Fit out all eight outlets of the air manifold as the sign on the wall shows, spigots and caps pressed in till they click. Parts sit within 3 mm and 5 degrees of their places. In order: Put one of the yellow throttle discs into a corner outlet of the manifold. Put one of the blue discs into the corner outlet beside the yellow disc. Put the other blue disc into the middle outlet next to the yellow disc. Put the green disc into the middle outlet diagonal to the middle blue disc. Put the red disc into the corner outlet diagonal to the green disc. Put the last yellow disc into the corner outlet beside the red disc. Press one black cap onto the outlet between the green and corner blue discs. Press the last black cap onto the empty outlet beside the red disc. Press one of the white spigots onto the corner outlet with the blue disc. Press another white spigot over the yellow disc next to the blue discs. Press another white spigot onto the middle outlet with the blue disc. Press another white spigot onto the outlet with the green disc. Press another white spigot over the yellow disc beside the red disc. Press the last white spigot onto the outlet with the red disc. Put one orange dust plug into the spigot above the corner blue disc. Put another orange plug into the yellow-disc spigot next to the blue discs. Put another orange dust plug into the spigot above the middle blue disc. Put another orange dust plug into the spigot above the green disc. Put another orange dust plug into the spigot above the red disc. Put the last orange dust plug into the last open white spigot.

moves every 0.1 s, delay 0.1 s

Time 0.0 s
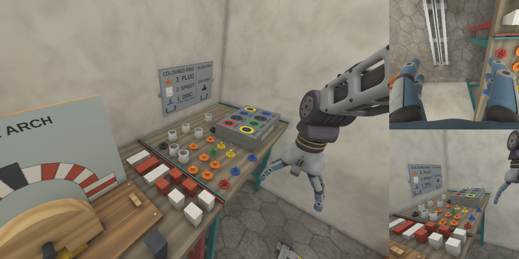C531 R573595325500600499427501568126t518426647i518574647m482574647r482426647e556480248 E543531

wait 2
Re500498502
R500501500e500496504
Re500494505
Re500492507
Re500490508
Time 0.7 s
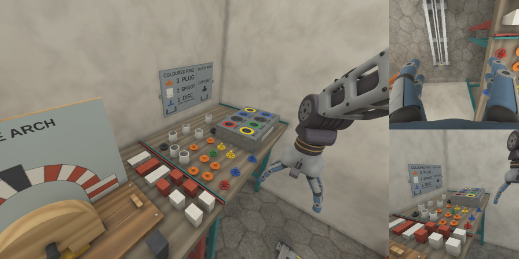C531 R574598326500600499427501568126t518426647i518574647m482574647r482426647e557481250 E543531

R501501501e500490509
Re500490509
Re499489509
Re499489509
R500500501e499490509
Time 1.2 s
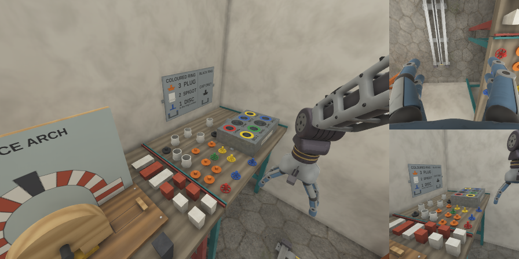C531 R577608329500600499427501568126t518426647i518574647m482574647r482426647e560486258 E543531

Re499490509
Re499490509
Re498491508
R500500500e498492507
Re498494506
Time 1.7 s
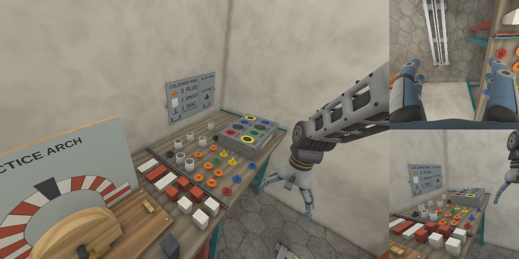C531 R581619334500600499427501568126t518426647i518574647m482574647r482426647e563492267 E543531

Re498495504
R500500500e499497503
Re499497501
hold
hold
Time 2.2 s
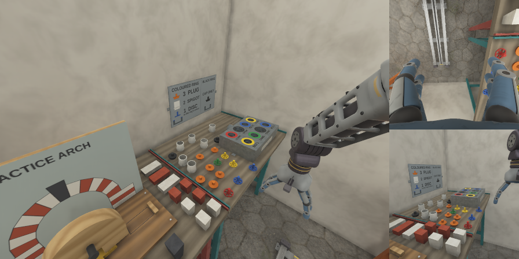C531 R583625337500600499427500568126t518426647i518574647m482574647r482426647e565495272 E543531

hold
B501500501
B505500504
B511500509
B518500514
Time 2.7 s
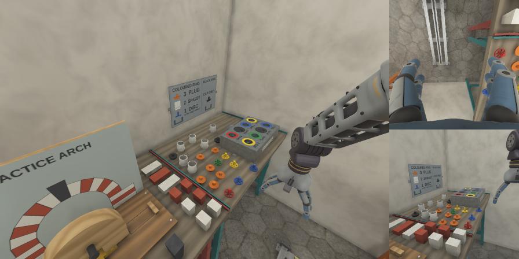C531 R583625337500600499427500568126t518426647i518574647m482574647r482426647e565495272 E543531

B524500519
B530499523
B536499527
B541498531
B546496536
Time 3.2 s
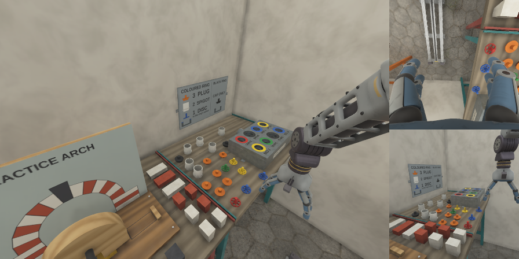C531 R583625337500600499427501568126t518426647i518574647m482574647r482426647e565495270 E543531

B551495539
B556494542
B560491545
B563487548
B566485550
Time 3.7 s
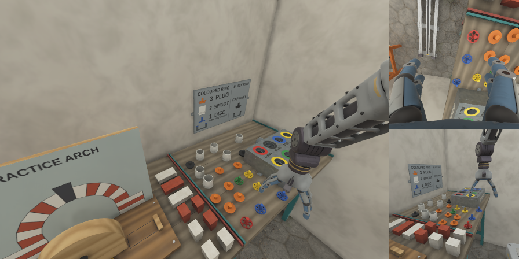C531 R583625337500600499427501568126t518426647i518574647m482574647r482426647e564495269 E543531

B568483551
B569479553
B569475554
B569473554
B568470553
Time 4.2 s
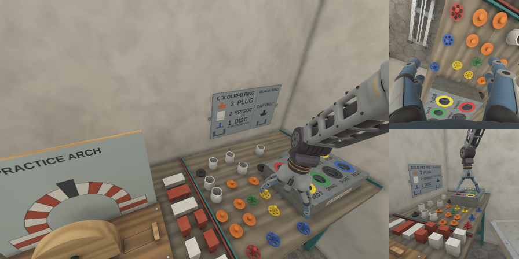C531 R583625337500600499427501568126t518426647i518574647m482574647r482426647e564495269 E543531

B566468553
B564466553
B560464552
B556463549
B552464547
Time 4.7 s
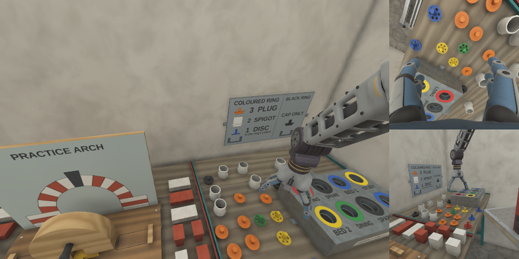C531 R583625337500600499427501568126t518426647i518574647m482574647r482426647e564495270 E543531

B548464544
B543465542
B538467538
B533470535
B529472531
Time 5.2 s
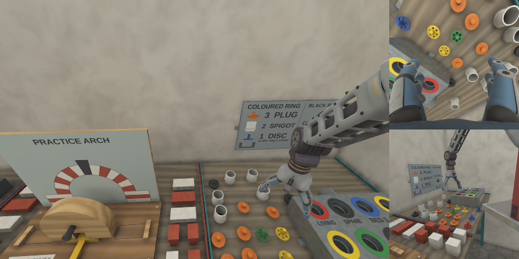C531 R583625337500600499427501568126t518426647i518574647m482574647r482426647e564495271 E543531

B524475527
B519479522
B515484518
B511488513
B507492508
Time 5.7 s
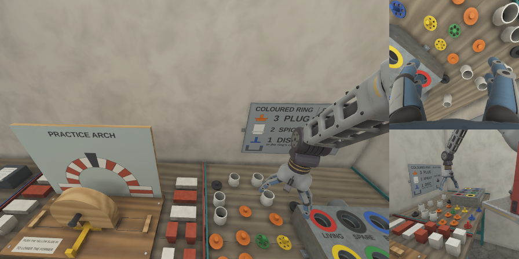C531 R583625337500600499427501568126t518426647i518574647m482574647r482426647e565495272 E543531

B503496504
hold
hold
hold
hold
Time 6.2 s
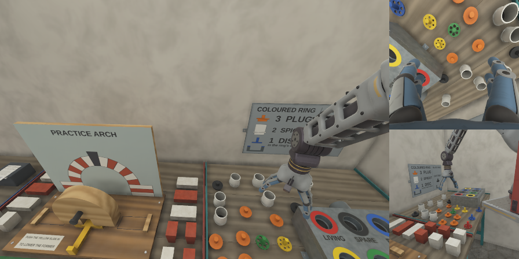C531 R583625337500600499427500568126t518426647i518574647m482574647r482426647e565495272 E543531

hold
E493504
E472516
E439534
E405553
E381566
E374571
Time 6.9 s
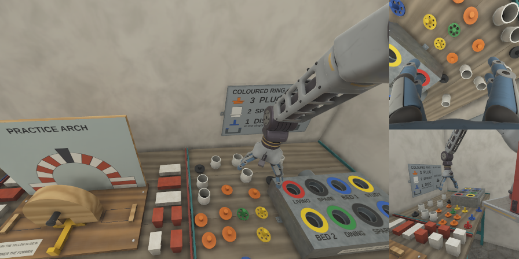C537 R560622352500600499415500552126t518426647i518574647m482574647r482426647e555493285 E531537

E385565
E412550
E447530
hold
hold
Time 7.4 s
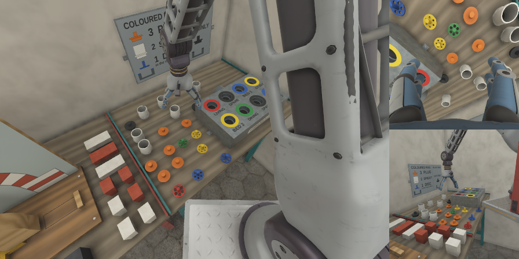C555 R486616368500600499400500500126t518426647i518574647m482574647r482426647e517486309 E499555

hold
hold
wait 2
R504499497499501500500t500502500i500498500m500498500r500502500
R508500495498504500500t500506500i500494500m500494500r500506500
R511508494497509500500t500509500i500491500m500491500r500509500
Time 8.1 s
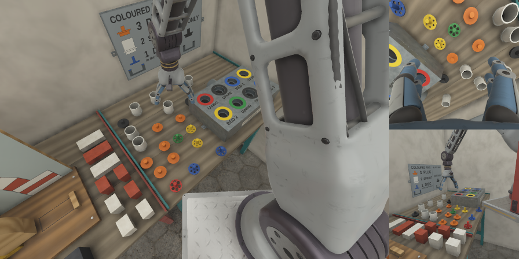C556 R482616367501600499400500497126t518427647i518573647m482573647r482427647e515486309 E498556

R512518493495513500500t500510500i500490500m500490500r500510500
R511521493493516501500t500509500i500490500m500490500r500510500
R510519495493516501500t500507500i500490500m500490500r500510500
R509518496493516502500t500506500i500490500m500490500r500510500
R508517496493516502500t500505500i500489500m500489500r500511500
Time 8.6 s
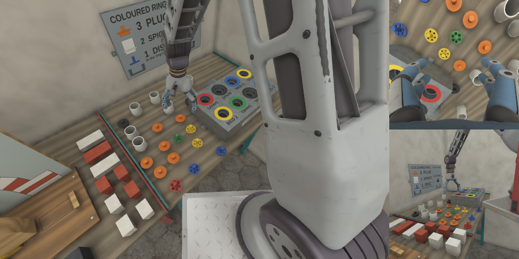C556 R488623364498599489402500520101t518441647i518558647m482558647r482442647e517489314 E498556

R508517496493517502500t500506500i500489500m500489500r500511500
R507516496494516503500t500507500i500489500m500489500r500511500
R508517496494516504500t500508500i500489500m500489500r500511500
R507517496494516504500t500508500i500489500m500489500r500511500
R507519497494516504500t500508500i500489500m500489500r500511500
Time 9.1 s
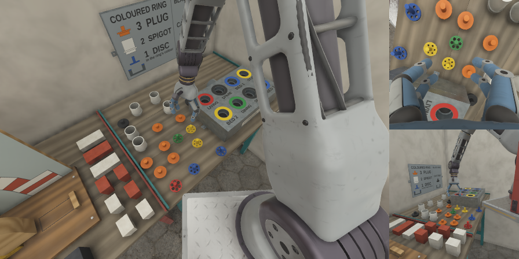C556 R492632361489597479413500548074t518451647i518542647m482542647r482458647e520494322 E498556

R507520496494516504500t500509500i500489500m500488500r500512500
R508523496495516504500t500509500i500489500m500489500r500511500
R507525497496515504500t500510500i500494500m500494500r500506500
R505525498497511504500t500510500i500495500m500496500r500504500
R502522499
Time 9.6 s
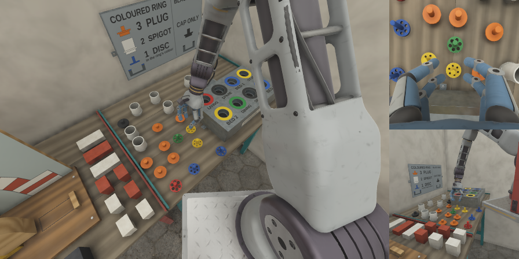C556 R495642359476594475429500570047t518464647i518527647m482527647r482473647e524501330 E498556

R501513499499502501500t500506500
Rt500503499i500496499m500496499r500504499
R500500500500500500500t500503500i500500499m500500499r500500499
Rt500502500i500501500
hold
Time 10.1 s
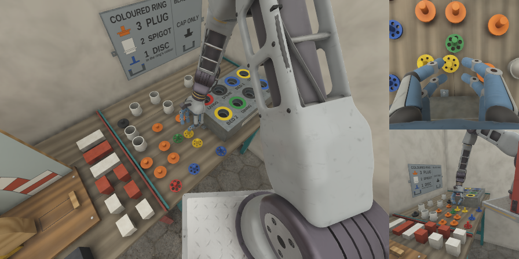C556 R496649358471593475434500575032t518474647i518522646m482522646r482477646e524506334 E498556

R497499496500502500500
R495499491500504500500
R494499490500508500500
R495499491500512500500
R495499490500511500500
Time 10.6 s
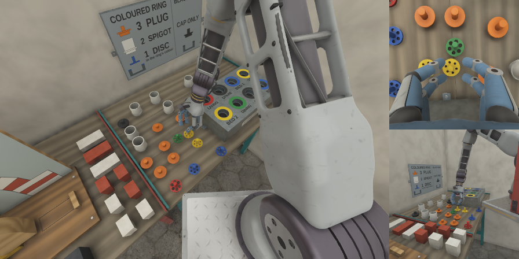C556 R494649356470593477439500579032t518476647i518524647m482524646r482476646e523504333 E498556

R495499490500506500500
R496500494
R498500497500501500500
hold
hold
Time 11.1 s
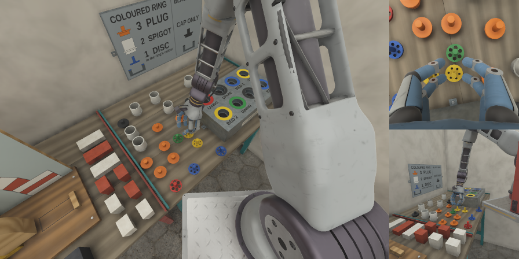C556 R492649352468593480448500586032t518476647i518524647m482524646r482476646e522502331 E498556

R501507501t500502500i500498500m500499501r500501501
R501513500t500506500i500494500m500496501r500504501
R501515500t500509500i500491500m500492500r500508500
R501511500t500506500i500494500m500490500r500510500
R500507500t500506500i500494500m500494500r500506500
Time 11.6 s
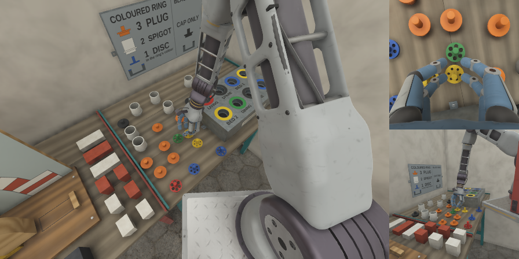C556 R492652352468593480448500586025t518480647i518521647m482522647r482478647e522506333 E498556

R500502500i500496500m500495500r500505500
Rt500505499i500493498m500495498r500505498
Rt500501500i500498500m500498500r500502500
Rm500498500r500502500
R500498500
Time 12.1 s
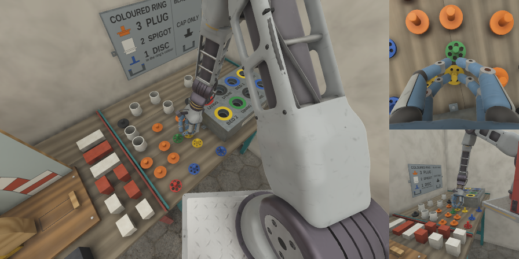C556 R492655352468593480448500586007t518488646i518511646m482514647r482486646e521507334 E498556

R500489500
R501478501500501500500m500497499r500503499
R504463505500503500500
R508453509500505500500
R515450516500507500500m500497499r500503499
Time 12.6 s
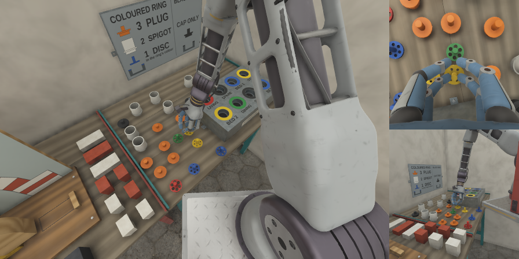C556 R493646353468593481450500587008t518488647i518512647m482514647r482486647e524500329 E498556

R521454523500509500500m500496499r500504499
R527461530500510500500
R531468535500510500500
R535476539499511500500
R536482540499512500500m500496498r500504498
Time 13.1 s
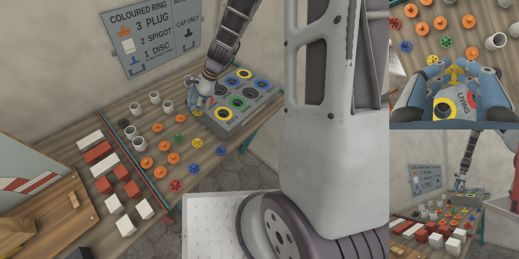C556 R505623366465593487465500594008t518488647i518512647m482513647r482487647e536488320 E498556

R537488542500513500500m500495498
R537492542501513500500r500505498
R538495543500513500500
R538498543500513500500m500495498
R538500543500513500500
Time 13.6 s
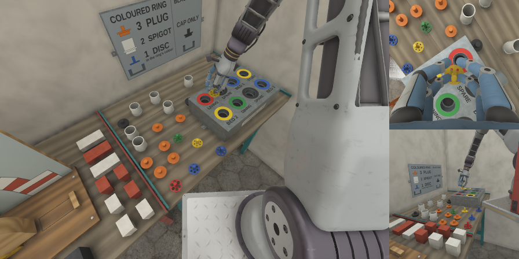C556 R524617389462593495487500599008t518488647i518512647m482513647r482487647e548491325 E498556

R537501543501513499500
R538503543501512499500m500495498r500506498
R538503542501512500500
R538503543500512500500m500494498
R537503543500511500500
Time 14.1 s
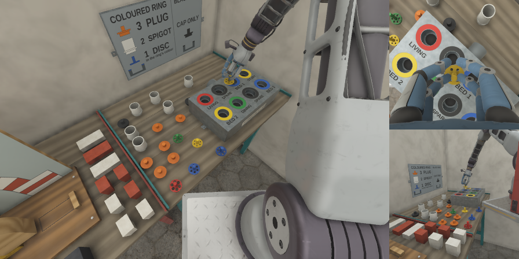C556 R543617409463593503508500600008t518488647i518512647m482513647r482487647e558502334 E498556

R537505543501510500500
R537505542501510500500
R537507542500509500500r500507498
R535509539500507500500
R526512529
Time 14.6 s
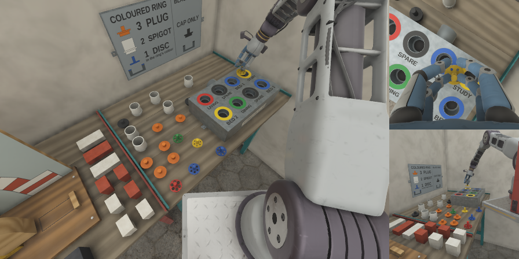C556 R565620434464593510528501596008t518488647i518512647m482513647r482487647e569521345 E498556

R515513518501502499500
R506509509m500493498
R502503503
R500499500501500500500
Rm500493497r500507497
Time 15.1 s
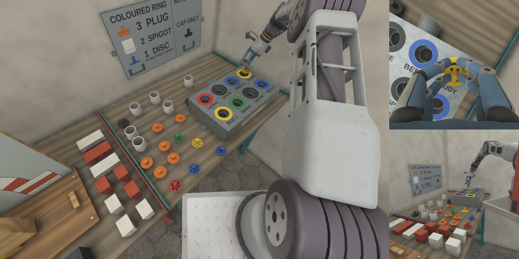C556 R573625443465593511532501595008t518488647i518512647m482513647r482487647e573535349 E498556

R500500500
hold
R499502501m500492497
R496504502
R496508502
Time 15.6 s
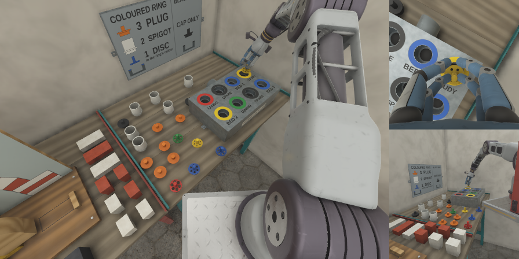C556 R573625443465593512532500595008t518488647i518512647m482513647r482487647e573535349 E498556

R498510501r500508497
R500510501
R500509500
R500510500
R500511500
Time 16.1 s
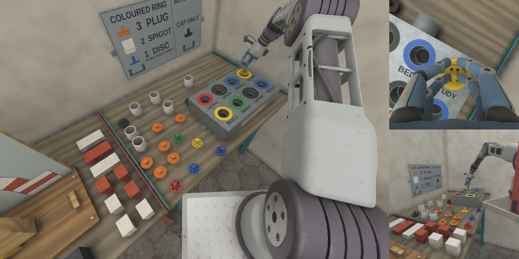C556 R572630444465593512532500595008t518488647i518512647m482513647r482487647e572538350 E498556

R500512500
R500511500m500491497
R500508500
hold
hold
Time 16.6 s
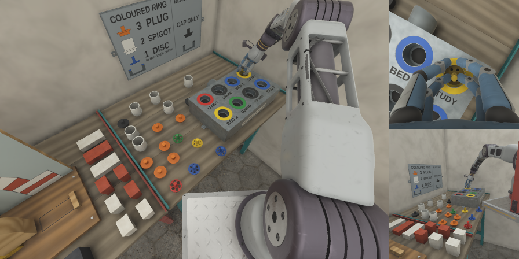C556 R572636444465593512532500595008t518488647i518512647m482513647r482487647e572541351 E498556

hold
R500501500t500497500i500503500m500495497r500505497
Rt500493500i500507500m500499497r500501497
R500501500t500491500i500510500m500504498r500496498
Rt500491500i500509500m500507499r500493499
Rm500508500r500491500
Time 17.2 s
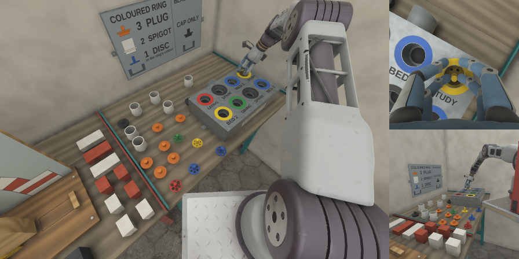C556 R572636444465593512532500595020t518481647i518518647m482514645r482486645e572541351 E498556

R500499500m500508501r500493501
R500490500m500505502r500495502
R499480496500499500500
R494475480500496500500
R488478463500492500500
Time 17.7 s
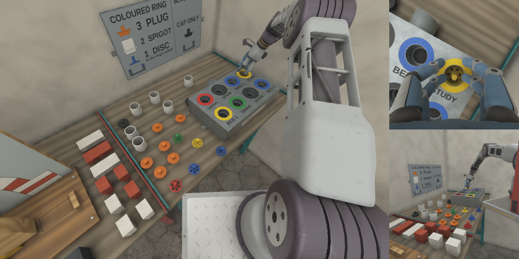C556 R572632443465593512532500595032t518476647i518524647m482524647r482476646e572538350 E498556

R484483452500488500500
R484491448499485500500
R484495447499482500500
R483497447499481500500
R483498450499481500500
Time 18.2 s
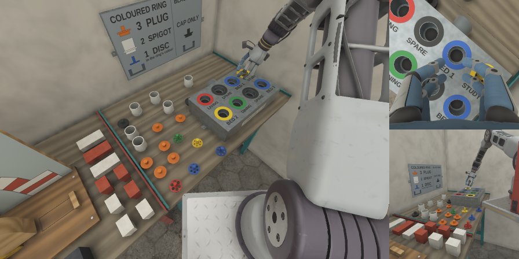C556 R564624419463593504510500600032t518476647i518524647m482524647r482476647e569513340 E498556

R484499452499480500500
R485500455499480500500
R486500456499480500500
R486500457500481500500
R486501457500481500500
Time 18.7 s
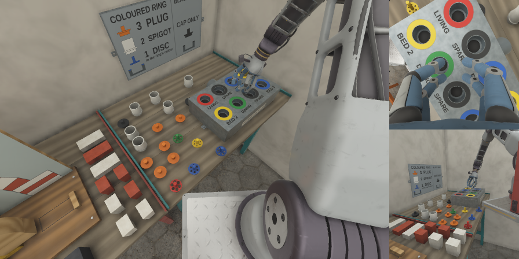C556 R555624393464593490474500597032t518476647i518524647m482524647r482476647e564500331 E498556

R486502458499481500500
R486502458499480500500
R486502458499480499500
R486504457500481499500
R486506456500481500500
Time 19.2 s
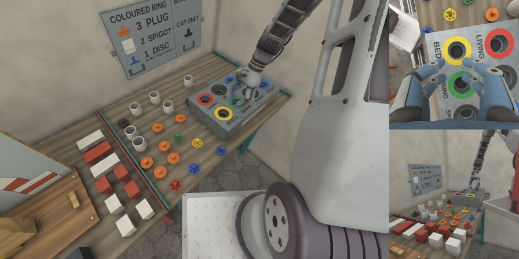C556 R548624370470593478442500581032t518476647i518524647m482524647r482476647e558492325 E498556

R485506455499481500500
R484509454499481500500
R483513452500481500500
R484519451500481500500
R484524453499482500500
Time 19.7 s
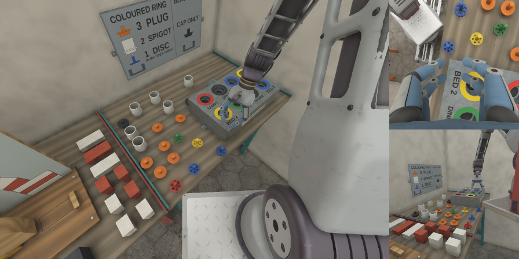C556 R540629345479593469417500556032t518476647i518524647m482524647r482476647e551487319 E498556

R486532459499485500500
R489538468500488500500
R494536481500492500500
R497528491500496500500
R499515498
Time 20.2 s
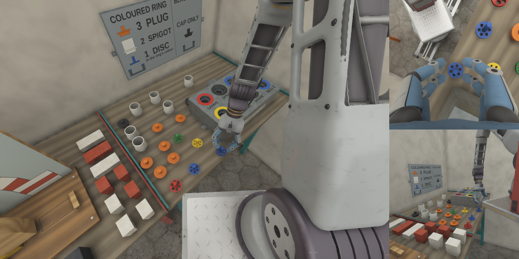C556 R533645326487593465406500533032t518476647i518524647m482524647r482476647e543494327 E498556

hold
hold
hold
hold
R499507501t500504500i500496500m500496500r500504500
R497514501t500508500i500492500m500493500r500507500
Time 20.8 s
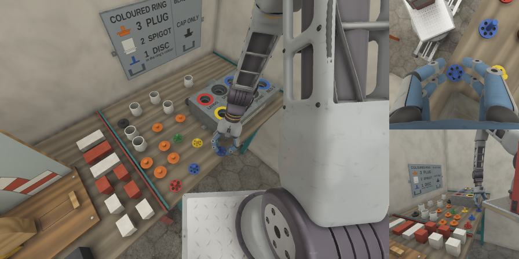C556 R533649326488593465405500532032t518476647i518524647m482524647r482476647e542497330 E498556

R498515501t500510500i500489500m500490500r500510500
R499511500t500506500i500494500m500494500r500505500
R500506500t500505500i500495500m500494500r500506500
Rt500504498i500495498m500495498r500505498
Rt500508497i500488496m500489496r500512496
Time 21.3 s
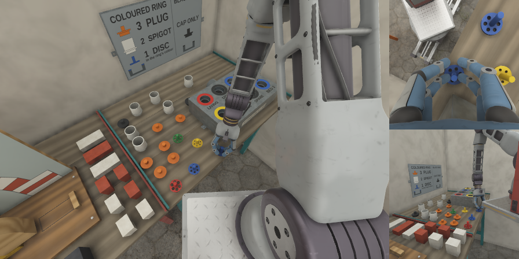C556 R532655326488593464405500532012t518486647i518514647m482514647r482485647e541503334 E498556

Rt500500501i500499500m500499500r500502500
Rt500498501i500503501m500499500
R500498500r500502500
R500490500t500499500
R500479500
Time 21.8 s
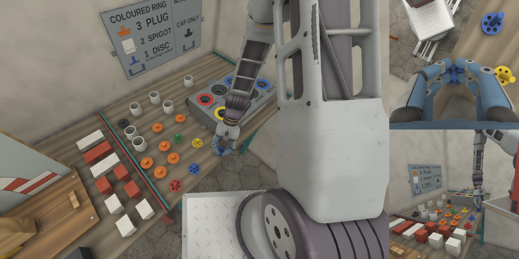C556 R532655326488593465405500532007t518488646i518511646m482514647r482486647e541502334 E498556

R501464501500499500500m500497499r500503499
R502452503
R505446506500499500500r500504499
R508447511499498500500
R514453520499498500500m500496499
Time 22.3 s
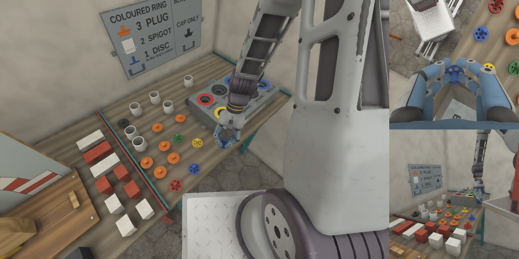C556 R533635327488593465405499531008t518488646i518512646m482514647r482487647e543486319 E498556

R519463529500498500500
R526479537500498499500
R530493544499497499500m500495499r500504498
R532501547499497500500
R532502546500497500500r500505498
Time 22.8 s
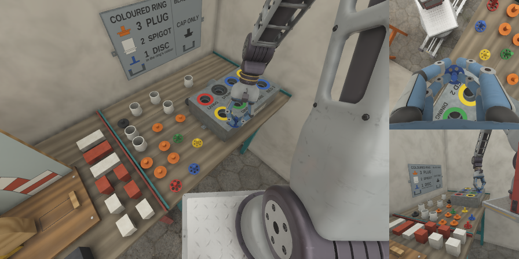C556 R545619344490593464404500527008t518488646i518512646m482513647r482487647e549482313 E498556

R532501546m500495498
R531501546500497500500
R532501546500497500500
R532502546501497499500m500495498
R532502546501497499500r500506498
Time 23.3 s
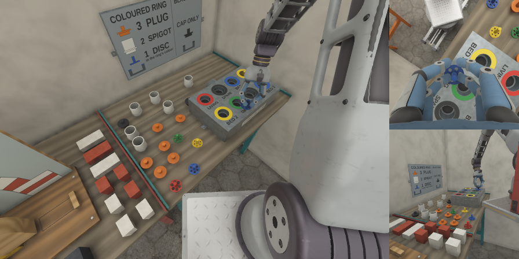C556 R562619368491592463403500522008t518488646i518512646m482513647r482487647e558493326 E498556

R531502546
R531501546500498500500
R532501546501498500500m500494497
R531502546501498500500
R532502546500498500500r500507498
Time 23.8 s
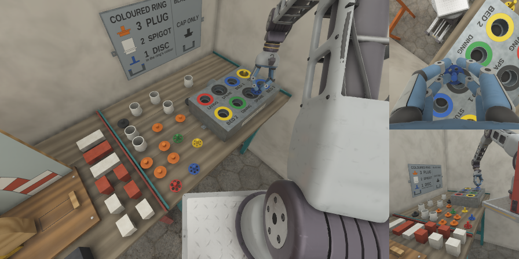C556 R579620393493593463402500518008t518488646i518512646m482513647r482487647e567510338 E498556

R530504544500498499500m500494498
R528508541501498499500
R519513529
R511517516
R504511507
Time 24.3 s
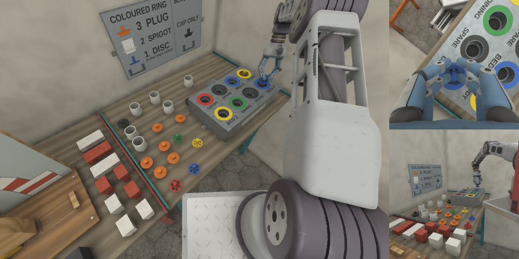C556 R594624414494592462401500515008t518488646i518512646m482513647r482487647e574538350 E498556

R502505503m500493498r500507497
hold
R500500500
hold
Rm500492497
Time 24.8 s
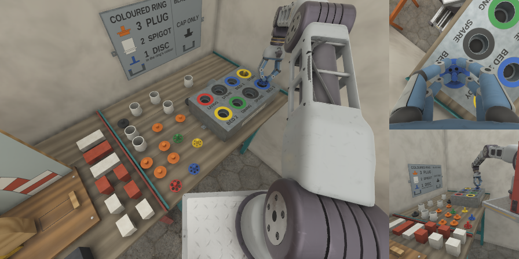C556 R595627415494593463401500515008t518488646i518512646m482513647r482488647e575542351 E498556

R500504501
R500508501
R500509501r500507497
R500508500m500492497
R500511500
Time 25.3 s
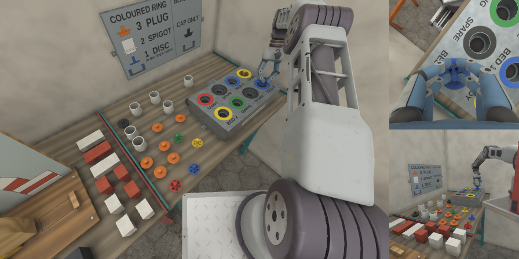C556 R595630416494593463401500515008t518488646i518512646m482513647r482487647e575544351 E498556

R500513500
R500512500m500491497r500508497
R500509500
R500505500
R500502500
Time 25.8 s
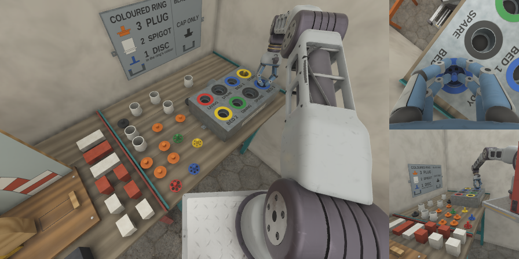C556 R595635416494593463401500515008t518488646i518512646m482513647r482487647e575547352 E498556

hold
hold
R500501500t500498500i500502500m500493497r500506498
Rt500494500i500506500m500497497r500502498
R500501500t500491500i500509500m500502497r500497498
Rt500490500i500510500m500507498r500493498
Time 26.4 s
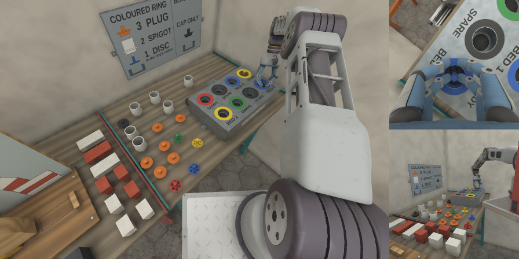C556 R595636416494593463401500515015t518484646i518515646m482513646r482486646e575548352 E498556

Rm500508499r500492499
R500498500t500497500m500508501r500492501
R500490500m500506502r500495502
R497481497
R487479485500499500500
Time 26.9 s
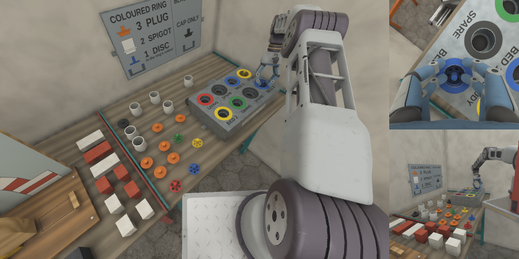C556 R595635416494593463401500515032t518476646i518524646m482522645r482477646e575547352 E498556

R477482472500498500500m500501501
R469487462500497500500
R465494457500496500500
R464498455499495500500
R464500455499494500500
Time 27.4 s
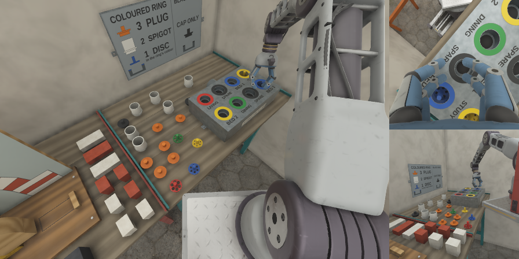C556 R581627398497593463400500510032t518476646i518524646m482524647r482476647e568520344 E498556

R464502455499494501500
R463503455500494501500
R463504455500493500500
R464503455499493500500
R464504456499493500500
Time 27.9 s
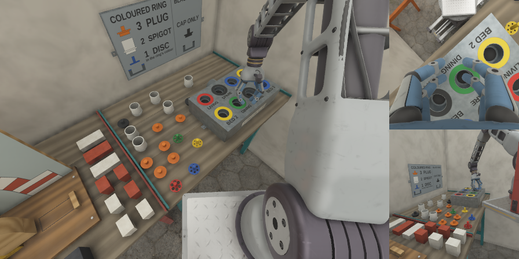C556 R561628374501593463400500498032t518476646i518524646m482524647r482476647e556502334 E498556

R464505456500493500500
R463505456500493500500
R464505456499493501500
R464506456499493501500
R464506455500493500500
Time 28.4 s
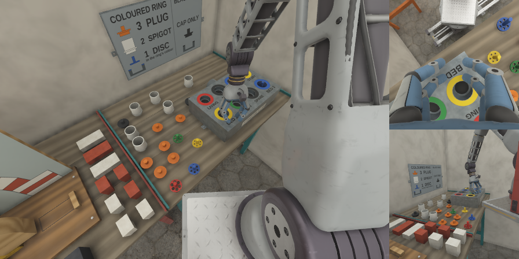C556 R542630351506593463401500485032t518476646i518524646m482524647r482476647e543492325 E498556

R463507456500493500500
R464508456499493501500
R464509456499494501500
R464509456500494500500
R464512456500495500500
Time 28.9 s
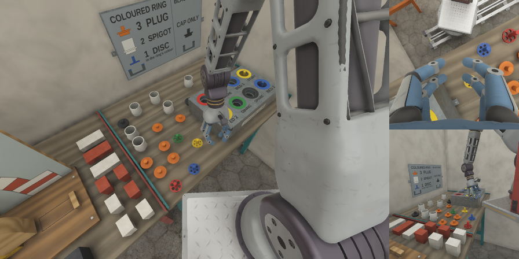C556 R523634327511593464404500472032t518476646i518524646m482524647r482476647e528488318 E498556

R465514457500495501500
R467518459499496501500
R469522461499496501500
R477524472
R488523485
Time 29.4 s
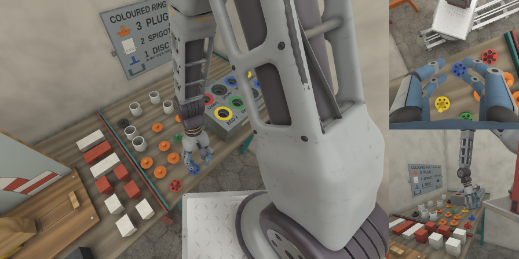C556 R505644306514593465407500464032t518476646i518524646m482524647r482476647e509491313 E498556

R495516495
R498506499500500500500
hold
hold
R500507503t500501500i500499500m500498500r500501500
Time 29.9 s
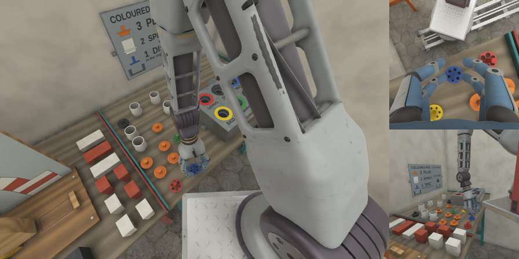C556 R503649303514593465407500464032t518476646i518524646m482524647r482476647e502497315 E498556

R500513505t500504500i500496500m500495500r500505500
R500515504t500508500i500492500m500492500r500508500
R500511501t500510500i500490500m500495500r500510500
R500507500t500505500i500495500m500494500r500505500
R500502500t500504500i500495500m500494500r500505500
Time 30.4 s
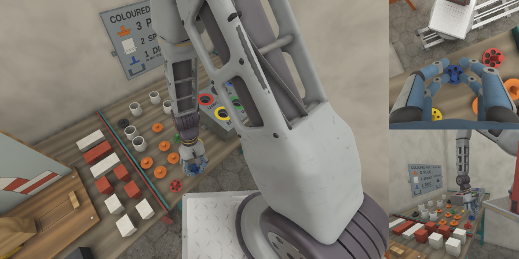C556 R503655305514593465407500464015t518485647i518516647m482518647r482485647e500502319 E498556

Rt500503499i500495498m500493498r500505498
Rt500501500i500499500m500498500r500501500
Rt500502499i500497499m500495498r500504498
R500498500t500507497i500490496m500487495r500512495
R500490501t500512495i500483492m500480491r500520491
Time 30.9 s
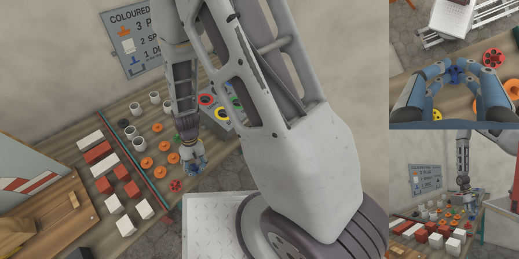C556 R503655305514593465407500464007t518488646i518511646m482513647r482487646e500502319 E498556

R502479503t500511495i500483492m500479490r500522490
R506467512t500495503i500507504m500500501r500500501
R511460523
R515462535i500507503
R519469542m500498499
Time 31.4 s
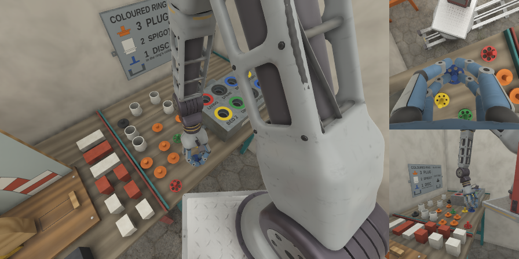C556 R506640312513593465407500464005t518489646i518510646m482514648r482486647e509491313 E498556

R521476546r500502499
R522481548
R523486550m500497499r500503499
R523488551
R523490552r500503499
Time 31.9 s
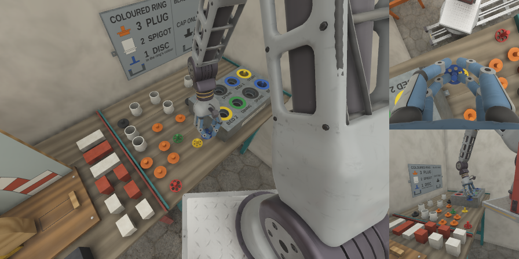C556 R518629337513593465407500464008t518488647i518512647m482514647r482486647e524487315 E498556

R523492552
R523494551r500504499
R523495551m500496498
R523496552
R523497552
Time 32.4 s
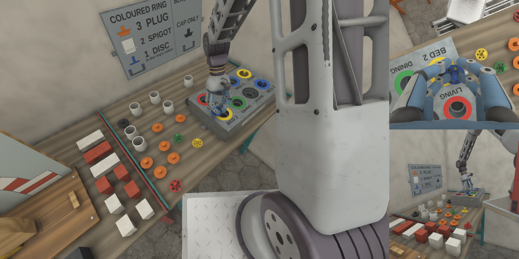C556 R531625365513593464407499464008t518488647i518512647m482513647r482487647e533494325 E498556

R523497551r500504498
R523497551m500496499r500505498
R523497552
R523498552m500495499
R523499552m500495498
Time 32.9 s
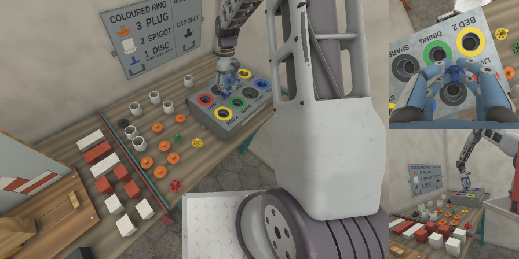C556 R543624392513593464407499464008t518488647i518512647m482513647r482487647e540507337 E498556

R523500551
R523501551m500495498r500505498
R522503548m500495498
R516508536m500494498
R509511522r500506498
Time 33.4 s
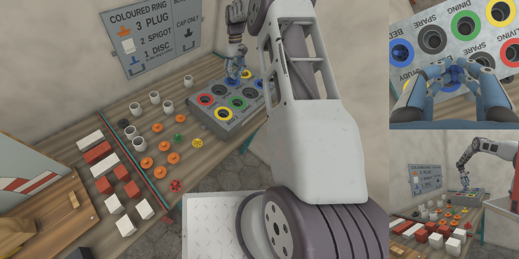C556 R554624416513592464407499464008t518488647i518512647m482513647r482487647e547531351 E498556

R504507510
hold
hold
hold
Rm500493498
R500501501
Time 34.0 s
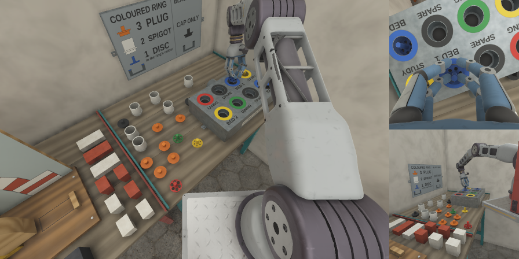C556 R557627422513593465407500464008t518488647i518512647m482513647r482487647e548540354 E498556

R500505501r500507498
R501509501
R501509501
R500509501
R500510500r500507497
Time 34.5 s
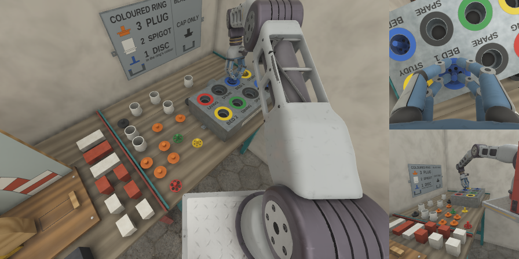C556 R557630422513593465407500464008t518488647i518512647m482513647r482487647e548542354 E498556

R500512500
R500512500
R500510500r500507497
R500505500m500492497
hold
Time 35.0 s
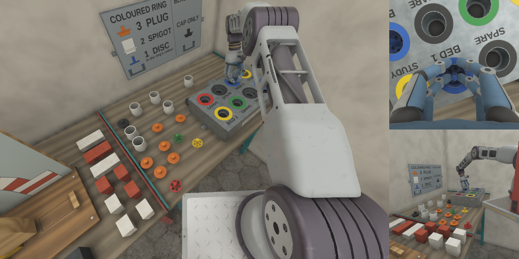C556 R557636422513593465407500464008t518488647i518512647m482513647r482487647e548546355 E498556

Rr500508497
hold
Rt500498500i500502500m500494497r500506498
Rt500494500i500505500m500498497r500502498
R500501500t500491500i500508500m500503498r500497498
Rt500490500i500510500m500507498r500492498
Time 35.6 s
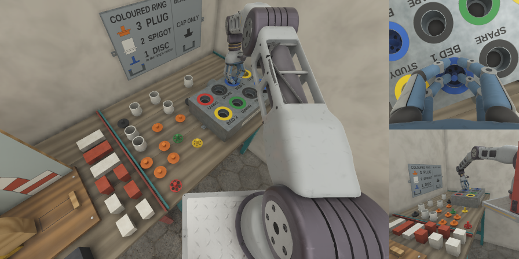C556 R557636422513593465407500464015t518484647i518515647m482513646r482487646e548546355 E498556

Rm500509499r500491499
Rm500508501r500492501
R500498500m500505502r500495502
R499488500
R496479496m500501501
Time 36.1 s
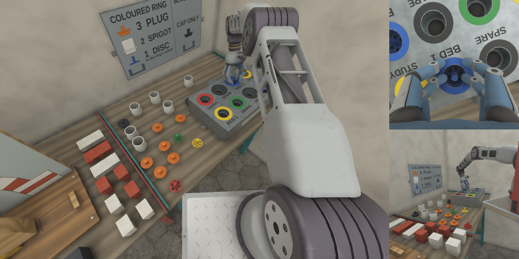C556 R557636422513593465407500464032t518476647i518524647m482523646r482477646e548546355 E498556

R484477483
R472483469
R464489461
R461497458
R460501457
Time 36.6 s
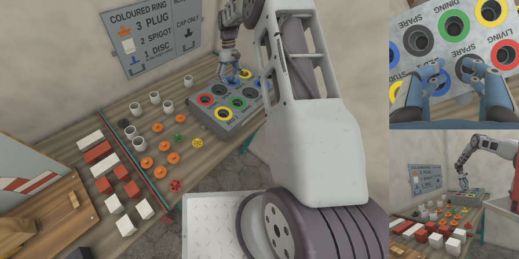C556 R545627409514593465407500464032t518476647i518524647m482524646r482476647e542526349 E498556

R461503458
R461504458
R460505458
R460506458
R461507458
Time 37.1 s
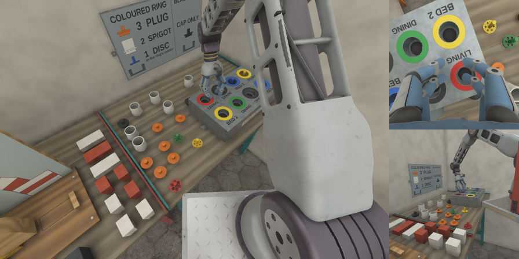C556 R523629387514593465407500464032t518476647i518524647m482524646r482476647e531510338 E498556

R461508458
R461509459
R461510459
R462511459
R462513459
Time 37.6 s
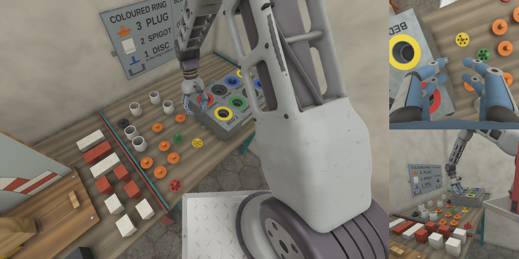C556 R502634365514593465407501464032t518476647i518524647m482524646r482476647e518503330 E498556

R462517460
R465522462
R470526467
R480526479
R490523490
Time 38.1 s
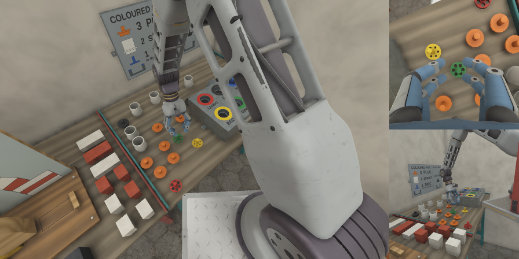C556 R484644345514593465407501464032t518476647i518524647m482524646r482476647e503505324 E498556

R497513497
hold
hold
R501507501t500503500i500498500m500498500r500502500
R501514502t500506500i500494500m500495500r500505500
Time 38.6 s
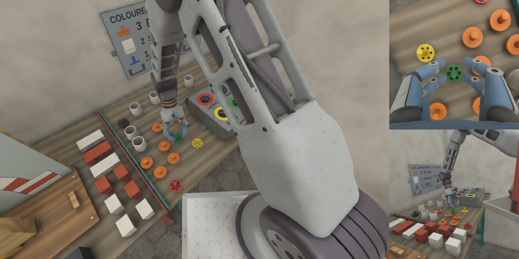C556 R483649344514593465407500464032t518476647i518524647m482524646r482476647e500509325 E498556

R501515502t500509500i500491500m500492500r500509500
R500511500t500506500i500495500m500490500r500510500
R500506500t500506500i500495500m500495500r500505500
R500503500t500502500i500498500
Rt500505498i500493498m500495498r500506498
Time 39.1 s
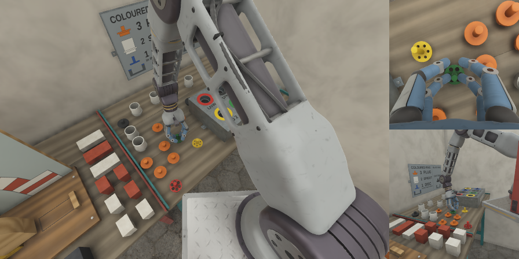C556 R483655344514593465407500464014t518486647i518516647m482515647r482486647e499513328 E498556

Rt500510496i500486495m500486495r500514495
Rt500514494i500479491m500480491r500521491
R500498500t500511495i500483492m500480491r500520491
R500490500t500494503i500507503m500500501r500500501
R502480501r500499501
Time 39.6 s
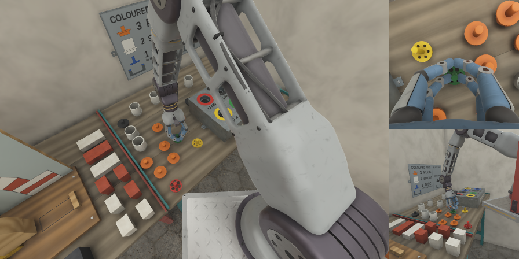C556 R483655344514593465407500464000t518494644i518505643m482513646r482488646e499513328 E498556

R510469505t500494502m500499501
R519461509t500498501
R528461514
R535466518m500497499r500502499
R541473521
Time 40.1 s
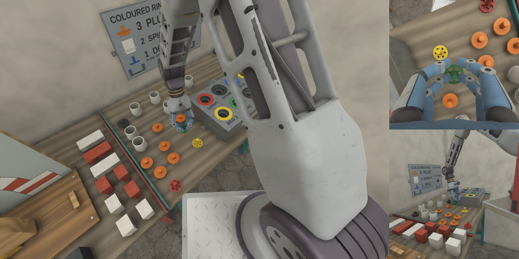C556 R493637349513593465407500464008t518488647i518512646m482514648r482486647e508502323 E498556

R544478522m500496498
R546482524r500503499
R546485524
R547487524
R547489524r500504499
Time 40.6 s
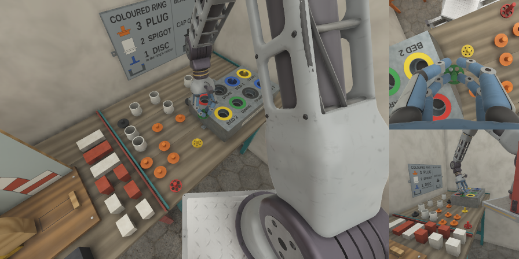C556 R516627361513593465407499464008t518488647i518512646m482513647r482486647e524495325 E498556

R547490524
R547491524m500496499
R548493524r500505498
R548496524
R546500524m500496498
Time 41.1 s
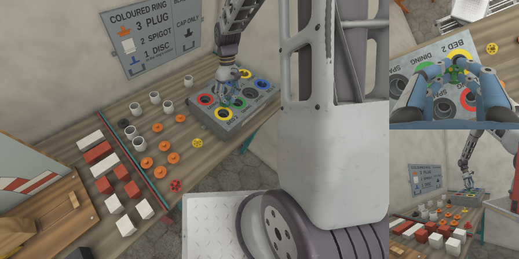C556 R539622372513593465407499464008t518488647i518512646m482513647r482486647e539496328 E498556

R542505522
R529512515
R516515508m500495498r500505498
R506511503
hold
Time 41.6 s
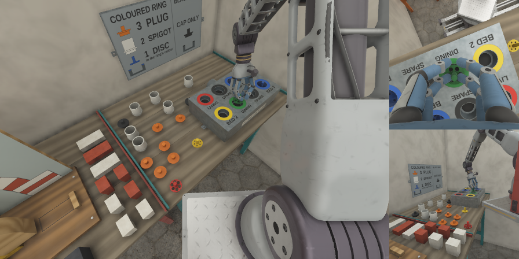C556 R558627381513593464407499464008t518488647i518512646m482513647r482487647e548502335 E498556

Rr500506498
hold
R499500500m500494498
R499503500
R499507500
R499509500
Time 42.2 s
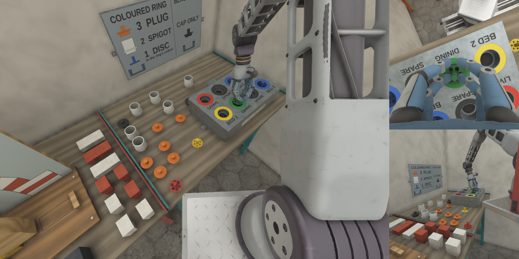C556 R558628381513593465407500464008t518488647i518512646m482513647r482487647e548503335 E498556

R500509500
R500510500
R500512500m500493498
R500512500r500507498
R500510500
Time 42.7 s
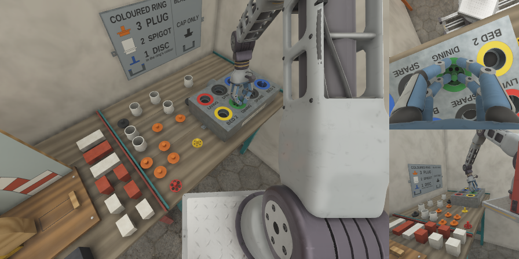C556 R558634381513593465407500464008t518488647i518512646m482513647r482487647e548506338 E498556

R500506500
Rr500507498
Rm500493498
hold
Rt500499500i500501501m500494498r500506498
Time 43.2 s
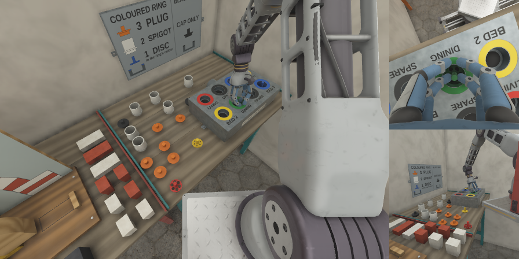C556 R558636381513593465407500464008t518488647i518512646m482513647r482487647e548508339 E498556

Rt500495500i500505501m500498498r500502498
R500501500t500492500i500508500m500502498r500497498
Rt500490500i500510500m500507498r500492498
Rm500509499r500491499
Rm500508501r500492501
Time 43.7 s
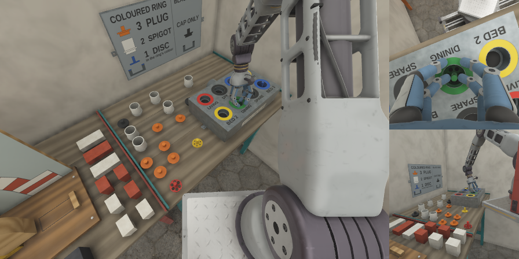C556 R558636381513593465407500464026t518478647i518521647m482517645r482483645e548508339 E498556

R500498500m500505501
R500490500m500503501
R497481497
R487479483500501500500
R475484468500503500500
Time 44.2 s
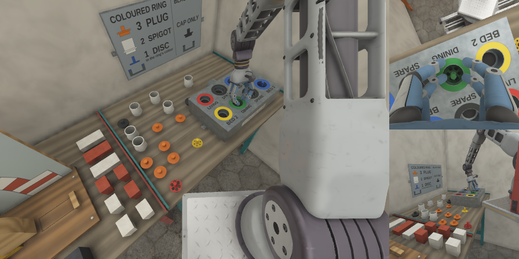C556 R557631380513593465407500464031t518476647i518524647m482524646r482477646e548505337 E498556

R468492459500505500500
R466499456500506500500
R465503455500506500500
R465505456499507500500
R465507456499508501500
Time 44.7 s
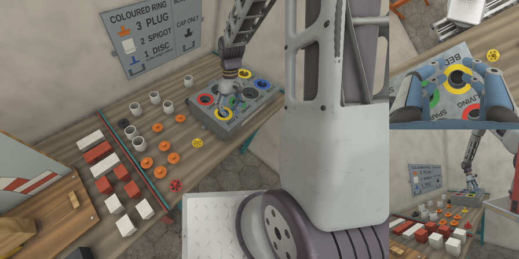C556 R539628358511593464404501473031t518476647i518524647m482524646r482477646e540494326 E498556

R465508456500508501500
R466508456500509501500
R466509456499509500500
R466509456499509500500
R465509456500509501500
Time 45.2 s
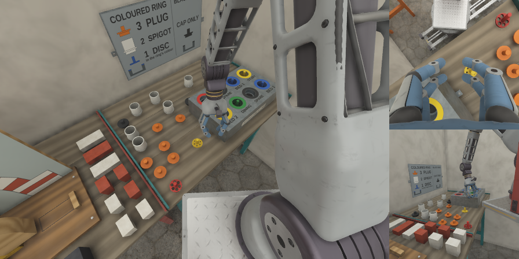C556 R520633335505593463401501488031t518476647i518524647m482524646r482477646e529489319 E498556

R466509456500509501500
R465510456500508501500
R465511456499508501500
R466511456499508501500
R466512456500508501500
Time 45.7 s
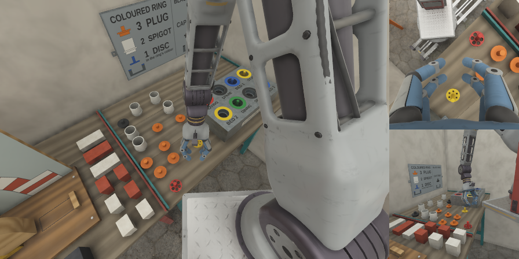C556 R502638311499593463400501504031t518476647i518524647m482524646r482477646e516488313 E498556

R465513456500507501500
R466514458499506501500
R468515461499505501500
R477516471
R486516483500501501500
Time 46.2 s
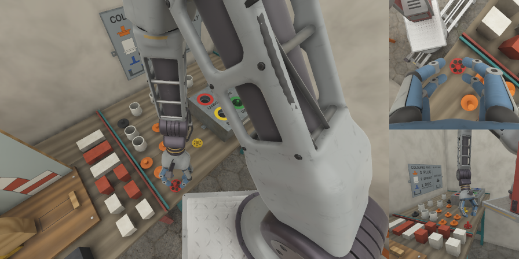C556 R484645289495593463401501515031t518476647i518524647m482524646r482477646e497492305 E498556

R493510493
hold
hold
hold
hold
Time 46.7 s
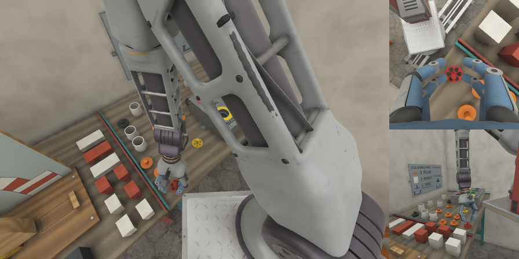C556 R482649286494593463401500515031t518476647i518524647m482524646r482477646e491496304 E498556

R500508502t500503499i500497499m500499500r500501500
R501514502t500507499i500494499m500495500r500505500
R502515502t500509500i500491500m500492501r500508501
R501511501t500505500i500495500m500490500r500510500
R500507500t500504500i500495500m500495500r500505500
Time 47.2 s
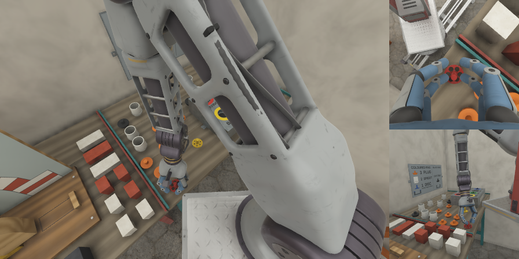C556 R482654287494593463401500515017t518484647i518517647m482519647r482482647e489500307 E498556

Rt500501500i500498500
Rt500505499i500493498m500494498r500506498
Rt500501500i500499500m500498500r500502500
Rt500502499i500497499m500496499r500504499
R500499501t500506497i500491496m500489495r500511495
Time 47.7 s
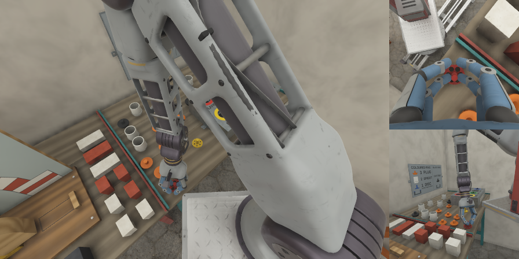C556 R482655287494593463401500515008t518488646i518512646m482514647r482486647e488502308 E498556

R501492503t500512495i500483492m500481491r500519491
R503483508t500511495i500483492m500480490r500520490
R507476522t500505498i500492497m500484493r500516493
R512475536t500494503i500508504m500500501r500500501
R515477545
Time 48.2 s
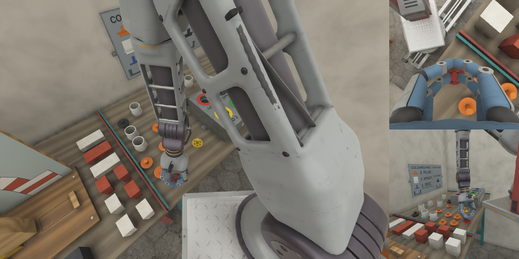C556 R484647293494593463401500515000t518493644i518505643m482512646r482488646e494496307 E498556

R516480548r500500501
R516483550i500503501m500498500
R516484551
R516486551r500502499
R517487551m500497500r500503499
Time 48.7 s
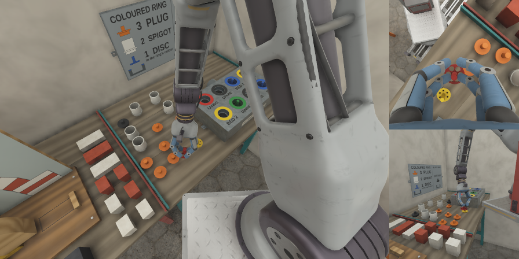C556 R493637319494593463401499515008t518488647i518512646m482514647r482486647e511490313 E498556

R516487551m500497499
R516487551r500503499
R516488551
R517489551m500497499
R516489551r500504499
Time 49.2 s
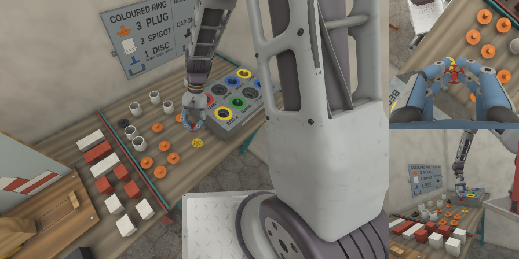C556 R502631347494593463401499515009t518487647i518512646m482513647r482486647e522492321 E498556

R516489551
R516490551m500496498r500504498
R516491551r500504498
R516494550
R515496547r500505498
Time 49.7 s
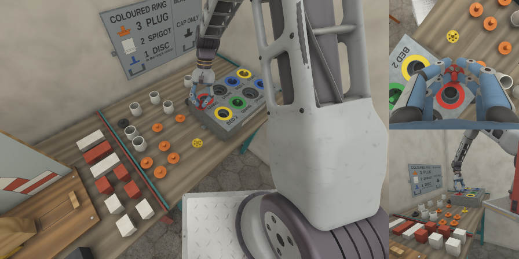C556 R511625374494592462401499515009t518487647i518512646m482513647r482487647e529500330 E498556

R511503536
R507508522
R503507509
R501502502m500495498
hold
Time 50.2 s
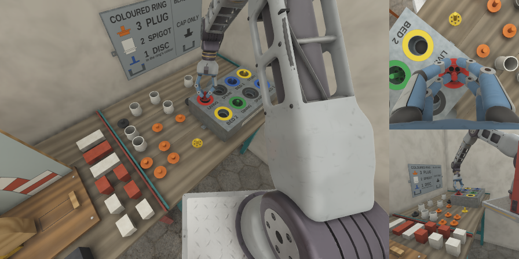C556 R515627387494592462401499515009t518487647i518512646m482513647r482487647e532509338 E498556

hold
R501504500r500506499
R502507501
R501509501
R500509500m500494498r500506498
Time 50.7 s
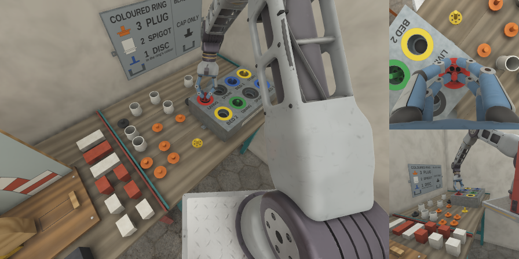C556 R516629388494593463401499515009t518487647i518512646m482513647r482487647e532510339 E498556

R500511500
R500512500
R500512500m500495499
R499511499r500508497
R500506499
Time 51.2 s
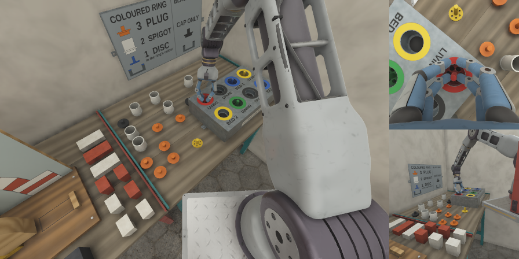C556 R516635388494593463401500515009t518487647i518512646m482512647r482486647e532513341 E498556

R500502500
Rr500507497
hold
Rr500507497
R500500500t500497500i500504500m500498498r500503497
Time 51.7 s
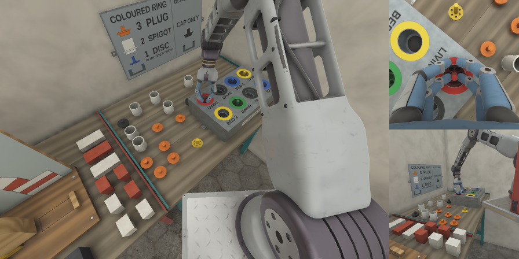C556 R516636388494593463401499515009t518487647i518512646m482513647r482487647e532514341 E498556

R500501500t500493500i500507500m500502498r500498497
Rt500490500i500510500m500507498r500493498
Rt500492500i500509500m500509499r500491499
Rm500509500r500491501
Rm500505501r500494502
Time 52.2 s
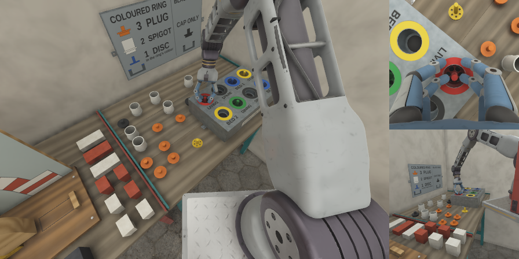C556 R516636388494593463401499515029t518477647i518522646m482520645r482481644e532514341 E498556

R500494500
R500485500
R498479489
R495480473
R492488459
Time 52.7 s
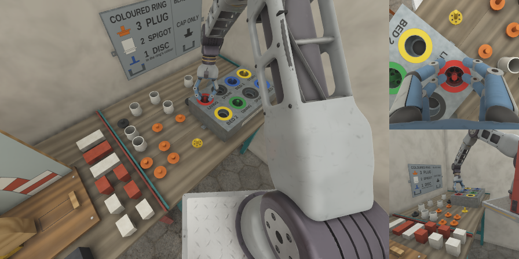C556 R515630384494593463401499515032t518476647i518524646m482524646r482476646e532510339 E498556

R490501452
R490511448
R490515448
R491518450
R490520451
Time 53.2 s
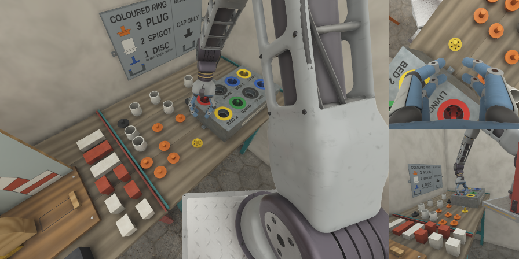C556 R511632361494593463401500515032t518476647i518524646m482524646r482476646e528498328 E498556

R491524454
R492528458
R494529469
R497526483
R499517494
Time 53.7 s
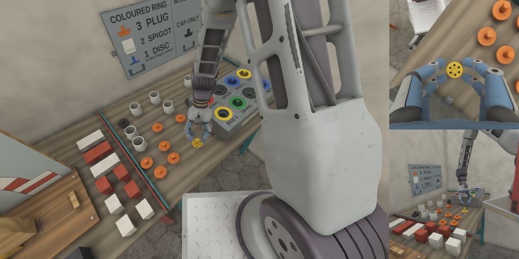C556 R506646338494593463401500515032t518476647i518524646m482524646r482476646e521499327 E498556

hold
R500501500
hold
Rt500501500m500501500r500499500
R499504500t500504500i500496500m500497500r500503500
R498510501t500508500i500493500m500493500r500506500
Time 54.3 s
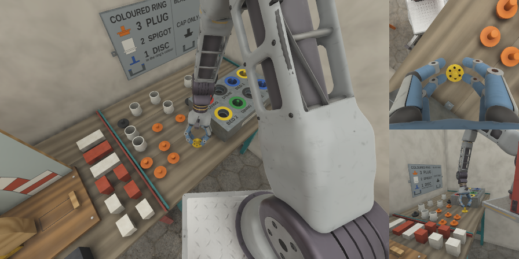C556 R506649337494593463401500515031t518477647i518524646m482524646r482476646e520502329 E498556

R499514501t500505500i500490500m500490500r500510500
R500513500t500505500i500495500m500491500r500509500
R500508499t500505500i500495500m500496500r500504500
Rt500501500i500499500m500499500r500500501
Rt500504498i500493498m500494498r500505498
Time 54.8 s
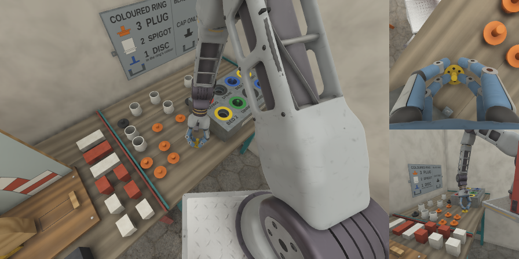C556 R505655337494593463401500515014t518485647i518515647m482514646r482485646e519506332 E498556

Rt500510496i500485494m500486494r500515494
Rt500515493i500479490m500479490r500522490
Rt500511495i500484492m500480491
R500495500t500504498i500493497m500485494r500515494
R501486501t500497502i500503502m500495499r500505499
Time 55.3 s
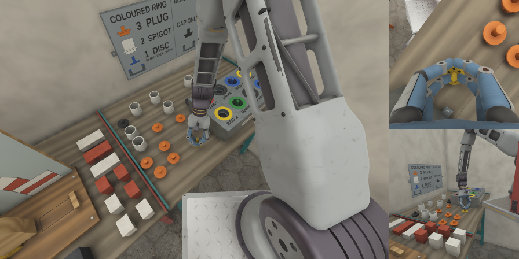C556 R505655337494593463401500515000t518493644i518504643m482512645r482488646e519506332 E498556

R503473503t500495501i500505502m500497499r500503499
R506462505
R512456510t500497502i500506503m500499501r500501501
R520457517
R526462523r500502500
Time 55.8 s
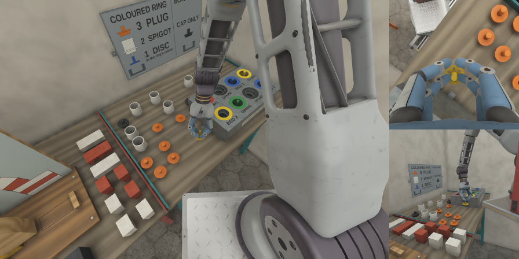C556 R508639339494593463401499515005t518488645i518510645m482513646r482486647e524495324 E498556

R530469527i500501500r500503499
R534475530500500499500
R536480531m500497499r500503499
R536487532
R536496531m500497498
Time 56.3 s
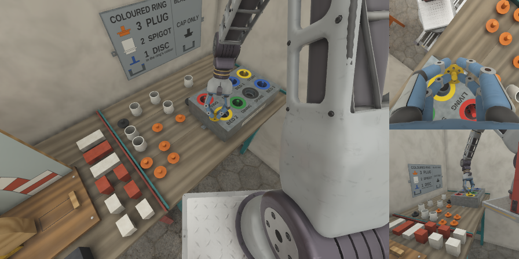C556 R524623354494593463401500515009t518487647i518512646m482514648r482486647e537489321 E498556

R528506524m500496498r500504498
R515515513
R505514505
R501507501
hold
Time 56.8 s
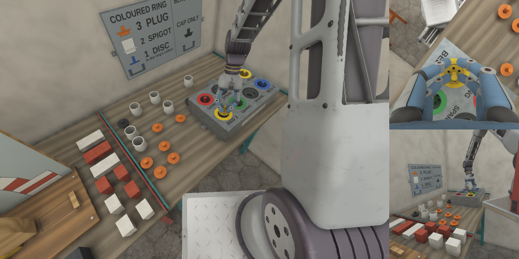C556 R536627364494593463401500515009t518487647i518512646m482513647r482487647e543494327 E498556

Rm500496498r500505498
hold
R499502500m500495498
R499506500r500505499
R499509500
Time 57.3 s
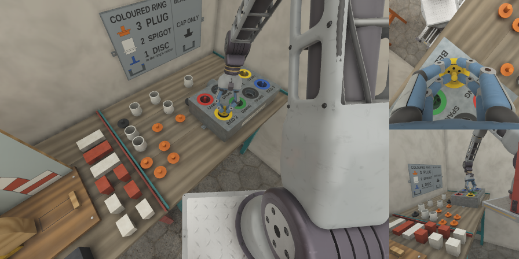C556 R536627364494593463401500515009t518487647i518512646m482513646r482487646e543495328 E498556

R500509500
R500509500
R500511501m500494499
R499512500r500506498
R499512500
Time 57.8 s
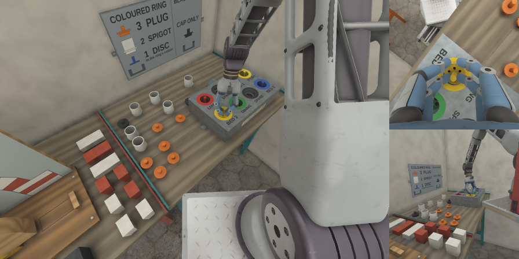C556 R536633364494593463401500515009t518487647i518512646m482511646r482485647e543498330 E498556

R499508499r500508497
Rm500497499r500510497
R499502499m500498499r500511496
Rr500512496
Rm500499500
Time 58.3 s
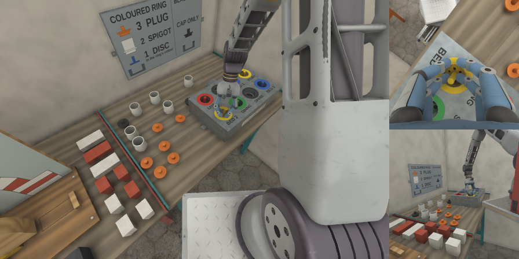C556 R536635364494593463401500515009t518487647i518512646m482510646r482484648e543499332 E498556

Rr500513495
Rm500499500
R499500500m500499500r500514495
R500499500
R500499500r500514495
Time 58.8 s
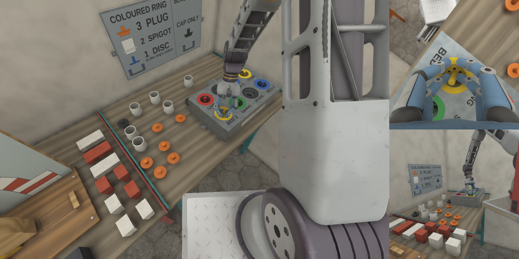C556 R536635364494593463401500516009t518487647i518512646m482512647r482486647e543500332 E498556

R500500500m500498499
R500502501r500513495
R500504500
hold
hold
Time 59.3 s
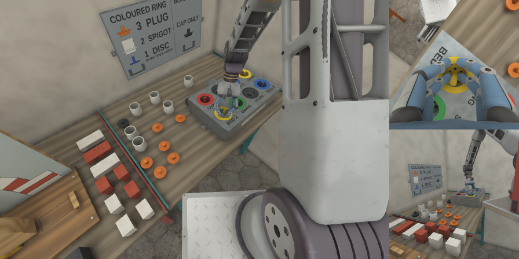C556 R537636364494593463401500516009t518487647i518512646m482514647r482488647e543500332 E498556

Rm500496498
Rm500495498
Ri500501500m500496498r500511495
Rt500496500i500504500m500500499r500507496
Rt500492500i500508500m500504499r500502497
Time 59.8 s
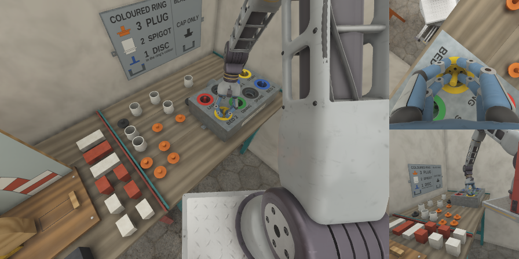C556 R537636364494593463401500516009t518487647i518513646m482514646r482488646e543500332 E498556

Rt500490499i500510500m500509499r500497497
Ri500508500m500510499r500494498
Rt500496500m500507500r500490501
Rm500503501r500491503
Rr500493503
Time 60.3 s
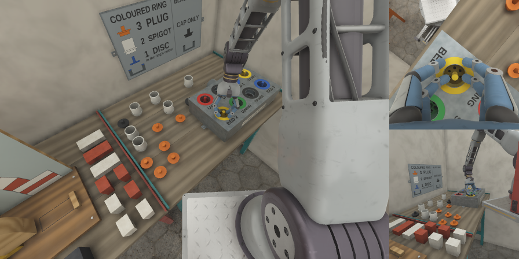C556 R537636364494593463401500515031t518476646i518523646m482524645r482482644e543500332 E498556

hold
Rm500500501
R500499500r500498501
Rm500501501r500497501
hold
Rr500499500
hold
Rt500499500i500501500r500498500
R500500500t500496500i500504500m500504500r500494500
R500498500m500505499r500493500
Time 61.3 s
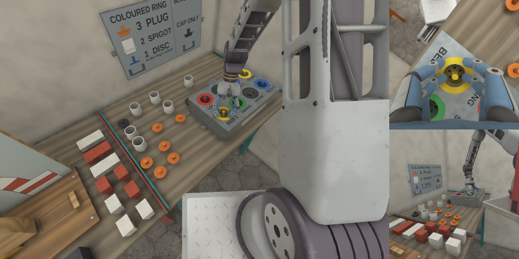C556 R537635364494593463401500515033t518475647i518524647m482524647r482476646e543500332 E498556

R500491500
R498483500m500503500r500495501
R482482500m500500501r500499500
R463487500r500502500
R450494500501500500500m500499500
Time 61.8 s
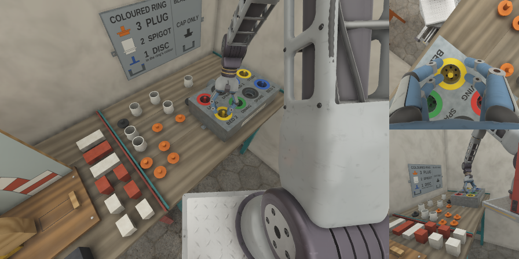C556 R531629364494593463401500515039t518472647i518528647m482529647r482470647e542496329 E498556

R446498500
R445502499501500500500
R445504499501500500500
R445504500
R445504500502500501500
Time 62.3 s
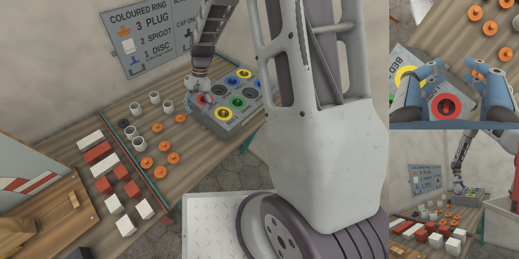C556 R503629364495594465401501515039t518472647i518528647m482528647r482472647e526498327 E498556

R445505499
R446506499502500500500
R446506500502500500500
R445505499502500500500
R445506500502501500500
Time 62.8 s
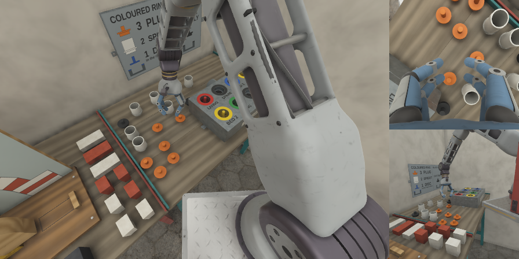C556 R474632365496595468401501515039t518472647i518528647m482528647r482472647e509504326 E498556

R446507500502501501500
R446507499502500501500
R446508499
R445509499502500500500
R446510500
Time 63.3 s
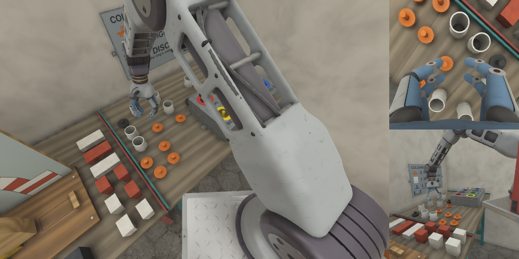C556 R445636365496596471401500515039t518472647i518528647m482528647r482472647e493514324 E498556

R446510499502500501500
R447512500
R449514499502500500500
R452519500
R465520500
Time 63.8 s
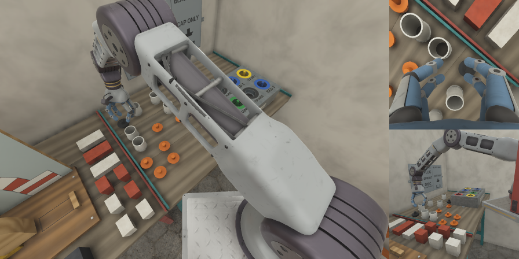C556 R417643365497596474401501515039t518472647i518528647m482528647r482472647e478533323 E498556

R480520500
R492512500
hold
hold
hold
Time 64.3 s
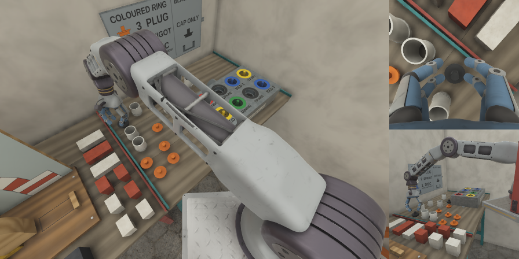C556 R409649365496597474401500515039t518472647i518528647m482528647r482472647e472546322 E498556

R500509503t500501500i500499500m500499500r500501500
R499517506t500505500i500496500m500495500r500504500
R500520505t500508500i500492500m500492500r500508500
R500514502t500510500i500490500m500490500r500510500
R500508500t500505500i500495500m500495500r500505500
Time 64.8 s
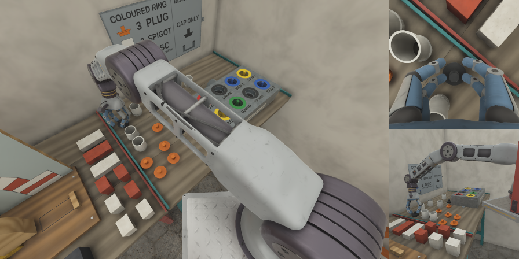C556 R409655366496597474401500515031t518477647i518524647m482524647r482475647e472552324 E498556

R500503500t500504500i500495500m500495500r500505500
Rt500503499i500495499m500495499r500505499
Rt500509497i500487496m500487496r500513496
Rt500514494i500480491m500479491r500521491
R500499500t500498501i500503501m500499500r500501500
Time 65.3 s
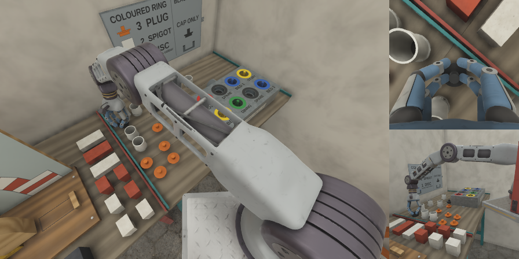C556 R409657366496597474401500515006t518488645i518510644m482516646r482483646e472553324 E498556

R501491500
R504480501
R514469503r500502500
R525463505m500498500r500503500
R537464508
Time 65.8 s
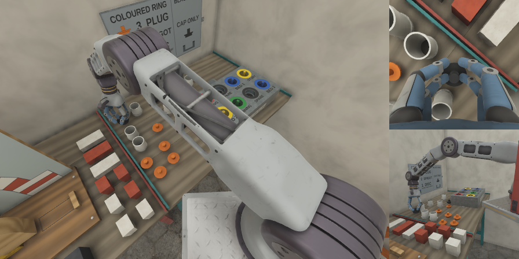C556 R413648367496597474401500515015t518484646i518516646m482517647r482482647e474545324 E498556

R544471509m500497499r500504499
R549477510
R550480510m500496499
R551484510m500496499r500504499
R552487510
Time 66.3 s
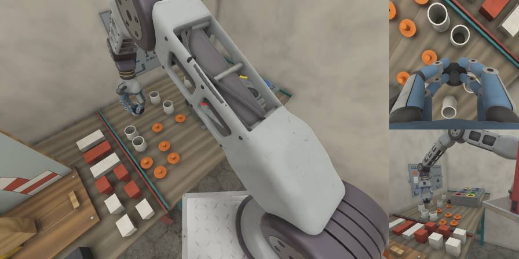C556 R437634372496597474401500515015t518484646i518516646m482518647r482483647e487523325 E498556

R553488510
R553489511m500495498r500505498
R553491511
R553493511
R553493511
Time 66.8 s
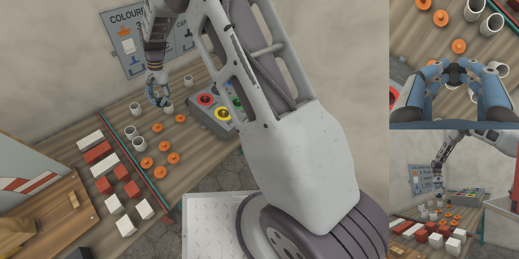C556 R465628377496596474401500515015t518484646i518516646m482517647r482483647e503510328 E498556

R553493511m500495498
R554494510m500494498r500505498
R554495511
R553496511r500506498
R553496511
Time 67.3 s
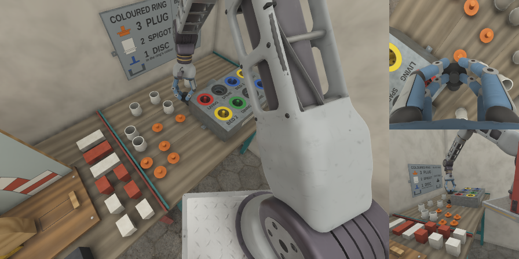C556 R494625383496596474401499515015t518484646i518516646m482517647r482483647e519503330 E498556

R554496511
R554496510m500493498
R554496510
R554497511r500507498
R554498511
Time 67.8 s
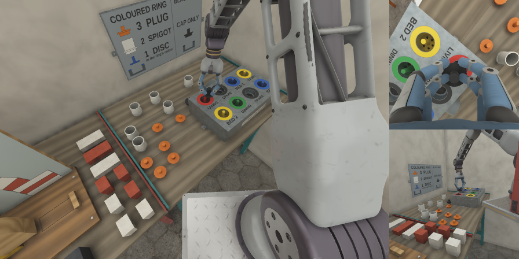C556 R523623388495596474401499515016t518484646i518516646m482517647r482483647e534501332 E498556

R553498511
R553498511
R554499511m500493498
R554500510r500508498
R554502510m500492498
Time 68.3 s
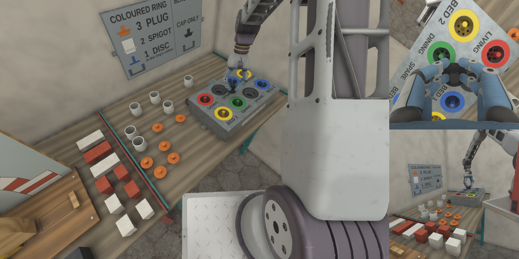C556 R551622393495596474401499515016t518484646i518516646m482517647r482483647e549503335 E498556

R552505510501500499500
R548508510
R534512507
R520514504r500508497
R508510502
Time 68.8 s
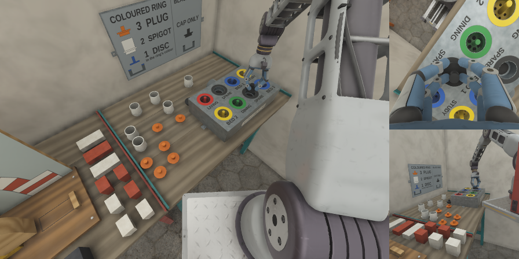C556 R574626398496597474401499515016t518484646i518516646m482517647r482483647e563509338 E498556

hold
R499500500m500491497r500508497
hold
Rr500509497
hold
R500502500
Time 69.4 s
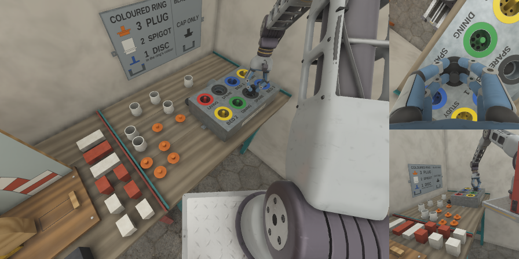C556 R576628398496597475401500515016t518484646i518516646m482517647r482483647e564511339 E498556

R500506501
R500509501m500490496
R500509500
R500509500
R500511500r500509496
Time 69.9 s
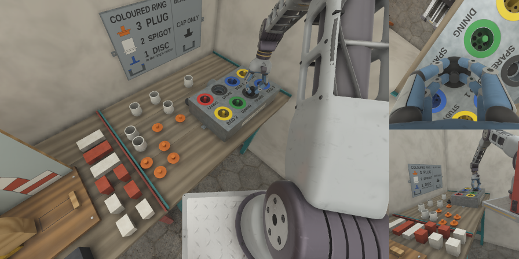C556 R576631398496597475401500515016t518484646i518516646m482516647r482483647e564512340 E498556

R500514500
R500518499
R500519498r500510497
R500520498
R500520498m500490499
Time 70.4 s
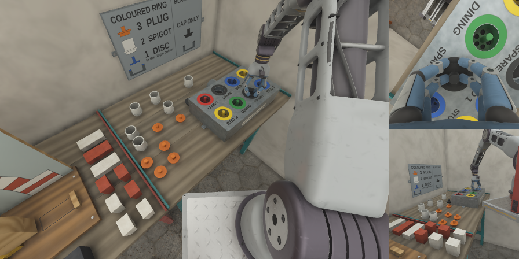C556 R576635399496597476401500515016t518484646i518516646m482517645r482483644e564515342 E498556

Rr500510500
R499513499m500489500
R500500500r500511501
R500494501m500489500
hold
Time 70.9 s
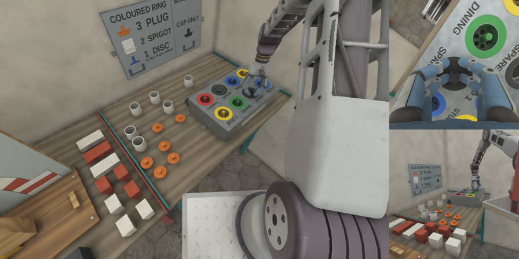C556 R576634398496597476401500515016t518484646i518516646m482517647r482484647e564513341 E498556

hold
R500498500499500500500
hold
Rm500489496r500511496
R500499499t500497500i500502500m500491495r500508495
R500500499t500494500i500506500m500495495r500504495
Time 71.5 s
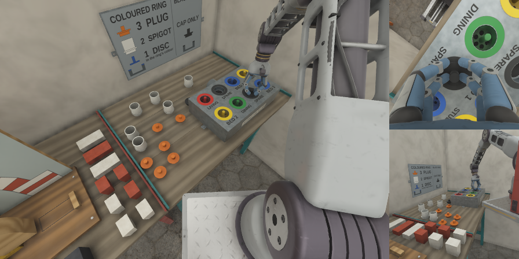C556 R576634398496597474401500515016t518484646i518516646m482517648r482484648e564514341 E498556

Rt500491500i500509500m500500496r500499496
R500500500t500491500i500510500m500504497r500495497
Rm500506498r500493498
Rm500507499r500492500
R500494500m500507502r500493502
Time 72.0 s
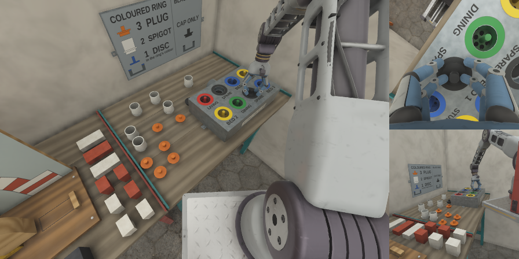C556 R576634398496597474401500515038t518473647i518527646m482521644r482478644e564514341 E498556

R500484500m500505502
R492477501500503500500m500503502
R479475503500509500500m500502501r500499501
R469480505500515500500
R467488505500518500500
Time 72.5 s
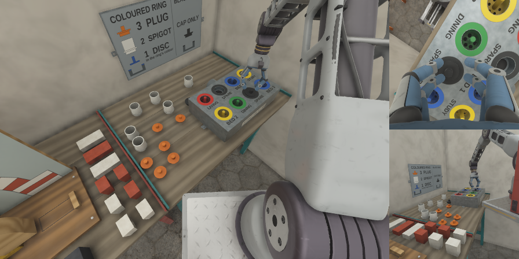C556 R570624399494597475403500524039t518472647i518528646m482528646r482472646e562510339 E498556

R468494505500519501500
R470497504500519501500
R472499504500519500500
R474500503500519500500
R475500503500519501500
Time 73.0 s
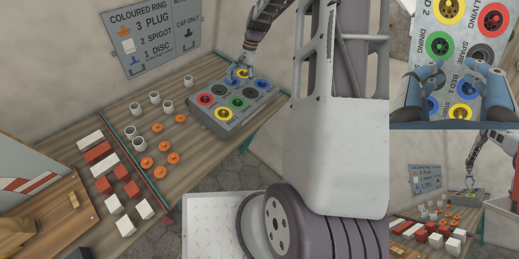C556 R554622402486597479417501556039t518472647i518528646m482528646r482472647e556507338 E498556

R477500503500519501500
R477500503500519501500
R477500503500519500500
R478501503500519500500
R478501503500519501500
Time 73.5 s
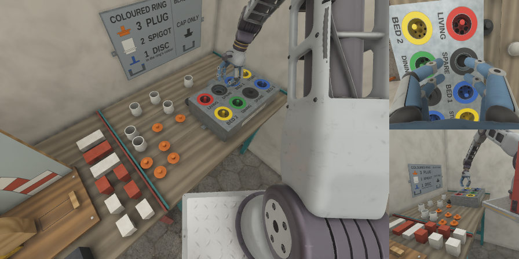C556 R541622404479597484441501581039t518472647i518528646m482528646r482472647e551505337 E498556

R478501503500519501500
R479501503500519500500
R479502502500519500500
R478502503500519500500
R478502503500519500500
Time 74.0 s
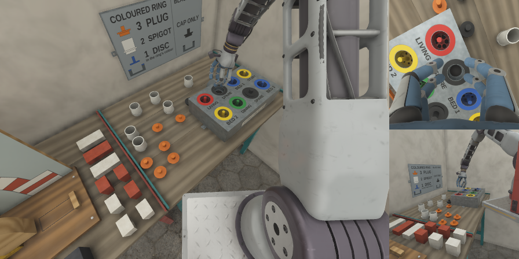C556 R529623405475597493473501596039t518472647i518528646m482528646r482472647e546504336 E498556

R478503503501519500500
R479503502501519501500
R479504502500519501500
R478505503500519500500
R477507503500519500500
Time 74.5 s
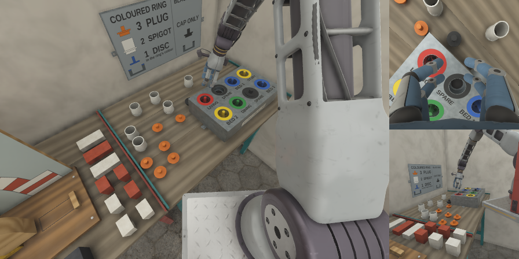C556 R518625407474597502509500600039t518472647i518528646m482528646r482472647e541502334 E498556

R477507502500519500500
R478509503500519500500
R477510503500519501500
R477512503500519501500
R477515503500519500500
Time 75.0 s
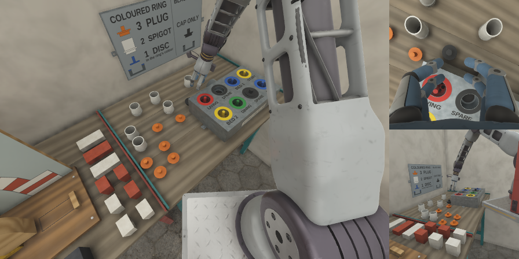C556 R506629409476597510543501590039t518472647i518528646m482528646r482472647e533504334 E498556

R477519502500519500500
R479525502501519500500
R482531502501519500500
R487533502500516500500
R493529501500510500500
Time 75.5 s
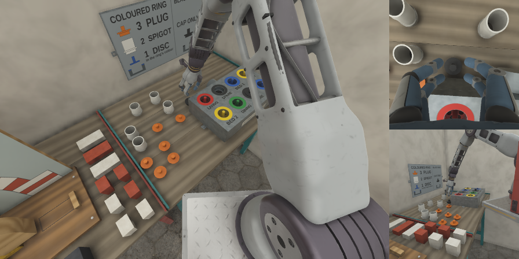C556 R495643411482597518571500570039t518472647i518528646m482528646r482472647e524510337 E498556

R497520501
R499510500
hold
hold
hold
R501508500t500503500i500497500m500497500r500503500
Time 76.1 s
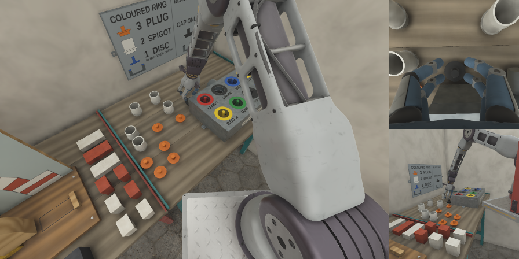C556 R494649411483597519575500566039t518472647i518528646m482528646r482472647e521516340 E498556

R501516501t500507500i500493500m500493500r500507500
R500519501t500510500i500490500m500490500r500510500
R500514501t500502500i500498500m500498500r500503500
R500508501t500507498i500489497m500489497r500511497
R500502500t500502500i500498500m500498500r500502500
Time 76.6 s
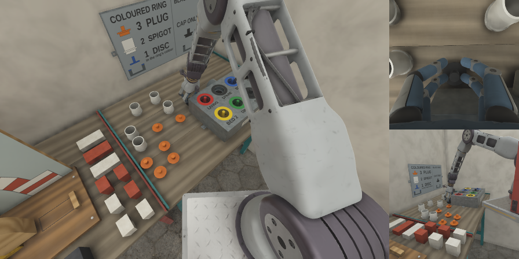C556 R494656411483597519575500566024t518481647i518520646m482521647r482480647e521521342 E498556

Rt500503501i500497501m500496501r500503501
Rt500503499i500496499m500494498r500507498
Rt500510495i500485493m500484493r500517493
R500499500t500500501i500500501m500498500r500501500
R500491500t500497502
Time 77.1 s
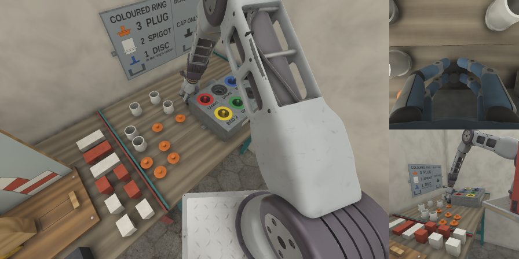C556 R494657411483597519575500566008t518487644i518511644m482517646r482484646e521521343 E498556

R500480500
R501467500i500503501r500502500
R503457500m500497500
R506450500
R509449500r500503499
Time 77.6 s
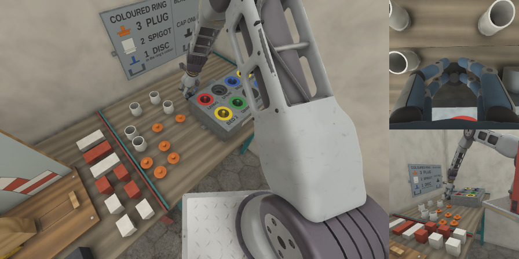C556 R494647411483597519575500566015t518484646i518516647m482518647r482482647e522512338 E498556

R515451500m500497499r500504499
R521455500
R533465500m500496498
R542478501r500504499
R548494501
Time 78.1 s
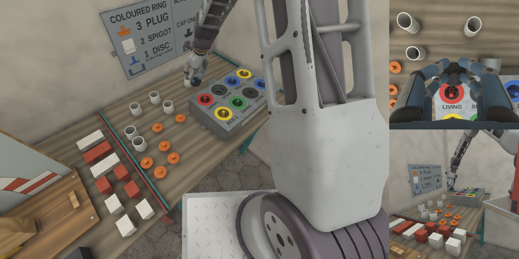C556 R504620411483597519575500566015t518484646i518516647m482517647r482483647e531497328 E498556

R549507501r500505498
R548516501
R543519500500501500500m500496498
R530520500r500505498
R516518500m500495498
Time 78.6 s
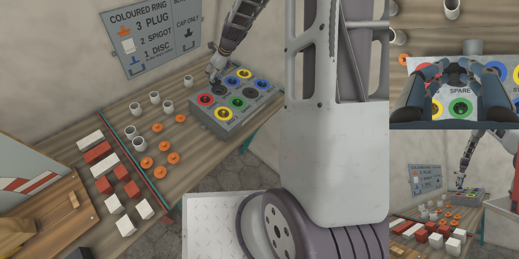C556 R529623411483597519575500566015t518484646i518516647m482517647r482483647e543497330 E498556

R505512501
R501503500m500494499
Rr500505498
hold
Rm500494498r500506498
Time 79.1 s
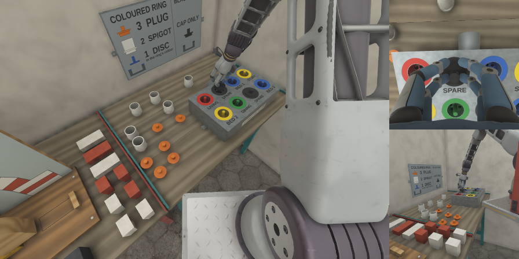C556 R533628411483597519575500566015t518484646i518516647m482517647r482483647e546500332 E498556

R500502500
R501505499
R502508498m500493498
R501509499
R500510500
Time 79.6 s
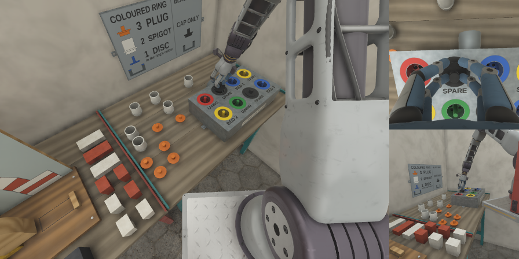C556 R534630411483597519575500566015t518484646i518516647m482517647r482483646e546500333 E498556

R500511500
R500513500r500507499
R499517501m500493497
R499518501
R498521502m500493498
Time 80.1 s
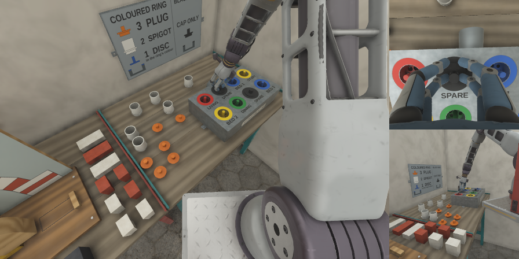C556 R534635411483597519575500566015t518484646i518516647m482516646r482483646e546504336 E498556

R498522502
Rm500493500
R498517500r500509501
R499505499m500493501r500510502
R499496498
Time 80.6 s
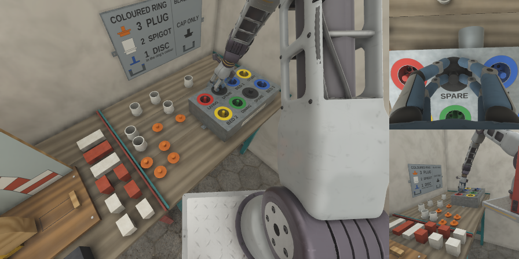C556 R534635412484597518575500566015t518484646i518516647m482516645r482482645e545504336 E498556

R500496499m500493500r500510501
R500497500r500509499
hold
Rr500509496
Rt500499500i500501500m500492497r500508496
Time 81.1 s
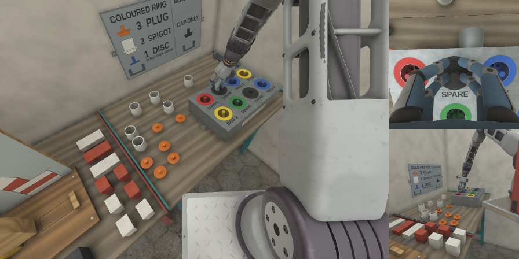C556 R534634410483597519575500566015t518484646i518516647m482517648r482484649e546503335 E498556

R500501501t500495500i500504500m500496497r500504496
Rt500492500i500508500m500500497r500499496
Rt500490500i500510500m500506497r500494497
Rt500490500i500511500m500511498r500489498
Rt500489500i500512500m500516500r500485500
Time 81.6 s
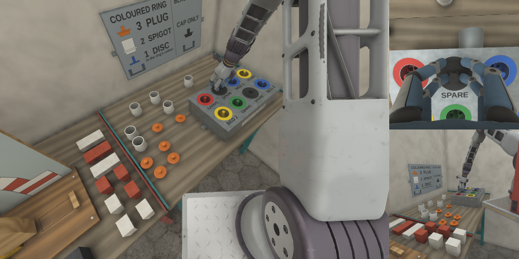C556 R534634411483597519575500566030t518476647i518523647m482518646r482482646e546503335 E498556

R500498500t500489500i500512500m500516501r500484501
R500490500
R496483503m500506501
R484483513
R472490524
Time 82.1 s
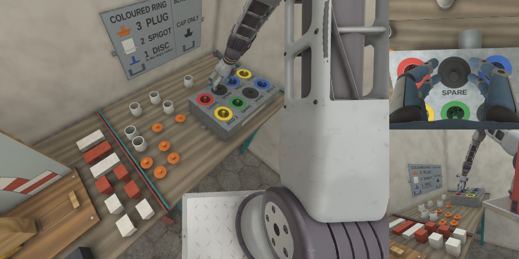C556 R534631411483597520575500566057t518463647i518536647m482536646r482464646e545501333 E498556

R465500531
R462508533
R461513534
R461515534
R462517534
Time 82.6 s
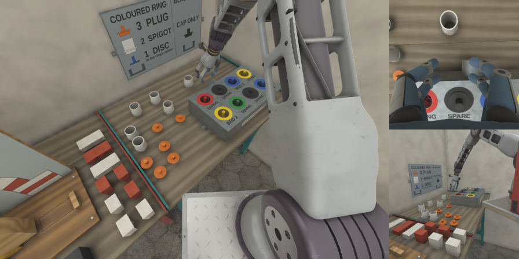C556 R516631427483597519575500566059t518462647i518537647m482538647r482463646e536512340 E498556

R463518532
R464520531
R469521527
R480521518
R490517509
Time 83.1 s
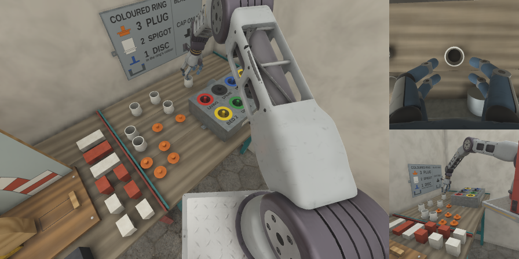C556 R497641444483597519575500566059t518462647i518537647m482538647r482463646e525536350 E498556

R496509503
hold
hold
hold
R501513503t500502500i500497500m500498500r500502501
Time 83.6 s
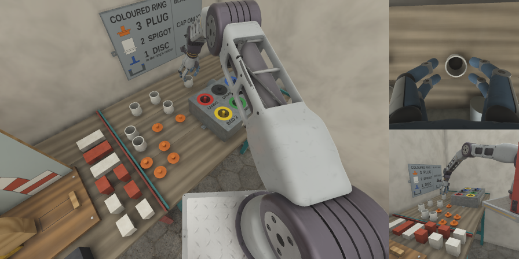C556 R494645446483597519575500566059t518462647i518537647m482538647r482463646e524542351 E498556

R501524505t500505500i500495500m500495500r500505501
R501528504i500495500m500495500
R500520502t500505500i500495500m500495500r500505500
R500512501t500505500i500495500m500495500r500506500
R500504500t500505500i500495500m500495500r500506500
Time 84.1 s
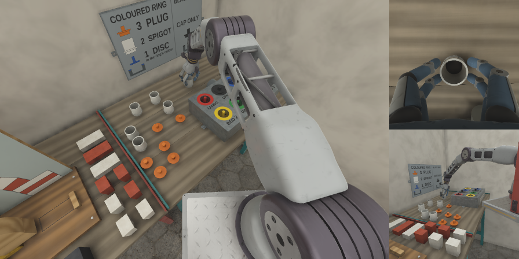C556 R494655447483597519575500566049t518467647i518533647m482533647r482467647e524551353 E498556

Rt500505500i500495500m500495500r500506500
Rt500505500i500494500m500495500r500506500
Rt500505500i500494500m500495500r500506500
Rt500501499i500498499m500498499r500503499
Rt500514495i500479492m500479493r500521492
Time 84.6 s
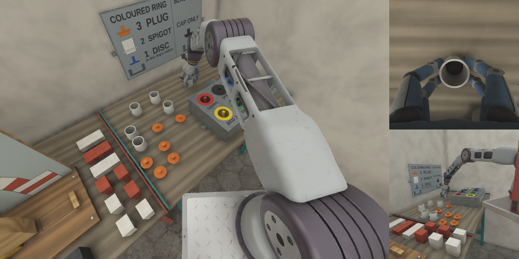C556 R494656447483597519575500566037t518474647i518527647m482528647r482474647e524551353 E498556

R500499500t500527488i500461481m500461482r500539481
R501490500t500535483i500451472m500452472r500548471
R502479500i500453473m500453473
R508466498
R516459495
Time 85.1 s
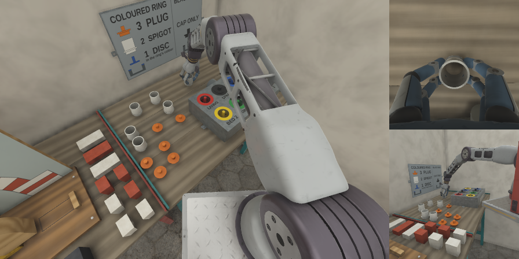C556 R495652448483597520575500566031t519477645i518524646m482525646r482476646e524548353 E498556

R527456492
R535462490499500499500
R543469489
R546475488
R549480487499500500500
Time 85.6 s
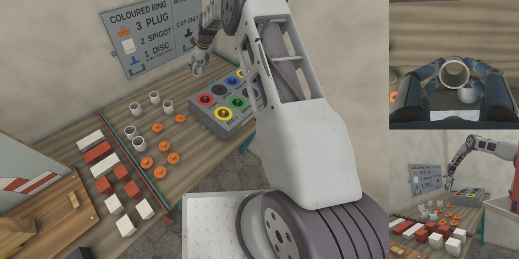C556 R510632443484597519575500566031t519477645i518524646m482525646r482476646e533527348 E498556

R550484487498500499500
R552489487
R552491486
R553493486499500499500
R553494486
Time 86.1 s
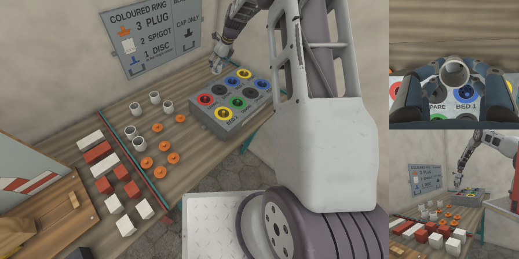C556 R536624436484597518575500566031t519477645i518524646m482525646r482476646e547514343 E498556

R553496487
R552496486499500499500
R552497486
R553498486
R553500486499500499500
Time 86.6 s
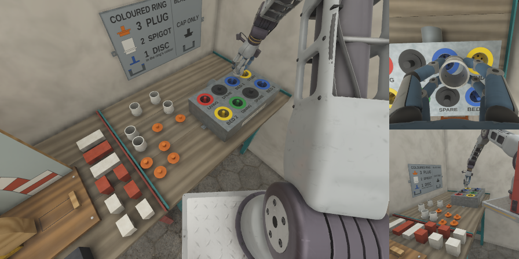C556 R564621428485597517575500566031t519477645i518524646m482525646r482476646e561509338 E498556

R552502486
R551505487
R547509488
R533514492500500499500
R518517495
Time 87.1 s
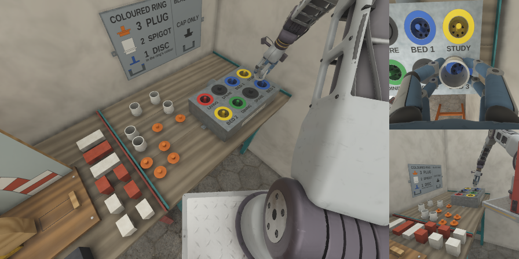C556 R591623421485598516575501566031t519477645i518524646m482525646r482476646e575510336 E498556

R507512498
hold
hold
hold
R498504499i501454474m501454473r501547471
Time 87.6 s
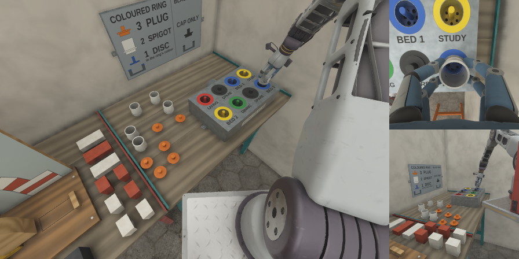C556 R596628419486598516575500566031t519477645i518524646m482525646r482476646e578512336 E498556

R497508499
R498510499
R500509499
R500510500
R500512500i501454474m501454473r501547471
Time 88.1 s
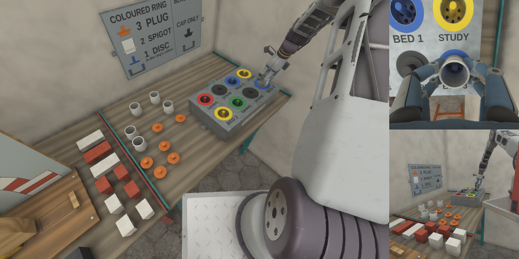C556 R596632419486598516575500566031t519477645i518524646m482525646r482476646e578513337 E498556

R499515501i501454474m501454473r501547471
R499516501t498532484i501454474m501454473r501547471
R498519502
R498519502
R498520501
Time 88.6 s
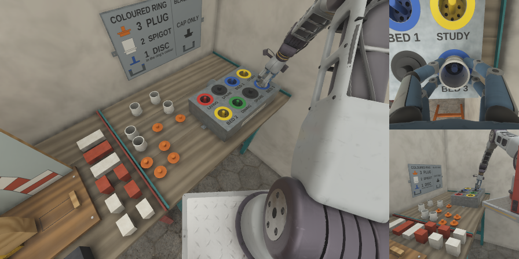C556 R596635420486598516575500566031t519477645i518524645m482525645r482476645e579516339 E498556

R498518501t499532484i500454474r500547473
R498508500
R499499500
R499497500
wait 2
R499499500t499517494i500474490m500474490r500527490
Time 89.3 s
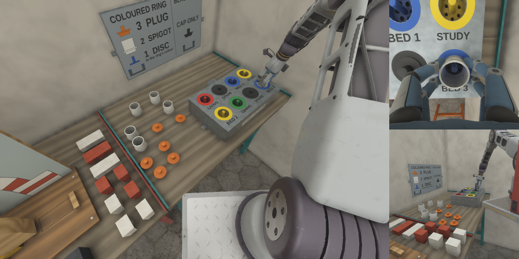C556 R596634419486598515575500566031t519477645i518524645m482525646r482476646e578515338 E498556

Rt500499500i500499500m500499500r500501500
R499500500i500500501m500501500r500499500
Ri500499500
Rt500500499i500499500m500499500
R499499500t500499500i500499499m500499500r500499500
R500490500t500495500i500503499m500503500r500495500
R498480500t499489501i500508500m500508500r500490500
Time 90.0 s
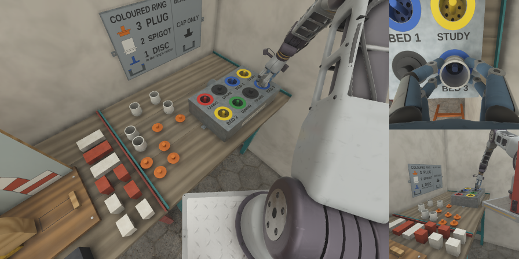C556 R596634419486598516575500566038t520474645i518528646m482528646r482473646e578515338 E498556

R492468498500499500500t499489501i500512500m500512500r500489500
R482465496i500508501m500508500
R467473493500498500500
R454486490500496501500m500500501
R447496489500495501500m500499500r500500501
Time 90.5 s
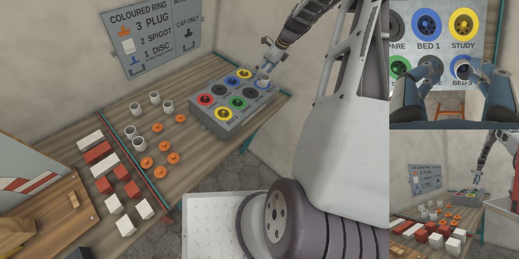C556 R588620418486598516574500567059t519463646i518538647m482539646r482462646e573505333 E498556

R447500489500494500500
R446504489500494500500
R447504489500494501500
R447506489500493501500
R447507489501493501500
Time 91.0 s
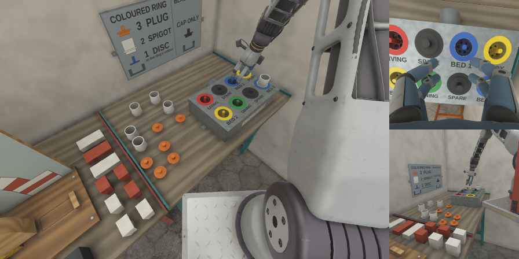C556 R557620411484598514566500575060t519463646i518538647m482538646r482462647e559498330 E498556

R447508489501493501500
R448509489500492501500
R448509489500492501500
R448509489500492501500
R448510489500492501500
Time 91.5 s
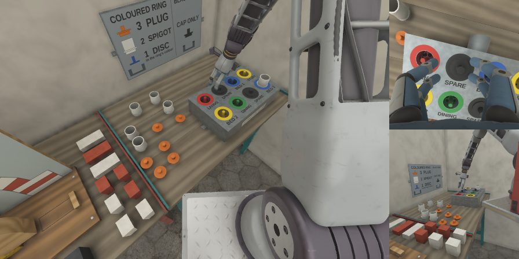C556 R529625405481597513555500584060t519463646i518538647m482538646r482462647e545497330 E498556

R448511489500493501500
R448511489500493502500
R447510489501493502500
R448511489501493501500
R448513489500493501500
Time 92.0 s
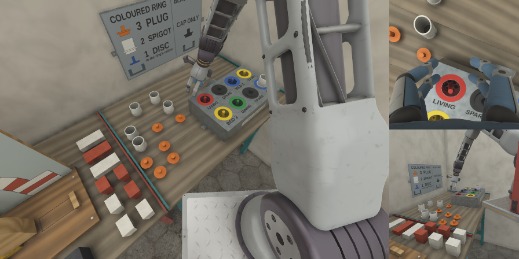C556 R503630400478597511544500590060t519463646i518538647m482538646r482462647e531499330 E498556

R449515490500494501500
R449515490500495501500
R451518489500496501500
R456520491500496501500
R470521493
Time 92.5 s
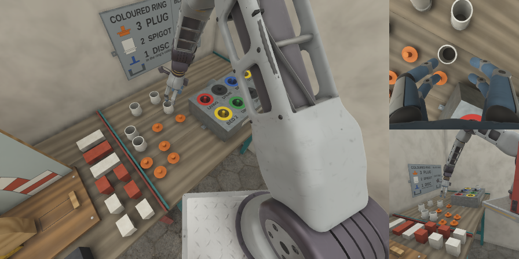C556 R474639394476597508534500594060t519463646i518538647m482538646r482462647e515506331 E498556

R484519497
R494511499
R498504500
hold
hold
R500512501t500502500i500498500m500498500r500502500
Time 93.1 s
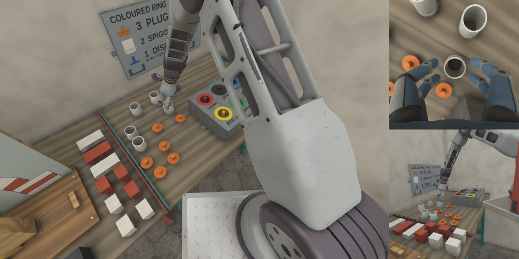C556 R467645393475597508532500595060t519463646i518538647m482538646r482462647e509512332 E498556

R500524501t500505500i500495500m500495500r500505500
R500527501i500495500r500505500
R500520500t500505500i500495500m500495500r500505500
R500512500t500505500i500495500m500495500r500506500
Rt500505500i500495500m500495500r500506500
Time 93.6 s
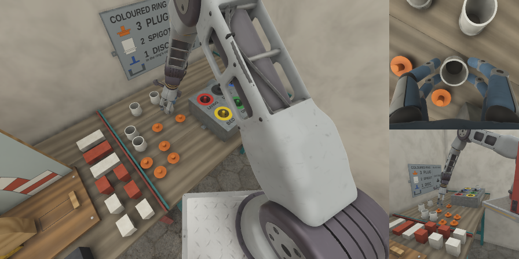C556 R467655393475597508532501595050t519468646i518534647m482533646r482467647e507519336 E498556

Rt500505500i500494500m500495500r500506500
Rt500505500i500494500m500495500r500506500
Rt500505500i500494500m500495500r500506500
Rt500506498i500491497m500491498r500510497
Rt500519493i500471489m500472489r500529488
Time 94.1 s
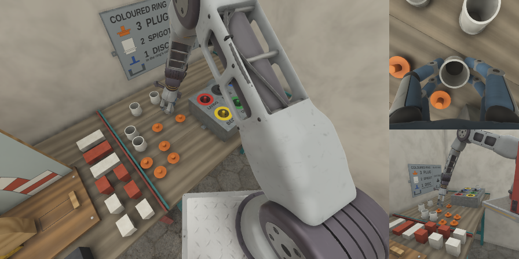C556 R467656393475597508532500595037t519474647i518527647m482528647r482473647e507519336 E498556

R501499500t500531486i500456477m500456477r500544476
R501491501t500533483i500452472m500452472r500548471
R503480502m500454473
R512469505m500454474
R523463510
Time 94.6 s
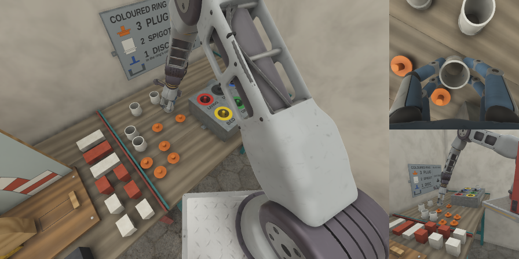C556 R468652393475597508533501595031t520478645i518525646m482525646r482476646e508516335 E498556

R533464515500499499500t498530485
R539469519
R543475521500500499500
R545479521
R546482522
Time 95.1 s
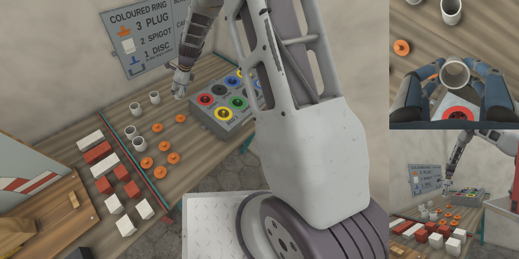C556 R485635401476597508532500595031t519478645i518525646m482525646r482476646e521506333 E498556

R547484522499500499500
R548487522
R548488522500500499500
R548489523
R548490523500500498500
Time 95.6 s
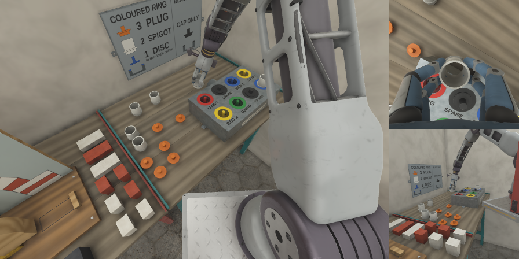C556 R511626413477597507532500595031t519478645i518525646m482525646r482476646e535505336 E498556

R548491523
R548491522
R549493522500500499500
R549494523
R548494523500500499500
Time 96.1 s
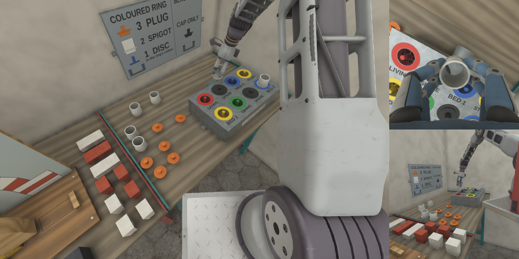C556 R537622425478597507532500595031t519478645i518525646m482525646r482476646e549510340 E498556

R548495523
R549498523500500499500
R549501523
R546507522
R542512520500500499500
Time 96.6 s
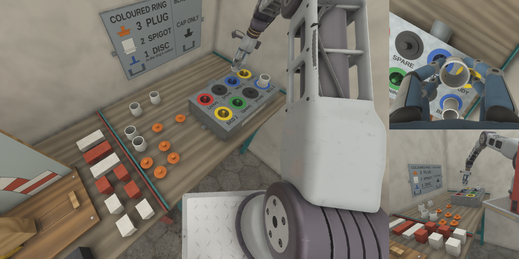C556 R563620437479598507532500595031t519478645i518525646m482525646r482476646e562522346 E498556

R528518513
R514518506
R504512503
hold
R500500500i501453472m501454473r501547472
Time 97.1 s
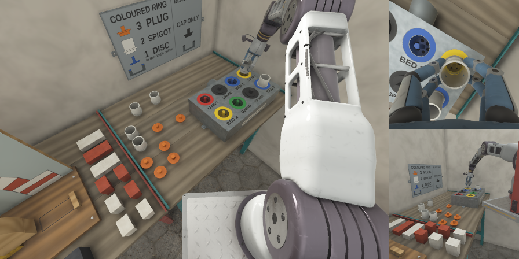C556 R576628443480598506532500595031t519478645i518525646m482525646r482476646e569537351 E498556

hold
hold
R500504500
R499508499
R499510499
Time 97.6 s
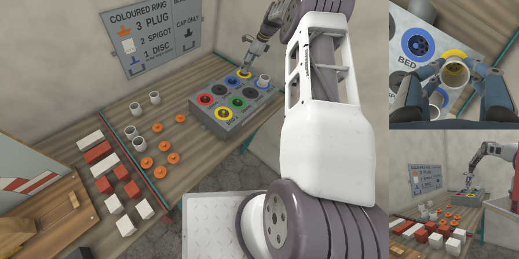C556 R576628443480598507532500595031t519478645i518525646m482525646r482476646e569537351 E498556

R500509500
R500511500
R500512500
R499514500
R499516501i501453472m501454473r501547472
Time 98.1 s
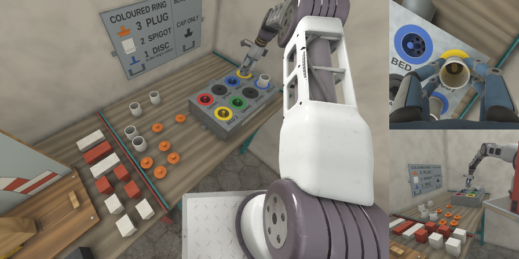C556 R575634443480598506532500595031t519478645i518525646m482525646r482476646e569540352 E498556

R498518500i501454473m501454473r501547472
R498519500
R498519500
R498517500t499531484i500455474m500455475r500547473
R499507499
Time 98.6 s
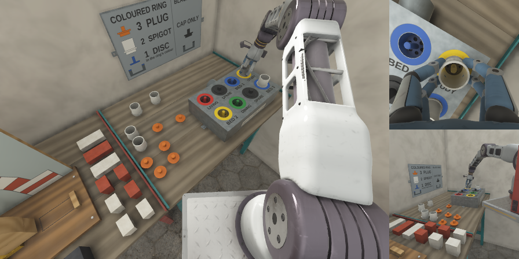C556 R575635443481598507532499595030t520477645i518523645m482524645r482475645e569541352 E498556

R500498499
R500496499
hold
hold
R500498499t499517494i500474490m500474490r500527490
R500499499t500500501i500499500m500499500r500501500
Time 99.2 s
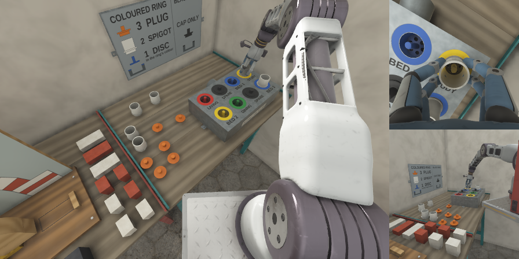C556 R575634443481598506532500595030t520478645i518524645m482525645r482475646e569540352 E498556

Rt500499500i500500501m500501500r500500501
Ri500499500r500499500
Rt500500499i500499499
R500498500t500499499i500499499m500499499r500500499
R500490500t500495500i500503500m500503500r500496500
R499480500t499489501i500508500m500508500r500490500
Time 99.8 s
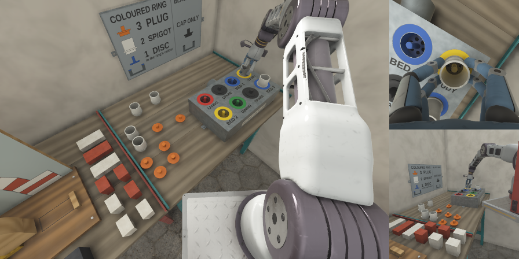C556 R575634442480598506532500595037t520475645i518528646m482528646r482473646e569540352 E498556

R492469498t499488501i500512500m500512500r500489500
R481465495t499492501i500509501m500508501
R466473491i500504500r500497500
R454487488500500501500m500500501
R448498487m500499500
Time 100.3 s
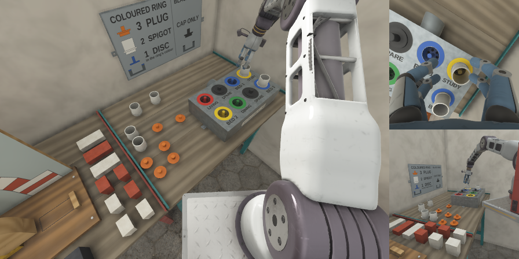C556 R565620440480598507532500595060t519462646i518538646m482539647r482462646e564528348 E498556

R447501486
R446505487
R447506487500500501500
R448508487
R448508486500500501500
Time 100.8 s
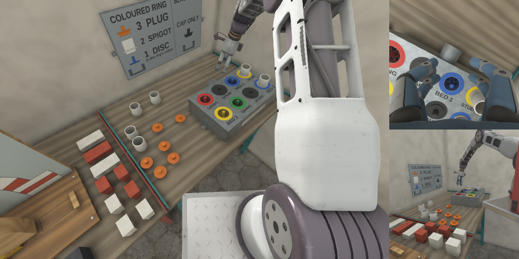C556 R537622433479598507532500595060t519462647i518538646m482538647r482462646e550517344 E498556

R447509486500500501500
R448510486
R448510487500500501500
R448510487501500502500
R448510487
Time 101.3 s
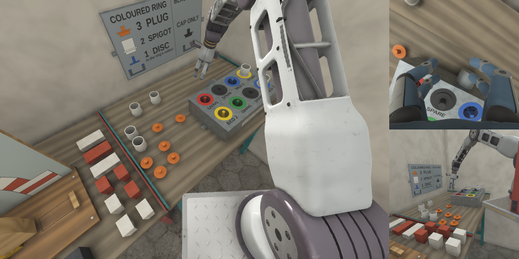C556 R509626426478597507532500595060t519462647i518538646m482538647r482462646e536515342 E498556

R449511486
R448512487500500501500
R448511487
R448512487500500501500
R449512487
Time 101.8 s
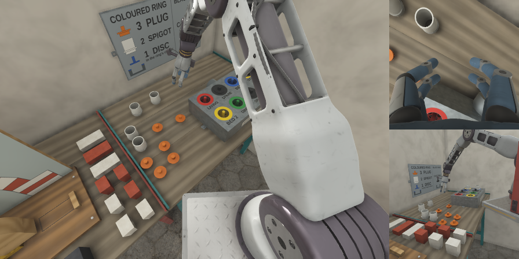C556 R481632419477597508532500595060t519462647i518538646m482538647r482462646e521517340 E498556

R449513487500500501500
R449514486
R450515487
R454516488
R467517492501500501500
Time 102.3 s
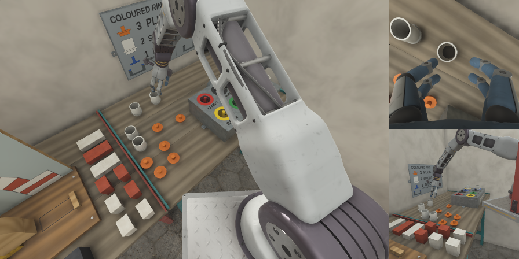C556 R457639413476597508532500595060t519462647i518538646m482538647r482462646e505524338 E498556

R481516495
R492509498
R497503499
hold
hold
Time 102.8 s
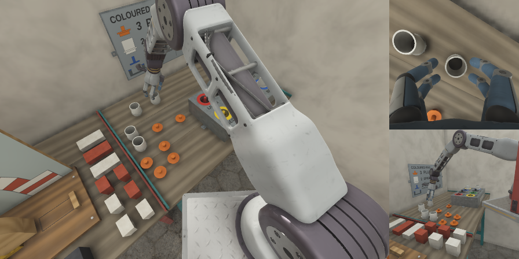C556 R447645410476597509532500595060t519462647i518538646m482538647r482462646e499529337 E498556

R500513503t499502500i500498500m500498500r500501500
R500524505t499505500i500495500m500495500r500505500
R500528504t500505500
R500520501t500505500i500495500m500495500r500505500
R499513500t500505500i500496500m500495500r500505500
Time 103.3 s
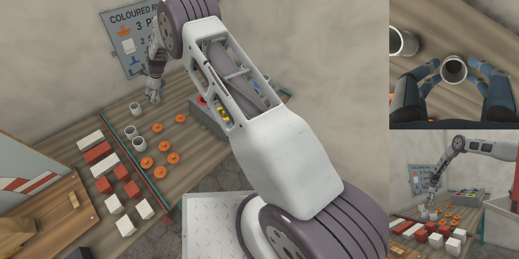C556 R447654412476597509532500595051t518467647i518534646m482534647r482466646e499535340 E498556

Rt500505500i500496500m500495500
Rt500505500i500496500m500495500r500505500
Rt500505500i500496500m500495500r500504500
Rt500505500i500496500m500495500r500504500
Rt501500500i500496500m500499500r500504500
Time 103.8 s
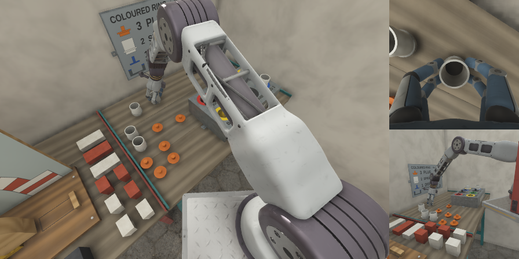C556 R447656412476597509532500595039t518473647i518529646m482528647r482472646e498538340 E498556

Ri500496500r500499500
R501499500t500514496i500483495m500480494r500518495
R504492500t499528489i500465485m500462483r500536484
R510484501t499537481i500454473m500452471r500549472
R524479503t499535482r500547473
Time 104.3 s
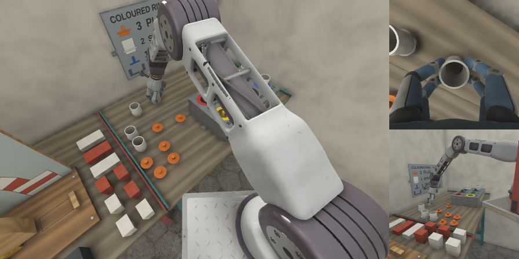C556 R448654412476597509532500595031t519477646i518524646m482525646r482475646e499537340 E498556

R537478506r500546473
R546478507499500499500t499533483
R548480507
R549481506
R550482506
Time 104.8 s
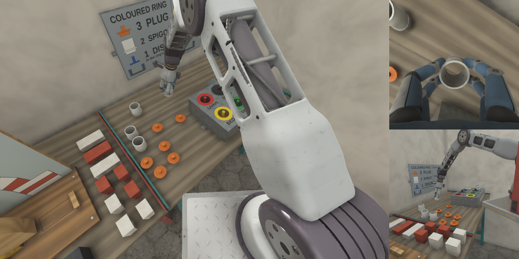C556 R469643415476597508532500595030t519478646i518524645m482525646r482476646e510524340 E498556

R550482507500500499500
R550483507
R550484507499500498500
R550484507
R550484507
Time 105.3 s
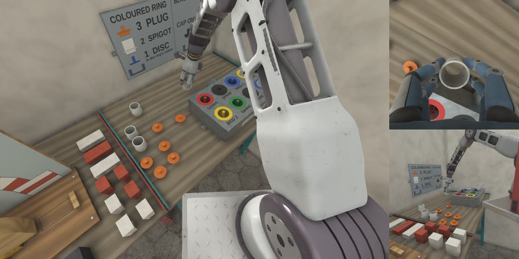C556 R496633418477597508532500595030t519478646i518524645m482525646r482476646e525515340 E498556

R551484507500500499500
R551486507
R550486507500500499500
R551487507499500499500
R551488508
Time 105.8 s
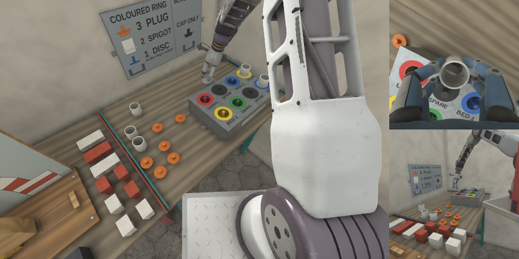C556 R523626421478597507532500595030t519478646i518524645m482525646r482476646e540510339 E498556

R552490507500500498500
R551493507
R550499507
R546507506
R531514504
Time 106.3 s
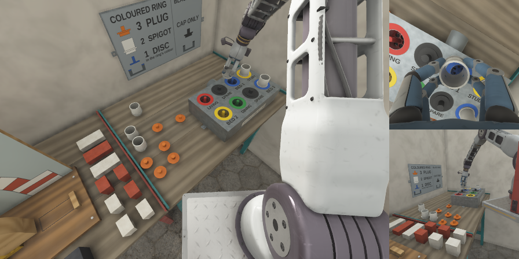C556 R550622425480598507532500595030t519478646i518524645m482525646r482476646e554510340 E498556

R515517502
R504511501
hold
hold
R500500500
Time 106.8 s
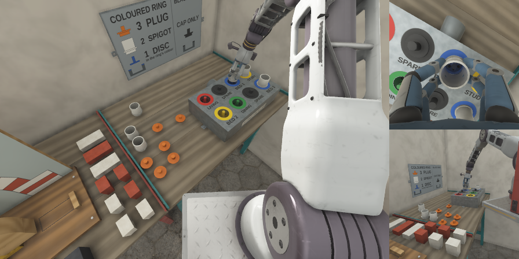C556 R556628426480598507532500595030t519478646i518524645m482525646r482476646e559515342 E498556

R500501500
R500504500
R499507499
R499509499
R500509499
R500510500
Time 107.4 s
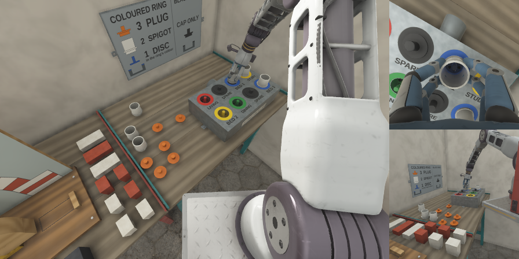C556 R556631425480598507532500595030t519478646i518524645m482525646r482476646e559516343 E498556

R500512500
R499515501
R499516501
R498519500
R498519500
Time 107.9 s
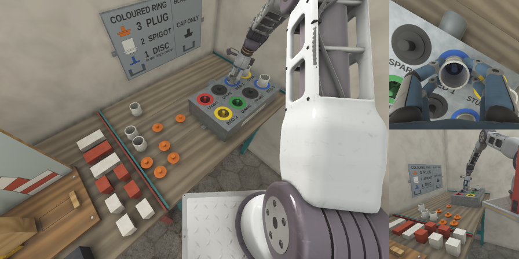C556 R556634426480598507532500595030t520477646i518523645m482524645r482475646e559518345 E498556

R498519500
R498518500
R499508500i500457476m500454474
R500499499
R500497499500500500500
hold
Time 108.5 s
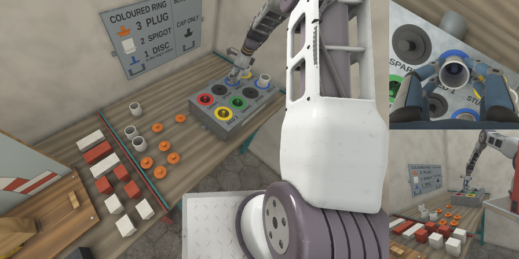C556 R556634425480598506532500595030t520477646i518524645m482525646r482475646e559518344 E498556

hold
R500499500t499526488i500465483m500463482r500536483
Rt500509497i500487496m500486496r500514496
R500500500t500499500i500500501m500500501r500500501
Rr500499500
Ri500499500m500500499
R500499500t500500499i500500499m500500499r500500499
R500490500t500498499i500502499m500502499r500498499
R499478499t499492500i500506500m500506500r500494500
R494464498t498487501i500512500m500511500r500489500
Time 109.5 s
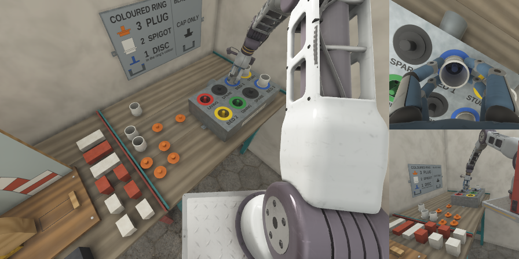C556 R556633425480598507532500595037t520474645i518527646m482528646r482472646e559517344 E498556

R485458496i500510501r500491501
R469464491t499495501i500506501m500505501
R455478487
R447490486500500501500
R445498485
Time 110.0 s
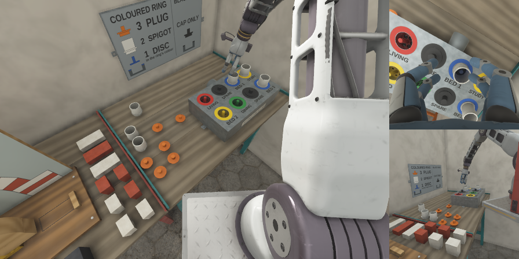C556 R546616423480598507532500595060t518462647i518538646m482538647r482462646e552505336 E498556

R445503484
R445506484500500501500
R446508485
R445510485500500501500
R445511485
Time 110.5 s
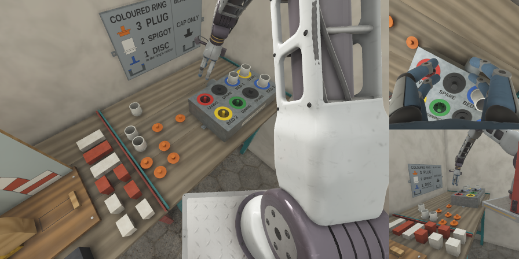C556 R517616415479598507532500595060t518462647i518538647m482538647r482462647e537501332 E498556

R446512485500500501500
R447513485500500502500
R447514485
R447515486
R446514486501500501500
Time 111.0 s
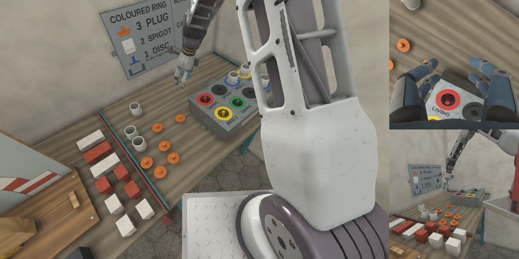C556 R486623406478597507532500595060t518462647i518538647m482538647r482462647e522503331 E498556

R446514485
R447515484500500501500
R447515485
R447515486500500501500
R447516486
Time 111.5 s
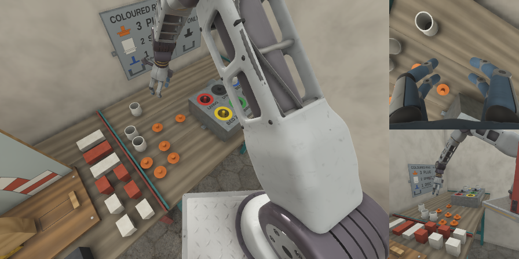C556 R460630399477597508532500595060t518462647i518538647m482538647r482462647e506510329 E498556

R448517485500500502500
R449518485
R452519487
R464519491
R479517494
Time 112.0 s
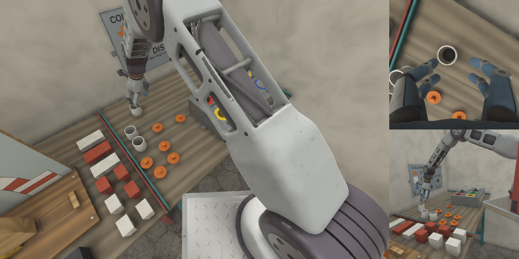C556 R432639392476597508532501595060t518462647i518538647m482538647r482462647e490521327 E498556

R491510497
hold
hold
hold
R500513501t500502500i500498500m500498500r500502500
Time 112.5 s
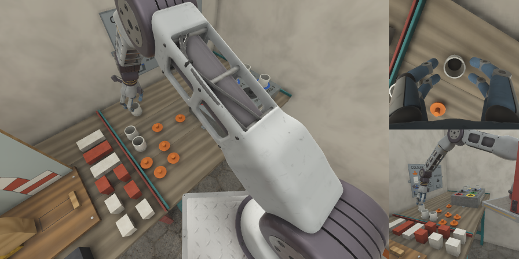C556 R424645390475597508532500595060t518462647i518538647m482538647r482462647e486526326 E498556

R500524501t500505500i500495500m500495500r500505500
R500528501t500505500m500495500
R500520500t500505500i500495500m500494500r500505500
R500512500t500506500i500495500m500494500r500505500
Rt500506500i500495500m500494500r500505500
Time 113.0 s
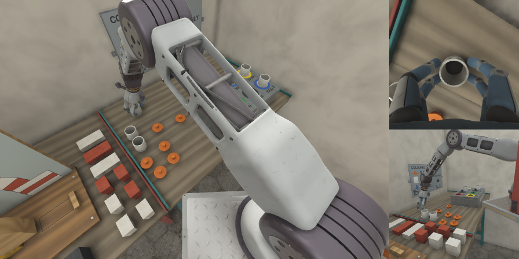C556 R424656390475597508532501595049t518468647i518533647m482532647r482467647e485533329 E498556

R500500500t500506500i500495500m500494500r500505500
Rt500506500i500495500m500494500r500505500
Rt500501500i500495500m500499500r500505500
Ri500499500m500499499r500505500
Rt500510497i500489497m500487496r500510497
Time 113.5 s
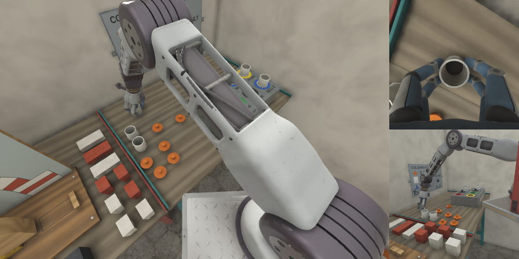C556 R424656390475597508532500595038t518474647i518528647m482528648r482473647e484533329 E498556

R501499500t500524491i500470488m500467487r500529488
R503492500t500535483i500455475m500453474r500544476
R508483500t500536481i500452472m500450470r500547472
R522477500i500453473m500451471r500546473
R537475499t499534482
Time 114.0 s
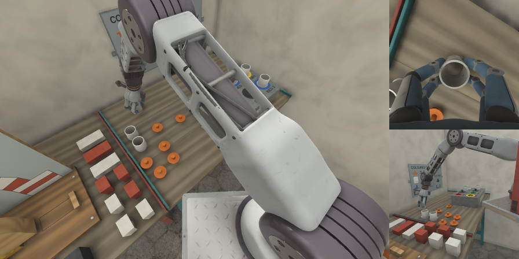C556 R426651390475597508532500595031t520478646i518525646m482525646r482476646e486530328 E498556

R546476499500500499500t498533483
R549479498m500452471
R551481498
R551482499
R551484499
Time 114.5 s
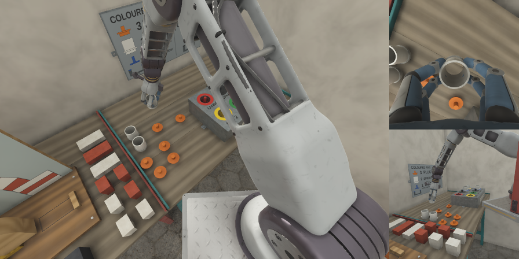C556 R449640389476597508532500595031t519478646i518525646m482525646r482476646e499512327 E498556

R552485499
R552484499499500498500
R552485498
R551486498
R552486499500500499500
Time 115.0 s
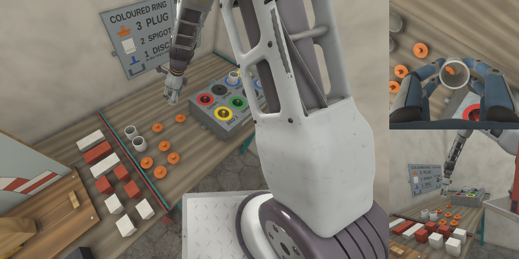C556 R479631388477597507532500595031t519478646i518525646m482525646r482476646e515500325 E498556

R552486499
R552487498
R552488498499500498500
R553488499
R553489499
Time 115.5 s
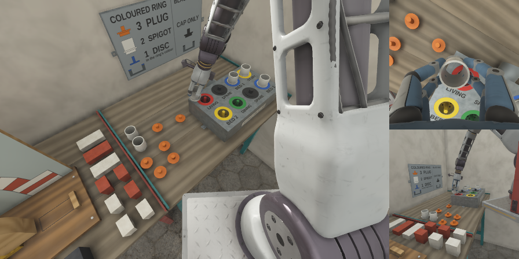C556 R507624387478597507532500595031t519478646i518525646m482525646r482476646e531491322 E498556

R553490498500500499500
R553491498
R553492499
R553496499499500499500
R553499499
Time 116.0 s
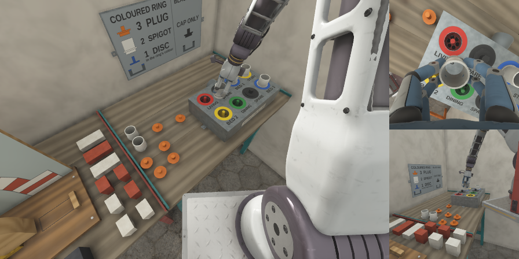C556 R532619386479597507532500595031t519478646i518525646m482525646r482476646e546487319 E498556

R551507499500500498500
R545515498
R529520499
R513520500
R503513500
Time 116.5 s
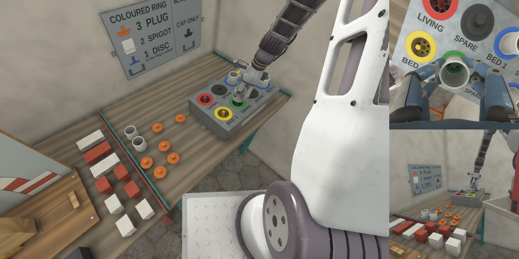C556 R556625385480598507532500595031t519478646i518525646m482525646r482476646e559489321 E498556

hold
R500500500
hold
Ri501454473m501452471r501546472
R499503499i501454473m501452471r501546472
R499507499i501454473m501452471r501546472
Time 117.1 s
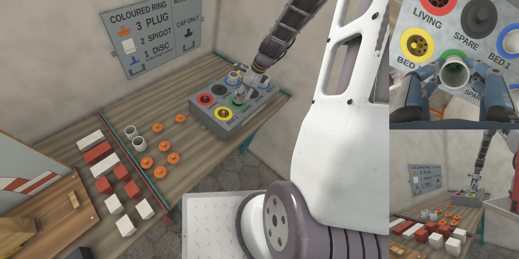C556 R557628385480598507532500595031t519478646i518525645m482525646r482476646e559491323 E498556

R499509499t499533484i501454473m501452471r501546473
R500509500i501454473m501452471r501546473
R500510500i501454473m501452471r501546473
R500512500i501454473m501452471r501546473
R499515500i501454473m501452471r501546473
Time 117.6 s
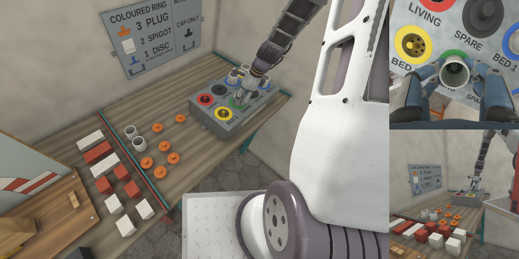C556 R557632385480598507532500595031t519478646i518525645m482525646r482476646e560493326 E498556

R498516501i502454473m501452471r501546473
R498518500t499534483i500454474m500452472
R498519500
R498519500
R498517500
R499507499
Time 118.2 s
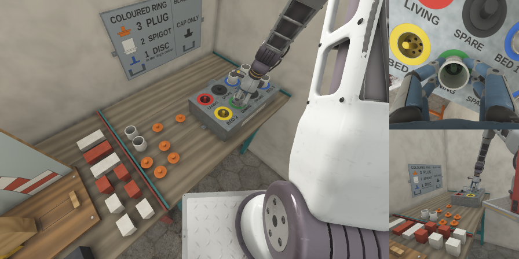C556 R557635385481598507532499595029t521478645i518523644m482524645r482475645e560495328 E498556

R500498499
R500496499
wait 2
R500498500t498526488i500464483m500462481r500537483
R500499500t499509497i500487496m500486496r500514496
Rt500499500i500500501m500500501r500500501
Rm500501500
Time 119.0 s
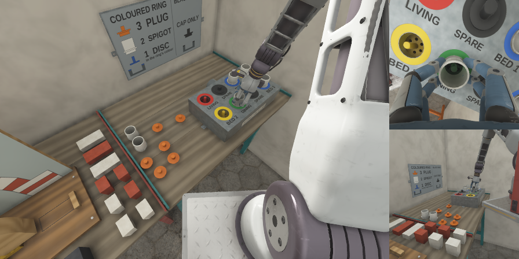C556 R557634385481598507532500595032t521477646i518525645m482525646r482474645e560494327 E498556

Ri500500499r500500499
R500499500t500500499i500500499m500500499r500500499
R500491500t500498499i500501499m500502499r500498499
R499479499t499492500i500506500m500506500r500493500
R495464497500497500500t498487501i500512501m500510500r500488501
R488457495500494500500i500512501m500510501
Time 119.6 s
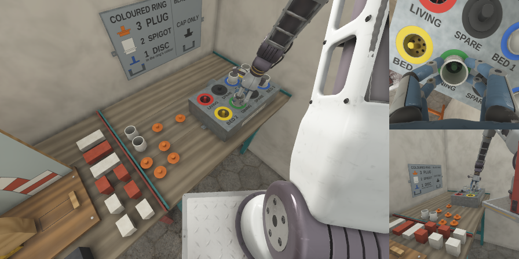C556 R557631384480598507532500595038t521474645i518528645m482528646r482471645e559492324 E498556

R474464490500489501500i500506501m500506500r500495501
R462477485499484501500t499499500m500502500
R458488483499482500500r500501500
R460495483500481500500
R462500485500481501500
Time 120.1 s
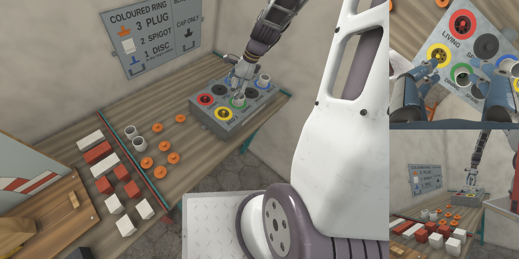C556 R544614379479598503514500599060t519462647i518539646m482538646r482461646e551482313 E498556

R464502485500481501500
R466503486500481501500
R467504487500482501500
R468506488499482501500
R469506488499481500500
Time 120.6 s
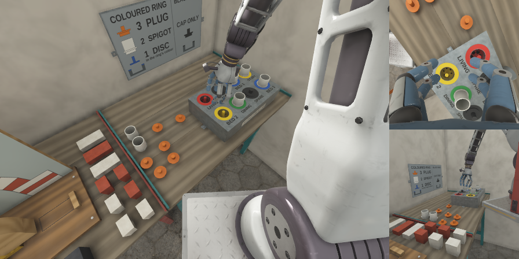C556 R523615371479598495476500597060t518462647i518538646m482538646r482462646e542481312 E498556

R470506488500481500500
R471505488500481501500
R472506489500482501500
R472507489500482501500
R471507489499481500500
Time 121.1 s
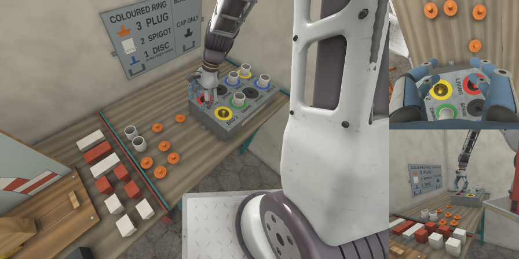C556 R507618364481597487444500583060t518462647i518538646m482538646r482462646e533483313 E498556

R472507489499481500500
R472507489500482501500
R472507488500482501500
R471507488500481500500
R471507489499481500500
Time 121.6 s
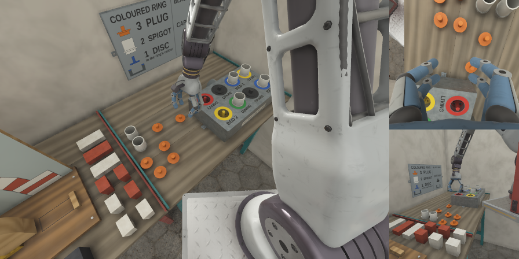C556 R492622358486597481419500559060t518462647i518538646m482538646r482462646e523487314 E498556

R471508489499482500500
R471509488500482501500
R471508487500481501500
R470509488500481500500
R468510488499482500500
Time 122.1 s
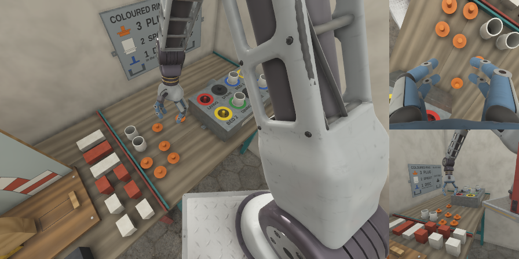C556 R477626352493597477404500528060t518462647i518538646m482538646r482462646e511491314 E498556

R468510487499482500500
R467511486500481500500
R465512485500481500500
R462514485499482500500
R461516484499482500500
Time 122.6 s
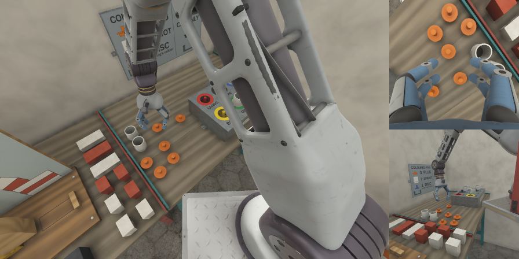C556 R460632345502597475400500493060t518462647i518538646m482538646r482462646e497498313 E498556

R459519483500482501500
R460522483500484501500
R471523488500490500500
R484521493500495500500
R494512498
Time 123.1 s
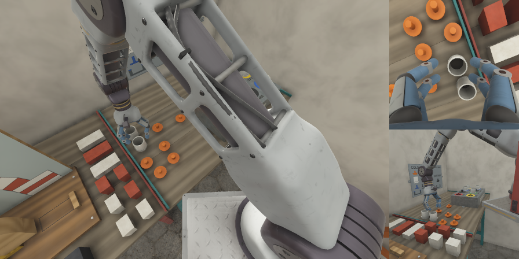C556 R440642337510597476406501465060t518462647i518538646m482538646r482462646e481510310 E498556

R498504500
hold
hold
R501512500t500502500i500498500m500498500r500502500
R501523500t500505500i500495500m500495500r500505500
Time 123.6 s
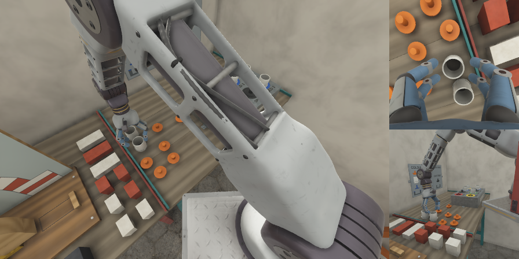C556 R438646336509597476407500463060t518462647i518538646m482538646r482462646e479513310 E498556

R501526501
R501520501t500505500i500495500m500495500r500505500
R500512500t500505500i500495500m500495500r500505500
Rt500505500i500495500m500495500r500505500
Rt500505500i500495500m500495500r500505500
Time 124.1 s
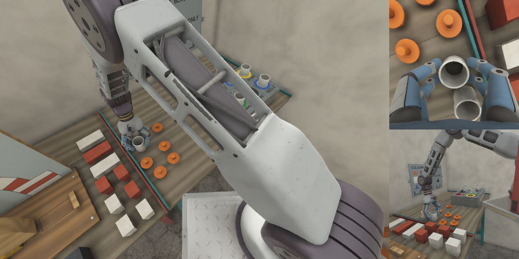C556 R439656336510597476407500464047t518469647i518532647m482532646r482468646e477520313 E498556

Rt500505500i500495500m500495500r500505500
Rt500505500i500495500m500495500r500505500
Rt501500500i500495500m500501500r500500501
Rt500513495i500481494m500481494r500518494
R501499501t500526489i500464484m500463484r500537484
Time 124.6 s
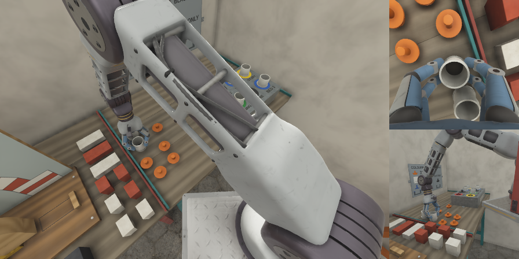C556 R439656336510597476407500464037t519474647i518527647m482528647r482472647e476520313 E498556

R504492502t500528487i500463481m500460481r500540480
R510484503t499524490i500468485m500465484r500536483
R524478507t499522491i500468486
R537476512
R545476515501500500500m500465484
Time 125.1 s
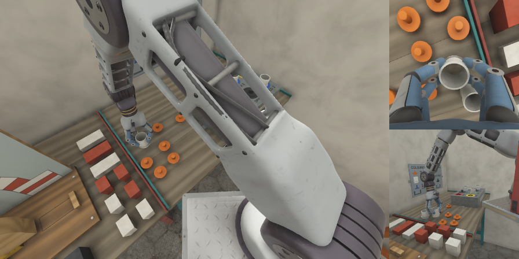C556 R446649339509597476407500464030t520478645i518523645m482526646r482474646e481514313 E498556

R547478516t499524490i500466484m500463482r500538482
R549479516
R549481516500500500500t499526489i500463482m500460480r500540480
R549481516501500500500t498527488i500461480m500458478r500543477
R550482516t498529486i501459478m501456476r501545475
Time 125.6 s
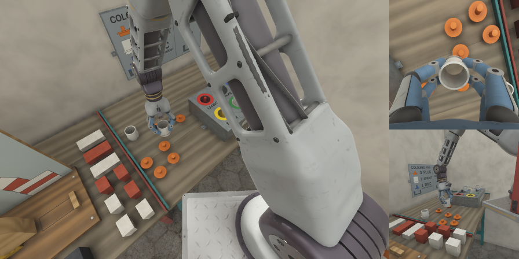C556 R471637347508597477407499464029t520478645i518523645m482525646r482475646e498501316 E498556

R550482516501500500500
R550483517t499531485i501457475m501454473r501547472
R549483516501500499500i501456475m501453473r501547472
R549484516501500499500i501456475m501453473r501547472
R550484516501500500500t498530485i501456475m501453473r501547472
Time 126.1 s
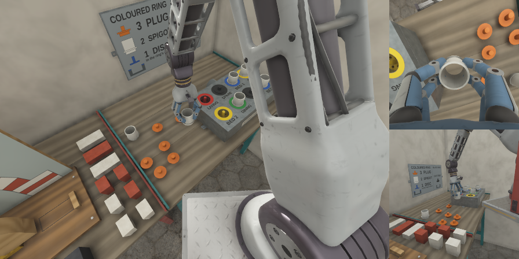C556 R498628355508597479407500463029t520479645i518523645m482525646r482475646e515491317 E498556

R551486517501500500500
R552488517
R551491517
R550497516501500499500
R546505515
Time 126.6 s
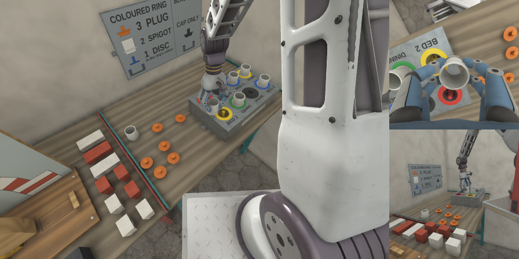C556 R525622364507598480407499464029t520479645i518523645m482525646r482475646e532487317 E498556

R531513510
R515517505i501456475m501453472r501547472
R504512502i501456475m501453472r501547472
Ri501456475m501453472r501547472
Ri501456475m501453472r501547472
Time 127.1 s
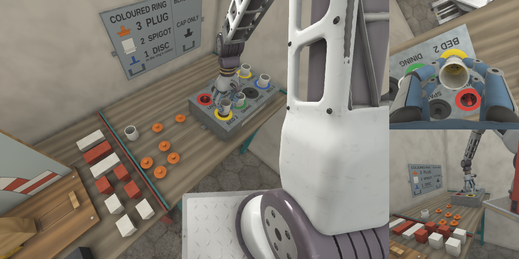C556 R537627368508598480407500464029t520479645i518523645m482525646r482475646e539490323 E498556

R500500500i502456475m501453472r501547472
Ri502456475m502453472r502547472
R501504498502500501500i502456475m502453472r502547472
R502508498503500502500i502456475m502453472r502547472
R502509498503500502500i502456475m502453472r502547471
R500510500i502456475m502453472r502547471
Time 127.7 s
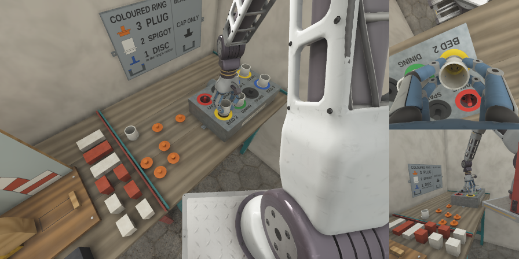C556 R537629367507598483407500464029t520479645i518523645m482525646r482475646e539490323 E498556

R499510500i502456475m502453472r502547472
R500512500i502456475m502453472r502547472
R500514499i502456475m502453472r502547472
R500516499i502456475m502453473r502547472
R501518499t498530485m500454474r500546474
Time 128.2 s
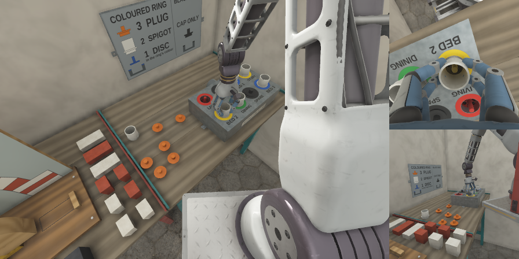C556 R537634367506599484407500464028t520479645i518523645m482525645r482475646e539493325 E498556

R501519498
R501518498499500500500
R500516499
R500506499
R500497500
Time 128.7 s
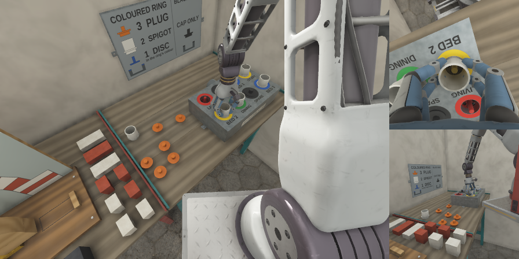C556 R537635367505599485407499463027t520480644i518522644m482525644r482475645e539493326 E498556

R500496500
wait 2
Rt499516494i500476491m500474491r500526491
R500498500t500500499i500499500m500499500r500501500
R500499500t500499500i500501500m500500501r500501500
Rm500500499r500501500
Rm500500499r500501500
R500498500t500500499i500500499r500500499
R500489500t499495500i500504500m500503500r500496500
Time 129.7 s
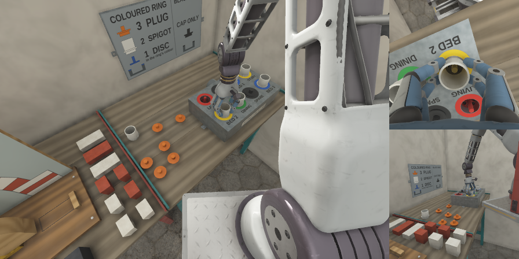C556 R537634367506599484407499463032t521477645i518525646m482528645r482472646e539493325 E498556

R499477500t499488501i500510500m500509501r500491500
R494464499t498484501i500514500m500513501r500489500
R486457498t499490501i500510501m500508501r500493500
R469464495499500500500i500504501m500503501
R454478493m500499500r500500501
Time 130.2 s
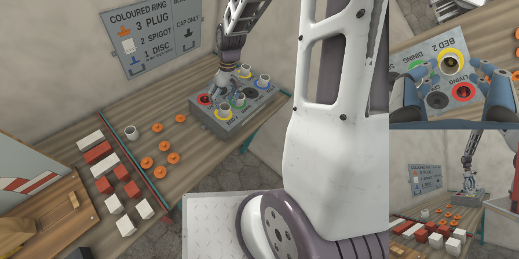C556 R533618367506599484407499464061t519461646i518538646m482539646r482462646e539485317 E498556

R445493492498500500500t500501500
R443501491
R443508492499500499500
R444510492499500499500
R444513492498500500500
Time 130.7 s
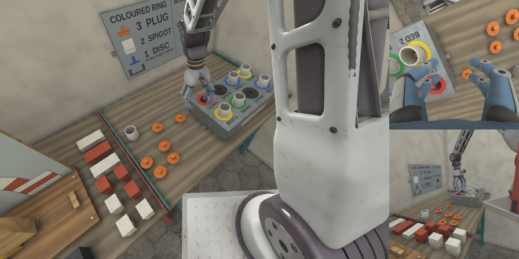C556 R504616362508598482407500463060t519462646i518538647m482538646r482462647e525485313 E498556

R444514492
R445516492499500500500
R445517492498500500500
R445517492
R446517492499500500500
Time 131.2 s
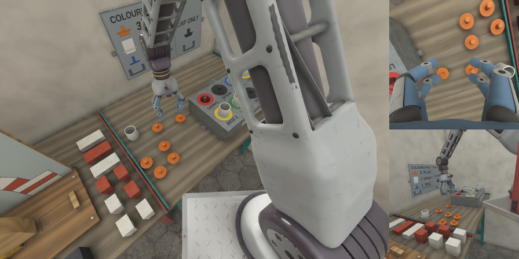C556 R474625358509597479407500463060t519462646i518538647m482538646r482462647e507494315 E498556

R446517492499500500500
R446519492
R446519492499500500500
R446520492
R448521493499500500500
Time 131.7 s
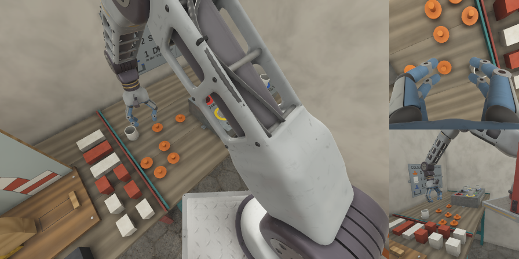C556 R445634354510597477407501463060t519462646i518538647m482538646r482462647e489509316 E498556

R452522493499500501500
R465522495
R479519496
R491511499
hold
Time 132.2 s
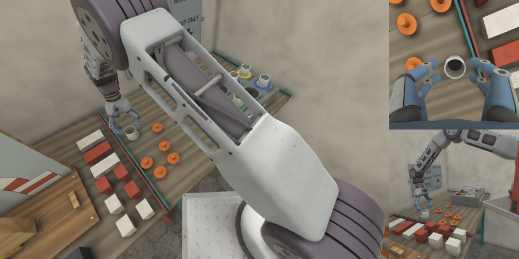C556 R426645351510597476407500463060t519462646i518538647m482538646r482462647e476525316 E498556

R500500500500500500500
R500500500
hold
R500501500t500502500i500498500m500498500r500502500
R500512501t500505500i500495500m500495500r500505500
R500523501i500495500r500505500
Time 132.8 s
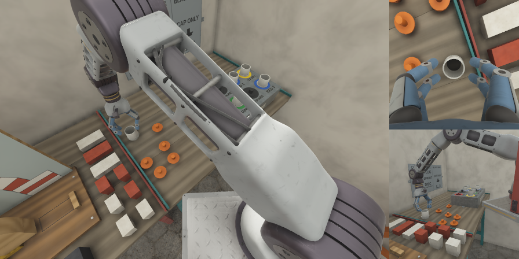C556 R426645352510597476407500463059t519462646i518538647m482538646r482462647e475526316 E498556

R501525501t500505500i500495500m500495500r500505500
R500520500t500505500i500495500m500495500r500505500
R500512500i500495500m500495500r500506500
Rt500504500i500495500m500495500r500506499
Rt500504500i500495500m500495500r500506499
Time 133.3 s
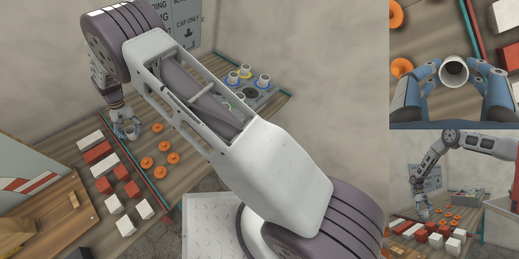C556 R426656352510597476407500463044t519470646i518530647m482531647r482470647e473533318 E498556

Rt500504500i500495500m500495500r500506500
Rt500504500i500499500m500495500r500500501
Rt500506498i500489497m500490497r500510497
Rt500520493i500470488m500471489r500530488
R500499500t500531485i500455475m500456476r500545475
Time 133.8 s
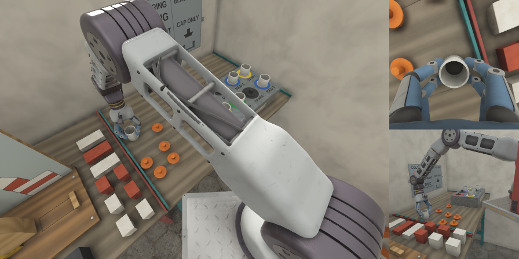C556 R426656352510597476407500463036t519474647i518527647m482526647r482474647e473533318 E498556

R503492502t499534483i500453472m500454473r500548472
R509484504i500454473r500547472
R521478510t499532484
R534477515m500454473
R541476519
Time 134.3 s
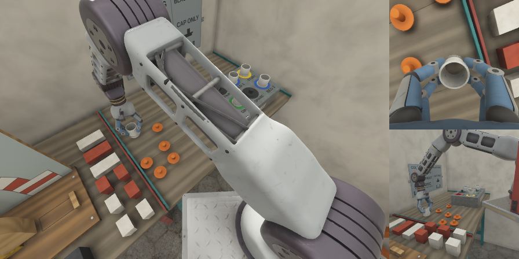C556 R429651353509597476407500463031t519477645i518524646m482524646r482476646e477528319 E498556

R544478520501500500500
R545479520
R545480520501500500500
R545481521
R546481521
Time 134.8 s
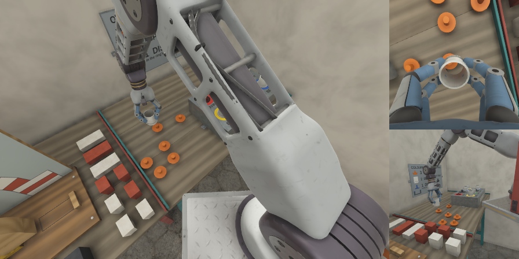C556 R451639363509597477407500463031t520477645i518524646m482524646r482476646e491514323 E498556

R546482521501500500500
R546482520
R546483520501500500500
R546484521
R547485521501500500500
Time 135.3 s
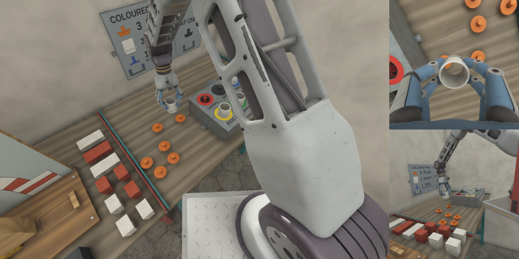C556 R478629375508597478407499464031t520477645i518524646m482524646r482476646e507504326 E498556

R547486521
R547487521501500499500
R547491522501500499500
R546498521501500500500
R542506519
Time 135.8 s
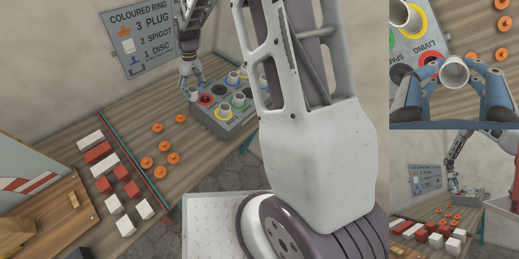C556 R503622386508598480407500464031t520477645i518524646m482524646r482476646e522500329 E498556

R528513513
R513516506
R504512502t498531485i501454473m501454473r501546472
hold
hold
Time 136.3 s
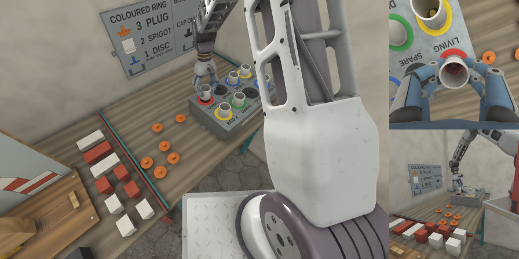C556 R516627391507598480407500464031t520477645i518524646m482524646r482476646e528504334 E498556

hold
R499505499
R499509498
R500510499
R500509500
R500510500
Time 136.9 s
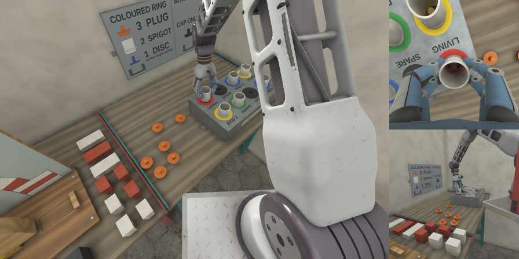C556 R516630391507598480407500464031t519477645i518524646m482524646r482476646e528506335 E498556

R500512500
R500515499
R500516499
R500519498
R500519498
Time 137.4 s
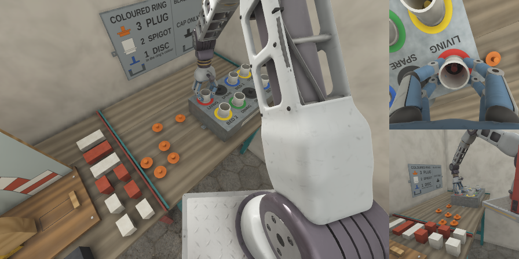C556 R516634391507598481407500464031t519477645i518524645m482524646r482476646e527508336 E498556

R500520498
R500518498t499532484m500455474r500546474
R500508499
R500499500
R500497500
hold
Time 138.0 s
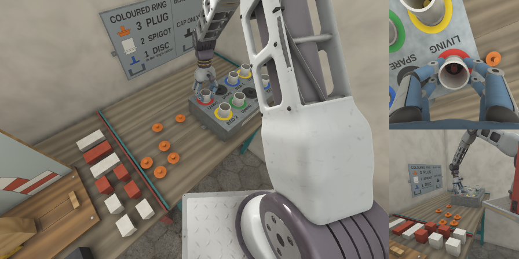C556 R516634391507598481407500464031t520477645i518524645m482524645r482476645e527507336 E498556

hold
Rt499517494i500474490m500475490r500526490
R499499500t500499500i500499500m500499500r500501500
R499500500i500500501m500501500r500500501
Ri500501500r500501500
Rt500501500r500501500
R500499500t500500499i500500499m500501500r500500499
R500491500t500496499i500504499m500505500r500496499
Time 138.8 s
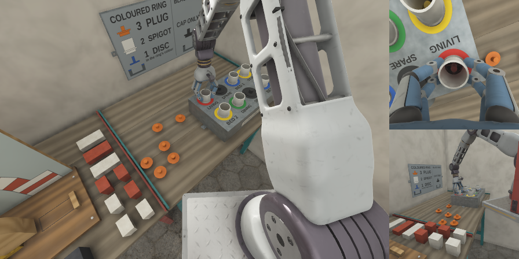C556 R516634391507598481407500464036t520474646i518526646m482526646r482473646e527507336 E498556

R499481499t499492500i500509500m500510500r500492500
R495469497500499500500t498491501i500509501m500509501
R488465493499498499500t499495501i500505501m500505501
R473478485497495499500t499499501
R460498479496491498500
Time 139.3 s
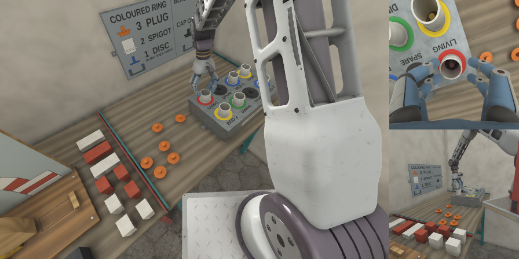C556 R514623390508598480407500462054t519464646i518535646m482535647r482465646e527501331 E498556

R456513476495488497500
R458521477494488497500
R463530480494488497500
R469538483495488497500
R478544488496489497500
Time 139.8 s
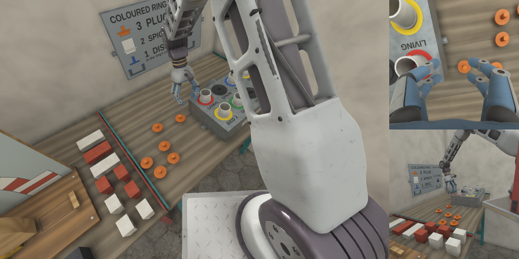C556 R493629378517595474417500445054t518465647i518535646m482535647r482465646e512507330 E498556

R486545493497491497500
R493537497498495498500
R497526499499498500500
R499513500
hold
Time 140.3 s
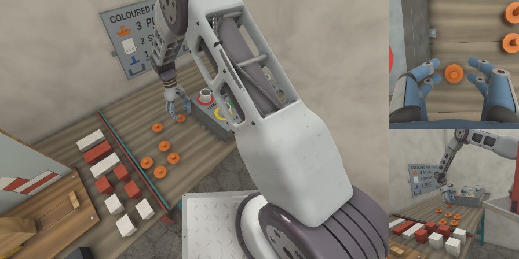C556 R486649375525593472425500434054t518465647i518535646m482535647r482465646e502522335 E498556

hold
hold
R501507500t500502500i500499500m500498500r500501500
R501514501t500505500i500495500m500495500r500505500
R501515501t500505500m500495500r500508500
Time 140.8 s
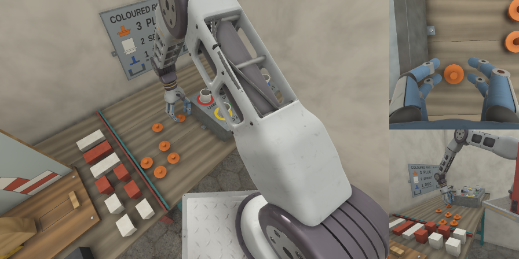C556 R486651375524593472425500434053t518466647i518535646m482535647r482465646e501523335 E498556

R500510500t500505500i500495500m500495500r500505500
R500506500t500505500i500495500m500495500r500504500
Rt500505500i500495500m500495500r500504500
Rt500504499i500495499m500494499r500505499
Rt500515495i500480494m500479493r500521494
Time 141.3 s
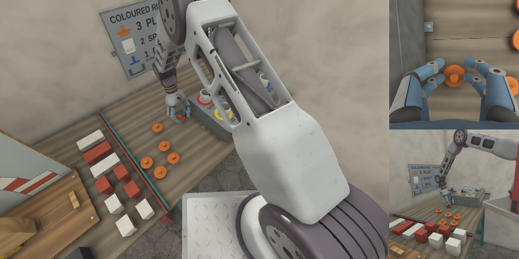C556 R486656375525593472425500434037t518474647i518527646m482528647r482472646e501526337 E498556

Rt500502500i500499500m500498500r500501500
Rt500501502i500500502m500499502r500500502
Rt500500503i500501503m500506503r500494503
Ri500498501
Rt500506500i500495500m500501500
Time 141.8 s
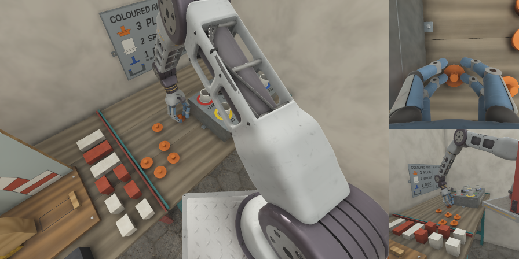C556 R486656375524593472425500434022t518481647i518520647m482521647r482478647e501526337 E498556

Rt500502499m500498499r500502499
Rt500506497i500492497m500490497r500509497
Rt500501500i500499500m500499500r500501500
Ri500499501m500498501r500502501
Rm500498501r500502501
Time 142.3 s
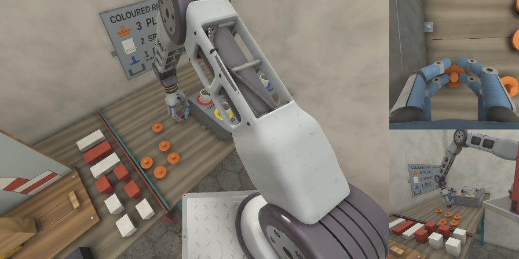C556 R486656375524593472425500434011t518487646i518514646m482517646r482482646e501526337 E498556

hold
Rt500503499i500496499m500497499r500503499
Rt501500500i500500499m500498500r500503500
Rt500499500i500501500
hold
Rm500498500r500503500
hold
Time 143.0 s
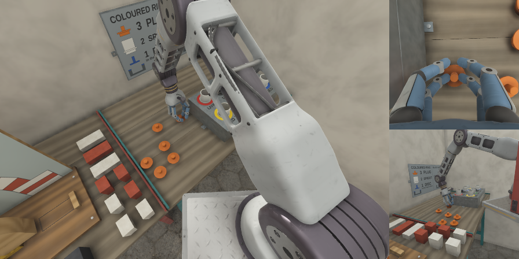C556 R486656375524593472425500434012t518486647i518514646m482516647r482484647e501526337 E498556

Rm500497500r500504500
hold
Rm500497499
R500499500r500504499
R500491500m500496499
R501480500r500504498
R504465501m500496498r500505498
R507454503
R513448505m500495498
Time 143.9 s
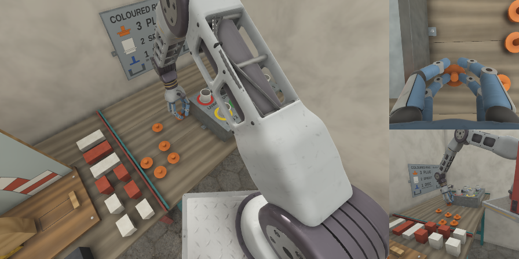C556 R487647375524593472425500434013t518485647i518514647m482516647r482485647e503520334 E498556

R519450507
R526453510r500505498
R532458512
R539464514m500494498
R543469516r500505498
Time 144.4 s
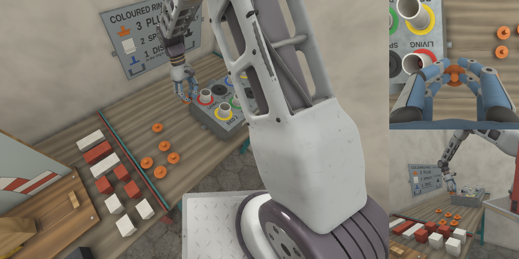C556 R496624379524593472425500434013t518485647i518514647m482516647r482485647e513504329 E498556

R546475518
R548481519
R549486519m500493498
R550490519r500505498
R551493520
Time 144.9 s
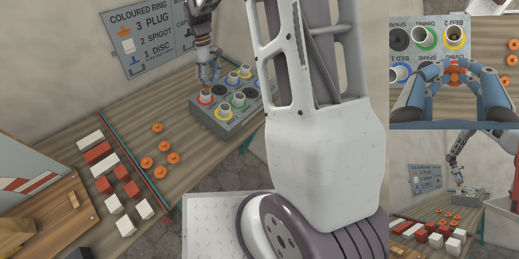C556 R523609388524593472425499434013t518485647i518514647m482515647r482485647e527499329 E498556

R552495520r500506497
R552498520
R552499520
R551500520
R551500519m500493497
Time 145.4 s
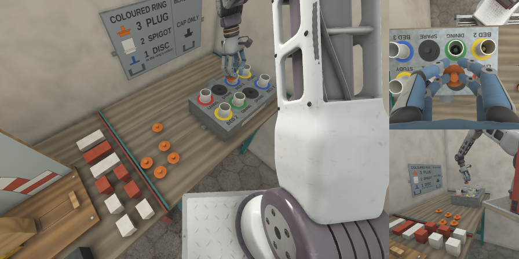C556 R550607399524593471425499434013t518485647i518514647m482515647r482485646e541502334 E498556

R552502520r500507498
R552502520
R551504520
R551505519m500493498
R550509519r500508498
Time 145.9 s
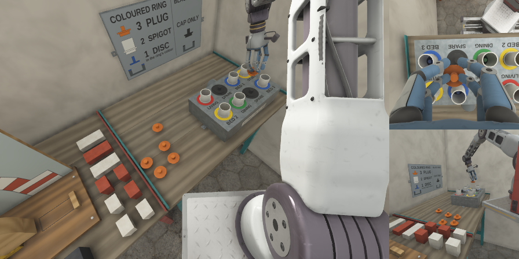C556 R578608409524593471425499434013t518485647i518514647m482514646r482485646e555511341 E498556

R545512517
R531516513
R517517507r500508498
R507512503
hold
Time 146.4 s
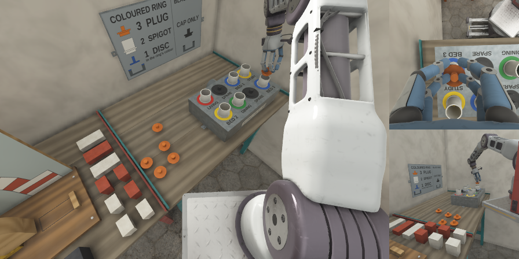C556 R597615416524593471425499434013t518485647i518514647m482515647r482485647e566525347 E498556

hold
R499500500500500499500m500492497r500508497
hold
hold
hold
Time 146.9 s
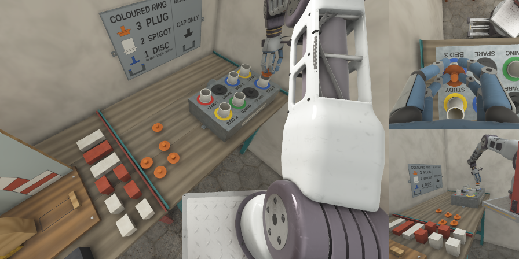C556 R598616417525593471425500434013t518485647i518514647m482515647r482485647e566525347 E498556

R501502499
R502505499m500491497
R501508499
R500509500
R500509500r500509496
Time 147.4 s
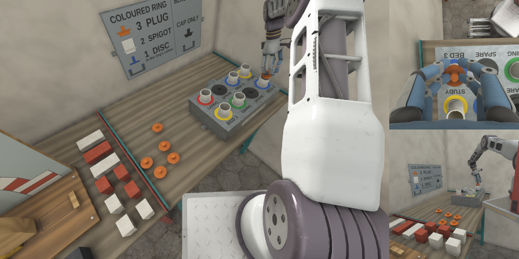C556 R598618416525593471425500434013t518485647i518514647m482515647r482485647e566526347 E498556

R500510501
R500507500
hold
hold
Rm500490497
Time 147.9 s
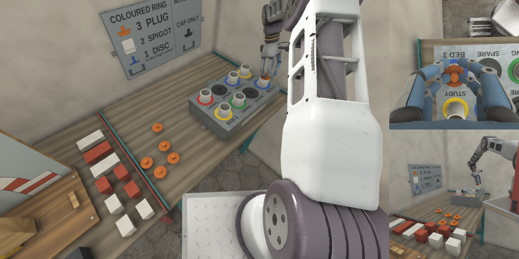C556 R598622416525593472425500434013t518485647i518514647m482515647r482486646e566528348 E498556

Rt500498500i500502500m500492497r500506497
R500501500t500495500i500506500m500497497r500502497
Rt500492500i500509500m500501497r500498498
R500501500t500491500i500510500m500506498r500494498
Rm500508499r500492499
Rm500509501r500492501
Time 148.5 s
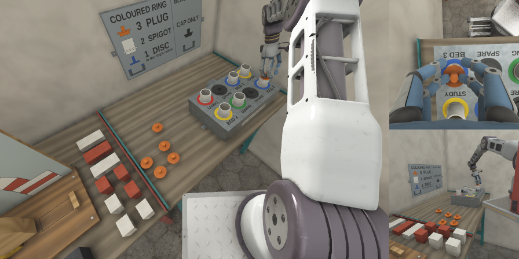C556 R598622416525593472425500434029t518477647i518522647m482517644r482483645e566528348 E498556

R500499500m500506502r500494502
R500490500m500504502
R496481499
R481479492500502500500
R464483486500505500500
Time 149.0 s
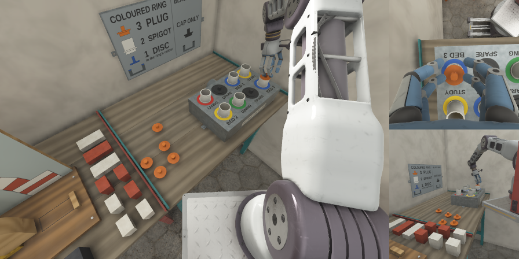C556 R598618416525593471425500434036t518474647i518526647m482526646r482474646e566526347 E498556

R454489481500508500500
R450496480500510500500
R449500479500511501500
R449501480500512501500
R449502480500513500500
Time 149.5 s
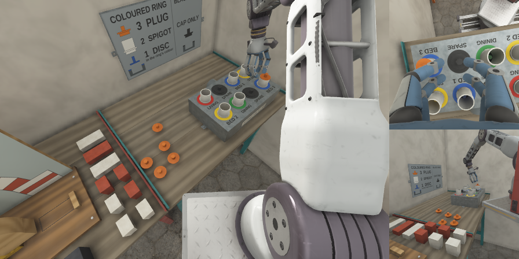C556 R574613407520593469416500446036t518474647i518526647m482526646r482474646e555513342 E498556

R448503480499514500500
R449504479499515501500
R450504479500515501500
R450504479500516501500
R449505480500516501500
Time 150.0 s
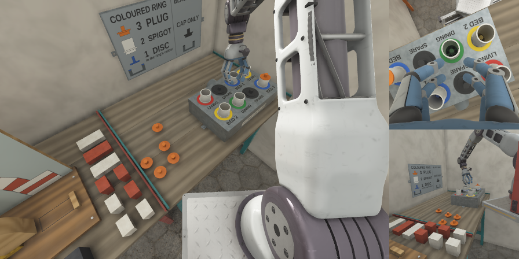C556 R550615397513593465406500467036t518474647i518526647m482526646r482474646e543506338 E498556

R450505480500516501500
R450506479499517501500
R450506480499517501500
R449507480500517501500
R450507479500517500500
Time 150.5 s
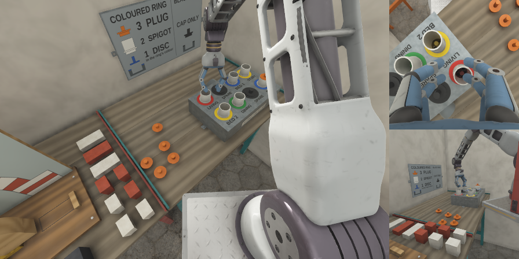C556 R520618385500593462400500499036t518474647i518526647m482526646r482474646e533503334 E498556

R450508479500517500500
R450509480500516501500
R450510480500516501500
R451512480500515501500
R451514480500515501500
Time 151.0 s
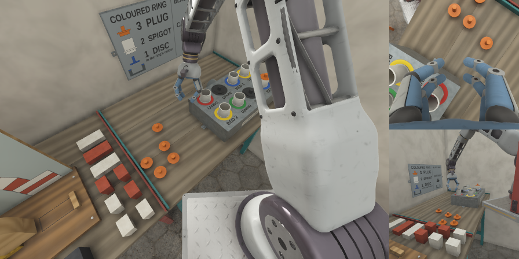C556 R492622374490593464404501529036t518474647i518526647m482526646r482474646e521501329 E498556

R452516480500514501500
R452518480500513501500
R454522480500512501500
R456527482500511501500
R462533485500510501500
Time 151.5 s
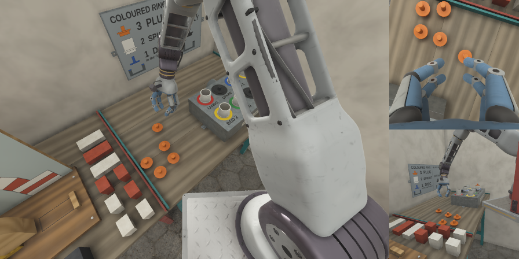C556 R469630365481593468414500550036t518474647i518526647m482526646r482474646e508504326 E498556

R470538488500508500500
R482534493500505500500
R492526497
R499514499500501501500
hold
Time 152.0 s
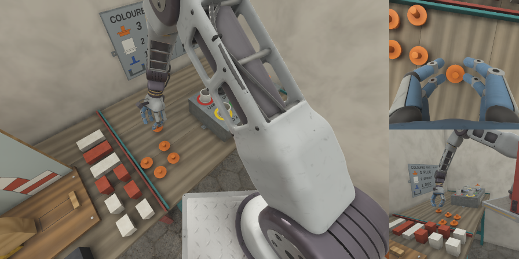C556 R453647359477593470422501562036t518474647i518526647m482526646r482474646e498515328 E498556

hold
hold
R500507502t500502500i500498500m500499500r500501501
R500514503t500505500i500495500m500495500r500504501
R500515502t500508500i500491500m500492500r500508500
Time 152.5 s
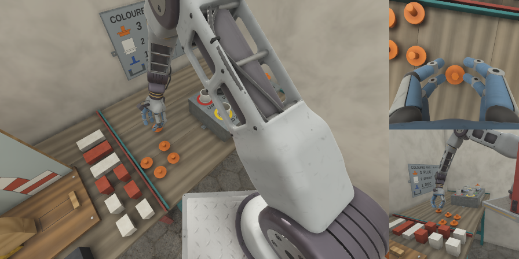C556 R453651359476593471422500563035t518475647i518526647m482526646r482474646e498517329 E498556

R499511501t500505500i500490500m500490500r500510500
R499507500t500505500i500495500m500495500r500506500
Rt500504500i500496500m500495500r500505500
Rt500504499i500495498m500495498r500505498
Rt500501500i500499500m500499500r500502500
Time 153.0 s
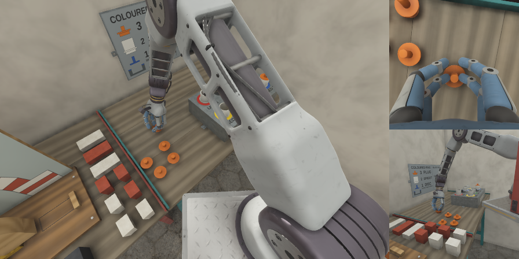C556 R453656360477593470422500562016t518484647i518516647m482517647r482484647e497520331 E498556

Rt500503499i500496499m500495499r500505498
R500498501t500508497i500489496m500488495r500513495
R501489501t500513494i500482492m500480491r500521491
R503478502500501500500t500497501i500504501m500499500r500501500
R508465505500504500500i500509504
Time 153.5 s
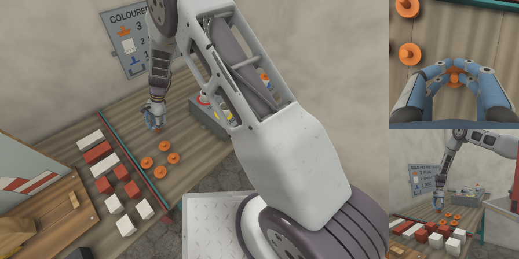C556 R453655360477593470422500562001t518491644i518507644m482515646r482486646e497519331 E498556

R515456510500506500500t500494503m500499501
R524454516500508500500r500501500
R531459522500510500500
R537466526500511500500m500497499r500502500
R540471528500512500500m500497499
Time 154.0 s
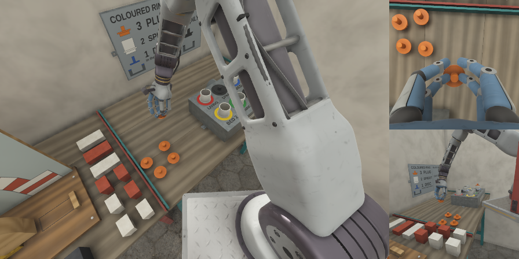C556 R462633367473593474430499572012t518486647i518514647m482516648r482484647e509504326 E498556

R542475530499512499500m500497499r500503499
R543478531499513499500m500497499
R544482532500514500500m500496499
R545484531500515500500r500504499
R545486532500515500500m500496498
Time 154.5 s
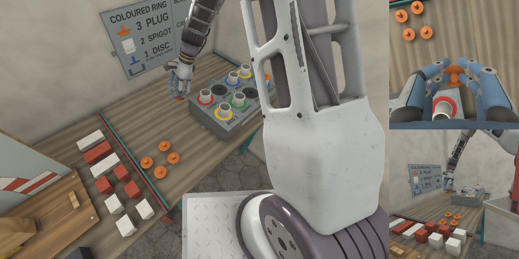C556 R485620382468593481449500586012t518486647i518514647m482516647r482484647e525498327 E498556

R545487532500515500500
R546489532500515500500m500496498r500504498
R546490533501515499500
R546492533500515499500r500505498
R546492532500515500500
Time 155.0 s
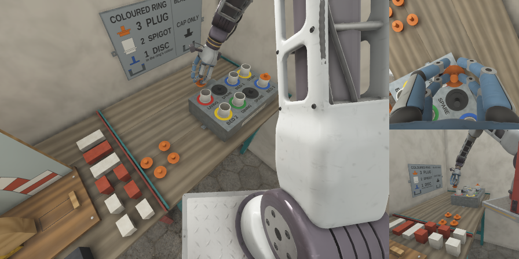C556 R509613400464593490475500597012t518486647i518514647m482515647r482484647e539498330 E498556

R546493532500515500500m500495499
R546493532500515500500
R546494533501515500500r500506498
R546495533501514500500m500495498
R546496533500513500500
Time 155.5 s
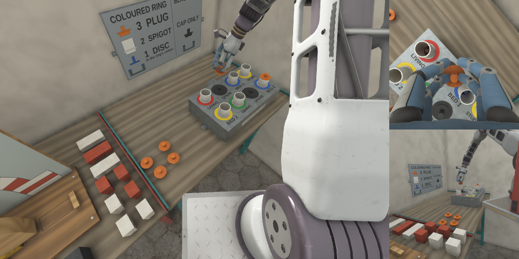C556 R534610417462593501502500600012t518486647i518514647m482515647r482485647e553503335 E498556

R546497533500512499500
R546499533500511499500
R545501533501511500500
R545507532501510500500r500507498
R541511529500508500500m500494498
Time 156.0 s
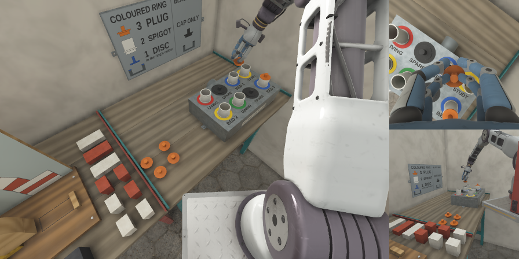C556 R559609435463593509524500597012t518486647i518514647m482515647r482485647e565516342 E498556

R528518521500505500500
R514519511
R505512504r500507498
hold
hold
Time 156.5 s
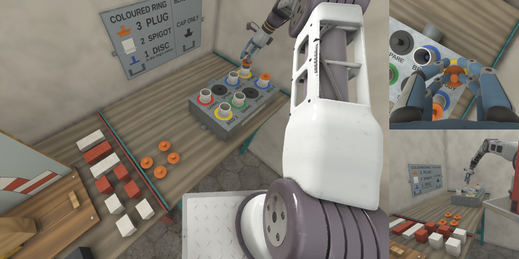C556 R571616444464593511532501595012t518486647i518514647m482515647r482485647e572532348 E498556

hold
R500503499m500493498
R500506499
R500508499
R500509500r500508497
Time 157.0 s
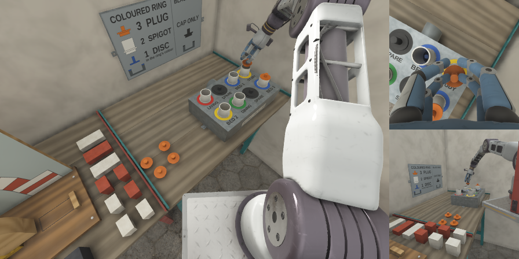C556 R572617444464593512532500595012t518486647i518514647m482515647r482485647e572532348 E498556

R500510500
R500510500
R500507500m500492497
hold
hold
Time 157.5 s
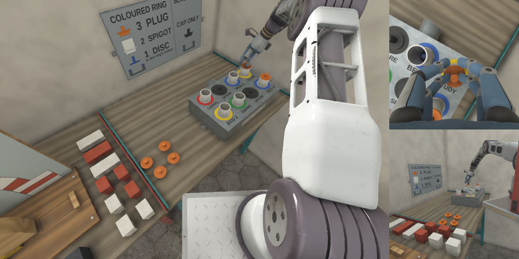C556 R572622444464593512532500595012t518486647i518514647m482515647r482486647e572534349 E498556

hold
R500501500t500497500i500504500m500496497r500504497
Rt500493500i500507500m500500498r500499498
Rt500490500i500510500m500505498r500495498
Rt500491500i500509500m500508499r500492499
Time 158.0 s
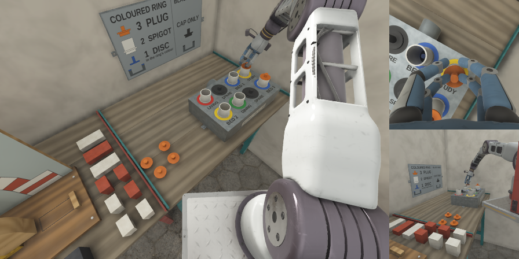C556 R572622444464593512532500595018t518482647i518517647m482516646r482485646e572534349 E498556

Rt500495500m500509500r500491500
R500499500m500507502r500493502
R500491500
R498481498
R487476487500498500500
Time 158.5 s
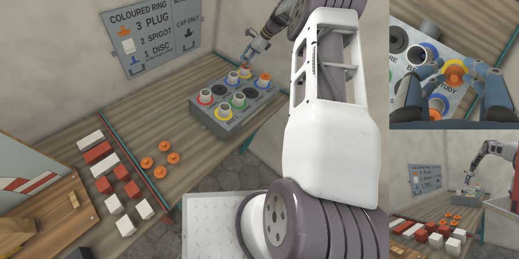C556 R572621444464593512532500595035t518474647i518526647m482526646r482474646e572534349 E498556

R476477475500496500500
R467484466500494500500
R464492462500493500500
R462498461499492500500
R462501461499491500500
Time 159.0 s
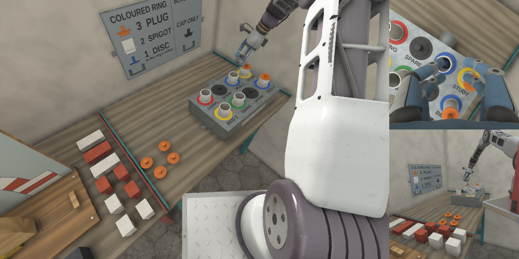C556 R561612433464593510526500597036t518474647i518526647m482526647r482474647e565513340 E498556

R462504461500490500500
R462504460500490500500
R462505461499489500500
R463506461499488500500
R463507461500488500500
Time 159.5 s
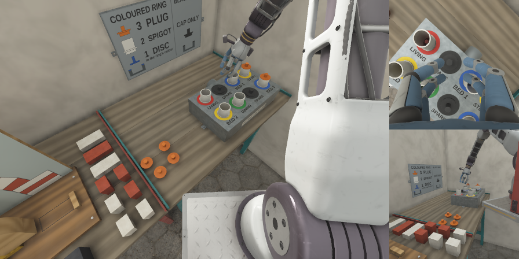C556 R538613410463593503506500600036t518474647i518526647m482526647r482474647e555499331 E498556

R462507461500488500500
R462508462499487500500
R463508462499487500500
R463508462500488500500
R462508461500488500500
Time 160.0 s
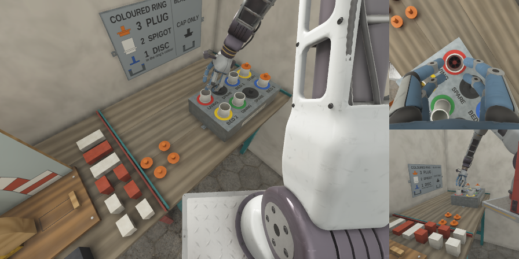C556 R518617389463593494483500599036t518474647i518526647m482526647r482474647e544492325 E498556

R462509461499487500500
R463510462499487501500
R463512462500488501500
R463512462500488500500
R462513462500488500500
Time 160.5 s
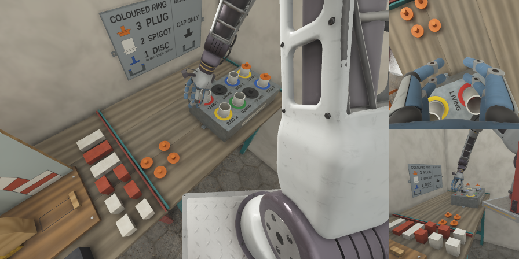C556 R498622368465593486462500592036t518474647i518526647m482526647r482474647e532489320 E498556

R463514463500489500500
R464516463499490500500
R464518463499490500500
R464521464500491501500
R466525465500492501500
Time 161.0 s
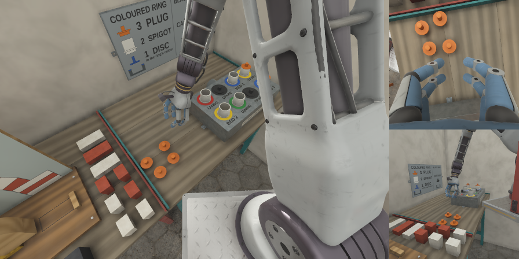C556 R478630348470593479444500583036t518474647i518526647m482526647r482474647e518491317 E498556

R471531469500493500500
R476535475500494500500
R485531484
R493524493500498501500
R498513498
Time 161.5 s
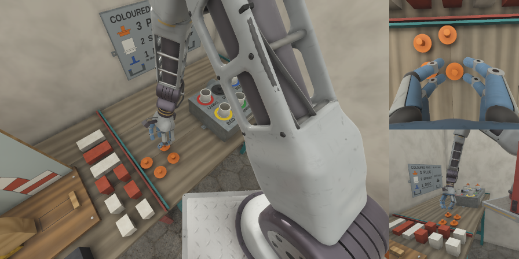C556 R465645334472593476435500576036t518474647i518526647m482526647r482474647e502500318 E498556

R499505500500500500500
hold
R500500501
R501501501t500502500i500498500m500498500r500502500
R501507502t500506500i500495500m500495500r500505500
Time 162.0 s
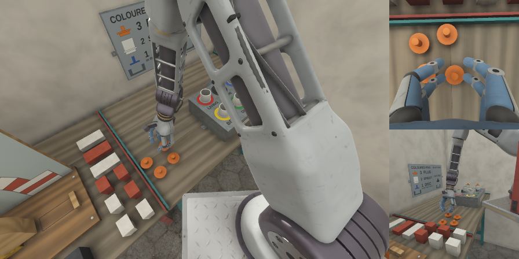C556 R464650333472593475434500575036t518474647i518526647m482526647r482474647e500503320 E498556

R501512502t500509500i500491500m500491500r500508500
R501514502t500505500i500495500m500493500
R500511500t500505500i500495500m500495500r500505500
R500507500t500504500i500495500m500495500r500505500
Rt500504498i500494498m500494498r500506498
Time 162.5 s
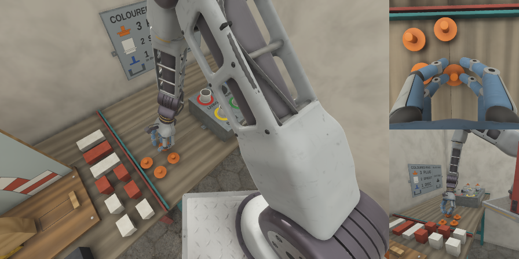C556 R464655334472593475434500575021t518482647i518519647m482518647r482481647e499507323 E498556

Rt500501500i500499500m500499500r500501500
Rt500502500i500497499m500496499r500504499
Rt500507498i500490497m500488496r500512496
R500498500t500513495i500482493m500480492r500519492
R500490500t500498501i500503501m500499500r500501500
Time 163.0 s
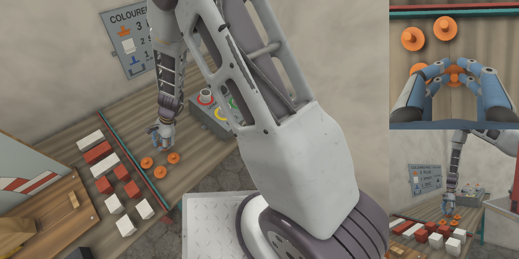C556 R464656334472593475434500575007t518488646i518511645m482515646r482485646e499508323 E498556

R501480501
R505466505
R511457511r500502500
R518455518t500499500
R523459524r500503500
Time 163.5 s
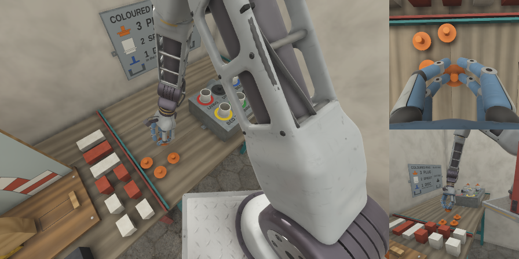C556 R466645335472593475434500575011t518487647i518513646m482516647r482484647e505498318 E498556

R528464529m500498499r500503499
R531470532m500497499r500504499
R534475534
R535479536
R536482537r500504498
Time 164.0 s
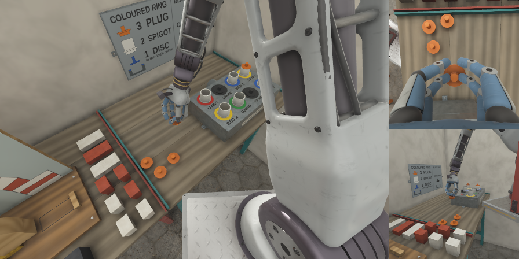C556 R482624351472593475434500575012t518486647i518514646m482516647r482485647e521489316 E498556

R536485537m500496499
R537487538
R537489538
R537491538m500495499
R537492538r500504499
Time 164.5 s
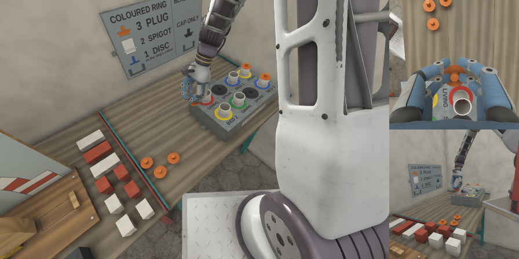C556 R501616371471593475434500575012t518486647i518514646m482516647r482485647e533490321 E498556

R538493539
R538493539m500495498
R537494539m500495498r500505498
R537495539
R537496539m500495498
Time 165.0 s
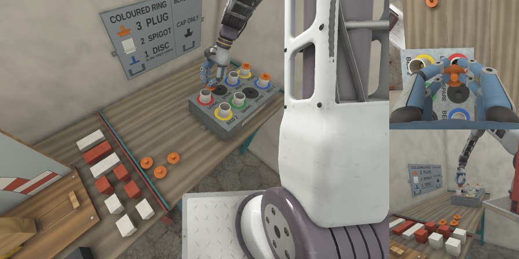C556 R521612392471593475434500575012t518486647i518514646m482515647r482485647e543498331 E498556

R538496539
R538497539m500494498r500506498
R538499538
R536503537
R533507535
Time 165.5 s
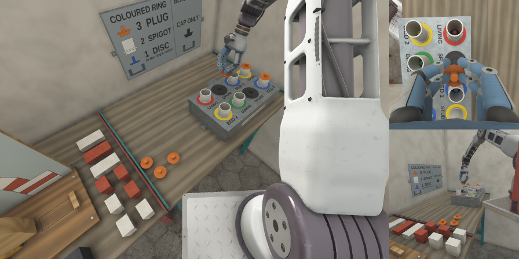C556 R542610412471592475434500575012t518486647i518514646m482515647r482485647e554513342 E498556

R524512525
R514515514
R505510506r500507498
hold
Rm500493498
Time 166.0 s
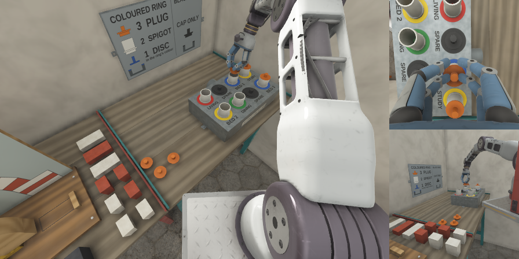C556 R553616423471592475434500575012t518486647i518514646m482515647r482485647e560529349 E498556

hold
R500501500r500507498
R501504499
R501507499
R501508500m500493497
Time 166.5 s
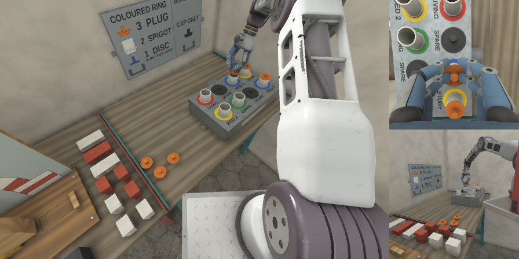C556 R553617423471593475434500575012t518486647i518514646m482515647r482485647e560529349 E498556

R500508500
R500510500
R500510500m500493497r500508497
R500507500
hold
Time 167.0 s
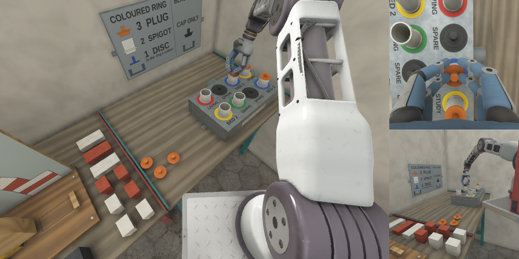C556 R553622423471593475434500575012t518486647i518514646m482515646r482485647e560531350 E498556

hold
Rm500492497
Rt500498500i500502500m500494498r500506497
R500501500t500494500i500506500m500498498r500502498
R500502500t500491500i500509500m500503498r500497498
Rt500490500i500510501m500507499r500493499
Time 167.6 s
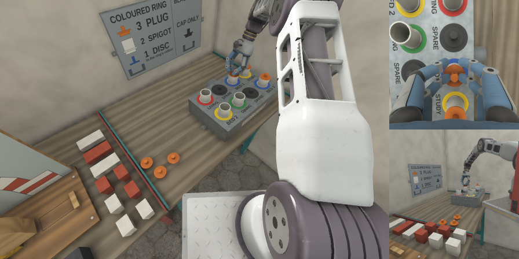C556 R553622423471593475434500575019t518482647i518518646m482516646r482485646e560531350 E498556

Rm500509499r500491499
Rt500497500i500504500m500508501r500492501
R500498500
R500490500m500503502
R498482497m500501501r500499501
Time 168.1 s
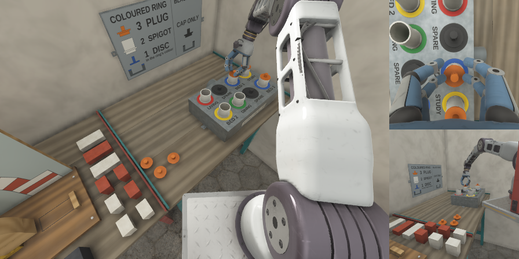C556 R553622423471593475434500575036t518474647i518526647m482525646r482475646e560531350 E498556

R489480484500499500500
R478484470500498500500
R472491461500498500500
R470499457500497500500
R469503456500496500500
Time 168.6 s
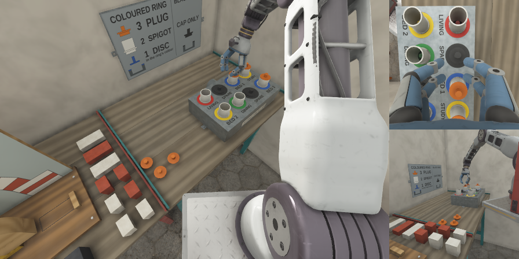C556 R545614412472593475433500574036t518474647i518526646m482526647r482474647e555515343 E498556

R468505456500496500500
R469506456499496500500
R469507456499496500500
R469508457499496500500
R469508457500495500500
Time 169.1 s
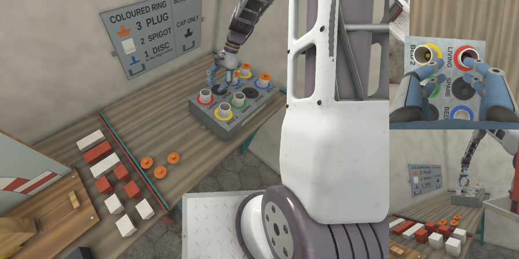C556 R527618386474593473427500568036t518474647i518526646m482526647r482474647e546499332 E498556

R469509457500495500500
R469509456500495500500
R469510457499495500500
R469510457499495500500
R469511457500495500500
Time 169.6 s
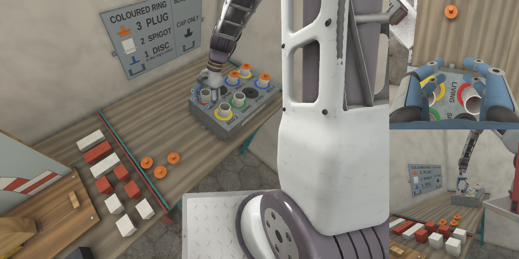C556 R510623363477593470421500561036t518474647i518526646m482526647r482474647e536491323 E498556

R469511457500495501500
R470513457500495501500
R470514458500496500500
R470515458500496500500
R470517458499496500500
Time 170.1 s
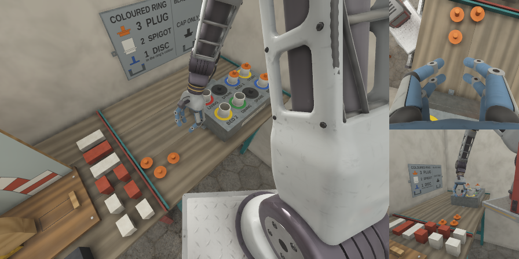C556 R494629340480593469416500554036t518474647i518526646m482526647r482474647e524488317 E498556

R471520458499496500500
R472523460500497501500
R475528465500498501500
R479531471500498500500
R486529481
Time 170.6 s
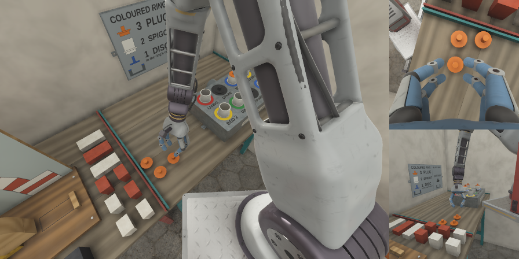C556 R479642320482593468413500549036t518474647i518526646m482526647r482474647e509492314 E498556

R494523491500499501500
R498513498
hold
R500500500
hold
R500501500t500502500i500499500m500498500r500502500
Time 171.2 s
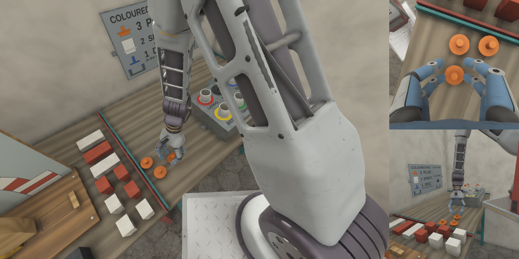C556 R477650316482593467412500548036t518474647i518526646m482526647r482474647e501500317 E498556

R500507502t500505500i500495500m500495500r500505500
R501513503t500508500i500492500m500492500r500508500
R501514502t500505500i500489500m500490500r500505500
R501511501t500505500i500495500m500495500r500505500
R500506500t500505500i500495500m500496500r500505500
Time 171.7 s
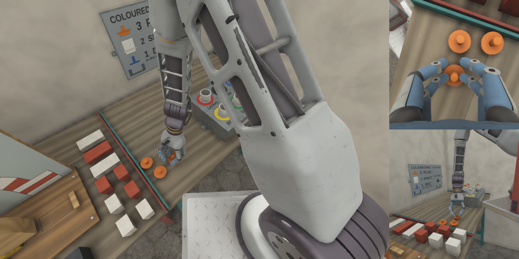C556 R477655317482593467412500548020t518481647i518517647m482517647r482481647e500503320 E498556

R500502500t500504499i500495498m500495498r500506498
Rt500501500i500499500m500499500r500501500
Rt500502499i500497499m500496499r500504499
Rt500507498i500490497m500488496r500512496
R500498500t500513495i500482493m500481492r500520492
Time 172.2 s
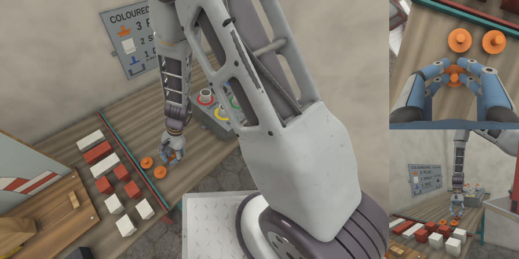C556 R477656317482593467412500548012t518485646i518514646m482516646r482484647e499505321 E498556

R501491501t500512495i500483492m500480491r500521491
R504482503t500494502i500509503m500500501r500501500
R512472510t500493503i500510504
R521466517
R528466524m500498499r500501500
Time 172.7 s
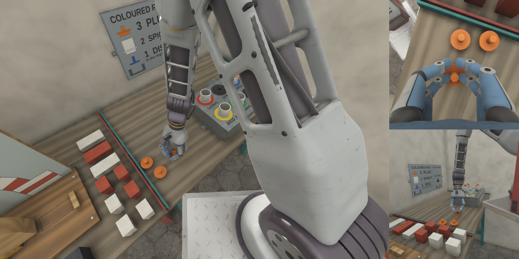C556 R480647320482593467412499548009t518487646i518512646m482516648r482485647e504499318 E498556

R532469527
R534472529m500497499r500502500
R535473529m500497499
R536475530
R537476531500500499500r500503499
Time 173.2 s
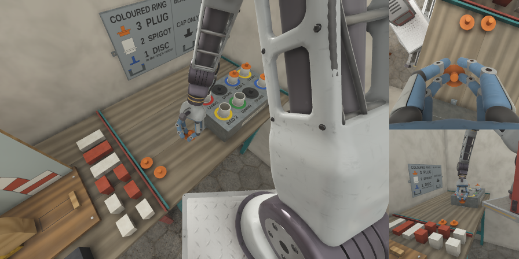C556 R498631334481593467412499548012t518486647i518514647m482516647r482484647e522488316 E498556

R537478531
R536479531m500497499r500504499
R537479531
R537479532m500496498r500504498
R538480532r500504498
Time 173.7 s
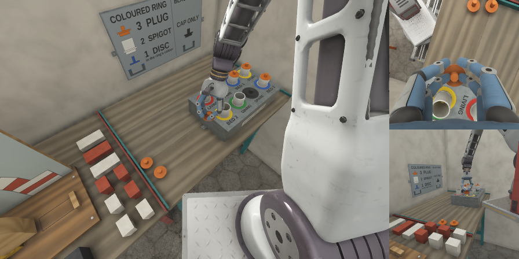C556 R518619351481593467412500548012t518486647i518514647m482516647r482485647e537485315 E498556

R538482532
R538483532m500496499
R538485532m500495499r500505499
R539488533
R539492533r500505498
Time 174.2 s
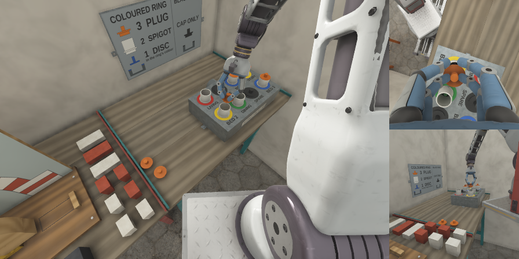C556 R538610368481593467412499548012t518486647i518514647m482515647r482485647e548486319 E498556

R537501532m500495498r500505498
R533511528
R521518518m500494498r500505498
R509519508
R502513502
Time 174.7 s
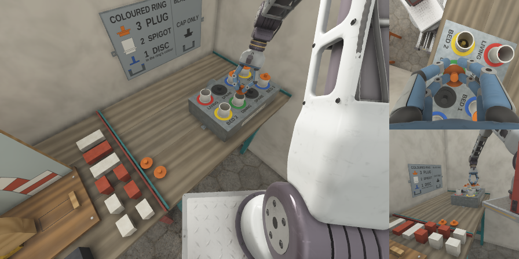C556 R554613381481592467412500548012t518486647i518514647m482515647r482485647e557495328 E498556

Rr500506498
hold
Rm500494498
R500501500
R500504500
R501507500m500493498
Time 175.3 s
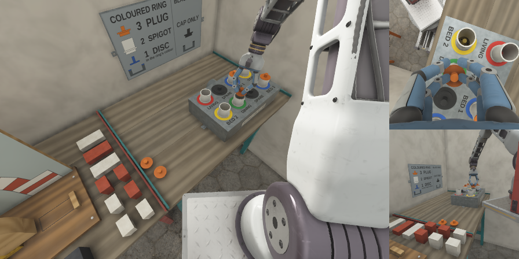C556 R555616382482593467412500548012t518486647i518514647m482515647r482485647e557497330 E498556

R501508500r500507498
R500508500
R500510500
R500511500
R500507500
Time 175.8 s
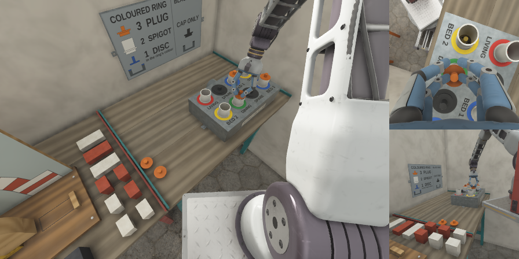C556 R555620381482593467412500548012t518486647i518514647m482515647r482485647e557499331 E498556

hold
hold
R500500500r500508498
Rt500497500i500504500m500496498r500504498
R500501500t500493500i500507500m500500498r500500498
Rt500490500i500510500m500505498r500495498
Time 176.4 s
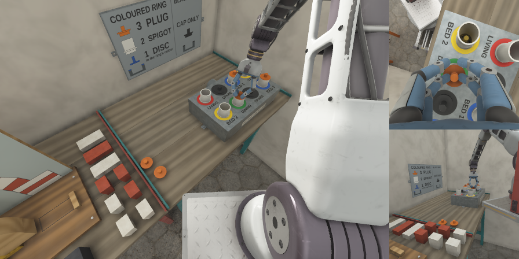C556 R555622381482593467412500548013t518485647i518515647m482515647r482485647e558500332 E498556

R500501500t500491500i500509500m500508499r500492499
Rm500509500r500491500
Rm500507501r500493501
R500495500m500504501r500496501
R500486500
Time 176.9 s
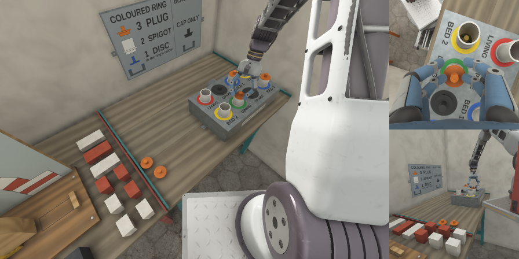C556 R555623381482593467412500548036t518474647i518526647m482524646r482476646e558500332 E498556

R492481493
R479483481500499500500
R468490470500497500500
R463499466500497500500
R461505465500497500500
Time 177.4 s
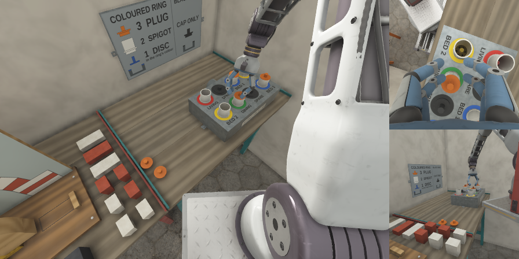C556 R547615374482593467411500546036t518474647i518526647m482526646r482474646e553493326 E498556

R460508464500496500500
R461510464499495500500
R461511464499495500500
R461512465500495500500
R461512465500495500500
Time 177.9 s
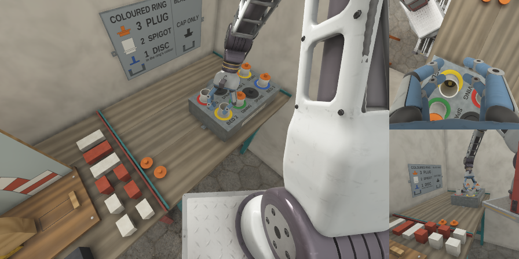C556 R526620355485593465408500539036t518474647i518526647m482526646r482474646e541487319 E498556

R461513465500495501500
R461513464500495501500
R462513464500495501500
R462514465500495500500
R462514465499495500500
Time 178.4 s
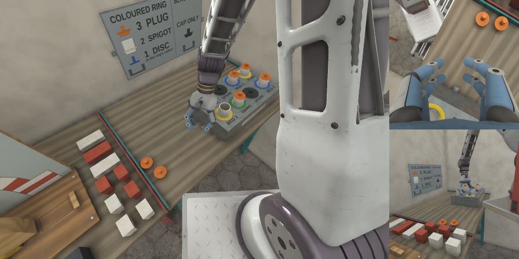C556 R505626337489593465405500531036t518474647i518526647m482526646r482474646e527485314 E498556

R461514465499495501500
R462515465500495501500
R462516466500495501500
R462517466500496500500
R462518466500496500500
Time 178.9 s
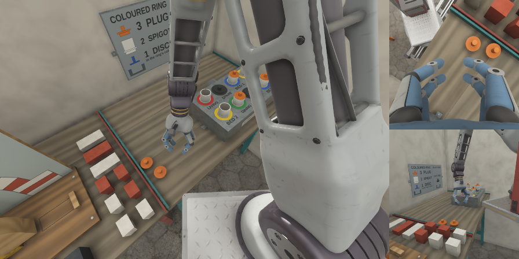C556 R485634318492593463402500521036t518474647i518526647m482526646r482474646e510489310 E498556

R464520467500497501500
R466523469500497501500
R473524475
R484522485
R493516494499500501500
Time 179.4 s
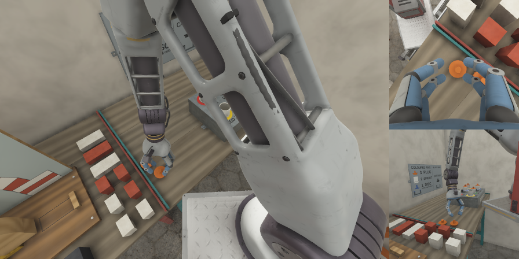C556 R467646302495593463401501515036t518474647i518526647m482526646r482474646e491497305 E498556

hold
hold
hold
hold
R500507501t500502500i500498500m500499500r500501500
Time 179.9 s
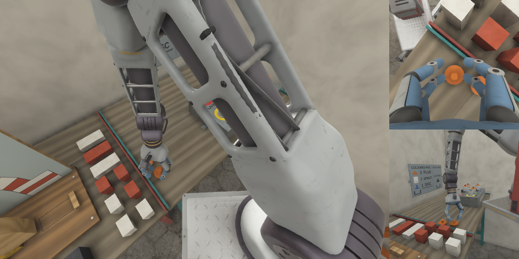C556 R465650300494593463401500515036t518474647i518526647m482526646r482474646e488500306 E498556

R500513502t500506500i500494500m500496500r500505500
R500514502t500509500i500491500m500492500r500508500
R501511501t500505500i500495500m500490500r500510500
R501507501t500506500i500495500m500496500r500504500
Ri500495500m500496500r500504500
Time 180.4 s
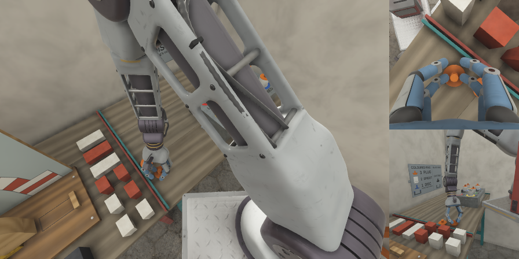C556 R465655301494593463401500515021t518482647i518519647m482518646r482483646e485505308 E498556

Rt500503499i500495499m500497499r500503499
Rt500507497i500489496m500489496r500511496
Rt500501500i500498500m500499500r500501500
R500498500t500505499i500493498m500492498r500508498
R502492503t500508497i500488495m500484494r500516494
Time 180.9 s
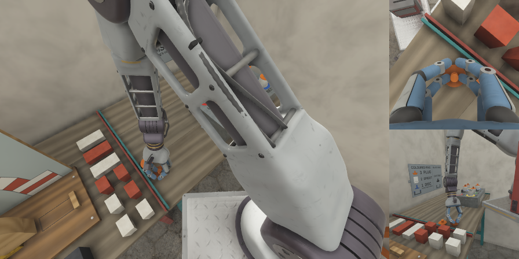C556 R465656301494593463401500515007t518488646i518511645m482516646r482485646e485505309 E498556

R505484508t500497501i500504501m500499500r500501500
R511478520t500494502m500499501
R518475532
R523475540
R524476541r500502500
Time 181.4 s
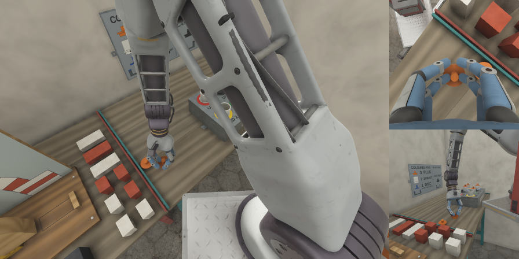C556 R471646311494593463401500515011t518486646i518513646m482516647r482484647e494499310 E498556

R524478543m500497499
R525479543
R525480543
R525480543m500496498r500503499
R525480544
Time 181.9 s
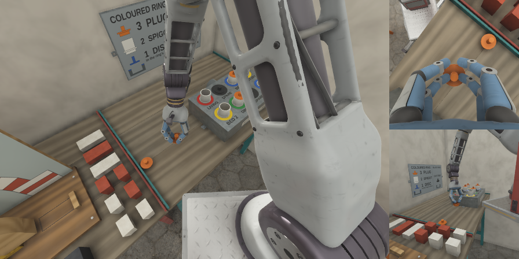C556 R485634333494592462401499515012t518486646i518514646m482515647r482484647e510493316 E498556

R525480544501500499500r500504499
R525481544
R525481543
R525482543r500505498
R525482544m500496499
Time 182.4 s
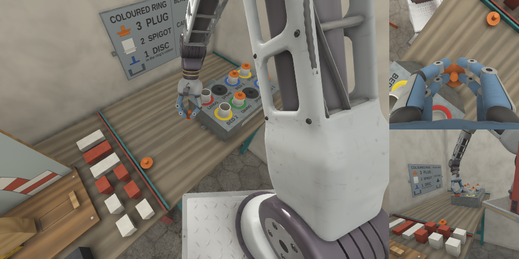C556 R498624357494593463401500516012t518486646i518514646m482515647r482484647e521493321 E498556

R525483544
R525484544
R525486543
R524489541r500505498
R517497531m500495498
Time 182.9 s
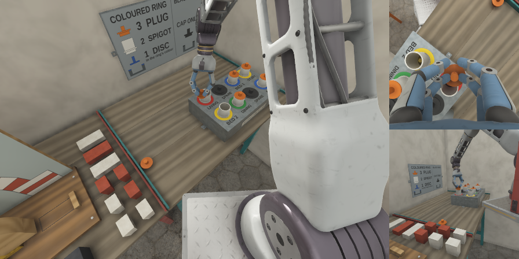C556 R512615380494593463401500516012t518486646i518514646m482515647r482485647e530498329 E498556

R510504519
R505505508m500494498r500505499
hold
hold
hold
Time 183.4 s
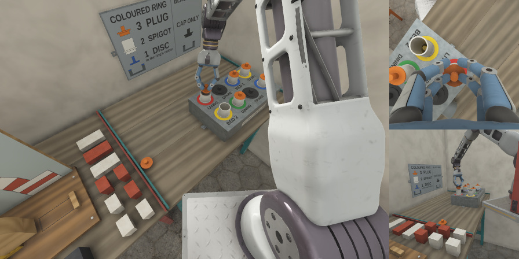C556 R516616387494593463401500515012t518486646i518514646m482515647r482485647e533503334 E498556

R499503501m500494498r500506498
R499507501
R500509501
R500508500
R500510500m500493498
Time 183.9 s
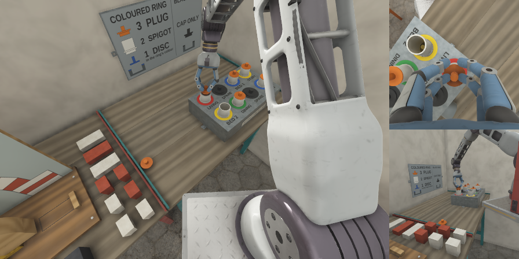C556 R516619387494593463401500515012t518486646i518514646m482515647r482485647e533504335 E498556

R500511500
R500507500r500507497
R500502500
hold
hold
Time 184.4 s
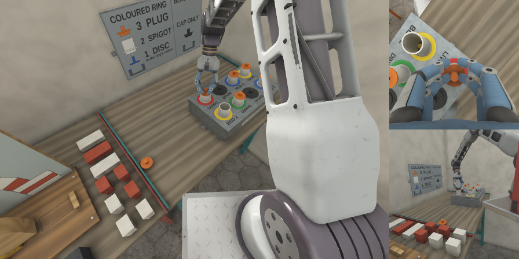C556 R516622387494593463401500516012t518486646i518514646m482515647r482485647e532506336 E498556

R500501500t500498500i500502500m500495498r500505498
Rt500494500i500506500m500499498r500500498
Rt500491500i500509500m500504498r500496498
Rt500491500i500510500m500508498r500492498
Rm500510499r500491499
R500499500m500508501r500492501
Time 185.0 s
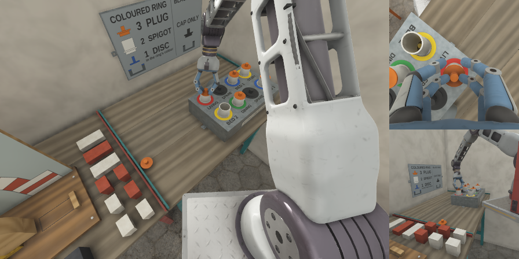C556 R516622387494593463401500515026t518478647i518520646m482517645r482483645e532506336 E498556

R500490500r500496502
R497482497m500502502r500498502
R486485484
R473496469
R466503460
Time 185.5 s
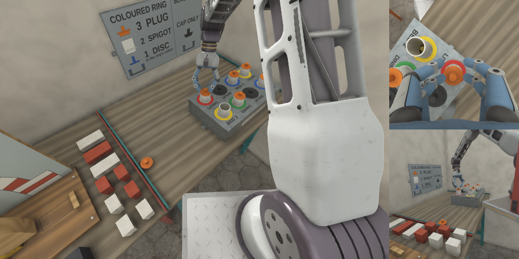C556 R513617385494593463401500516035t518474647i518526646m482526647r482474647e531502333 E498556

R464508459
R464511459
R465512459
R465513459
R465514460
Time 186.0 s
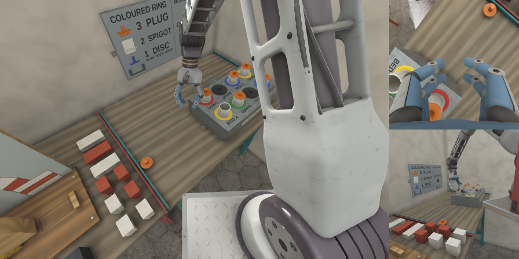C556 R495621363495593463401500515035t518474647i518526646m482526647r482474647e521496324 E498556

R465514460
R465514459
R465515459
R465516460
R465516460
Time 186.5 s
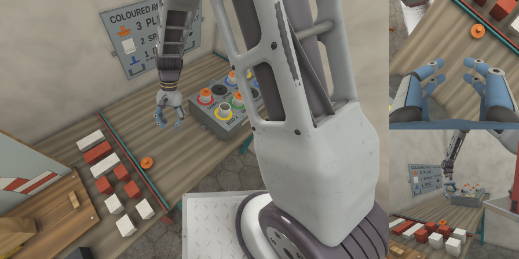C556 R476629342495593463401501515035t518474647i518526646m482526647r482474647e508494316 E498556

R466517460
R466519461
R466520462
R468523463499500501500
R472525467
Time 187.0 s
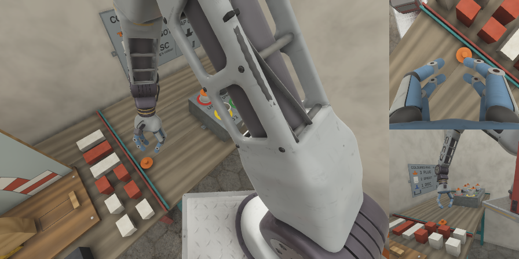C556 R459638323495593463401501515035t518474647i518526646m482526647r482474647e493498309 E498556

R481525478
R490521488
R496512496
R499504499
hold
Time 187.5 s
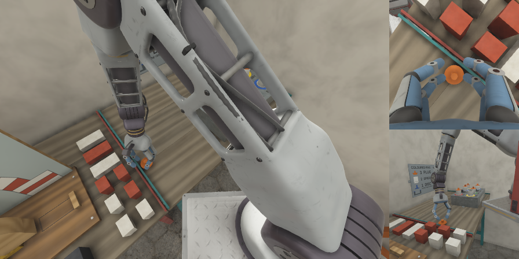C556 R449650311495593463401500515035t518474647i518526646m482526647r482474647e483506307 E498556

hold
R501506501t500503500i500497500m500496500r500504500
R502512502t500507500i500494500m500492500r500507500
R501514502t500510500i500491500m500490500r500510500
R500511501t500505500i500494500m500494500r500505500
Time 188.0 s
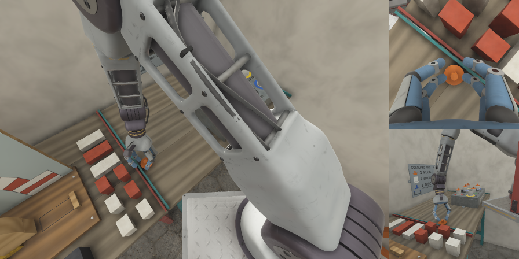C556 R449652311494593463401500515032t518476647i518525646m482524647r482476647e482508308 E498556

R500507500t500505500i500496500m500494500r500505500
R500502500t500501500m500499500r500501500
Rt500504499i500495499m500493498r500507498
Rt500508496i500488495m500486494r500514494
Rt500513494i500481492m500479490r500521491
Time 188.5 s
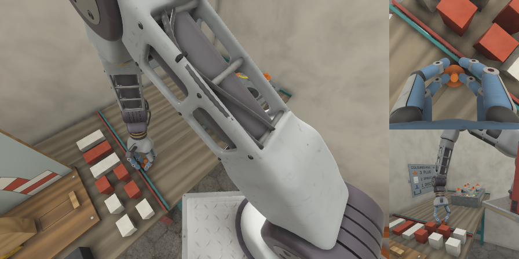C556 R449655311494593463401500515016t518485647i518517646m482516647r482483647e481510309 E498556

R501499500t500511495r500520491
R503492502t500506498m500480491r500520491
R508484506t500492504i500509505m500500501r500500501
R520477513
R533475519m500500501r500501501
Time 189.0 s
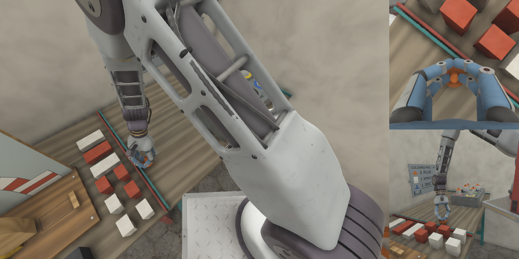C556 R450652312494593463401500516000t518492644i518506643m482514646r482485646e483507309 E498556

R540475524t500498501m500499500
R542477526
R543478526m500498499r500503499
R543479526m500497499
R543479526r500503499
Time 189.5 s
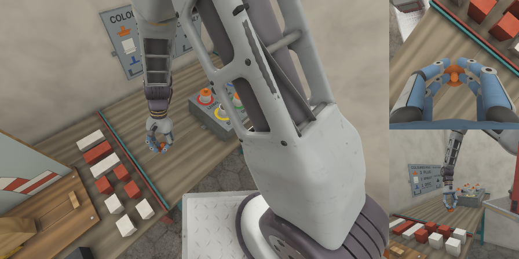C556 R468640323494593463401499516012t518486647i518514647m482516647r482484648e500496313 E498556

R544480527m500497499r500503499
R544480527r500504499
R543481527m500496498
R543481526r500504498
R544481526r500504498
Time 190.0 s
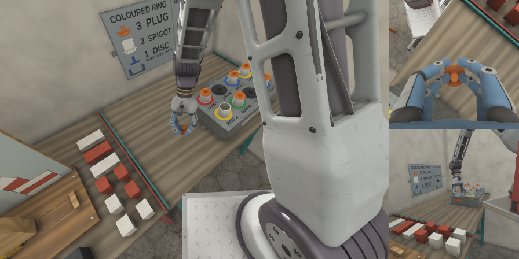C556 R494628338493592462401499516012t518486647i518514647m482516647r482485647e518490316 E498556

R544481527501499499500m500496499
R544482527m500495499
R544483527500500499500r500505499
R544483527r500505498
R543485527m500495498
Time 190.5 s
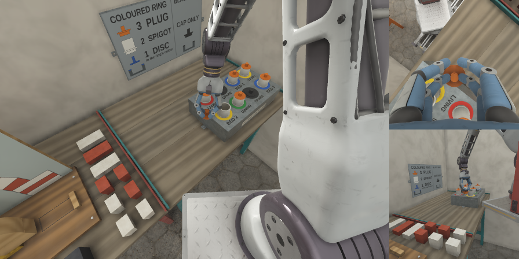C556 R515619351494593463401499515012t518486647i518514647m482516647r482485647e534486317 E498556

R541489525r500505498
R531498519m500494498
R519504511
R508505505
Rr500506498
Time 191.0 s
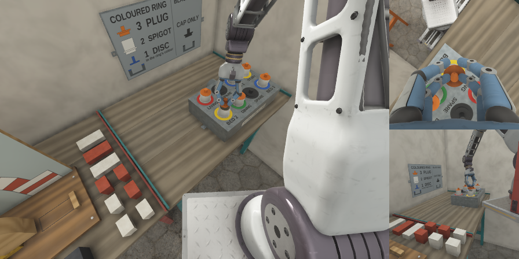C556 R536615363494593463401500515012t518486647i518514647m482515647r482485647e543488321 E498556

Rm500494498
R500500500
R500501500m500493498
R500504500
R500507499
R500508499r500507498
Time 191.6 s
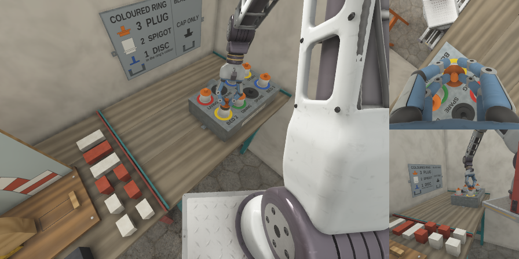C556 R536616364494593463401500515012t518486647i518514647m482515647r482485647e544489322 E498556

R500508499
R500510500
R500511500
R500507500m500493497
hold
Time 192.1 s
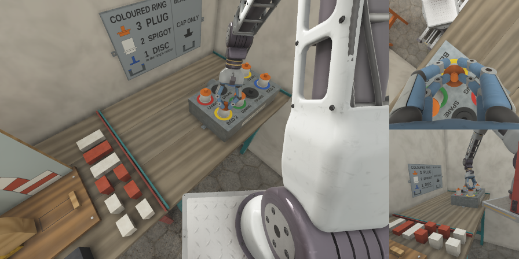C556 R536621363494593463401500515012t518486647i518514647m482515647r482485647e543491324 E498556

Rm500492497
Rr500508498
Rt500498500i500502500m500494498r500506498
R500501500t500495500i500506500m500498498r500502498
R500502500t500492500i500509500m500503498r500498498
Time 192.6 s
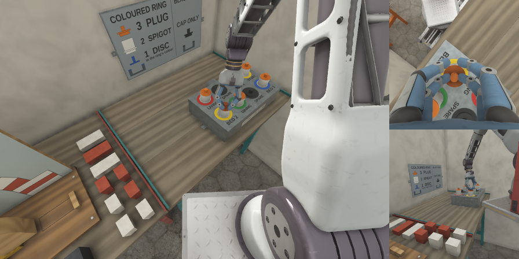C556 R536622363494593463401500515013t518485647i518514647m482515647r482485647e543492325 E498556

Rt500490500i500511500m500508498r500492498
Rt500489500i500511500m500513499r500487499
Rt500489500i500511500m500516501r500484501
R500498500t500489500i500512500m500515502r500485502
R500491500t500489500i500512500m500513502r500487501
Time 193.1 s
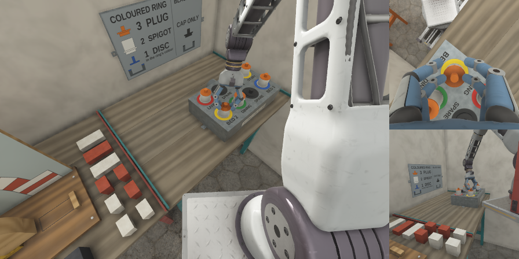C556 R536622363494593463401500515042t518470647i518529647m482527645r482473645e543492325 E498556

R500481500t500490500i500511500m500511501r500489501
R503467496r500493500
R508459490r500496500
R517461480
R526470472
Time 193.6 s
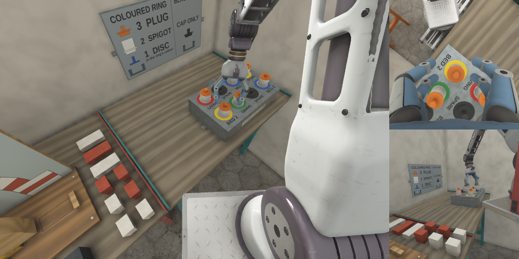C556 R538609362494593463401500515069t518457647i518542647m482542647r482458647e545485317 E498556

R532480465
R534489462
R535495461
R535499461
R534500462
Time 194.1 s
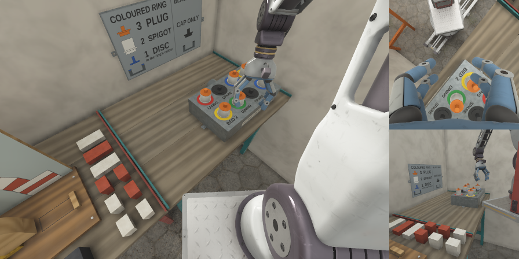C556 R552600346494593463401499515069t518457647i518543647m482542647r482457647e552474300 E498556

R532500464
R526500471
R518500480
R509500490
hold
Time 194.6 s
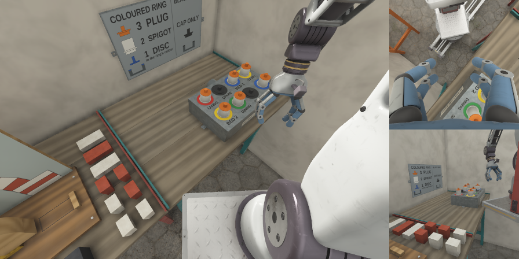C556 R568600327493593463401499515069t518457647i518543647m482542647r482457647e557470289 E498556

hold
hold
hold
hold
hold
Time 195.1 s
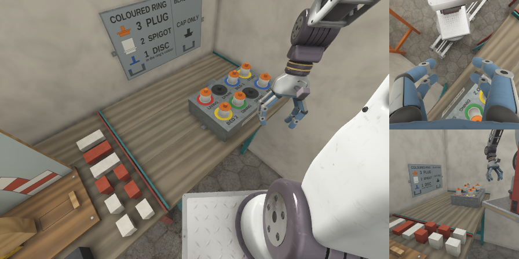C556 R569600326494593463401500515069t518457647i518543647m482542647r482457647e557470289 E498556

hold
hold
hold
hold
hold
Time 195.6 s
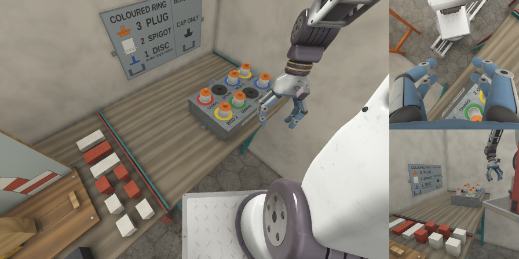C556 R569600326494593463401500515069t518457647i518543647m482542647r482457647e557470289 E498556

done
